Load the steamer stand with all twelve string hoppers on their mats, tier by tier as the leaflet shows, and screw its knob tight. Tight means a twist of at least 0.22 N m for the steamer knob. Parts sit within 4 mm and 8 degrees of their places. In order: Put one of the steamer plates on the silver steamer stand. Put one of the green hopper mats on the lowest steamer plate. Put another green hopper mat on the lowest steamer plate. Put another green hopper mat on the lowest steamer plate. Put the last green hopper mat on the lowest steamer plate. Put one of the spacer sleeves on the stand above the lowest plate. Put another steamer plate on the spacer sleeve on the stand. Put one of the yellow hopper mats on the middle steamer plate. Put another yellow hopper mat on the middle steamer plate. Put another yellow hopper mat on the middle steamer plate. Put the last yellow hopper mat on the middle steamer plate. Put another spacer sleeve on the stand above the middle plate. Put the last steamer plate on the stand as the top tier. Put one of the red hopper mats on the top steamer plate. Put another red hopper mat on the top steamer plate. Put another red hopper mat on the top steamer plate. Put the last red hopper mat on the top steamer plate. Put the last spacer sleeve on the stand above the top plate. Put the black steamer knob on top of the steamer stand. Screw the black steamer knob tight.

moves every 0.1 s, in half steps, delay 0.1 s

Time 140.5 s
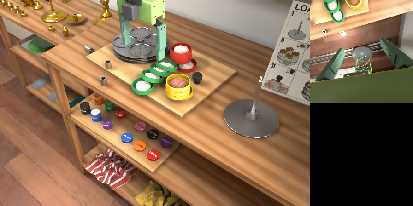C543 R487612420500600500577500436104e410481365

hold
B500502494
B500508479
B500516462
B499521450
B498521449
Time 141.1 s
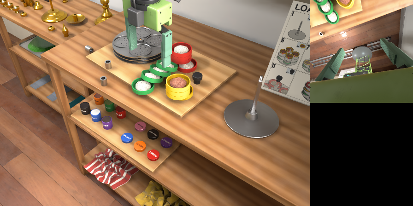C543 R491612411500600500571500430104e411481363

B499517457
B499511473
hold
hold
hold
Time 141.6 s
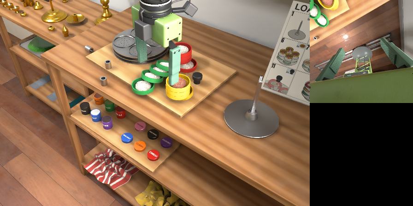C543 R496611398500600500563500422104e410481359

hold
hold
hold
hold
R525506510500498500500
R553514522500496500500
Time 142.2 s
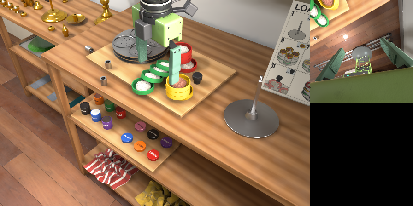C543 R496611398500600500563500422104e410481359

R580524535500494500500
R595528539500494500500
R604530545500492500500
R606532545500492500500
R602530544500492498500
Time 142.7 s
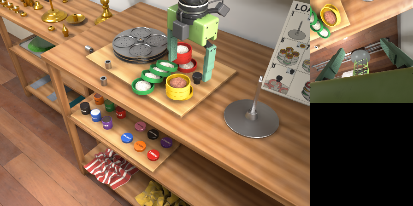C543 R518618408499600500567500426104e430492367

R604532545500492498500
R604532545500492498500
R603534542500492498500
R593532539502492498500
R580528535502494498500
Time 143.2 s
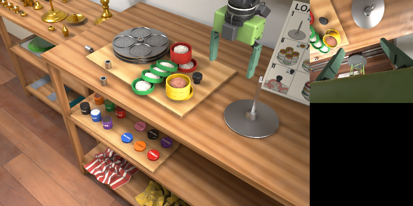C543 R547626420499600499573500432104e453511378

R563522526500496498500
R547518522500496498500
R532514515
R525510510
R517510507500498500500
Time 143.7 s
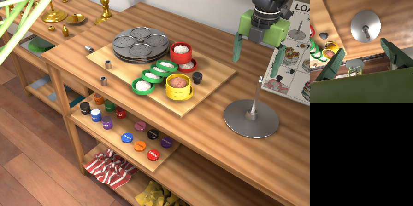C543 R563632427500600500576500435104e466525383

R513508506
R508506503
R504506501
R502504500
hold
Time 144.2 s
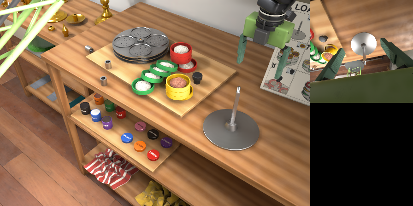C543 R566634428500600500576500435104e468528384

hold
R494484497
R485468490
R462464474
R443476461
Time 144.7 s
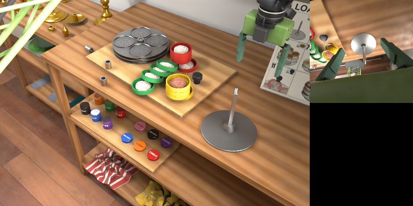C543 R565631427500600500576500435104e467526383

R439490460
R449504466
R462514474
R471516481
R481516489
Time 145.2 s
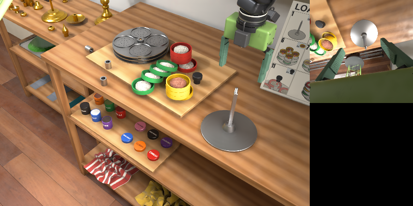C543 R551630418500600500576500435104e456514377

R489516492
R493516495
R496512497
R498510500
hold
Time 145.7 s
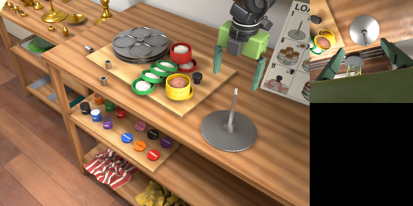C543 R547634416500600500576500435104e455513376

R500504500
hold
hold
hold
B500501499
B498509493
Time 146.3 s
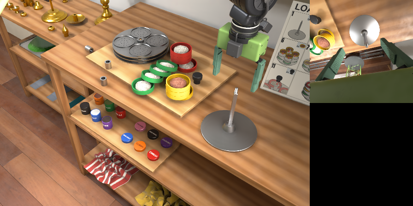C543 R547635416500600500576500435104e456513376

B495523483
B493537473
B491541470
B491535474
B495521484
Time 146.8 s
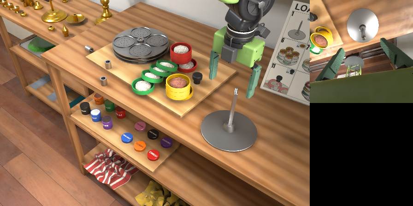C543 R543635409500600500571500430104e449513377

hold
hold
hold
hold
hold
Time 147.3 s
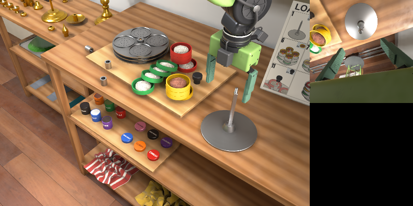C543 R541635407500600500569500428104e446513377

hold
R490490515497508504460
R478482535495516507460
R462488565490524511460
R448500587488532514460
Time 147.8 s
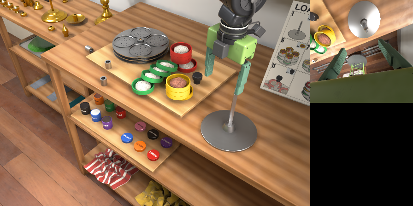C543 R537632412496600498563501422085e445513379

R440508600489536517460
R438510602491536519471
R437514604491538521500
R437518606493540521500
R437518606495540521500
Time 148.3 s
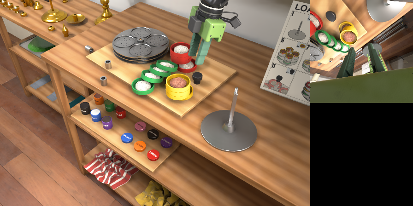C543 R520635440477597492532500405035e444519397

R437518608496540524500
R438522610498542524500
R437520608500542524500
R438518610504542525500
R440522612505542523500
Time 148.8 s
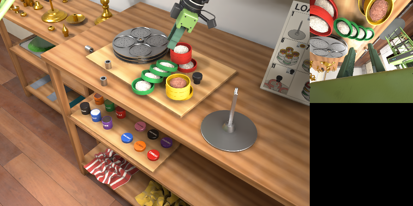C543 R503640470455589503493499400035e445528412

R442522612506542523500
R442522612508542524500
R444526613511540522500
R446526613511540520500
R447526609511538518500
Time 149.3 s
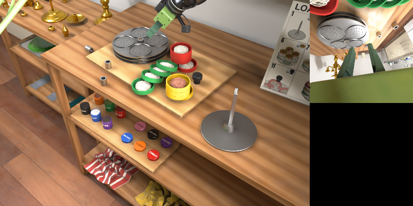C543 R486647502443578527456499410035e444536424

R451530604514536516500
R460530587512530512500
R474526565511524510500
R486520538507516505500
R495516517506510503500
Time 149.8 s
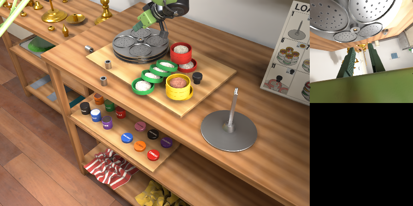C543 R475654525444567549433499426035e441541434

R499508506
hold
R500502500
hold
hold
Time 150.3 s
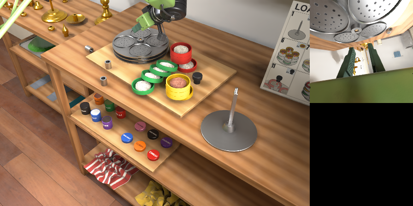C543 R475656527445565552431500428035e441542435

hold
R502518502
R502536502
R502546502
R500544500
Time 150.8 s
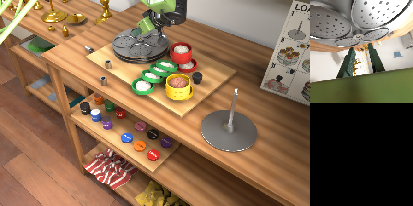C543 R475661527445565552431500428035e443544436

R500536500
R500524500
R500508500
R502504500
R500500500500500500483
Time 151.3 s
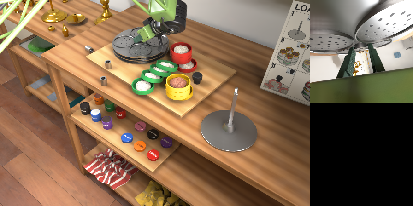C543 R475668527445565552431500428035e445549438

R500500500
hold
hold
hold
hold
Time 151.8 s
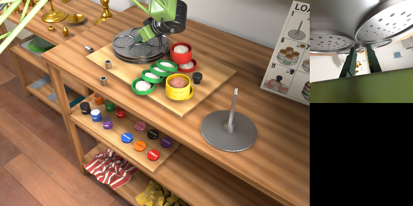C543 R475668527445565552431500428027e445549438

R500488500
R500474500
R500454500
R503442494500496500500
R513440470500482500500
R527444442500466500500
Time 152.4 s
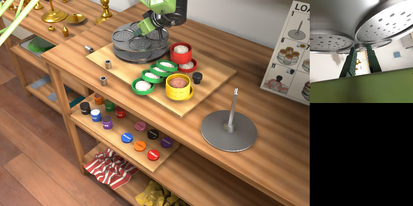C543 R475659527445566552432500427027e443544436

R544448416500454500500
R552452399498448498500
R558460390497444495500
R560464388497442491500
R562468388498442490500
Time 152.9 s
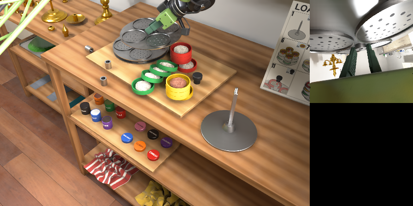C543 R487646503431568523468500405027e450546428

R564470387498440486500
R568474387499440484500
R568472389500438484500
R570474389502438486500
R572474390502438488500
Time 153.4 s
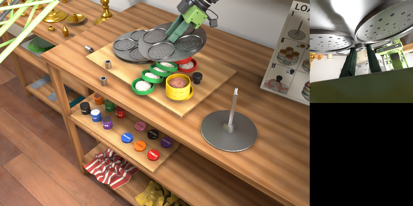C543 R505638472438577485525501403027e455546422

R572474390501438496500
R570474389498438502500
R570478387491438507500
R570476387486440510500
R574480388482442511500
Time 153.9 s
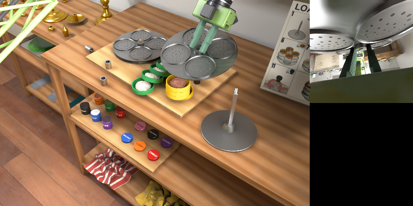C543 R525631441458578454574500433027e457543415

R574484386480444509500
R569496397483448505500
R561506410485452504500
R546516438491464503500
R528522466496476501500
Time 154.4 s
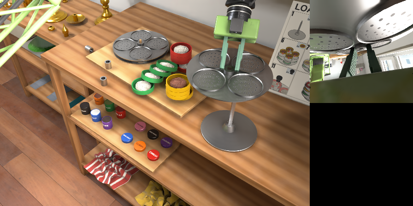C543 R544629412483567428597500477027e460542408

R515520484498484500500
R505514495
R500508500500496500500
R500504500
R500500500
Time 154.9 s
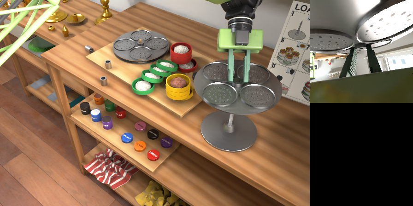C543 R548633407492565425599500490027e460542407

hold
hold
hold
R502508502
R502516502500498500500
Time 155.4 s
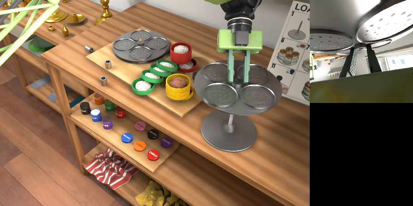C543 R548633407493565425600500490027e460542407

R502520500
R500518500
R500520500
R500520500
R500516500
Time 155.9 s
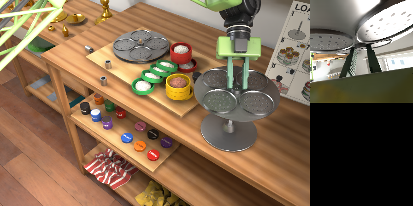C543 R548639407493565425600500491027e461544408

R500514502
R500508502
R500502500
hold
hold
R500518500
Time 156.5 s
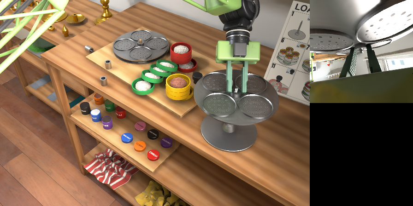C543 R548642407493565425600500491027e462545408

R500540500
R502558500
R500564500
R500568500
R500568500
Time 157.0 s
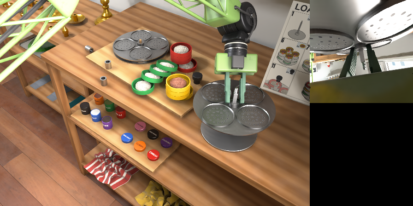C543 R548654407493565425600500491027e465551410

R500560500
R500552500
R500536502
R500522500500498498510
R500510500500498500508
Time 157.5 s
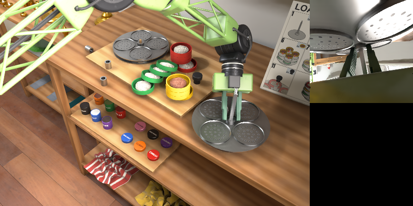C543 R548670407493565425600500491027e470560412

R500502500500500500500
hold
R500500500
hold
hold
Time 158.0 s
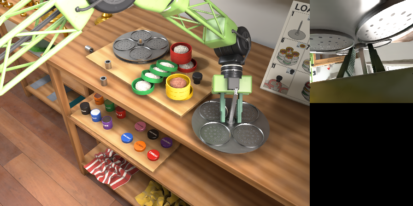C543 R548671407494565425600499492035e470560412

hold
R500486516
R501472535500500500540
R502456555502502500540
R497448568504508501540
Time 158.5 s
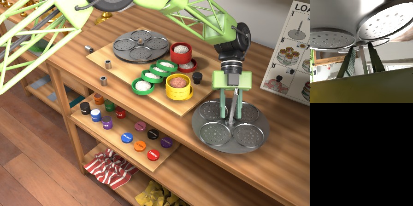C543 R548668411494565425600499492037e469560414

R475452583510518498540
R451466596519528497533
R434476601523536495500
R429482602526540492500
R425484604528542490500
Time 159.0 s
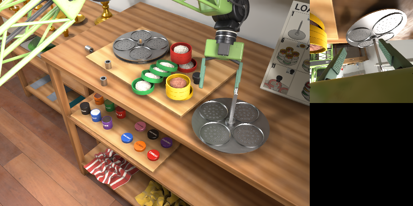C543 R539657435482575436596499472094e463557421

R423486603528542488500
R425490604526542486500
R425492604525542484500
R430496600523542483500
R433500595521538485500
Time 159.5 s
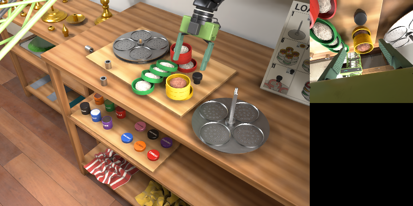C543 R519653464474590466578499437094e451545425

R443508578516530486500
R459514556512524488500
R479516533507516493500
R490514513505508497500
R497512504
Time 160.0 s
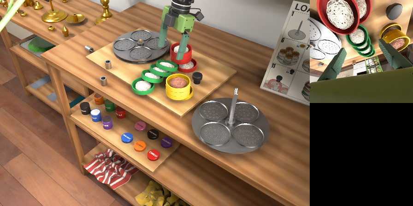C543 R505655482478596484559499419094e442537429

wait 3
R500500500
hold
R500502502
R501512506494500501500
R500524510488500502500
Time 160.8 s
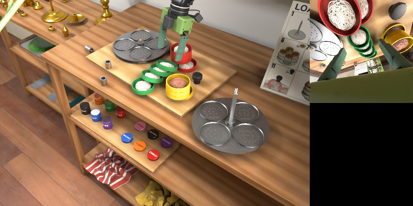C543 R505657483479597485558500418094e441537430

R498536512483500503500
R497540508483498503500
R494544501488498502500
R493540493492500501500
R493526491
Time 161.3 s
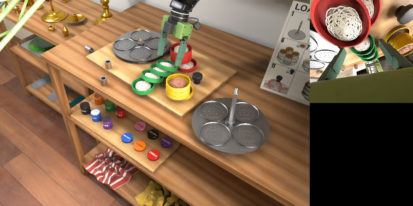C543 R504667485476593472558491419094e444548438

R495518495
R496508497
hold
hold
R500500500500500500476
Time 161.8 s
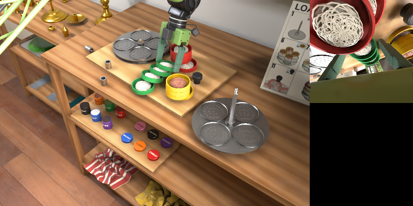C543 R503671484476593471558489419094e445550438

hold
hold
hold
hold
hold
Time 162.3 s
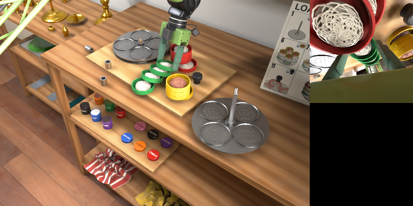C543 R503671484476593471558489419079e445550438

hold
hold
R496482499
R494464497500498500500
R503452482502490498500
R516450464507482497500
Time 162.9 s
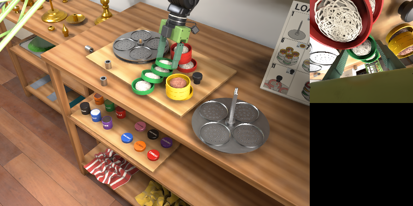C543 R503667483477593471559489420079e444547438

R534454437509474493500
R549464417513468492500
R557474406515466492500
R560478404515464492500
R559484406515462492500
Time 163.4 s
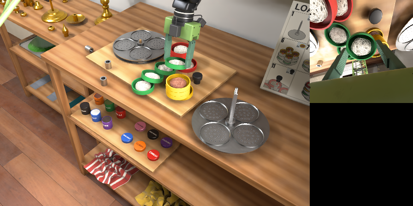C543 R513657465489596476577493436079e442532422

R559490408517460495500
R557496406517460497500
R557500406517462497500
R554512411516466499500
R549524419516468500500
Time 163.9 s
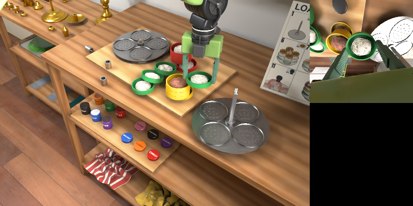C543 R529654439500600490595497469079e447523401

R536536439512474500500
R522540463508482499500
R511532483504490501500
R503520494502494500500
R500508500
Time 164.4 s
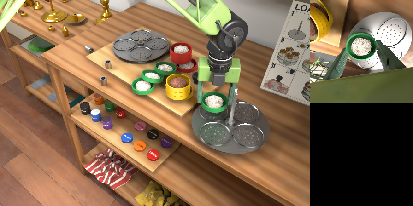C543 R538663424500600501599500489079e455527390

R500504500
hold
hold
hold
R500516500
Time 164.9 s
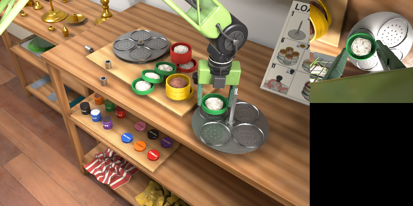C543 R538664424500600501600500491079e455527390

R502530500
R502530500
R500518500500500498511
R500508500
hold
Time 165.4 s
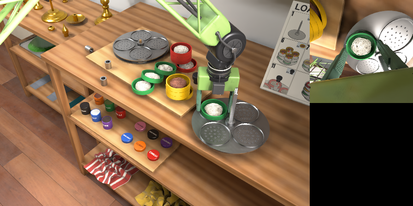C543 R538670424501600501600499491088e457530391

hold
hold
R500500500
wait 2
R500480502500500500504
R495456505500504500500
R478436525500512500500
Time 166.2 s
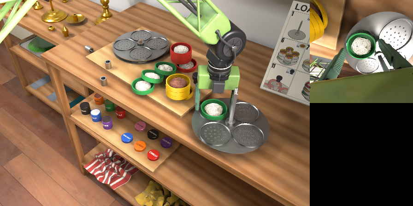C543 R538667424501600501600499490094e457529391

R458432548500518502500
R442442572500524502500
R430460584500528500500
R425478592500530500500
R423486591500530502500
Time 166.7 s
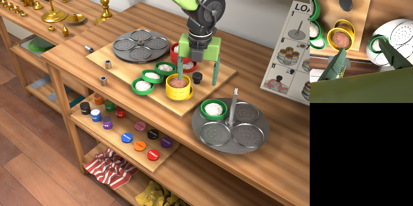C543 R523653442501600501595499469094e444519397

R425494592500530502500
R425502593500528502500
R425508590500528502500
R430516584500526500500
R445520566500520500500
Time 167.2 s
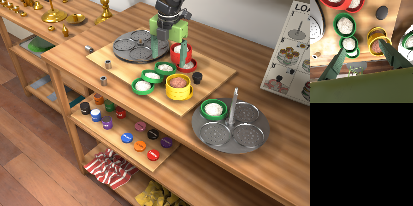C543 R502653467500600500583500444094e431516412

R462522547500514502500
R480520525502508502500
R492512511502504500500
R498506502
hold
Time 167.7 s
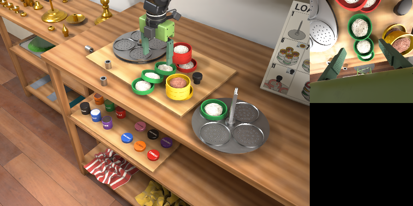C543 R495657476500600500576500436094e428518420

R500502500
hold
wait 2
R509508507495500503500
R518516515493500507500
R525526522488500510500
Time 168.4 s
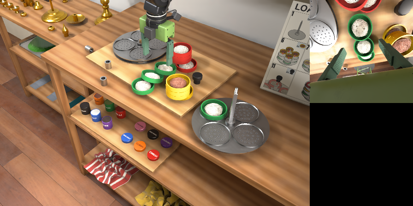C543 R496658477499600499577500436094e429520421

R525524522486500512500
R523530524486500514500
R520534517488500514500
R513540510490500511500
R504542501493500505500
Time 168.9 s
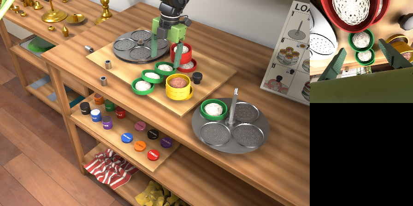C543 R502666483487598487576502436094e439536431

R496532497
R496520497
R498510500500500500500
hold
hold
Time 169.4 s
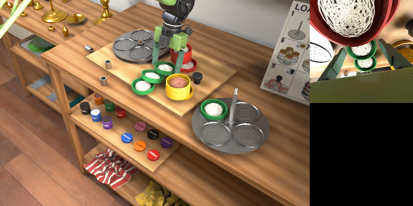C543 R502674483485597484576501435094e442541433

R500498500500500500476
R500500500
hold
hold
hold
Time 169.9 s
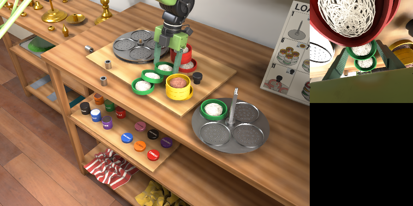C543 R502673483485597484576501435078e442541434

hold
hold
hold
R497480495
R495454491
R494420485502498500500
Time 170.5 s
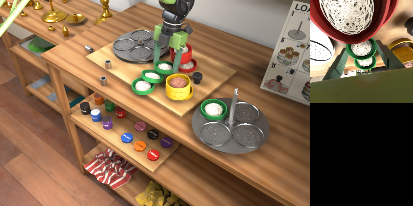C543 R502670482484597484576501435078e441540433

R499398482502494500500
R508386475502492498500
R523386469502490498500
R540392462502488498500
R553400456503488496500
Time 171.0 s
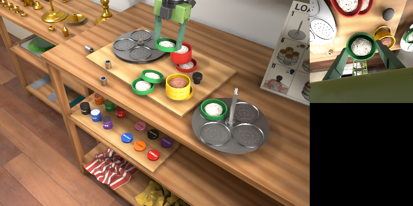C543 R505641475487598485581502441078e434525423

R564412451503488496500
R574422443505486497500
R581438434505484497500
R584450428505484497500
R585462422505484497500
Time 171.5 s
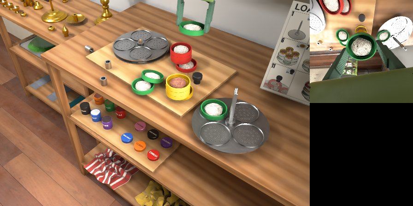C543 R524619459492599488588502453078e437519409

R584474414505484497500
R579488407505484497500
R574502404505484497500
R568516403507484497500
R560530400507484497500
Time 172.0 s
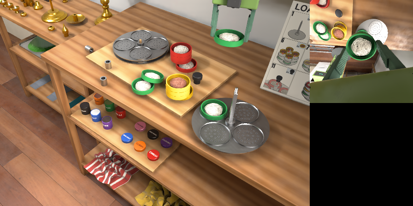C543 R546615434496600492595502468078e447521395

R548548400505484497500
R537562405505486497500
R527578415504486499500
R522590426504486499500
R513604441504488499500
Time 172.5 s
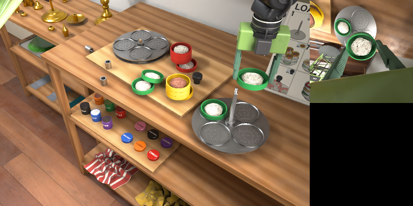C543 R558632408498600497598501482078e456524380

R505608454504490499500
R502602472504492499500
R500590486502494498500
R501566492
R501544496500498500500
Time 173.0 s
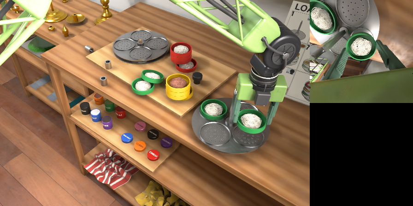C543 R559660399499600500600501490078e465533375

R500522500
R500508500
hold
hold
hold
hold
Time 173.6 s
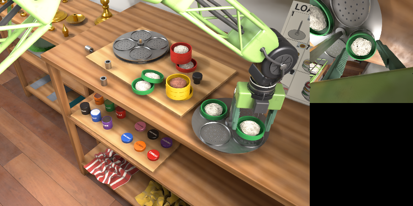C543 R559664399499600500600501491078e467536375

R500516500500498498500
R500530500
R500530500
R500520500502500498512
hold
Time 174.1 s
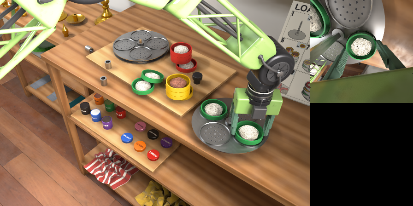C543 R559670399500600501600500492078e469538376

R502502500500500500500
hold
hold
hold
R500500500
R500488500500500500504
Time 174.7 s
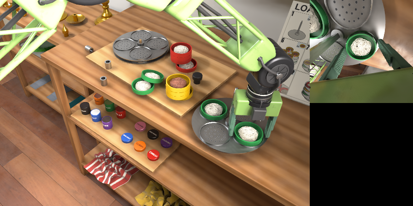C543 R559670399500600501600500492090e469538376

R498468500
R495442503498502500500
R490414511496506501500
R478400525493508503500
R461402541493510503500
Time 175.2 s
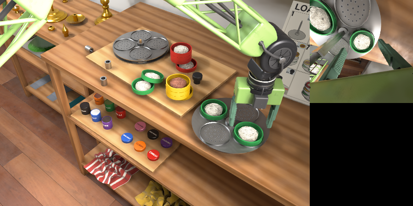C543 R558658400500600499599500489090e464532376

R446418558491510503500
R435434569491512505500
R429454578491512505500
R424470583489512506500
R422482587489514506500
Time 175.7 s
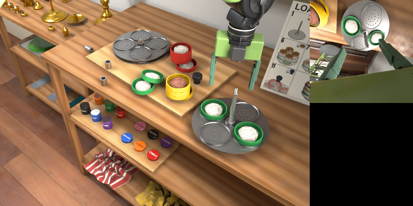C543 R543637416497600492598501479094e450519385

R421492589491514507500
R420500587491512507500
R419510589491512507500
R421516589491514507500
R422522585491514507500
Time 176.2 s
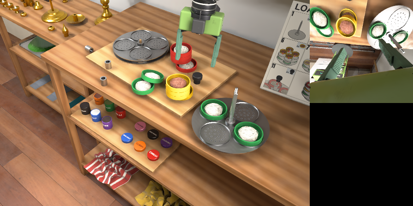C543 R521635441490598483594504466094e439517402

R424534583493512507500
R427542582493512507500
R431554576493512507500
R439568567495510507500
R454572551495508505500
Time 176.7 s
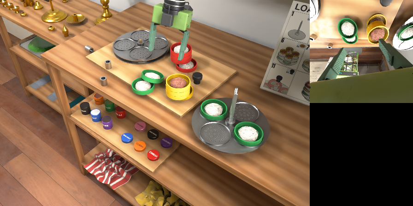C543 R500646464482596477589506455094e434523419

R471566532497506504500
R485552516498506502500
R495534505
R498518502
hold
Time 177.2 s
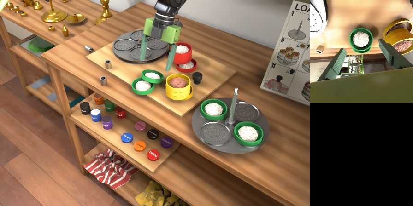C543 R492661472478594475586507449094e436531429

R500502500
hold
R500500500500500502500
hold
hold
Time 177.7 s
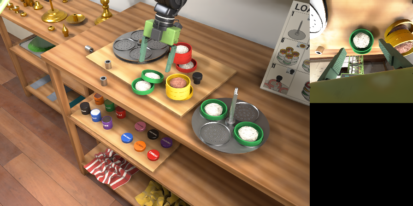C543 R492662472477594475586507449094e437532429

R498514498
R495530493
R491538491
R491534491
R493526493
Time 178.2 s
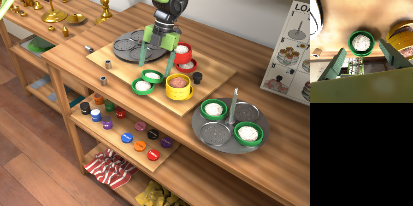C543 R491668471477594475586508449094e438534430

R497518495
R496508497
hold
hold
R502500500500500500476
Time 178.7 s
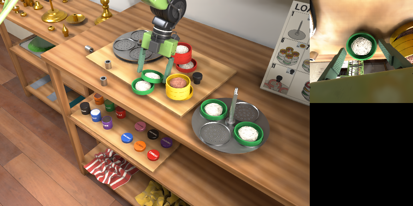C543 R490672470477594475586508449094e439535430

hold
hold
hold
hold
hold
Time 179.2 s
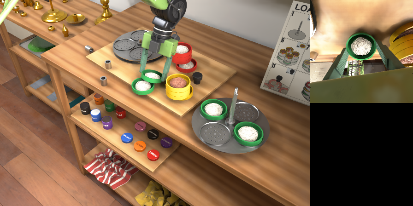C543 R490672470477594475586508449077e439535430

R500500500500500500492
hold
hold
hold
hold
R498480500
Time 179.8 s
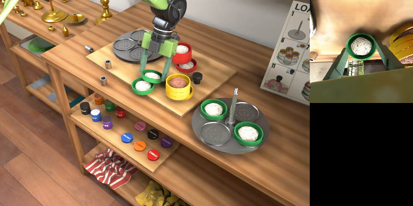C543 R490672470477594475586508449077e439535430

R500456498
R508428489502504498500
R518414474505508497500
R534418449507510493500
R548440425507510491500
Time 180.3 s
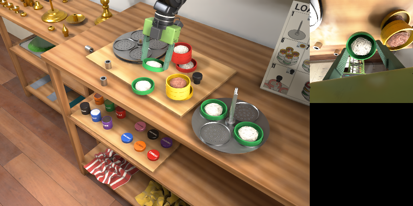C543 R493655465478595478584507446077e435527424

R558466412507512491500
R563484407507514491500
R563500405507514491500
R563508405508512489500
R563512405508512487500
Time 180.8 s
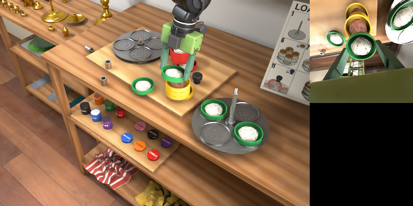C543 R510649440484598488577505436077e439518404

R564518403508514489500
R565526405506514489500
R563530407506512489500
R558532412506510489500
R555534418506510489500
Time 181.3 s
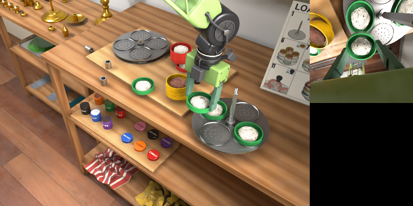C543 R527656414494600497569502428077e448518386

R542534438503508492500
R527530458501506494500
R516522478501504496500
R505512493500502498500
R502506498
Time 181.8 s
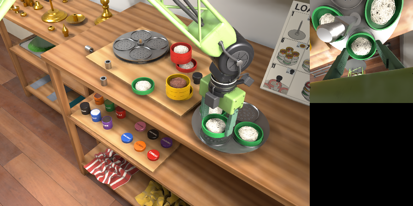C543 R536664401499600499565500424077e455522377

hold
R500502500
hold
R500500500
hold
R500502500
R500514500
R500528500
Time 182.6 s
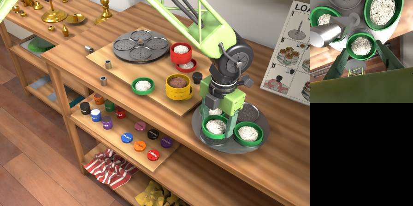C543 R536665401500600499564500423077e455522377

R500528500
R500518500500502500513
R500508500
R500504500
hold
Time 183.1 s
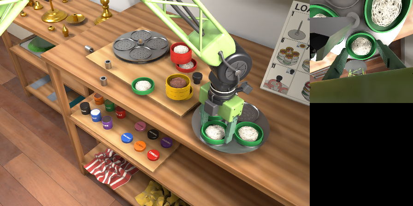C543 R536670401500600499564500423085e458525378

hold
hold
R498478500500500500504
R495456505500502500500
R476442527502510500500
R454442551502516500500
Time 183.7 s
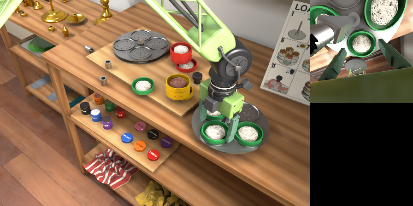C543 R536665401500600499563500423094e455523378

R432452570502520500500
R423470581502524500500
R419488589502524500500
R417494590502524500500
R417500588502526500500
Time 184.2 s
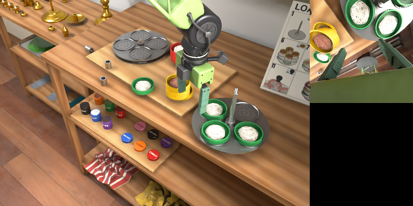C543 R517655421500600501547501411094e440512387

R419506589502526500500
R419510589502524500500
R420516587502524500500
R422518585502524500500
R425522577502520500500
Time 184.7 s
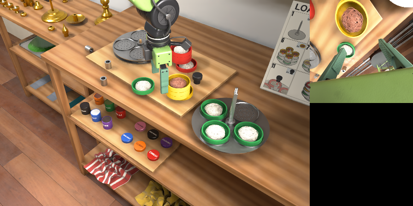C543 R495657445501600502523502403094e428508402

R442526562502516500500
R459526542502512502500
R480520523502508502500
R492514511
R497506504
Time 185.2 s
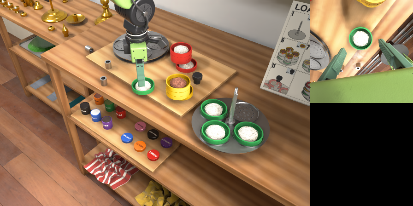C543 R481663460501600503509503400094e423510413

hold
R500500500
hold
hold
R506516499498500500500
R512532500496500499500
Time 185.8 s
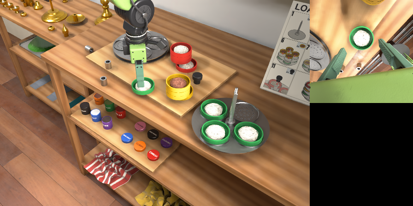C543 R480665461501600503509503400094e423511413

R510542502496500501500
R504542499496500501500
R502534498
R500522500
R498508500
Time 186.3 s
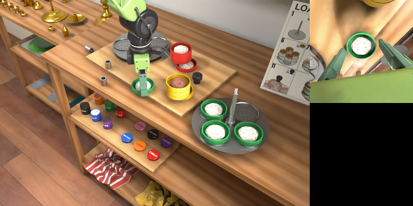C543 R482675461500600500509500400094e429518418

R500502500
hold
R500500500500500500476
hold
hold
hold
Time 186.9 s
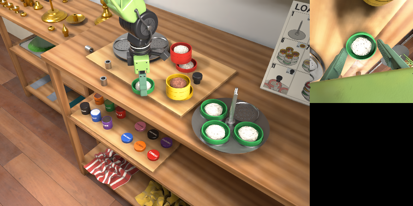C543 R482676461500600500509500400080e430518418

hold
hold
hold
hold
R500480500
R504454501
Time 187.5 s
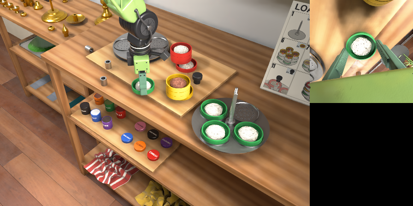C543 R482675461500600500509500400078e430518418

R516424499500498500500
R537410496500494500500
R569416486500490500500
R596440479500488500500
R613466473500488500500
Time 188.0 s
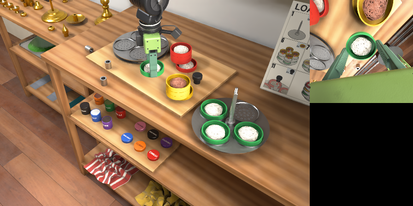C543 R494654459500600500514500401078e426511410

R617482466500488500500
R616496457500486500500
R613504451500486498500
R610510446500488498500
R608516442500488498500
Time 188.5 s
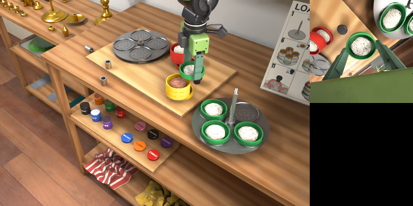C543 R525651447500600501527501404078e441519403

R607522438498488498500
R600524433498488498500
R591528433500488500500
R581532434500490500500
R563532445500492498500
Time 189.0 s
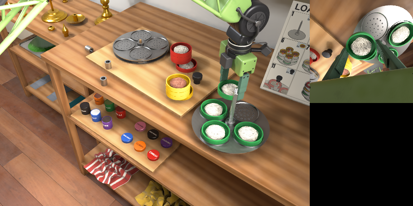C543 R553658429500600500538500407078e460533394

R541528460500494498500
R521520479
R507514491500498500500
R503508496
hold
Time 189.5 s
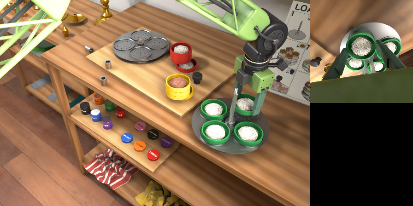C543 R561664422500600500542500409078e467541389

hold
hold
R500516502
R498532502
R500530502
R500518500500500500511
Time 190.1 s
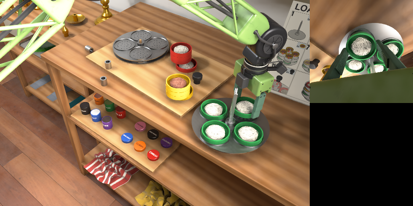C543 R561668422500600500542500409078e469543389

hold
R500504500
hold
hold
hold
hold
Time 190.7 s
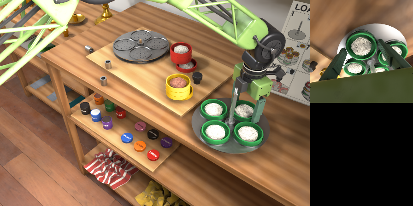C543 R561670422500600500542500409090e470544389

R498480500500498502460
R491458505500498502460
R466446523497496506460
R436448545495494509467
R412462559494492511500
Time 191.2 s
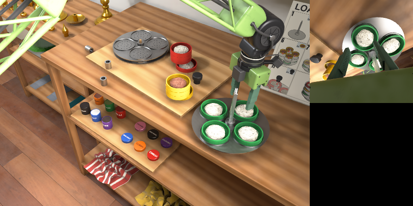C543 R556661425497600499544500410057e466540390

R399472563494490513500
R393486562492490515500
R391494560492492515500
R388498555492492515500
R388500553492490515500
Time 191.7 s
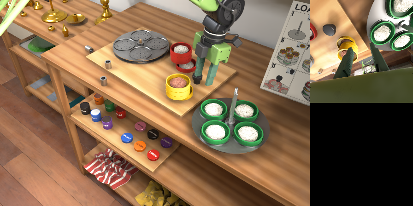C543 R527656442485599491551500414044e453530402

R385502551490490515500
R383506547490490515500
R384506545490490515500
R384508543489490517500
R382510540490490515500
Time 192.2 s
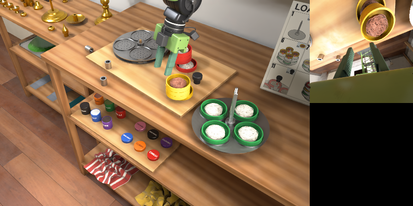C543 R495657455474595480560499420044e439524415

R383512536490490515500
R382512532490490513500
R382518530490490513500
R383518526490492513500
R391520521490494511500
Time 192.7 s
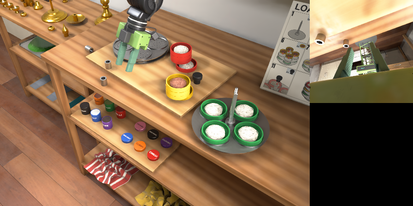C543 R462660465466588468567499426044e427522428

R413522515493494509500
R438522510495494507500
R465518505
R484512501499500504500
R496506499500500502500
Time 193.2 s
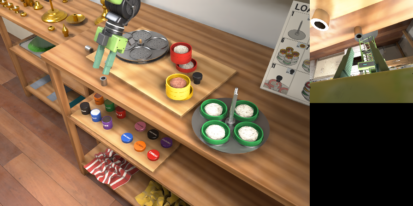C543 R444666468462585462570499429044e419523437

hold
R498500500
hold
hold
hold
R502518500500500502494
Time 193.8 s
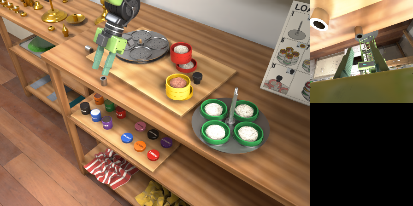C543 R444666468462584462571500429044e419524437

R502534500
R502544500
R500542500
R500534500
R500522500
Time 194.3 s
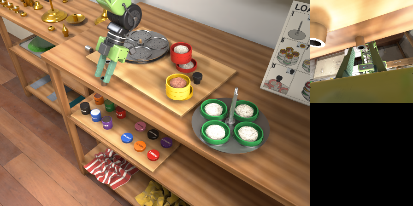C543 R444676468461584461571500429038e422529441

R500508500
R500504500
hold
R500500500500500500476
hold
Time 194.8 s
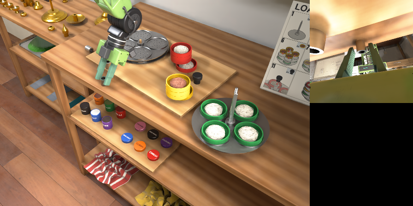C543 R444678468461584462571500429038e423531442

hold
hold
hold
hold
hold
R500500500500500500490
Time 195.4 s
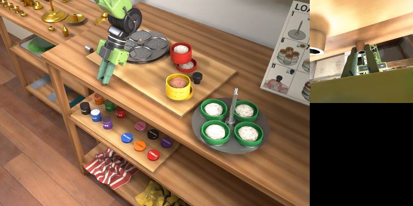C543 R444678468461584462571500429022e423531442

hold
hold
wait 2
R500480500
R504458499
R520446487500498500500
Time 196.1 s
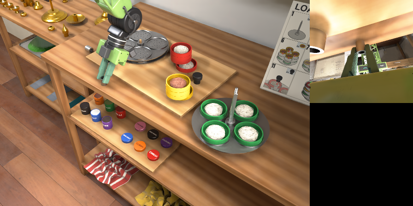C543 R444677468461584462571500429022e423530441

R542444474498496500500
R569444462498494500500
R587446451500494500500
R596452444500494502500
R598456442500492500500
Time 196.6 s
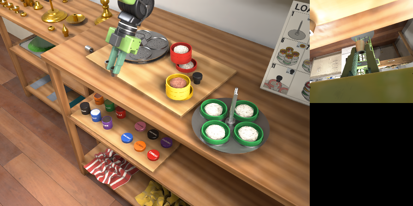C543 R458661460463584460573500432022e426523430

R598458444498492500500
R598458442498492500500
R600462443500492500500
R600462443500492498500
R600464443498492498500
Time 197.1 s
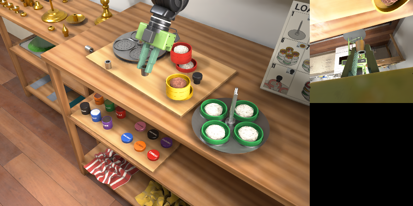C543 R486649444465584458578501437022e436523417

R600466443498490500500
R602468443498490500500
R602468443500492500500
R600468441500492500500
R600470441498492500500
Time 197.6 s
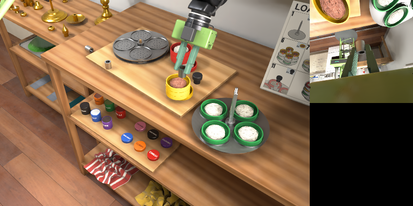C543 R514639428468584455582501443022e448528407

R600476445498494500500
R595478446500494498500
R578486455500494498500
R558494467498494500500
R540502480
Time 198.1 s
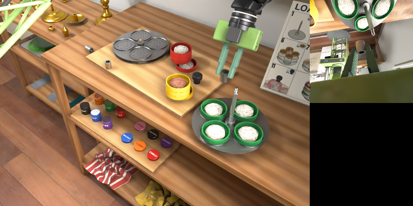C543 R540632412471584454585501448022e460537398

R525504486
R513504492500498498500
R507508497
R502506500
hold
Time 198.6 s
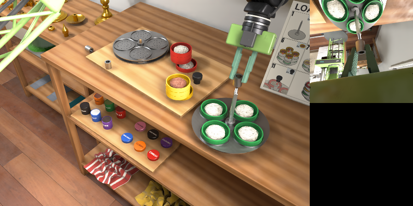C543 R547633409473584453587500450022e464541397

R500500500
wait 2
R500512500
R500524498
R500528498
R500526500
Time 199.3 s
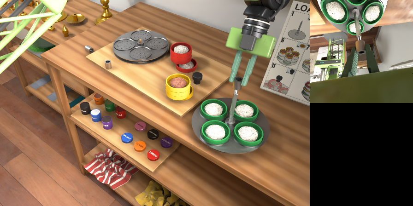C543 R547636408473584453587500450022e465542397

R500524500
R500520500
R500510500
hold
hold
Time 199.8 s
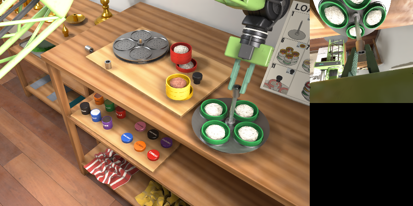C543 R547642408473584453587500450022e466544397

hold
R500518500
R500536500
R500552500
R498560500
R500564500
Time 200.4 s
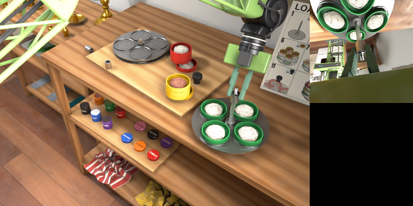C543 R547649408472584452587500450022e468547398

R500560500
R500554500
R500546500
R500530500
R500516500500500500512
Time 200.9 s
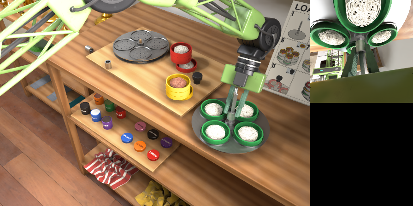C543 R547665408472584452587500450022e472554400

R500508502
R500504502
hold
hold
hold
R507482509
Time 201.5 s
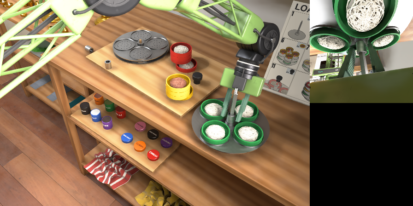C543 R547668408472584452587500450034e473556400

R513462522
R511450532
R505450543500502500500
R484462564502504500500
R458478587502504500500
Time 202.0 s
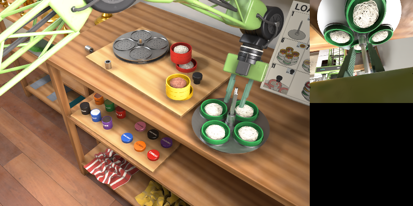C543 R549658415472584453586500449034e471555403

R440488600500504500500
R433494603500506500500
R429498602502508498500
R430498600502506498500
R427500602502506500500
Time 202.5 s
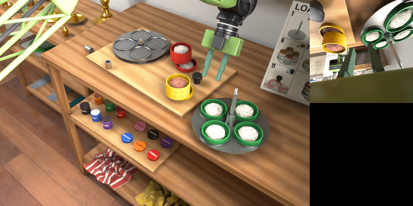C543 R533654442471584455583500445034e462552417

R427504602502508500500
R428506600502508500500
R427506602502506500500
R427508602502506500500
R426506600502508498500
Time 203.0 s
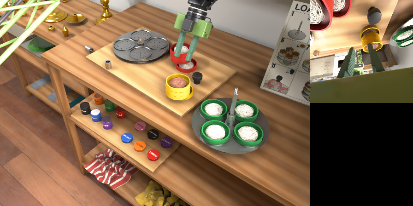C543 R513655471468585458580500440034e451551433

R426508598502508498500
R428510600502506500500
R428512600500506500500
R426514598500508500500
R429518594502506500500
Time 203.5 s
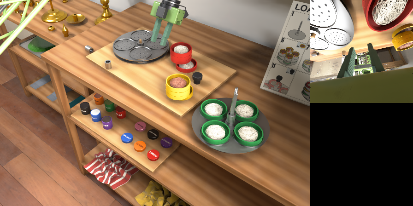C543 R492658499467586461576500435034e439555449

R436522587502506500500
R449520569
R464520547502504500500
R482516526
R492512511
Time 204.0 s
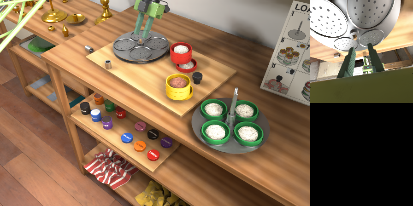C543 R476663520465586463573500432034e431562461

R497508506
hold
hold
hold
R500514500500500498500
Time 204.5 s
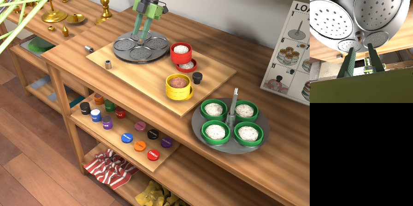C543 R475665522465586464573500431034e431564462

R498528502
R498534502
R500530500
R502522500
R500514500
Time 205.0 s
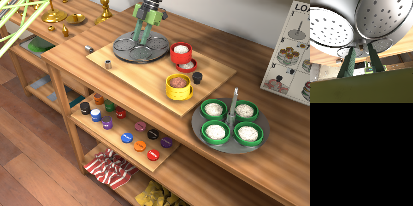C543 R475672522466587464573500431034e432566464

R500506500
hold
R500500500500500500484
hold
R500500500
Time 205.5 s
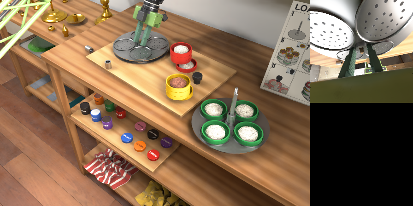C543 R475673522466587464573500431028e432567464

hold
hold
hold
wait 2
R500478502
R500456502
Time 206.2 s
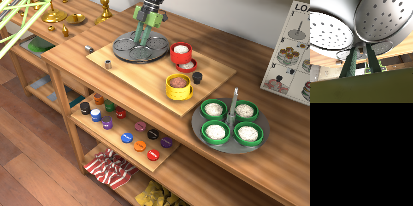C543 R475673522466587464573500431027e432567464

R498436500
R501434496
R514446476500506500500
R532460450500514500500
R548464425500518502500
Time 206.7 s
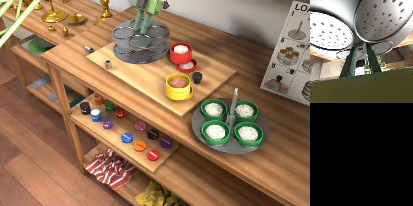C543 R477658518465587465570500429027e431559460

R556462412500518500500
R559462406500520500500
R557464406500522500500
R559466406500522500500
R559464406500520500500
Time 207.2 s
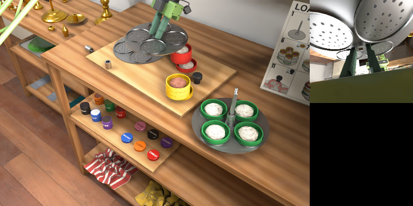C543 R493649493458587473555500416027e440547441

R559468406498522500500
R559468408498522500500
R559468406500522500500
R559470406500524500500
R559470406500524500500
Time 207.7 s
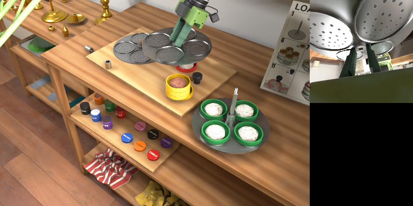C543 R509640467454587482535500406027e450539421

R559470406500522500500
R560472404500522500500
R561476406500522500500
R562478404500522500500
R562480404500520500500
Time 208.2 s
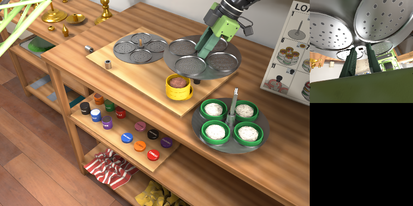C543 R526632440451587493514500401027e458536401

R562486404500520500500
R559494410498520502500
R551502421500516502500
R540510439500512500500
R524516461498510498500
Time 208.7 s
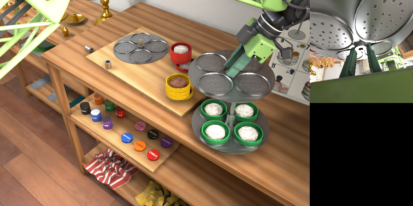C543 R542631416450586502496500400027e468540384

R513520480500506500500
R505516491500504500500
R503512496
hold
R500502500
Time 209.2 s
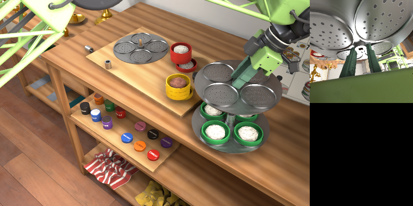C543 R545635412450587504491500400027e471542380

hold
hold
hold
R500510500
R500522500
R502526500
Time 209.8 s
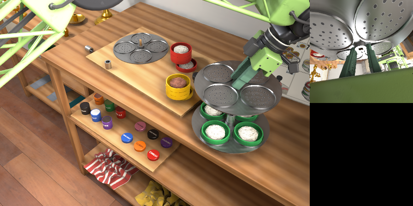C543 R545636412450587504491500400027e471542380

R502524500
R500522500
R500520500
R500510500
hold
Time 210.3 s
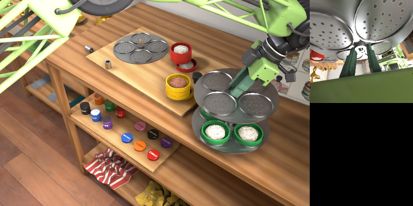C543 R545643412450587504491500400027e473545380

hold
R500516500
R500536500
R500552500
R500556500
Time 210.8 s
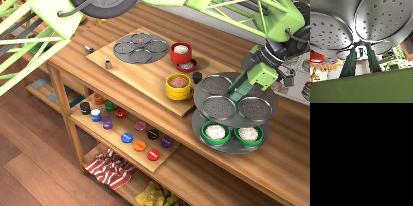C543 R545648412450587504491500400027e474547381

R500552500
R500544500
R500530500
R500518500500500500510
R500508500500500500508
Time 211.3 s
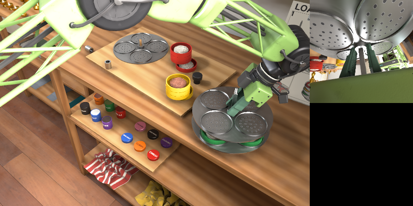C543 R545661412450587504491500400027e478553381

hold
hold
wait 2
R506480501
R512454500500502500540
R519420497501502496540
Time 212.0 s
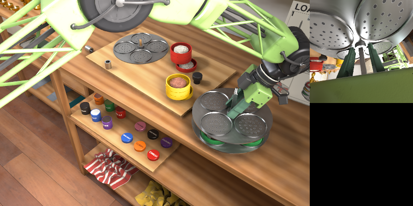C543 R545660412450586504491500400035e478553382

R523396497499502492540
R505388505498504490540
R486396514498506486532
R453426529499506480500
R426462543497506477500
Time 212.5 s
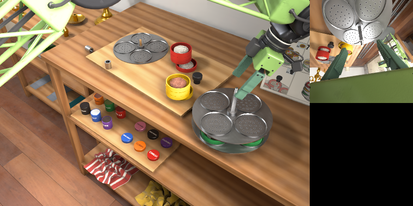C543 R547634413458591505487500401091e469539380

R414498557496508475500
R415524568496508475500
R418542574496508475500
R427552578496508475500
R437558579495508477500
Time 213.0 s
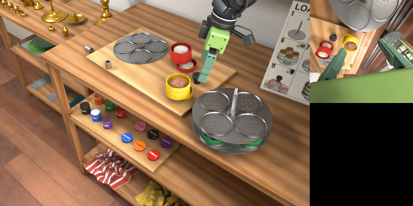C543 R525635429480598504480500402094e445516388

R449560577495506481500
R464556563496506485500
R476546547498504488500
R488532526499502492500
R496520512
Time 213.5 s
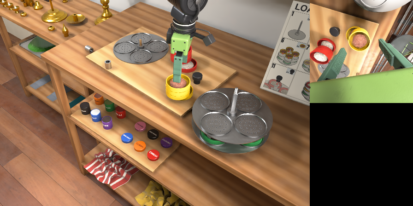C543 R512650448498600501474500403094e436514402

hold
R500504500
hold
R500500500498500500500
hold
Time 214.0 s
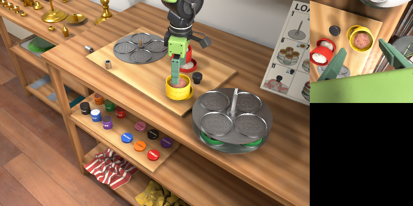C543 R512653449499600501474501403094e437515403

hold
R500516500500500498500
R498532500
R498540500498500498500
R500540500
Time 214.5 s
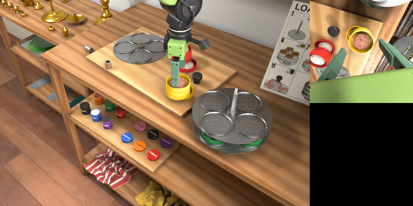C543 R512656449500600500474500403094e437517404

R500530500
R500518500
R500508500
hold
hold
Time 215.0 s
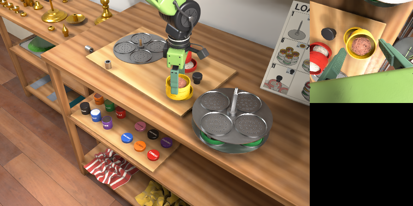C543 R512663449501600499474500403094e440520406

R500500500500500500476
hold
hold
hold
hold
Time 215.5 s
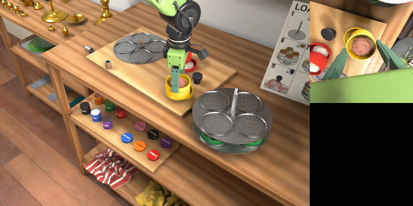C543 R512664449501600499474500403080e440520406

hold
hold
hold
R500480500
R503460496
R517444482500492500500
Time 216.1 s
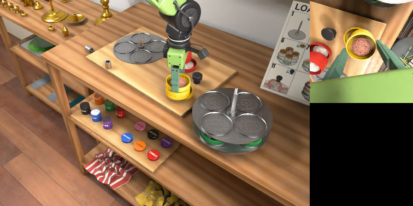C543 R512662449501600499474499403079e439519406

R536442465500484500500
R558454442500478500500
R576472427500472500500
R583490424500472500500
R574502429500474500500
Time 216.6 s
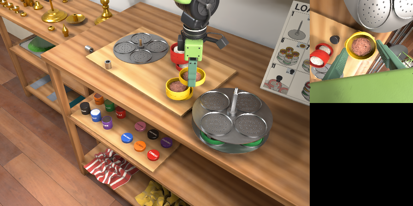C543 R524649437501600500491500400079e441516396

R557516446500480500500
R538522465500486500500
R519520483500492498500
R505514493
R500506500
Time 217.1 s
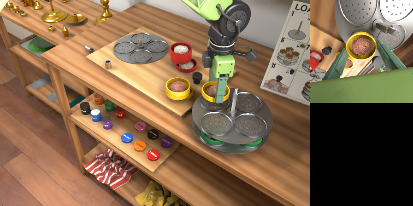C543 R538653424501600500508500400079e451522389

R500502500500500500500
hold
R500500500
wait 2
R502516500
R502530500500498500500
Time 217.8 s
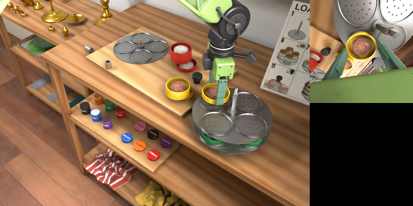C543 R538654424501600500508500400079e451522389

R500530500
R498518500500500500511
R500510500
hold
R500500500
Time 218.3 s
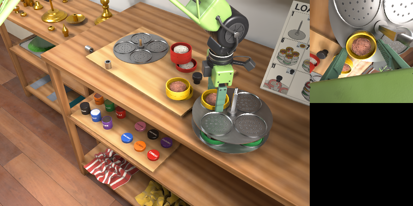C543 R538660424501600500509500400090e453525390

hold
hold
R500480502
R493460507500500500504
R468452525
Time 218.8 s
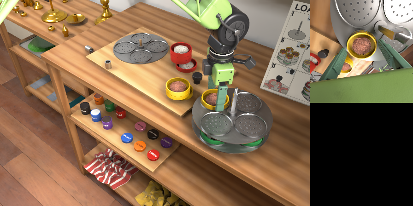C543 R538657424501600500509500400090e453524390

R442456548
R423466565500500502500
R414482572
R414500572499500504500
R421510567
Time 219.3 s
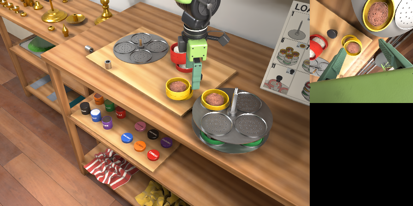C543 R519648440500600500509500400094e440515396

R442518550
R463522531
R484520514
R493514505
R498508502
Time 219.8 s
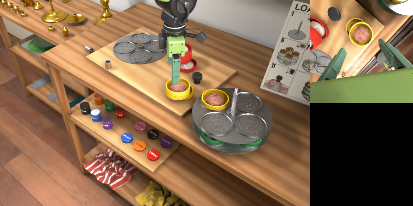C543 R508653450499600500509500400094e434514404

hold
hold
hold
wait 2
R512516498
R523534495
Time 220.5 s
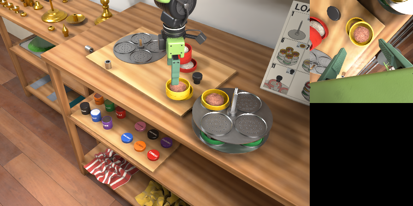C543 R507654450499600500509500400094e434514404

R521550495
R510552498500500498500
R506542501
R502528500
R500514500
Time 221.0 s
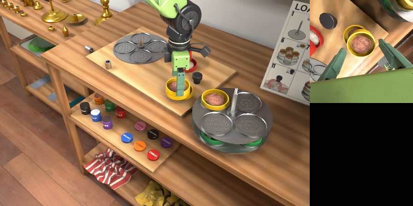C543 R512666449500600500509500400094e441521406

hold
hold
R500500500500500500476
hold
hold
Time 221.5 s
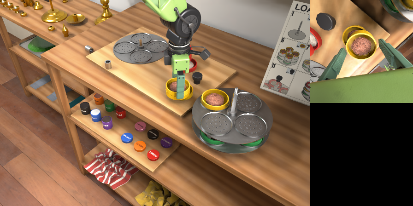C543 R512668449500600500509500400093e442522407

hold
hold
hold
hold
R500500500500500500490
hold
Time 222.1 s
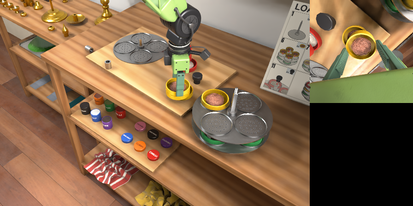C543 R512668449500600500509500400077e442522407

hold
hold
hold
R500478500
R503454496
R515430480
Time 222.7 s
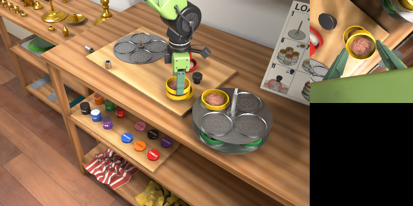C543 R512664449500600500509500400077e441521406

R534418465
R550410449
R558412438
R563418433
R565422431
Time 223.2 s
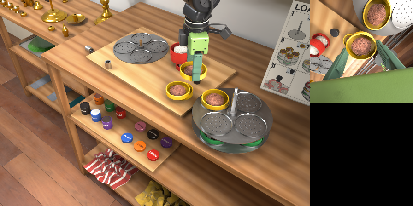C543 R524641436500600500509500400077e438513395

R570428428
R573436424500500500500
R575446421
R578464417
R577502419
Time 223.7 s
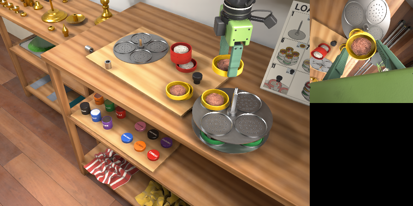C543 R544623415499600501509501400077e443512381

R570540426500500500500
R555578446
R534602463
R517604480
R507590491
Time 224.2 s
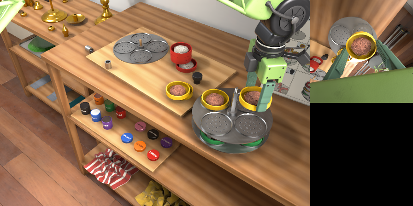C543 R558641399499600501509501400077e458524373

R503564496
R500544500
R500524500
hold
hold
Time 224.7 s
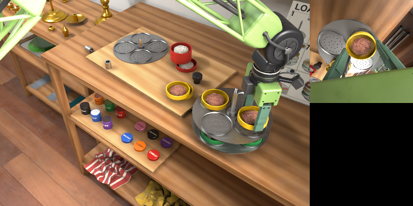C543 R559654399499600501509501400077e464531374

hold
hold
R500516500
R498530500
R500528500
R500516500500500500513
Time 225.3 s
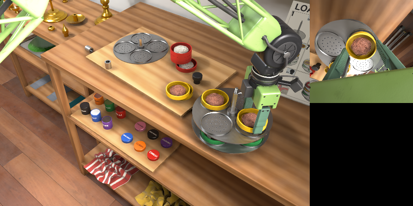C543 R559658399499600501509501400077e465532374

R500510500
hold
hold
hold
hold
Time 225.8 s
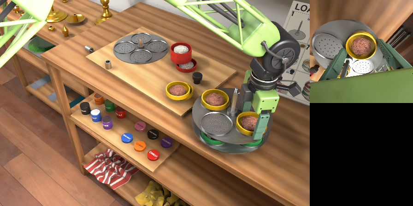C543 R559660399499600501509501400090e466533375

R498482502
R493464507500500500504
R471460530500498500500
R447468556500494500500
R429480578500492500500
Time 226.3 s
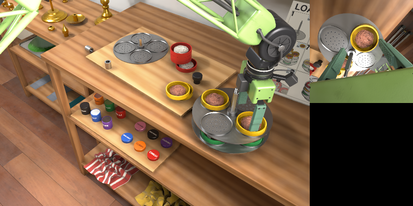C543 R555653403499600501510501400094e462529376

R420492585500492500500
R417502588500492500500
R415504588500490500500
R417508588500490500500
R417514588500492500500
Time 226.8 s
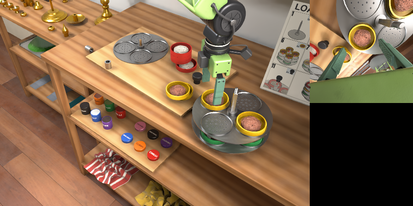C543 R532652427500600500519500402094e449520389

R422518585500492500500
R429522576500492500500
R444526558
R464526539500496502500
R481520519
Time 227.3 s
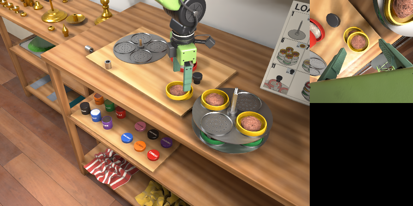C543 R513658447500600500525500403094e439517403

R493514507
R498506502
R500504502
hold
hold
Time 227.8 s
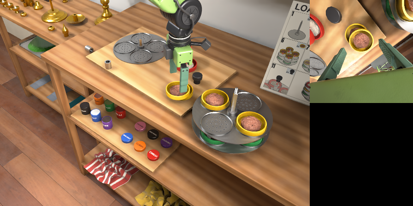C543 R512661449500600500526500403094e439519405

R500514502
R500530502
R500540502
R500540500
R500530500
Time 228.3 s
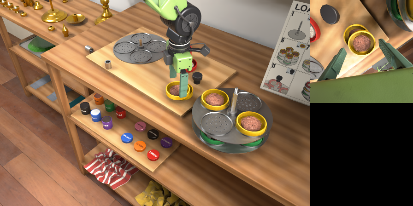C543 R512668449500600500526500403094e442522407

R500520500
hold
hold
R500500500500500500476
hold
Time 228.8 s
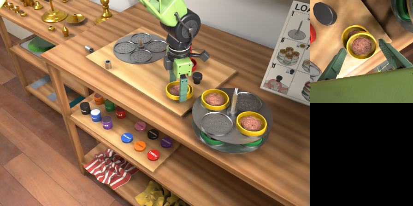C543 R512671449500600500526500403094e444524408

hold
hold
hold
hold
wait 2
R500478500
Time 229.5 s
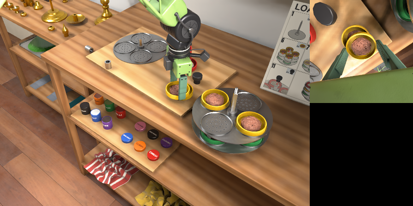C543 R512671449500600500526500403079e444524408

R503452496
R512426476500494500500
R524414451500490500500
R536426423500488500500
R550450402500484500500
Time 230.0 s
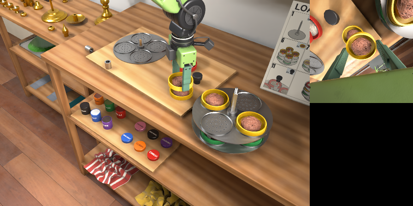C543 R514657444500600500529500404079e439517401

R557472392500484500500
R556482387500484500500
R554496389500484500500
R553508397498486500500
R543516420498490500500
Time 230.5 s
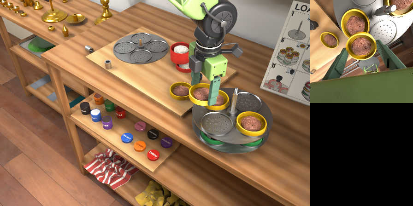C543 R529649414500600501544501410079e444514383

R529520446500492500500
R515518470
R506514489
R500508498498498498500
R500504498
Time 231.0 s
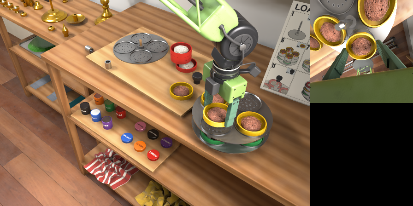C543 R536653401499600500549501413079e450517376

R500500500500500500500
hold
hold
hold
R498516500
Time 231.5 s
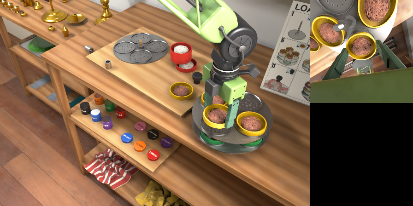C543 R536654401500600500550500413079e450517376

R498530500500500502500
R500528500
R500518500500500500511
R500508500
hold
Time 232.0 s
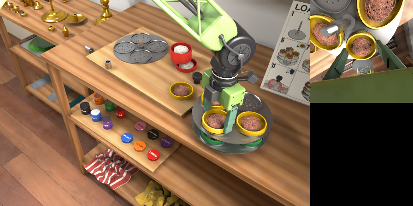C543 R536659401499600500550500413079e453520376

R500500500
hold
hold
R500480502
R495460509500500500504
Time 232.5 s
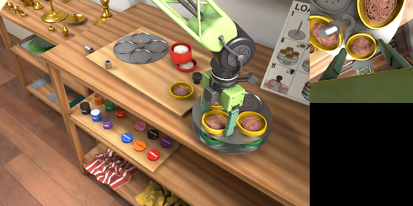C543 R536659401499600500550500413090e453520377

R479452543
R465458580
R456470602
R450482610
R448496615
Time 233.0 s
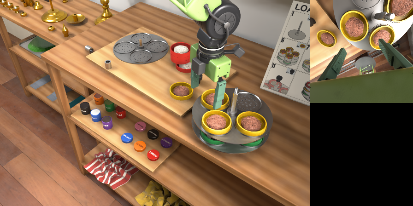C543 R528649419499600500550500413094e445514384

R448508615
R452524610
R456536598502500498500
R469546570
R482546540
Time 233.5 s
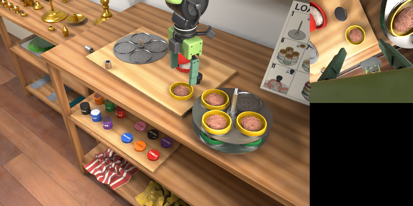C543 R514654449500600500550500413094e438516402

R493538517
R497520506
R500510500
hold
hold
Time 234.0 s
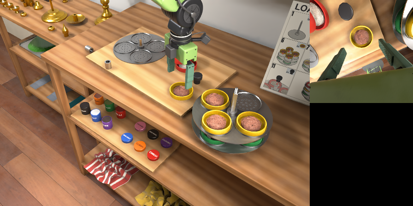C543 R513662452500600500550500413094e440520407

hold
R506520501
R512540504498500502500
R512554504
R506554501
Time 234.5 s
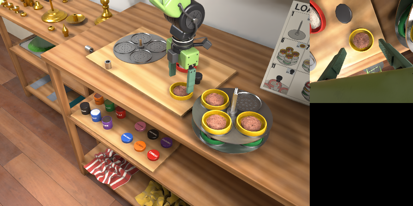C543 R515668453499600499550500413094e443524409

R502542500
R500528500
R498514500
hold
hold
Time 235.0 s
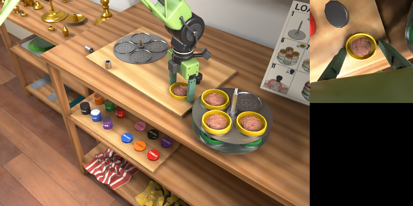C543 R515676453499600499550500413094e447529411

R500498500500500500476
R500500500
hold
hold
hold
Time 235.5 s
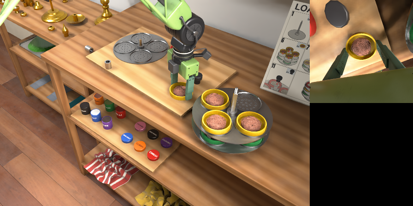C543 R515676453499600499550500413077e447529411

R500500500500500500492
hold
hold
R500480500
R502456498
R514428488
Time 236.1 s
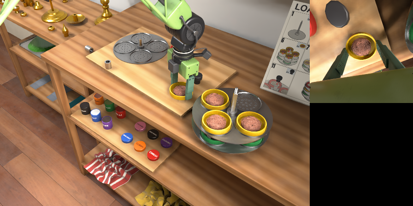C543 R515675453499600499550500413076e446529411

R534414479
R554414464
R574430451
R588446443
R590456439
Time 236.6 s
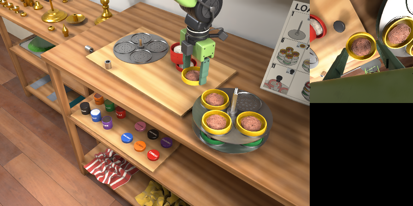C543 R527653445499600500550500413076e445522401

R593468438
R595482436
R593500438
R584516444500500500500
R557532462
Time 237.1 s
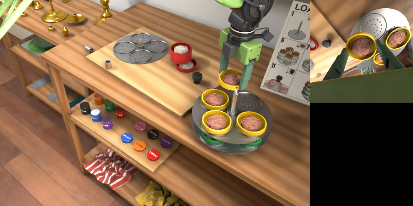C543 R552646428499600500550500413076e458530390

R531538481
R511528492
R505518497
R500510500
hold
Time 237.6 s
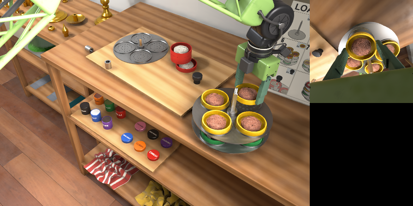C543 R561654422499600500550500413076e465537388

R500500500
hold
hold
hold
R500516500
R500530500
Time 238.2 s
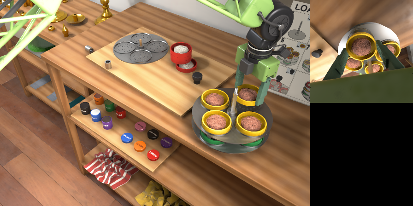C543 R561654422499600500550500413076e465538388

R500530502
R500516500502500500514
R500508500
hold
hold
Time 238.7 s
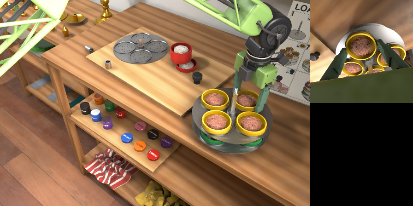C543 R561660422499600500550501413091e467540388

hold
hold
R498484502
R491468505500500500460
R466466521500500498460
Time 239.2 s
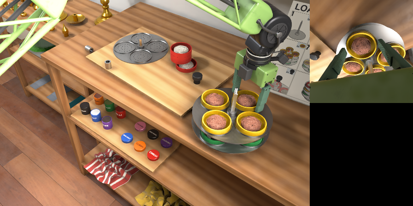C543 R561658422498600500550501413090e466540388

R439474539500500500460
R415482553498500500466
R404490560
R399496563
R399500561
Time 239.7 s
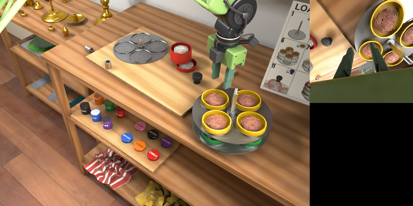C543 R540653435500600500550500413044e454527394

R399502561
R399502563
R399504563
R399506563
R399506563
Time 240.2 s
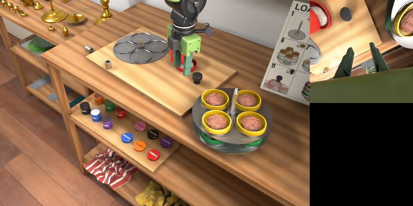C543 R512654452500600500550500413044e438517405

R399508561
R399508561
R399510561502500500500
R399512563
R401512563500500500500
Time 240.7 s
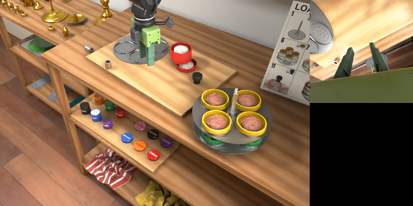C543 R483656470500600500550500413044e423512416

R399514561
R401516562
R408518557
R417522552
R435522538
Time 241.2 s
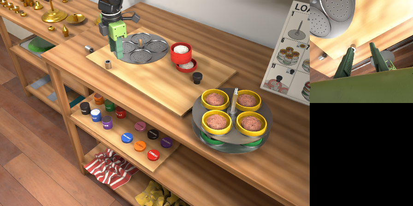C543 R457661487500600500550500413044e409510428

R457518528
R477514515
R491510505
R496506501
R498504502
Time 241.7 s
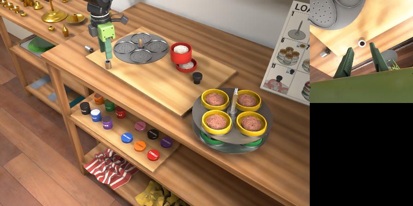C543 R448665492500600500550500413044e404512434

hold
hold
hold
R503516496500500500494
R503534494
R502544498
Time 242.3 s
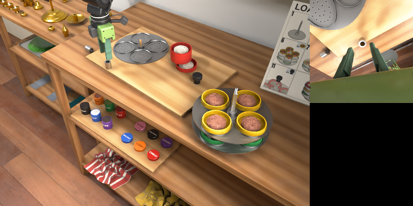C543 R448667492500600500550500413044e405513435

R500544500
R500534500
R500522500
R500510500
hold
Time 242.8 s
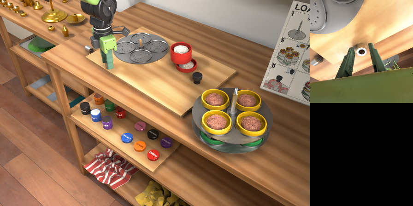C543 R448677491500600500550500413038e408518439

hold
R500498500500500500476
R500500500
hold
hold
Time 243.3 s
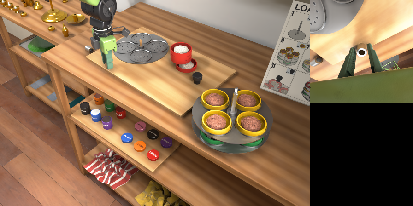C543 R448677491500600500550500413025e409519439

hold
hold
hold
hold
R500480500
R503460496
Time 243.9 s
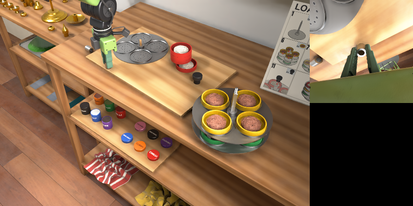C543 R448677491500600500550500413023e409519439

R517448484
R537448471
R562448453
R578452439
R585458432
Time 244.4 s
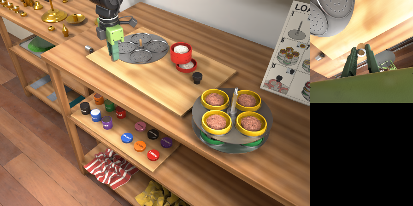C543 R459662483500600500550500413023e409511429

R586460428
R588462429
R590464429
R590464429
R588466429
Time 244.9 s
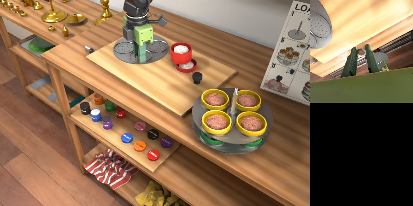C543 R483652464500600500550500413023e419507413

R590470431
R590468429
R590468429
R588470429
R590472429
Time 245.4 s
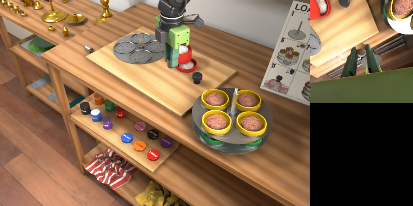C543 R508643444500600500550500413023e429508399

R590474427
R590476427
R590478429
R585480432
R579484435
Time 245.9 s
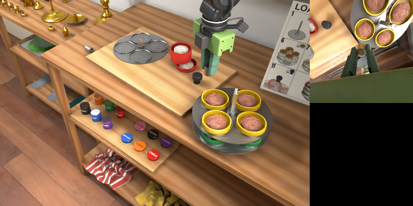C543 R533635423500600500550500413023e441512387

R563490449
R546496465
R532502477
R521506485
R509506491
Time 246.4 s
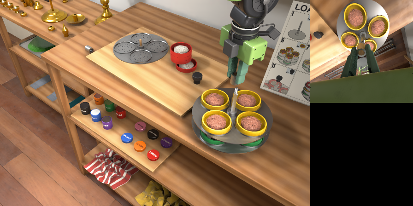C543 R547634412500600500550500413023e450518380

R503504496
R502504498
hold
hold
R500500500
hold
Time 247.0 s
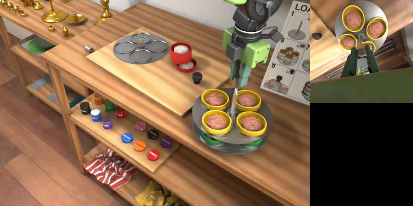C543 R548635411500600500550500413023e451519380

hold
R500510500
R500522500
R500528500
R500528500
R500526500
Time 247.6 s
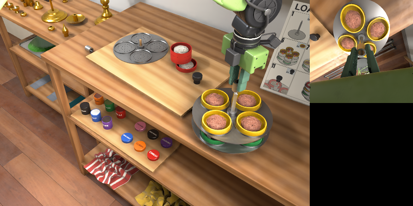C543 R548640411500600500550500413023e452520380

R500522500
hold
R500502500
hold
hold
R498522500
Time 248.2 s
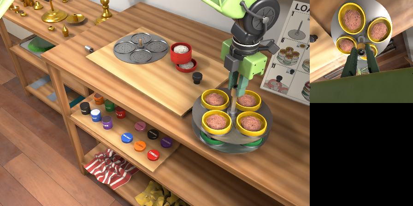C543 R548644411500600500550500413023e454522381

R500544500
R502558500
R500556500
R500542500
R500524500500500500511
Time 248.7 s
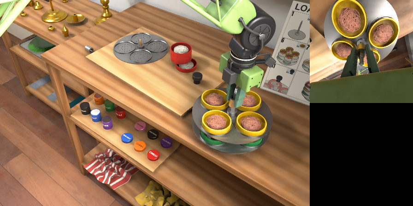C543 R549655411500600500550500413023e458527382

R500510500
R500506500
hold
hold
hold
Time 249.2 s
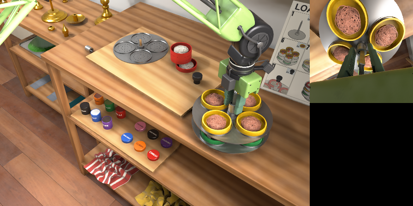C543 R548659411500600500550500413034e459528382

R500480500
R500454500
R495424503500498502500
R490404511497496504500
R482394524497496506500
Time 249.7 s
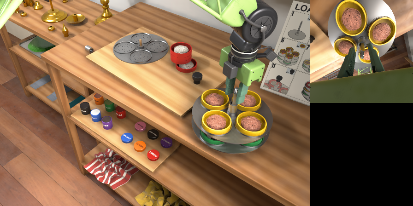C543 R548646412499600500551500414034e456524381

R471398540495496507500
R458418562495494509500
R447440581495494509500
R439466592492494511500
R436488597492494511500
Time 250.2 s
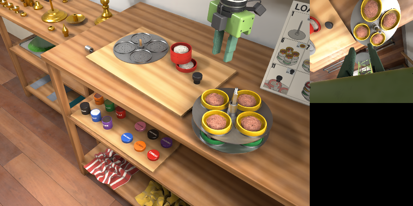C543 R537623428492600495555500416034e445516388

R436506599494494511500
R436516597494492511500
R437526595492492511500
R437532595492494511500
R439536594493494509500
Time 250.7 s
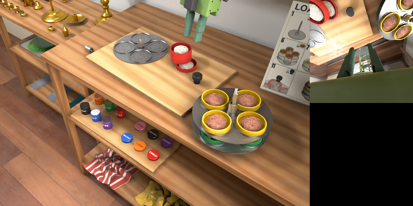C543 R519627455483598486560500420034e440519406

R439542592493494509500
R439542590494494511500
R441544590495494509500
R441548590493494509500
R439550590493494509500
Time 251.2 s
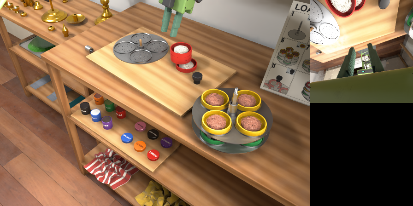C543 R502639481475594478565500424034e437529425

R442552588493494509500
R442554586493494509500
R444556586495494509500
R444558584495494507500
R447558579493494507500
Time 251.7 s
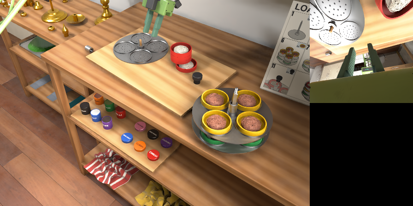C543 R486653505469590470570500428034e434545446

R452556572493496507500
R465550555495496505500
R474538538497496504500
R487526520
R495516509500500502500
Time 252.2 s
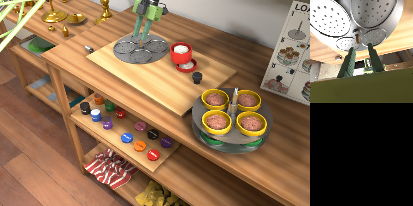C543 R475667521466587464573500431034e431562462

R497506504
hold
hold
hold
R500502500
hold
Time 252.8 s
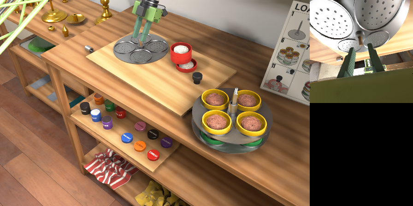C543 R475668522466587464573500431034e431564463

R500502500
R502512498
R502526498
R502534498
R500530498
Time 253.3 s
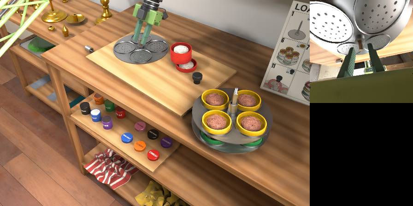C543 R475672521466587464573500431034e432566463

R500522500
R500514500
hold
R500502500
R500502500500500500484
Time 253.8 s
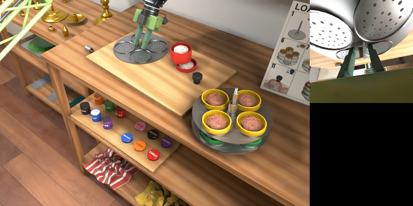C543 R475676521466587464573500431034e433569464

hold
hold
hold
hold
hold
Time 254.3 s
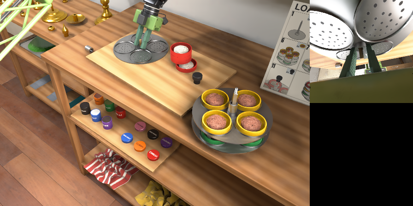C543 R475677521466587464573500431027e433569464

R500472500
R500442500
R500420500500500500500
R503418496
R516436476500506500500
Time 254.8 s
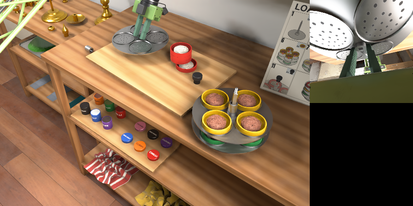C543 R475664521466587464573500431027e431563462

R532456450500514500500
R546468426500518502500
R554466413500518502500
R559462406500520500500
R559464406500520500500
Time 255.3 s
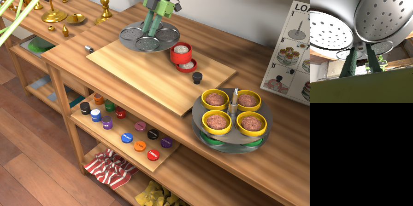C543 R486652503460587469562500422027e437552449

R557464406498520500500
R559464408498522500500
R559468406500522500500
R559468406500522500500
R559466408500522500500
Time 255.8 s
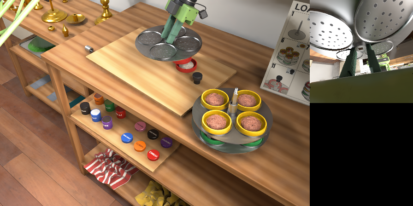C543 R503643477455587478544500410027e446542429

R559470408500524500500
R559472406498524500500
R560470404500522500500
R561472406500522500500
R561476406500522500500
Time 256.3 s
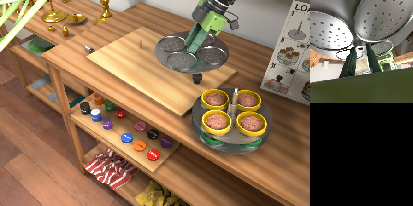C543 R520635451451587489523500403027e455537409

R561478406500522500500
R562480404498520500500
R560486404498520500500
R559494410500520500500
R551502421500516500500
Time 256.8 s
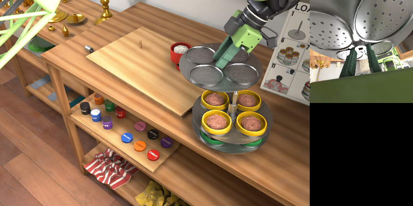C543 R537630424450587499502500400027e464537390

R540512439500512500500
R524516463500510500500
R511518479
R505516491500502500500
R503512496500502500500
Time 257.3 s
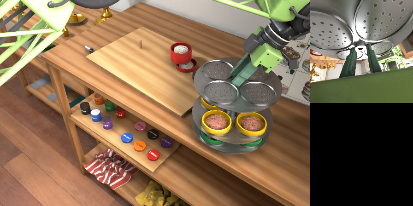C543 R544634412450586504493500400027e471542380

hold
R500500500
hold
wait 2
R500508500500502498500
R500516500
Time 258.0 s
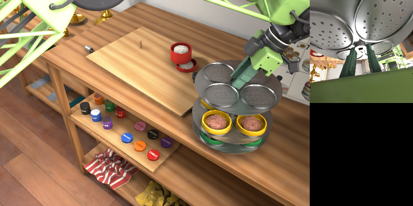C543 R545635412450586504492500400027e471542380

R498518500
R500520502
R500520500
R500520500
R500516500
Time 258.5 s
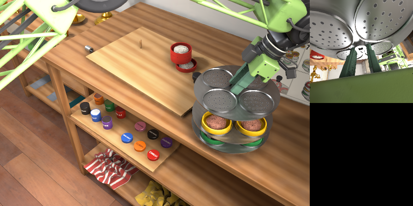C543 R544641412451587505491500400027e472544380

R500512500
R500508500
hold
R500498500
hold
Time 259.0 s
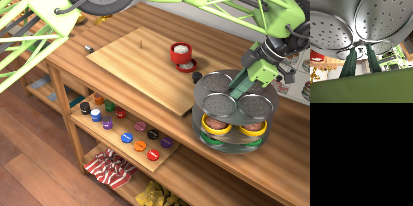C543 R545644412451587505491500400027e473545380

R500500500
R500512500
R500522500
R500528500
R500528500
R500520500
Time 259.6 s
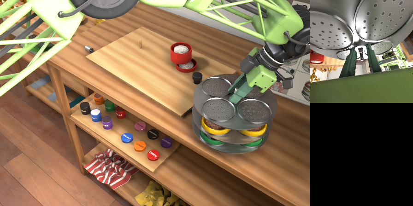C543 R545649412451587505491500400027e474547380

R500512500500500500510
R500504500500500500508
R500502500
hold
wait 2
R504482499
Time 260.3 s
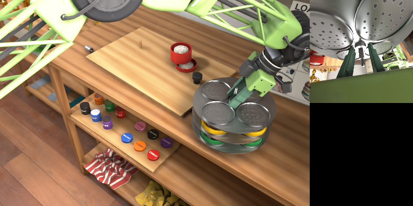C543 R545651412451587505491500400035e475548381

R510460500498500500540
R514438502498498498540
R514428512501494496540
R501438543499490492540
R484458576500486488536
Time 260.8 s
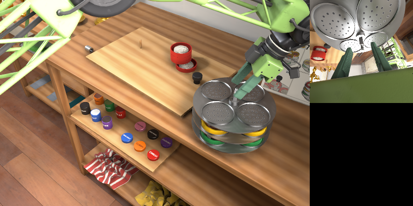C543 R547639413452588503493500400058e473545381

R470482599500482484500
R466496602501480482500
R463508606501478482500
R461514605501478482500
R461516605503480482500
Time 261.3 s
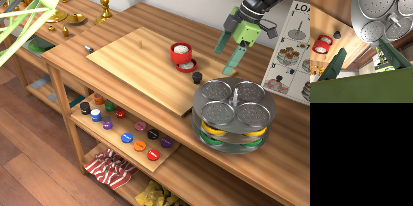C543 R540634438466594496511500401094e461538397

R461522607505480483500
R459524605505478481500
R459524605505478481500
R459526605507480483500
R462532603507480483500
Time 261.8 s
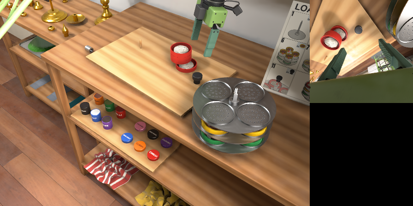C543 R529640468484598494531499405094e449534415

R462532599506480485500
R463534593508482487500
R472534573506488489500
R480528551505490493500
R489522529505494495500
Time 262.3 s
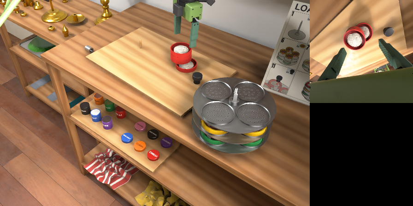C543 R519649494498600498547499412094e440535429

R496516512
R497506504500498498500
R500504502500498500500
R500502500
hold
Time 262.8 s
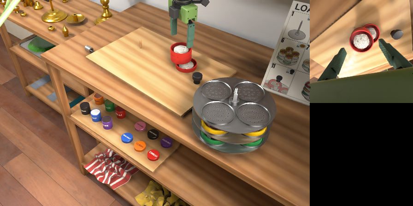C543 R517653498500600500550500413094e439537432

hold
hold
R498514500
R498530500498500500500
R500540500
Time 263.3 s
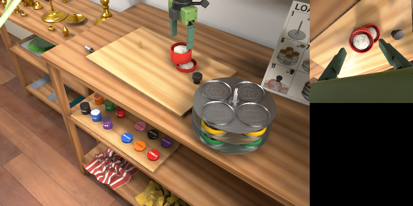C543 R517655498500600500550500413094e439537432

R500538500
R500528498
R500518500
R500508500
hold
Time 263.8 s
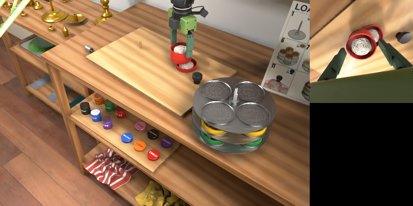C543 R517663498500600499550499413094e441541434

R500500500500500500476
hold
R500502500
hold
hold
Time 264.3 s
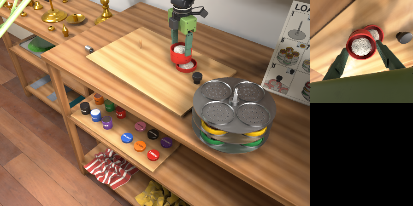C543 R517663498500600499550499413077e441541434

hold
R500500500500500500492
hold
hold
R500480500
R501460496
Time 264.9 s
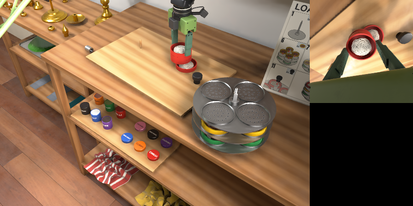C543 R517664498500600499550499413077e441541434

R506448475500504500500
R516446450500508500500
R523450421500512500500
R528458399500514500500
R531466392500514500500
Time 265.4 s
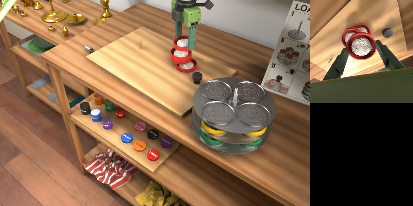C543 R520651487501600499545499411077e440532425

R531470390500514502500
R532476388500516502500
R532478388500516500500
R530480387500514500500
R532482388500514500500
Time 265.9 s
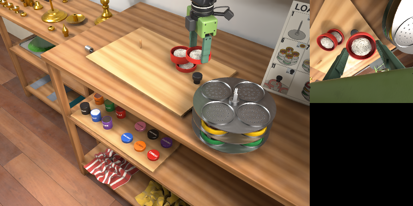C543 R529643456500600500531500405077e443522406

R531490392500514500500
R528496399498514500500
R523504421498510500500
R517510446500506500500
R509512471500504500500
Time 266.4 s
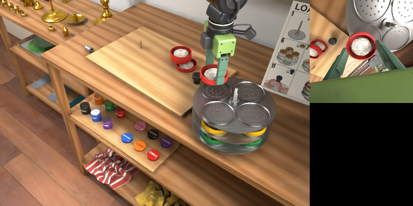C543 R537641428500600500519500402077e446517389

R504510488
R500506498
R500504500
hold
R500500500
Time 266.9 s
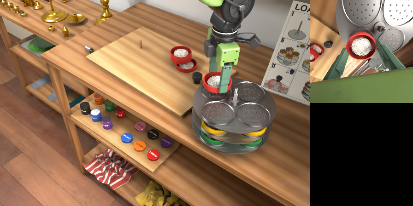C543 R538643424500600500518500402077e447518387

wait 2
R500516500498502500500
R500530500
R500530500
R500520500500500500513
hold
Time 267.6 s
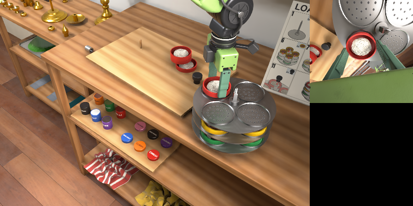C543 R538648424500600499517499401077e449520388

hold
R500500500
hold
hold
hold
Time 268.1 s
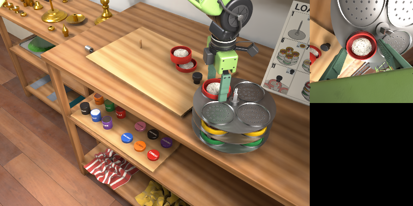C543 R538649424500600499517499401090e450521389

R500482500
R497466508500500500504
R488464537
R481476568
R475490593
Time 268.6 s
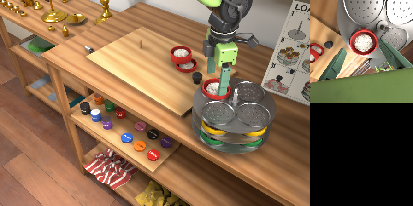C543 R537644427500600499517499401094e447519390

R471498607
R468510612
R468514612
R468516612
R468520612
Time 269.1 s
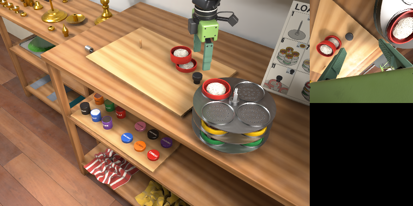C543 R529644456500600499517499401094e443523406

R469524610
R471526609
R472528601
R474532591
R481530568
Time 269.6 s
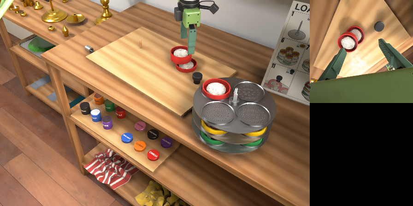C543 R520650487500600499517499401094e440532425

R487526543
R495518519
R498514510
hold
R500502500
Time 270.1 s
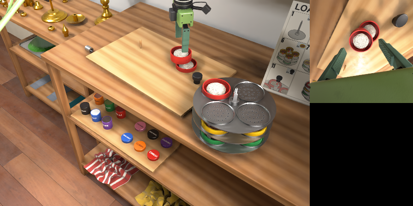C543 R517657498500600499517499401094e440539433

hold
hold
hold
R498514500
R498530500500500498500
R498540500
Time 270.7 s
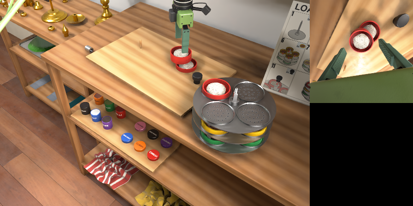C543 R517658498500600499517499401094e440539433

R500538500
R500530500
R500520500
R500508500
hold
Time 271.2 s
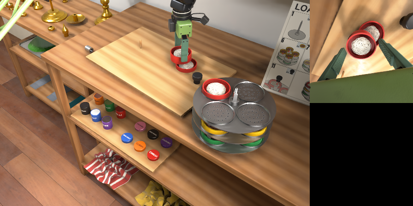C543 R517667498501600499517499401094e442543435

R500500500500500500476
hold
hold
hold
hold
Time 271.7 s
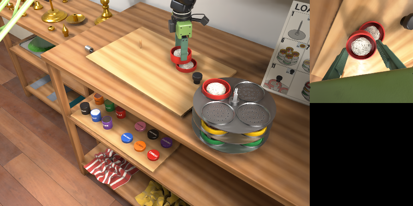C543 R517667498501600499517499401079e442543435

hold
hold
hold
R500480500
R501458496
R508434477
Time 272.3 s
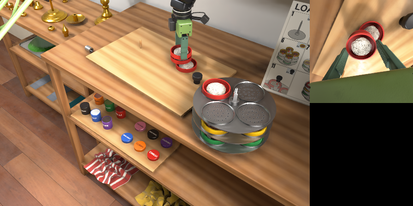C543 R517664498501600499517499401078e442542434

R519422456
R529420432
R538432415
R541446405
R542452401
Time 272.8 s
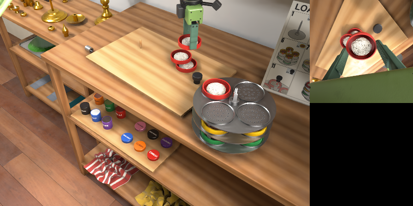C543 R524645481501600500517499401078e440530422

R542456397
R544462398
R544466398
R545470396
R545472394
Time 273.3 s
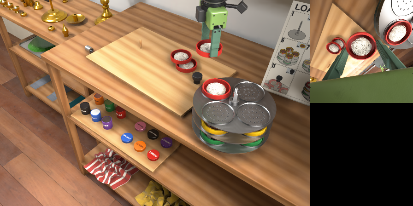C543 R536634452501600500517499401078e444522404

R545476394
R545482392
R547486392
R547494392
R545508394500498500500
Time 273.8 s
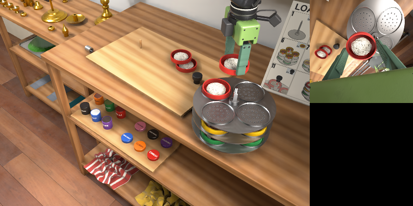C543 R549628422501600500517499401078e449519387

R542526401
R538540415
R525550441
R513548468
R506536489
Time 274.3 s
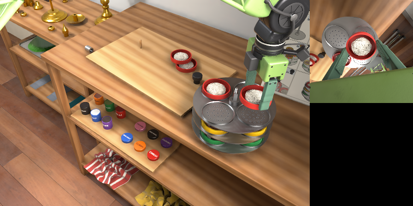C543 R559638400500600500518500402078e457523374

R503524496
R500512498
hold
R500500500
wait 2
R500516500
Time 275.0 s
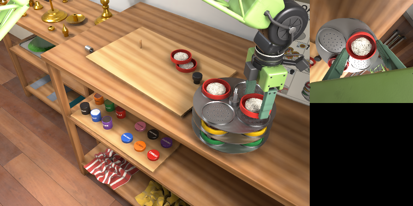C543 R559643399501600500518499402078e460526374

R500532500
R500532500
R498520500500502500512
R500510500
hold
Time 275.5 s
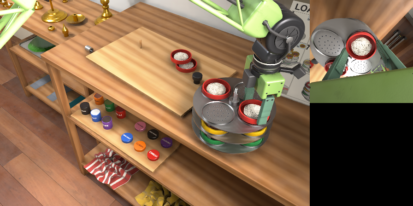C543 R559648399501600500517499401078e461528374

hold
hold
hold
R498478500
R497454506500504500504
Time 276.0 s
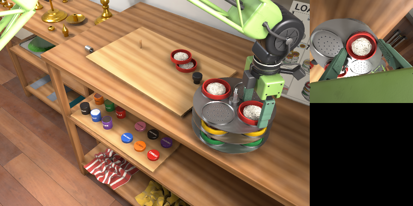C543 R559649399501600500517499401090e462528374

R487430528500512500500
R477424557500520502500
R462440585500526500500
R455470604500530500500
R452494614500532500500
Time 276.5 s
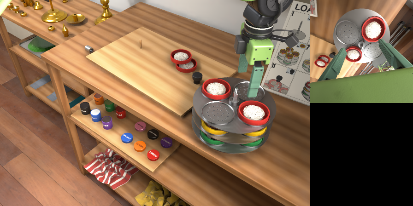C543 R553632414501600500499500400094e454521379

R452506614500532500500
R450514614500532500500
R452522614500532500500
R452526612502532500500
R452528612502532500500
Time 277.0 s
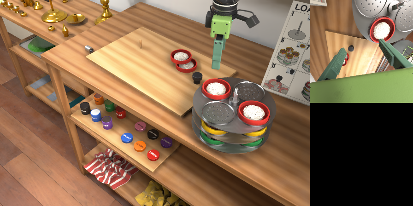C543 R539635445501600499468499405094e447521397

R452530610502532500500
R454536610500532500500
R453538608500532500500
R452540610502530500500
R455542606502528500500
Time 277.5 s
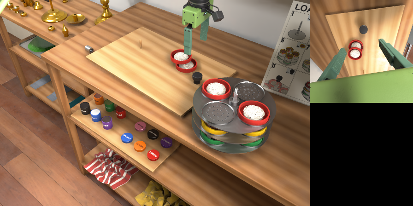C543 R526645476500600499440499420094e442528416

R458546599500528500500
R465544580500522500500
R475538559502516500500
R487526532502510500500
R494516513502506500500
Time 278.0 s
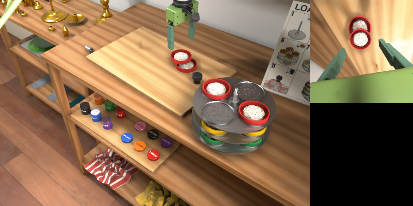C543 R516656498500600499425499434094e440537432

R497508504
R500504502
hold
R500500500
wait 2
R505518497
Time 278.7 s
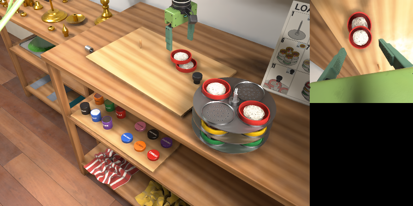C543 R516658499500600500423500436094e440539433

R507538493
R507552493
R505550497500500498500
R502542500
R500528500
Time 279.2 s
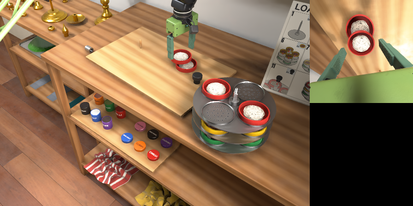C543 R517668498500600500423500436094e443543435

R498512500
hold
R500500500
R500500500500500500476
R500500500
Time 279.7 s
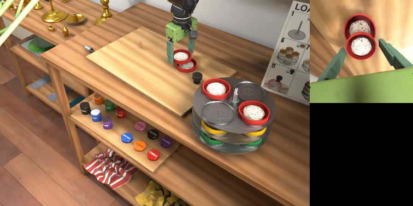C543 R517672498501600500423500436094e443545435

hold
hold
hold
hold
hold
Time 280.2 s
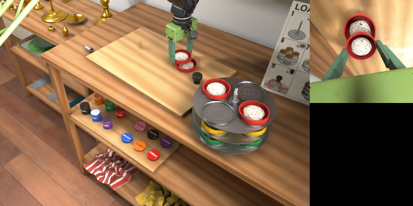C543 R517672498500600500423500436078e444545435

hold
R500482500
R501460496500498500500
R504446476500488500500
R510444451500478500500
R514446423500470502500
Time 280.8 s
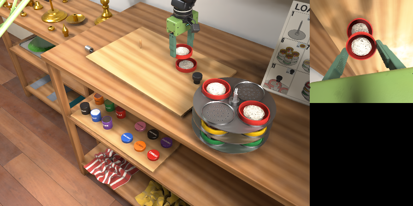C543 R518663495501600500428501431078e442540433

R519446404498462502500
R520454396498458500500
R519458394500458500500
R521460392500458500500
R521462392500456500500
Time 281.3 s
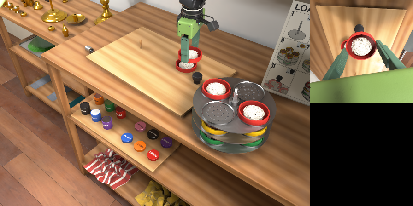C543 R523649467501600500459501409078e441526415

R521466392498454502500
R521468390498454502500
R521472390500456500500
R519472390500456500500
R521476390498456500500
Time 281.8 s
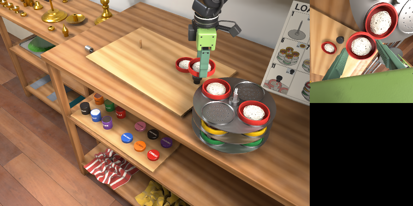C543 R529640436500600501501501400078e441516395

R522482388498456500500
R520490388500458500500
R520500396500462500500
R517514418498468500500
R511526443498476500500
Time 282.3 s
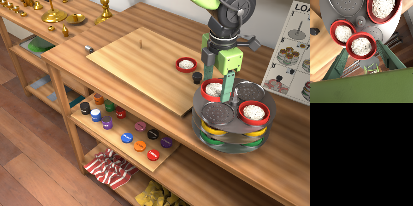C543 R535638407500600501540501408078e442511378

R505526470498486500500
R502520490500492500500
R500510498500496500500
hold
hold
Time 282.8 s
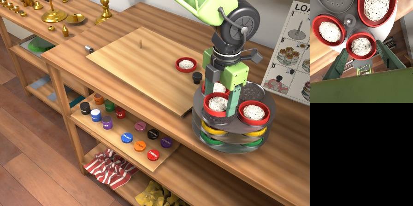C543 R536643401500600500550500413078e445512374

hold
R500518500
R502532500500500502500
R502530500
R500518500500500500512
R500508500
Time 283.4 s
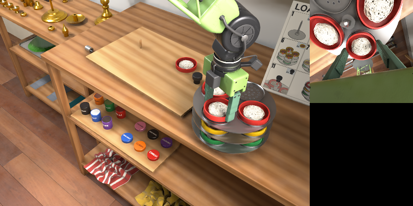C543 R536648401499600500550500413078e448515375

hold
hold
hold
hold
R498482502
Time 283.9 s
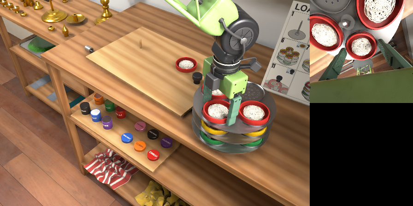C543 R536649401500600500550500413090e449515375

R496466510500500500504
R492464541500500498500
R486474575498500498500
R480484600498498498500
R478494612498498498500
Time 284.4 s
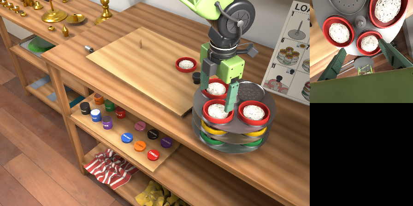C543 R534642410500600499549499413094e444513379

R479504618498500498500
R479508620499500496500
R476510618
R476514618501500496500
R478520616
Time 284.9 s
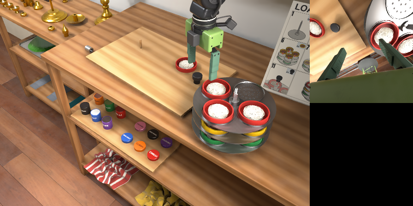C543 R528643442503600498550496413094e440516398

R478522616498500498500
R478524614499500496500
R478532612
R482540604501500496500
R483548595
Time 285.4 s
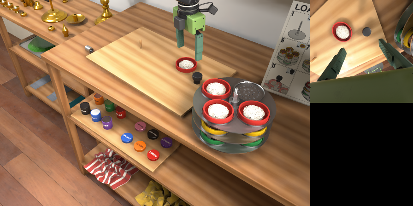C543 R521649474506600497550494413094e438526418

R487548569500500498500
R492544539
R498532516
R499518506
R500508502
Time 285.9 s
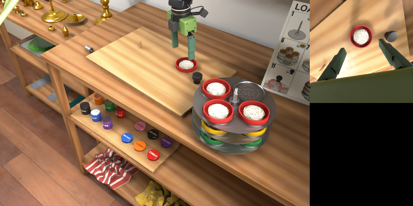C543 R519662490508600496550493413094e439536430

hold
hold
hold
R510518500501500504500
R518534499503500509500
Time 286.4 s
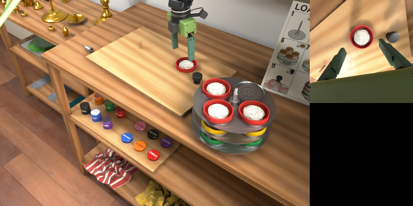C543 R519663491508600497550493413094e440536431

R516548500504500511500
R508546501505500509500
R504542499
R502530500
R498512500
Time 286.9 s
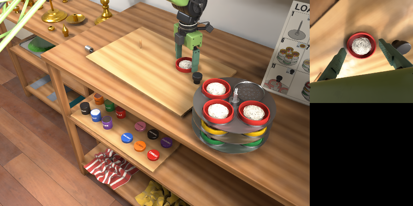C543 R522675491501600499550499413094e447545432

hold
hold
R500498500500500500476
R500500500
hold
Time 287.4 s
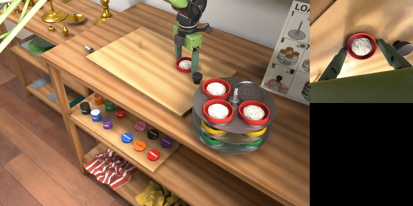C543 R522676491501600499550499413087e447546432

hold
hold
hold
R500500500500500500492
hold
hold
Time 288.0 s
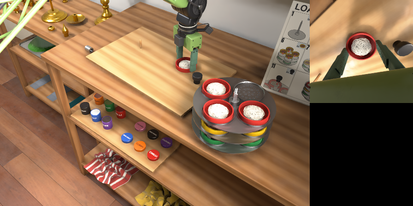C543 R522676491501600499550499413076e447546432

hold
hold
R500478500
R503452496
R512426478
R527414454
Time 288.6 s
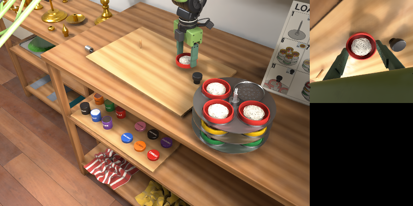C543 R522669490501600499550499413076e446543431

R542418428
R552434411
R556450401
R558456398
R559462396
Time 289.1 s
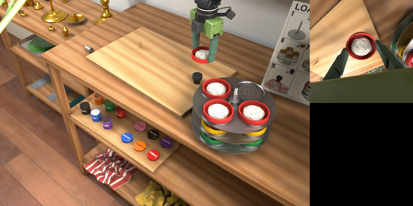C543 R535649467501600500550500413076e448533415

R561468394
R561472392
R561476394
R558484398
R553490405
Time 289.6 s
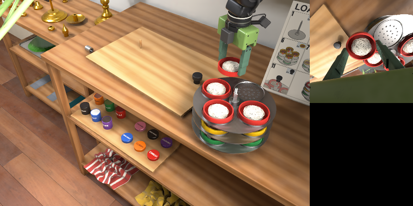C543 R552641437500600500550500413076e455530397

R544500426
R530508448
R516512472
R506510489
hold
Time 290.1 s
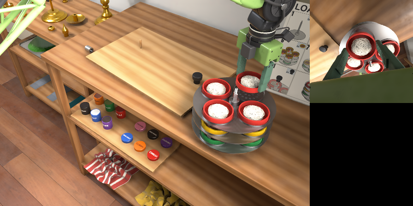C543 R561642422501600500550499413076e461532387

R500504498
hold
hold
hold
R500516500
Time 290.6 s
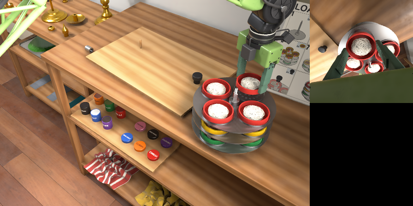C543 R561643422501600499550499413076e461532387

R500530500502500500500
R500530500
R500516500500500500513
R500508500
hold
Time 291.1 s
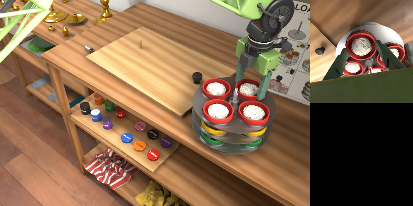C543 R561649422500600500550500413082e463535387

R500500500
hold
hold
hold
R498480502500502502460
R491460505499504504460
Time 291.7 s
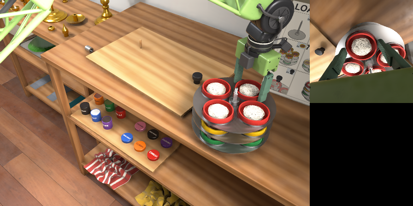C543 R561649422500600500550500413089e463535387

R464454523497510506461
R434462546495518509500
R411478563494522513500
R402492570494524515500
R397504573496524515500
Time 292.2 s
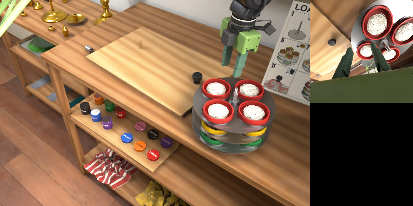C543 R545639433492600497536500407048e455528392

R395508575496524515500
R396510573495526517500
R395514575497526518500
R397518575499526518500
R397516575499528518500
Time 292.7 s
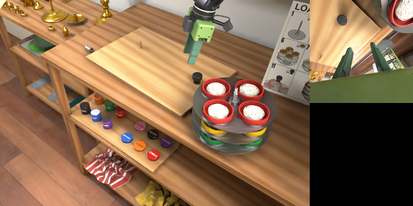C543 R516642453476597497513500401048e445523404

R397520575499528518500
R395520575501528518500
R397518577503528519500
R399520579503528519500
R399522579503528519500
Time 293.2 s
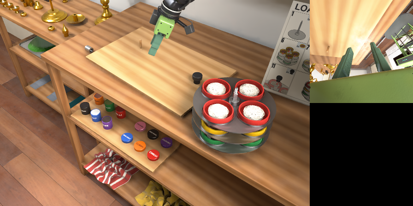C543 R487647474461592506486500401048e437522415

R399524577505528519500
R401524578507526517500
R401524580507526517500
R401524580507528517500
R403526578508526515500
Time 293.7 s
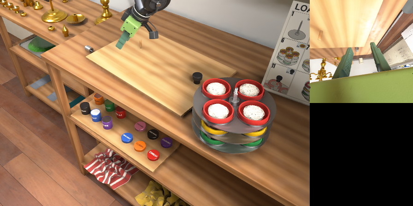C543 R459654496449584521461500408048e429522425

R403526578508526513500
R405530578510526514500
R407532577510524514500
R414534572510522512500
R428532560509520509500
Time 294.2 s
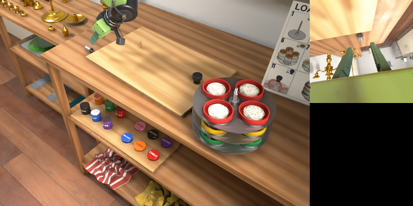C543 R433662518446575540441500420048e420524437

R447528544507516507500
R469522528505510505500
R486516512504506503500
R495508505
hold
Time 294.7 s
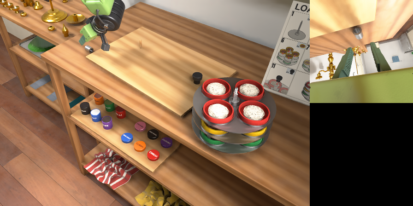C543 R423668526448570549432500427048e416528444

hold
hold
R500516502500500502492
R500534502
R502544502
R500540500
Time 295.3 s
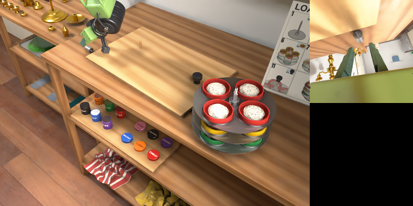C543 R422672527447569549432500427040e417531447

R500534500
R500524500
hold
R500502500
R500500500500500500474
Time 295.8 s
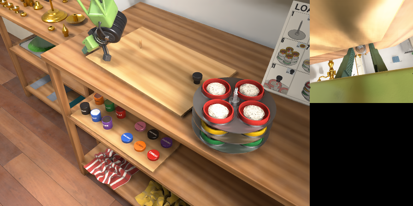C543 R422679527447569549432500426040e420536450

hold
R500500500
R500502500
hold
hold
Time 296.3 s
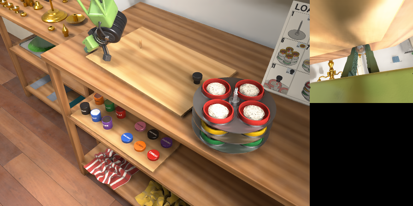C543 R422679527447569549432500426022e420536450

hold
R500502500500500500490
hold
hold
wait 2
R500482500
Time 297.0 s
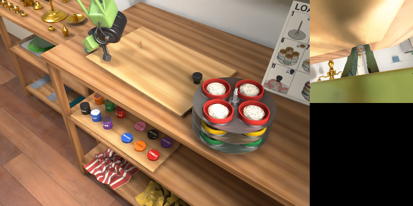C543 R422679527447569549432500426021e420536450

R503462496
R515450484495498495500
R534452467490494488500
R557456444484492483500
R576460427483492479500
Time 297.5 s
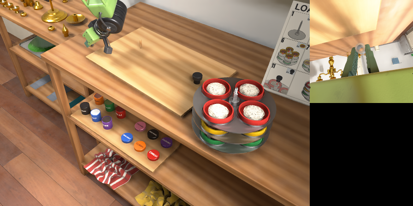C543 R426670523449573545434500425021e417528444

R586466418481490477500
R588470417479488477500
R590472415480488475500
R590474415480488475500
R591472413480488473500
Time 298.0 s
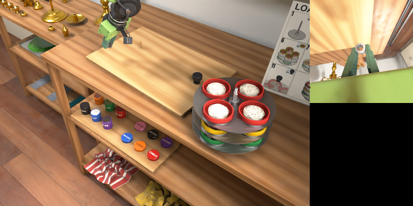C543 R449660501463589527441500419021e419517429

R593474413480488471500
R593472413482488471500
R594474416483488469500
R596476416481488469500
R596474414481488469500
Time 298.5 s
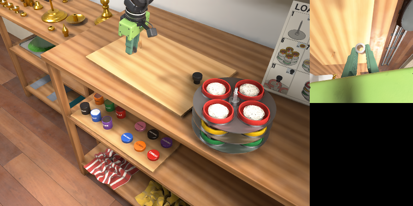C543 R475653477486599508451501413021e420511417

R596474414483488467500
R594474416485488467500
R594472418485488467500
R596472416485488467500
R596474416487488468500
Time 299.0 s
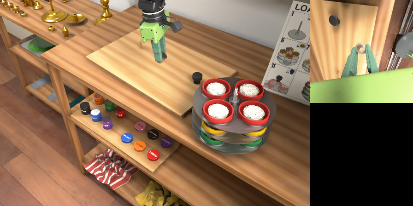C543 R501645453516599494461500408021e422506406

R596474418489490468500
R596474418489490468500
R594474418489488468500
R591478421490490470500
R586478426492490472500
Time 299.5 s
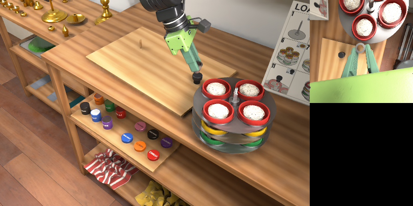C543 R528638430545588487471500404021e426504396

R579484433494490475500
R568488440495492477500
R552496453495494483500
R535502469496496487500
R521506483498498490500
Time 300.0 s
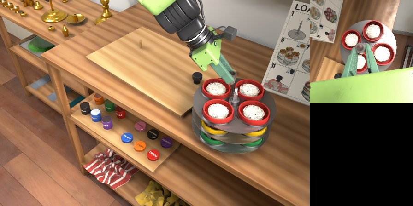C543 R548634413563576486479500402021e432505387

R511506494499498494500
R504504499
R502502498
hold
hold
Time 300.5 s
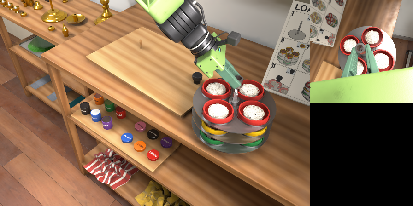C543 R551635411567573487481500402021e434507386

R498510500500500498500
R498522500
R500526500
R500524500
R500524500
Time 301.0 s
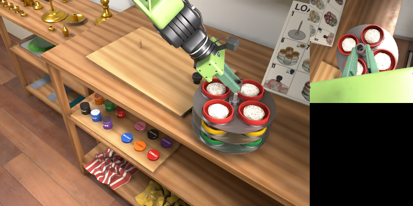C543 R551639411568572487481500402021e436508387

R500522500
hold
hold
hold
R500500500
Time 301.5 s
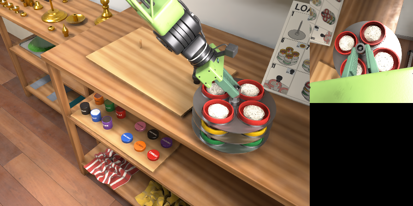C543 R551643411568572487481500402021e438510388

R500502500
R500512500
R500520500
R500520500
R500512500500500498513
R500508500
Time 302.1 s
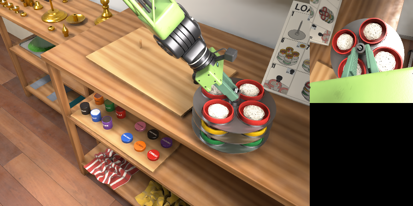C543 R551646411568572487481500402021e440512389

hold
hold
hold
hold
R488486502
R472474508500498502520
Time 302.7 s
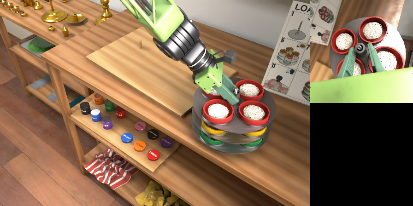C543 R551647411568572487481500402034e440513389

R466472525501488508500
R467480543501478516500
R471486546501476516500
R480492539500478514500
R489502533500482512500
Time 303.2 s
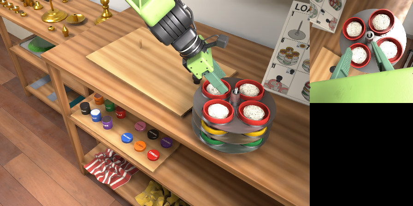C543 R542641420562578497496500400054e433506388

R493506531500484510500
R491502531498484510500
R491502531498484510500
R491504531500486510500
R491504531500486512500
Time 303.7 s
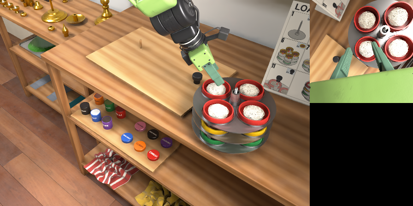C543 R540642428554584505511499401054e432506389

R491504531498482512500
R491506533496480512500
R491508533496482512500
R491508533498482512500
R491506533498482512500
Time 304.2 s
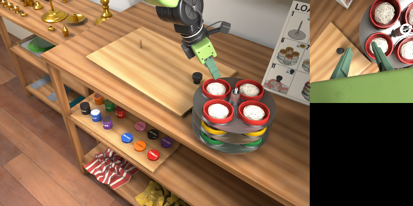C543 R537643438542590511527499404054e434508392

R491508533496482514500
R489514547493472517500
R481524568488458524500
R479534582484450528500
R479546584479448529500
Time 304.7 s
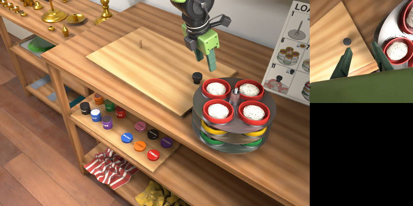C543 R533648452522597513554499416054e438514398

R483554570478452525500
R488558549483462518500
R494550525488474512500
R496534510493486507500
R497520504496494501500
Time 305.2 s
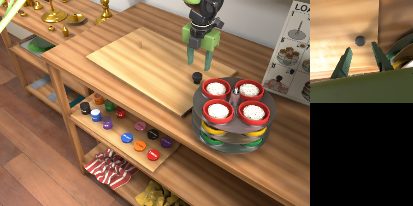C543 R530661466501600501581500441054e448532414

R500508500498498500500
hold
hold
hold
hold
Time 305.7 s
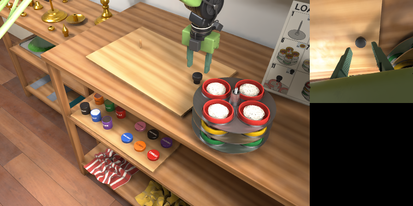C543 R530663466500600500582499442054e449534415

R500516500
R500534502
R499544504502498500500
R498544502
R500534500500500500500
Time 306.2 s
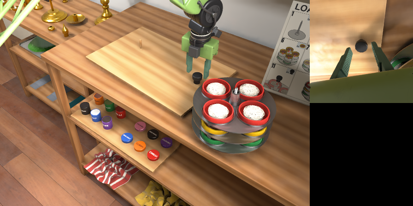C543 R530670467500600501582500443054e451537416

R500522500
R500508500
hold
R500502500500500500468
hold
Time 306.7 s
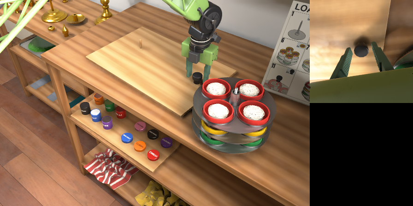C543 R530675467500600500582500443054e453540418

hold
hold
hold
hold
hold
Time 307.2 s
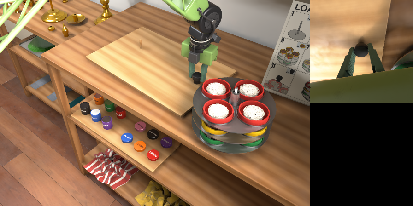C543 R530675467500600500582500443034e453540418

hold
R500482500
R500458498500496500500
R504430486500478500500
R508416473500456500500
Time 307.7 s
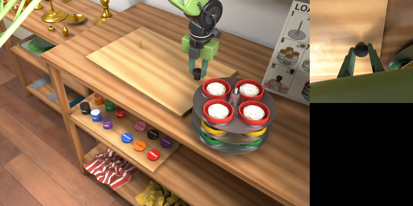C543 R530668466500600500584500446033e451538417

R515418456500442502500
R521428445500434500500
R522442439500432500500
R520448434500432500500
R525454433500430500500
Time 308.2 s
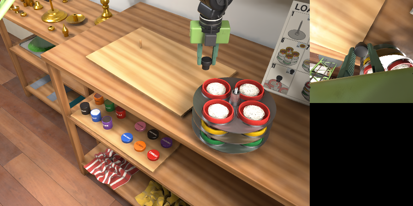C543 R534648452500600501600500502033e448527405

R525458431498430500500
R523462429498430500500
R523464429500430500500
R524466427500430500500
R526470425500430500500
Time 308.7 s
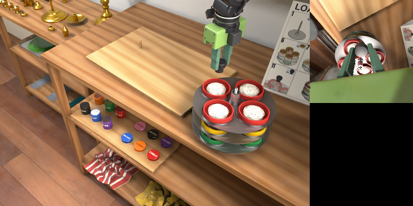C543 R541637432500600501576500565033e448520392

R528474425500434500500
R523480431500440500500
R519488440500448500500
R515498458498464500500
R510506473498476500500
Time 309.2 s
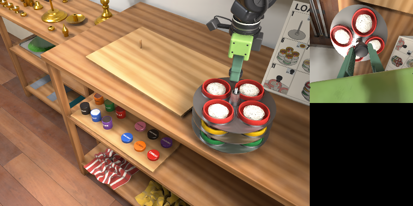C543 R548632414499600501529500596033e449518381

R504508488500486498500
R503508496500492498500
R500504498500496500500
hold
hold
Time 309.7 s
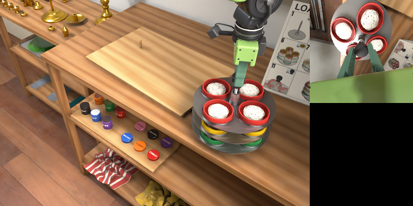C543 R549634411500600500519500598033e450518379

hold
hold
hold
R500510502
R500520502
R500520502
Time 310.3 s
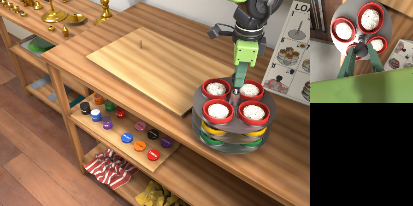C543 R548634411500600500519500598033e451518379

R498514500500498500500
R498510500
hold
hold
R498502502500534502500
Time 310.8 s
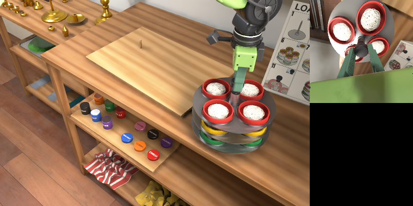C543 R549638411500600500519500598033e452519380

R500502502500570502500
R500502502500580500500
R500502502500580500500
R500502502502580502500
R500502502502580500500
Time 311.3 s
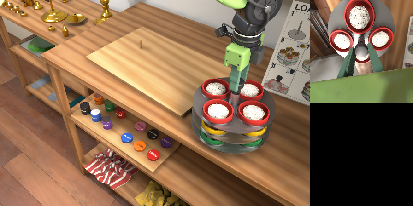C543 R549638411500600500568500573034e452520380

R500502502500580500500
R500502502500580500500
R500502502500580500500
R502502502500580500500
R502502502500580500500
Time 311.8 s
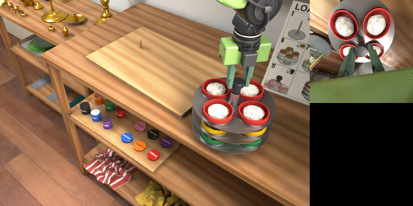C543 R548638411500600500600500505034e452520380

R502502502500580500500
R502502500500580500500
R502502500500580500500
R502502500500582500500
R502502500500582500500
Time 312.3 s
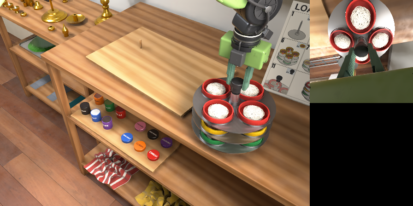C543 R548638411500600500575500434034e452520380

R502502500500580500500
R502502500500580500500
R502502500500580500500
R502502500500580500500
R502502500500580500500
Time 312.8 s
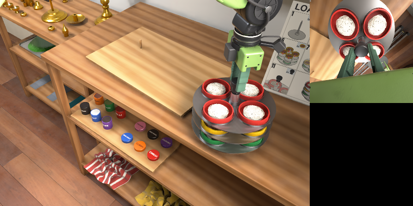C543 R548638411500600500508500400033e452520380

R502502498500580500500
R500502498500580500500
R500502498500580500500
R500502498500580500500
R500502498498580500500
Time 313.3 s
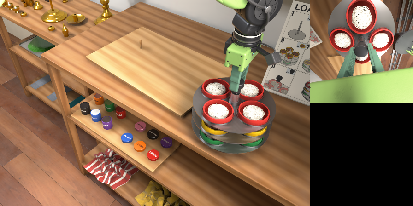C543 R548638411500600500436500423033e452520380

R500502498498580500500
R500502498500580500500
R500502498500580500500
R500502498500580500500
R498502498500580500500
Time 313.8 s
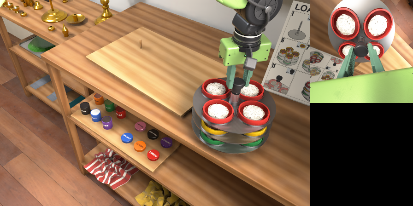C543 R548638411500600500401500489034e452520380

R498502500500580500500
R498502500500576502500
R498502498500568502500
R498502498500548500500
hold
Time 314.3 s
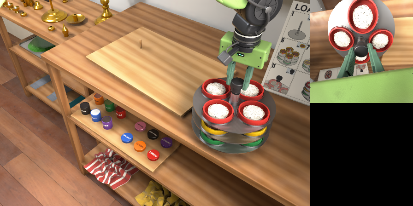C543 R548638411500600500419500558033e452520380

R498502500500504502500
hold
R498502500500500502512
hold
hold
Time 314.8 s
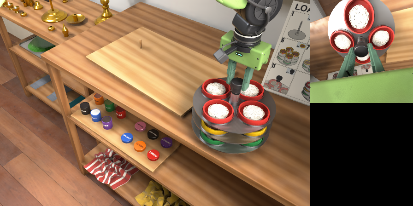C543 R548638411500600500424500565037e452520380

R500500500500500500500
hold
R500500500500480500500
R500500498500446500500
R500500498500426500500
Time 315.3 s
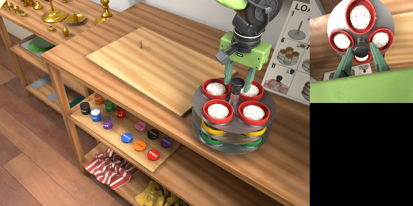C543 R548638411499600500417499555046e452520380

R500500500500422500500
R502500500500422500500
R502500500500422500500
R500500500500422500500
R500500500500422500500
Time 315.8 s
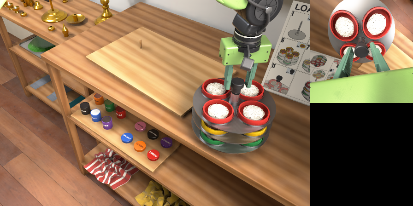C543 R548638411500600500401499483046e452520380

R500500500500422500500
R500500500500422500500
R500500500500422500500
R502500500500422500500
R502500500500422500500
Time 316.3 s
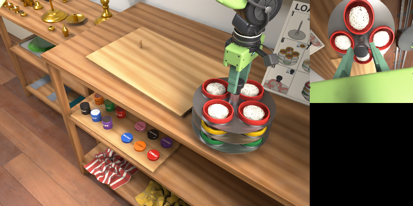C543 R548638411500600499440500420046e452520380

R500500500500422500500
R500500500500422500500
R500500500500422500500
R500500500500422500500
R500500500500422500500
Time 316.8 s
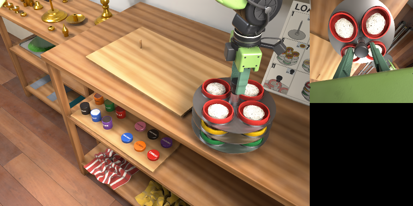C543 R549638411500600500512500401046e452520380

R500500500500424500500
R500500502500424500500
R500500502500422500500
R500500500500422500500
R500500500500422500500
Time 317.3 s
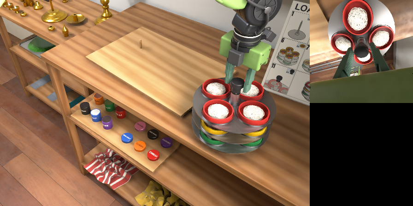C543 R549638412501600500577500436046e452520380

R500500500500422500500
R500500500500422500500
R500500500500422500500
R500500500500422500500
R498500500500422500500
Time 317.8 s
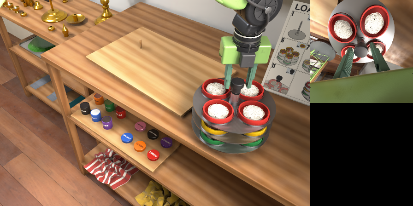C543 R549638412500600501600500507046e452520380

R498500500500422500500
R500500500500422500500
R500500500500422500500
R500500500500422500500
R500500500500426500500
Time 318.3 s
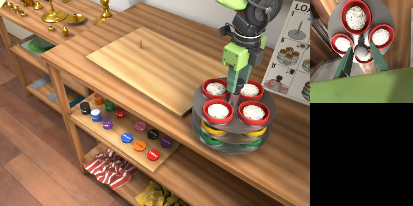C543 R548638411500600501568500574046e452520380

R500500500500434500500
R500500500500446500500
R500500500500458500477
R500502500500474500500
hold
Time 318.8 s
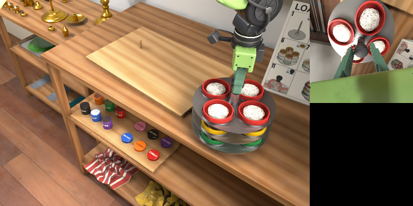C543 R548638411499600500521500598039e452520380

hold
R500498500500500500500
hold
hold
R500498502500524500500
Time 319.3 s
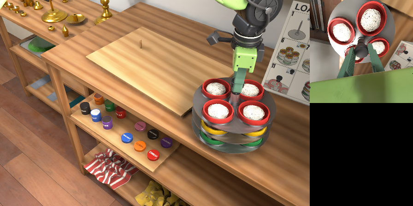C543 R548638411499600500519500598034e452520380

R500498502500558500500
R500498500500576500500
R500498500500580500500
R500498500500580500500
R500498502500578500500
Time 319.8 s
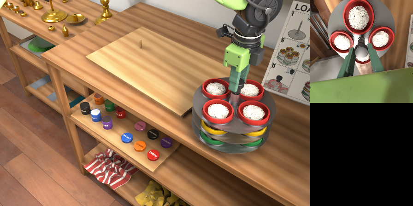C543 R548638411500600501571500570033e452520380

R500498500500578500500
R502498500500580500500
R502498500500580500500
R502498500500580500500
R500498500500578500500
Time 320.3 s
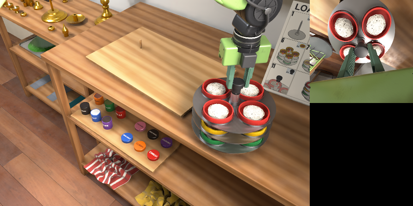C543 R548638411500600501600500501033e452520380

R500498500500578500500
R500498500500580500500
R502498500500580500500
R500498500500580500500
R500498500500578500500
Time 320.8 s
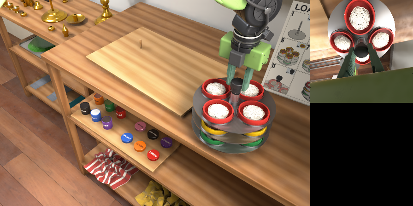C543 R549638411500600500572500431033e452520380

R500498500500578500500
R500498500500580500500
R500498498500580500500
R500498498500580500500
R500498500500578500500
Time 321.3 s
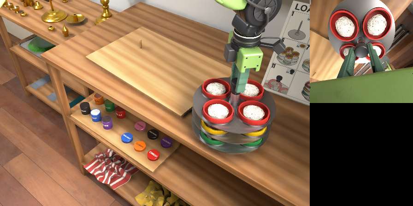C543 R549639411500600500504500400033e452520380

R500498500500578500500
R500498500500580500500
R500498498500580500500
R500498500500578500500
R500498500500578500500
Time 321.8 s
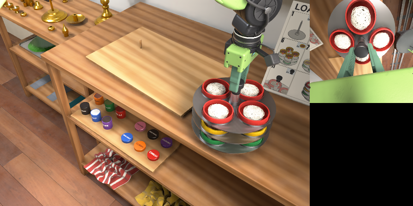C543 R549639411500600500433500425033e452520380

R498498500500580500500
R498498500500580500500
R498498500500580500500
R498498500500580500500
R498498500500578500500
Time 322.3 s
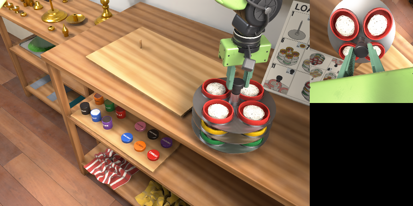C543 R548639411500600500400500493033e452520380

R498498500500578500500
R498498500500576500500
R500498500500570500500
R500498500500556500500
R500498500500528500500
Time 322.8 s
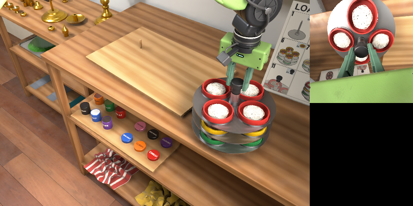C543 R548639411500600500420500560033e452520380

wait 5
R500496500
hold
hold
R500496500500500500512
hold
hold
hold
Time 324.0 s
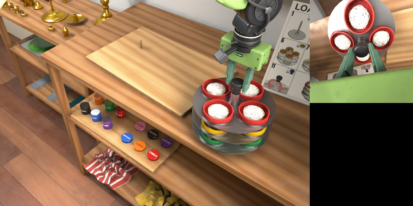C543 R548638411500600500424500565043e452520380

R500502500500488500500
R500500500500458500500
R500500500500432500500
R500500500500422500500
R500500498500422500500
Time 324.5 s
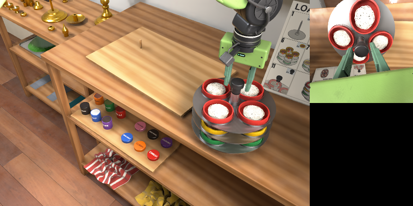C543 R548638411500600500408500540046e452520380

R500500498500422500500
R500500500500422500500
R500500500500422500500
R500500500500422500500
R500500500500422500500
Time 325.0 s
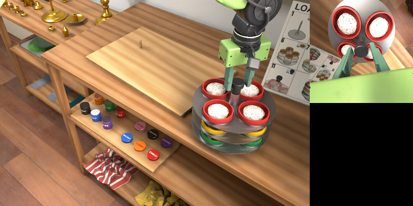C543 R548638411500600500406500466046e452520380

R502500500500422500500
R502500500500422500500
R500500500500422500500
R500500500500422500500
R500500500500422500500
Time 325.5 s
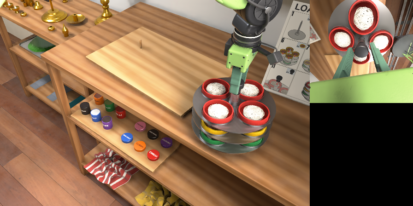C543 R549638411500600500456500410046e452520380

R500500500500422500500
R500500500500422500500
R500500500500422500500
R500500502500422500500
R500500502500422500500
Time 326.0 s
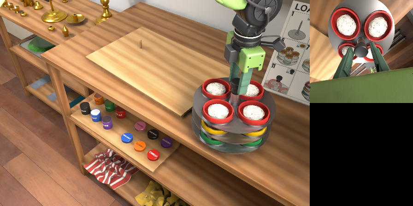C543 R549638411501600500530500405046e452520380

R500500500500422500500
R500500500500422500500
R500500500500422500500
R500500500500422500500
R500500500500422500500
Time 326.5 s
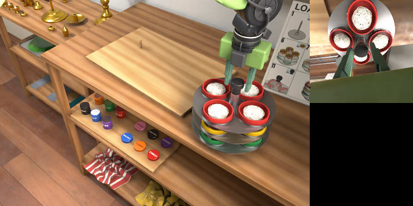C543 R549638411500600501587500452046e452520380

R500500500500422500500
R500500502500422500500
R500500500500422500500
R500500500500422500500
R500500500500422498500
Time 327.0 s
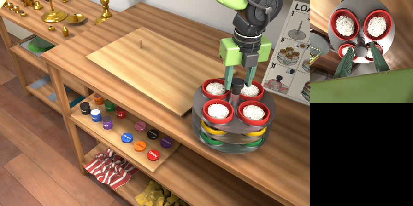C543 R549638412500600501597500525046e452520380

R500500500500422498500
R498500500500424500500
R500502500500426500500
R500500500500430500500
R498498500500442500500
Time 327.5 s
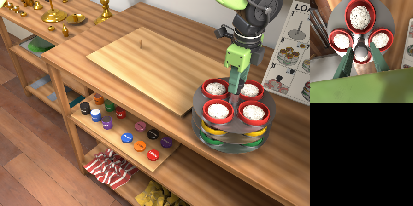C543 R549638412500600501554500584046e452520380

R500500500500454500500
R500500500500468500476
R500500500500486500500
hold
hold
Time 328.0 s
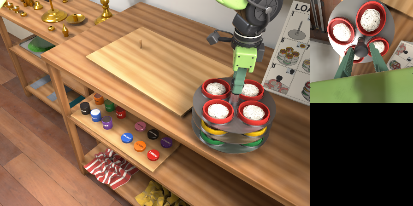C543 R548638411499600500519500598037e452520380

hold
hold
R500500500500516500500
R500500500500548500500
R502500500500572500500
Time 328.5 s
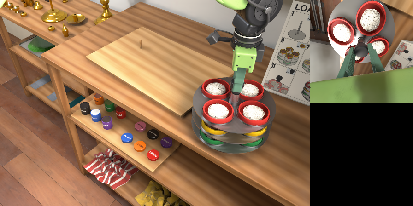C543 R548638411499600500524500597034e452520380

R502500500500578500500
R502500500500578500500
R502500500500580500500
R502500500500580500500
R502500500500580500500
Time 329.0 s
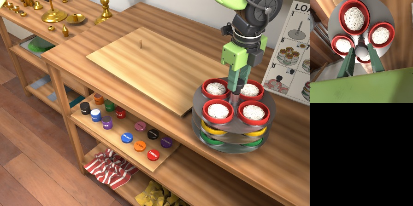C543 R548638411500600501583500556034e452520380

R502500500500580500500
R502500500500578500500
R502500500500578500500
R502500500500580500500
R502500498500580500500
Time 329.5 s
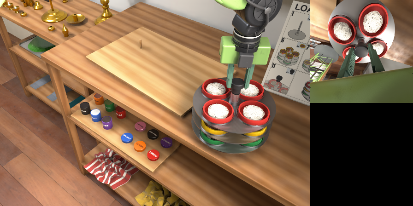C543 R549638412500600501599500483034e452520380

R502500498500578500500
R502500498500578500500
R500500500500580500500
R500500500500580500500
R500500498500580500500
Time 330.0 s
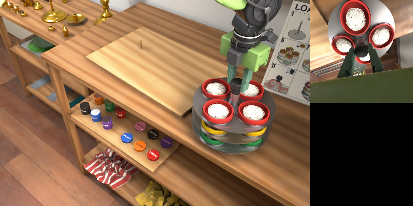C543 R549638411501600500559500419034e452520380

R500500498500580500500
R500500498500578500500
R500500498500578500500
R500500498500580500500
R500500498500580500500
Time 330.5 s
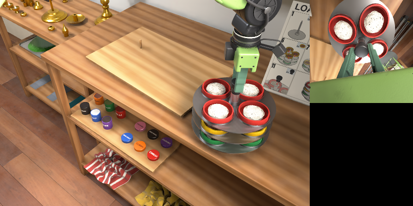C543 R549638411501600500486500401034e452520380

R500500498500578500500
R500500498500578500500
R500500500500580500500
R500500500500580500500
R500500498500580500500
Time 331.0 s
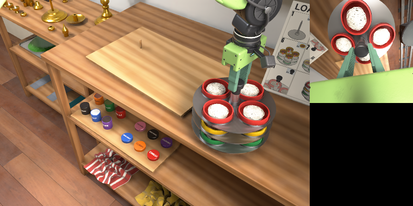C543 R549638411500600499421500439034e452520380

R500500498500578500500
R500500500500578500500
R500500500500580500500
R500500500500580500500
R500500500500578500500
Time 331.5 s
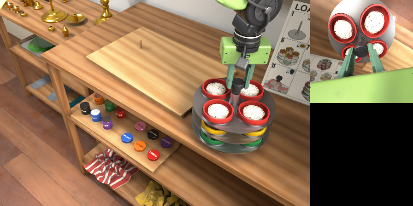C543 R548638411500600500401500511034e452520380

R500500500500572500500
R500500500500562500500
R500500500500536500500
hold
hold
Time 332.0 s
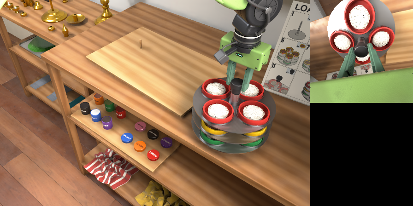C543 R548639411499600500424500565034e452520380

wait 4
R500502500
hold
hold
R500502500500500500512
hold
hold
hold
R500498500500482500500
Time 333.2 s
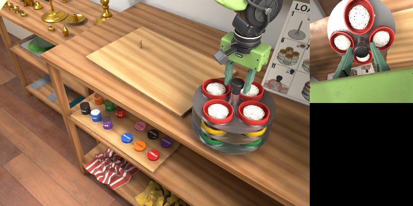C543 R548639411499600500424500565046e452520380

R500500500500450500500
R500500500500428500500
R500500500500422500500
R500500500500422500500
R500500500500422500500
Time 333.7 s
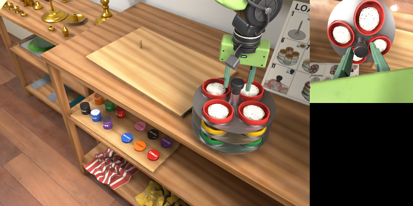C543 R548639411500600499403500522046e452520380

R500500498500422500500
R500500498500422500500
R502500500500422500500
R502500500500422500500
R500500500500422500500
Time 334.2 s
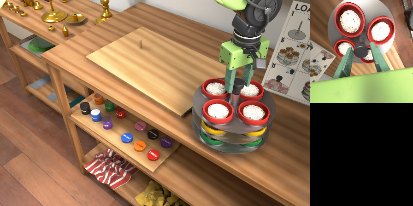C543 R549639411500600499414500449046e452520380

R500500500500422500500
R500500500500422500500
R500500500500422500500
R500500500500422500500
R500500502500424500500
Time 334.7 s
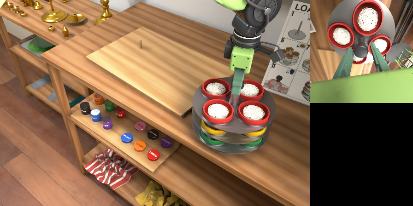C543 R549639411501600500473500404046e452520380

R500500500500424500500
R500500500500422500500
R502500500500422500500
R502500502500422500500
R500500500500422500500
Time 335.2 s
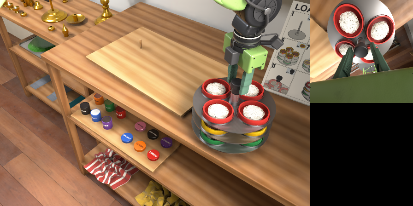C543 R549639411501600500546500411046e452520380

R498500500500422500500
R500500500500422500500
R500500502500422500500
R500500500500422500500
R500500500500422500500
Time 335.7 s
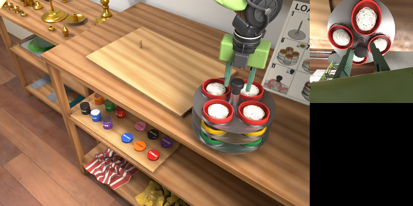C543 R549639412500600501595500468046e452520380

R500500500500422500500
R500500500500422500500
R498500500500422500500
R498500500500422500500
R500500500500422500500
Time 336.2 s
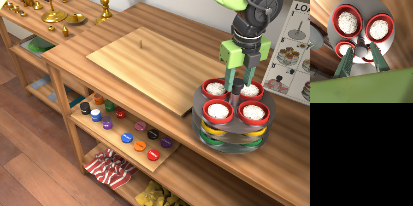C543 R549639411500600501591500542046e452520380

R500500500500422498500
R500500500500426498500
R498498500500432500500
R500500500500444500500
R500502500500456500476
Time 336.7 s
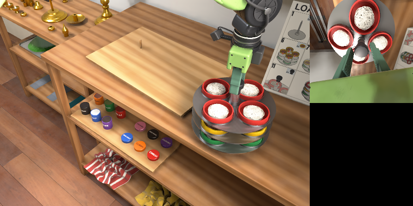C543 R548638411500600501540500592046e452520380

R500500500500472500500
hold
hold
hold
hold
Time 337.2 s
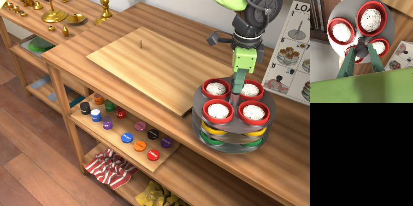C543 R548639411500600501519500598034e452520380

hold
R500500500500522500500
R500500500500554500500
R500500500500574500500
R500500500500580500500
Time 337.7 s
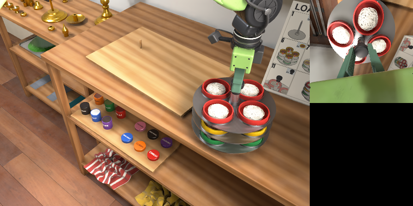C543 R548639411500600501538499593033e452520380

R500500500500580500500
R502500500500578500500
R502500500500578500500
R502500500500580500500
R502500500500580500500
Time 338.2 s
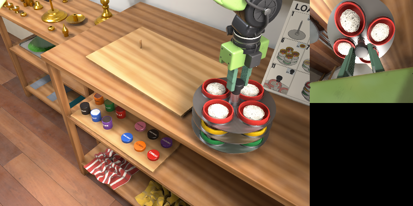C543 R548639412500600501592500540033e452520380

R502500500500578500500
R502500500500578500500
R502500500500580500500
R502500500500580500500
R502500498500580500500
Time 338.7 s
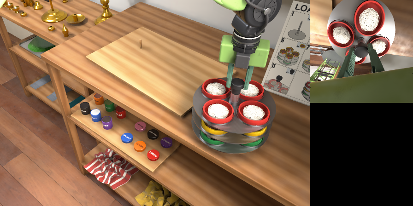C543 R549639411501600500594500465033e452520380

R500500498500580500500
R500500498500578500500
R500500500500578500500
R500500498500580500500
R500500498500580500500
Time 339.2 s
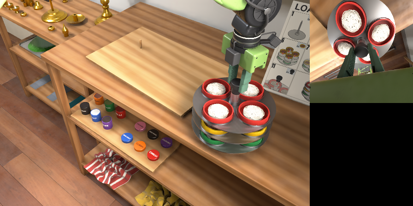C543 R549639411501600500543500410033e452520380

R500500498500578500500
R500500498500578500500
R500500498500580500500
R500500498500580500500
R500500498500580500500
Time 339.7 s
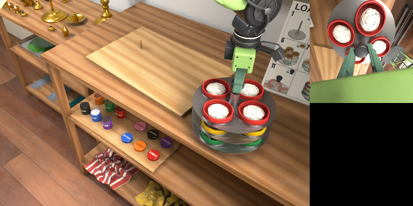C543 R549639411500600499468500405033e452520380

R500500498500580500500
R500500498500578500500
R500500500500578500500
R500500500500580500500
R500500500500580500500
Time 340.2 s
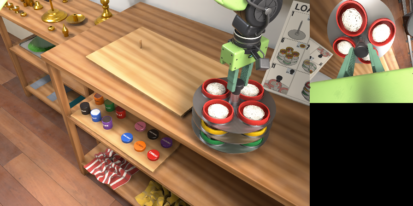C543 R549639411500600500411500454033e452520380

R500500498500578500500
R500500500500578500500
R500500500500580500500
R500500500500578500500
R500500500500570500500
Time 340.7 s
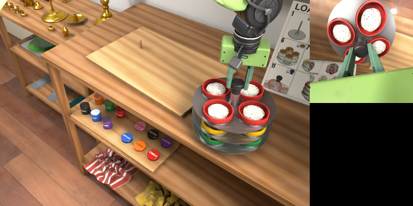C543 R548639411499600500404500529033e452520380

R500498500500556500500
R500498500500532500500
hold
hold
hold
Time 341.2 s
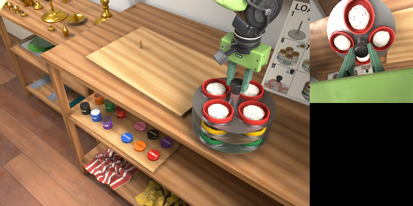C543 R548639411499600500425500566033e452520380

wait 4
R500496500500500500512
hold
hold
hold
R500502500500490500500
R500502500500460500500
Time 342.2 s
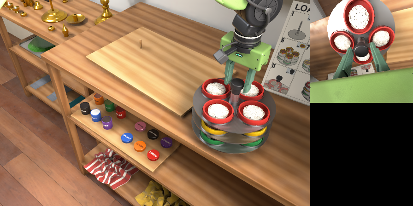C543 R548639411500600500425500566046e452520380

R500500500500432500500
R500500500500422500500
R500500500500422500500
R500500500500422500500
R500500500500422500500
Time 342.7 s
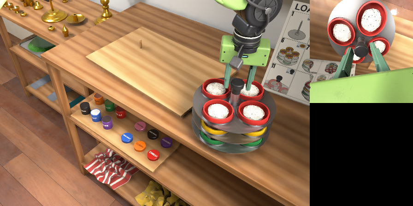C543 R548639411500600500401500512046e452520380

R500500498500422500500
R502500500500422500500
R500500500500422500500
R500500500500422500500
R500500500500422500500
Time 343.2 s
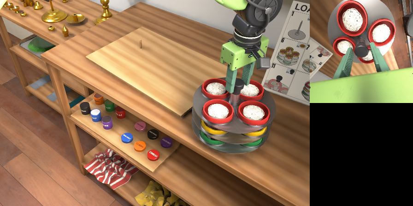C543 R549639411500600500420500440046e452520380

R502500500500422500500
R500500500500422500500
R500500500500422500500
R500500500500422500500
R500500500500422500500
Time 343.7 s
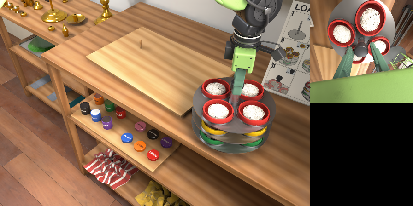C543 R549639411500600500483500401046e452520380

R500500500500422500500
R500500500500422500500
R500500502500422500500
R500500502500422500500
R500500500500422500500
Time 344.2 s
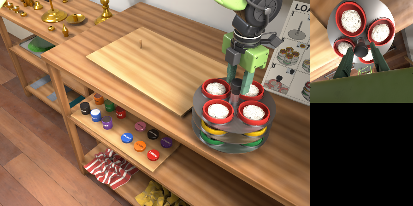C543 R549639411500600500556500417046e452520380

R500500500500422500500
R500500500500424500500
R500500500500424500500
R500500500500422500500
R500500500500422500500
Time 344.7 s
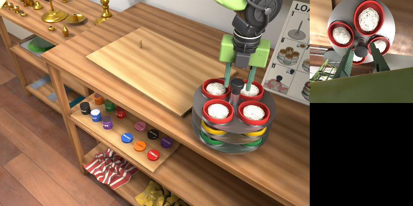C543 R549639411500600500598500478046e452520380

R500500500500422500500
R500500500500422500500
R500500500500422500500
R500500500500422500500
R498500500500422500500
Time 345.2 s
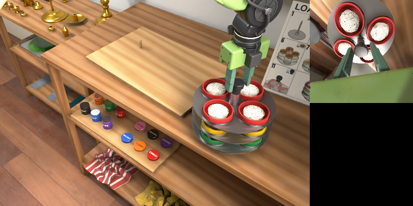C543 R549639411500600500586500551046e452520380

R498500500500424500500
R500500500500430500500
R500500500500440500500
R500500500500452500500
R500500500500468500476
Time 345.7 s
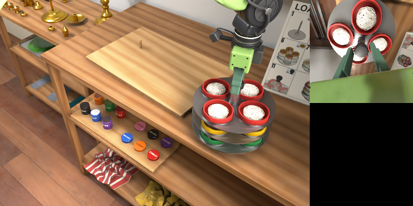C543 R548639411499600500533500594046e452520380

R500500500500486500500
hold
hold
hold
hold
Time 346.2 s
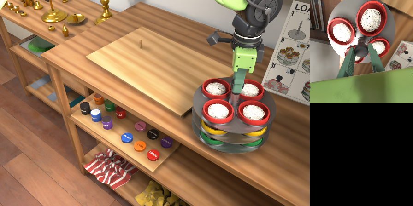C543 R548639411499600500519500598034e452520380

R500500500500512500500
R500500500500544500500
R500500500500570500500
R502500500500578500500
R502500500500580500500
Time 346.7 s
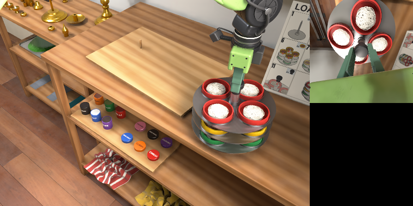C543 R548639411499600500548500588033e452520380

R502500500500580500500
R502500500500580500500
R502500500500580500500
R502500500500580500500
R502500500500580500500
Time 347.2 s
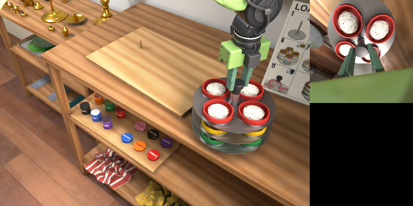C543 R548639412500600501596500529033e452520380

R502500500500580500500
R502500500500580500500
R502500500500580500500
R502500500500580500500
R502500498500578500500
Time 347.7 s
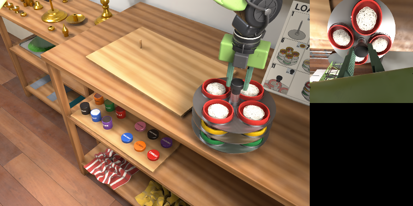C543 R549639412500600501589500454033e452520380

R502500498500578500500
R500500498500580500500
R500500500500580500500
R500500500500580500500
R500500498500580500500
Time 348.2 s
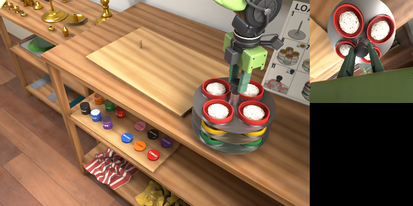C543 R549639411500600500531500405033e452520380

R500500498500580500500
R500500498500580500500
R500502498500580502500
R500502500500580502500
R500502500500580500500
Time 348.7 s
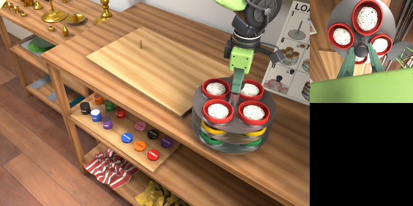C543 R549639411500600500456500410033e452520380

R500504498498578500500
R500504498498576500500
R500504498500572500500
R500504500500564500500
R500504500500556500500
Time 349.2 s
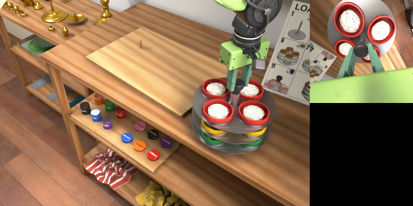C543 R549639411500600500407500464033e452520380

R500504500500550500500
R500504500500546500500
R500504500500538500500
R500504500500528502500
R500504500500516502500
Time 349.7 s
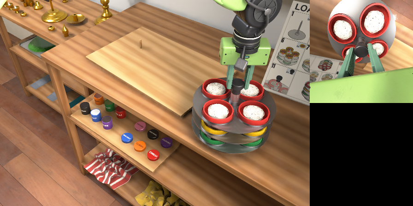C543 R548639411500600500400500509033e452520380

hold
hold
R500504500500508500500
R500506500500516500500
R500506500500522502500
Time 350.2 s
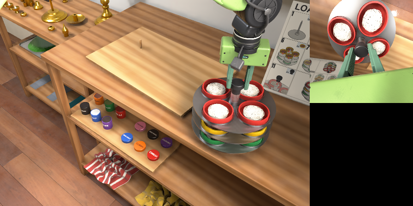C543 R548639411500600500401500517033e452520380

R500506500500522502500
R500506500500514500500
hold
hold
R500506500500502500519
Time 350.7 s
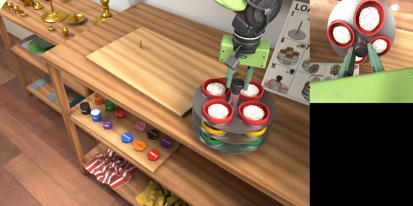C543 R548639411500600500405500530033e452520380

hold
hold
hold
R498496500
R500482500
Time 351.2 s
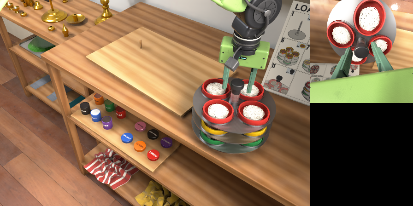C543 R548640411500600500405500531053e452520380

R498464500
R488444496
R477430492
R462430486
R450440482
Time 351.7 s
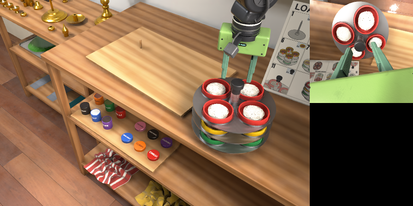C543 R546628410500600500405500531053e447514378

R446446481500500502500
R450450482
R466464487
R479476493
R492490499
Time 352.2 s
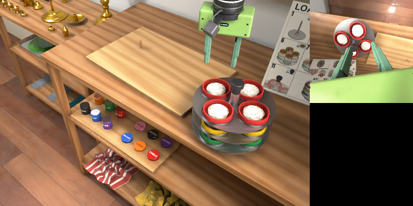C543 R533614406500600500405500531053e433502374

R498496500
hold
hold
hold
hold
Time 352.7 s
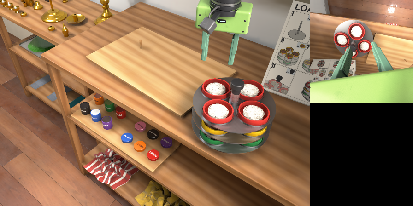C543 R532612405500600500405500531053e432501373

hold
hold
hold
hold
hold
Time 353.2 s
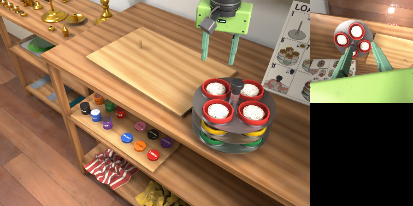C543 R532612405499600500405500531053e432501373

done
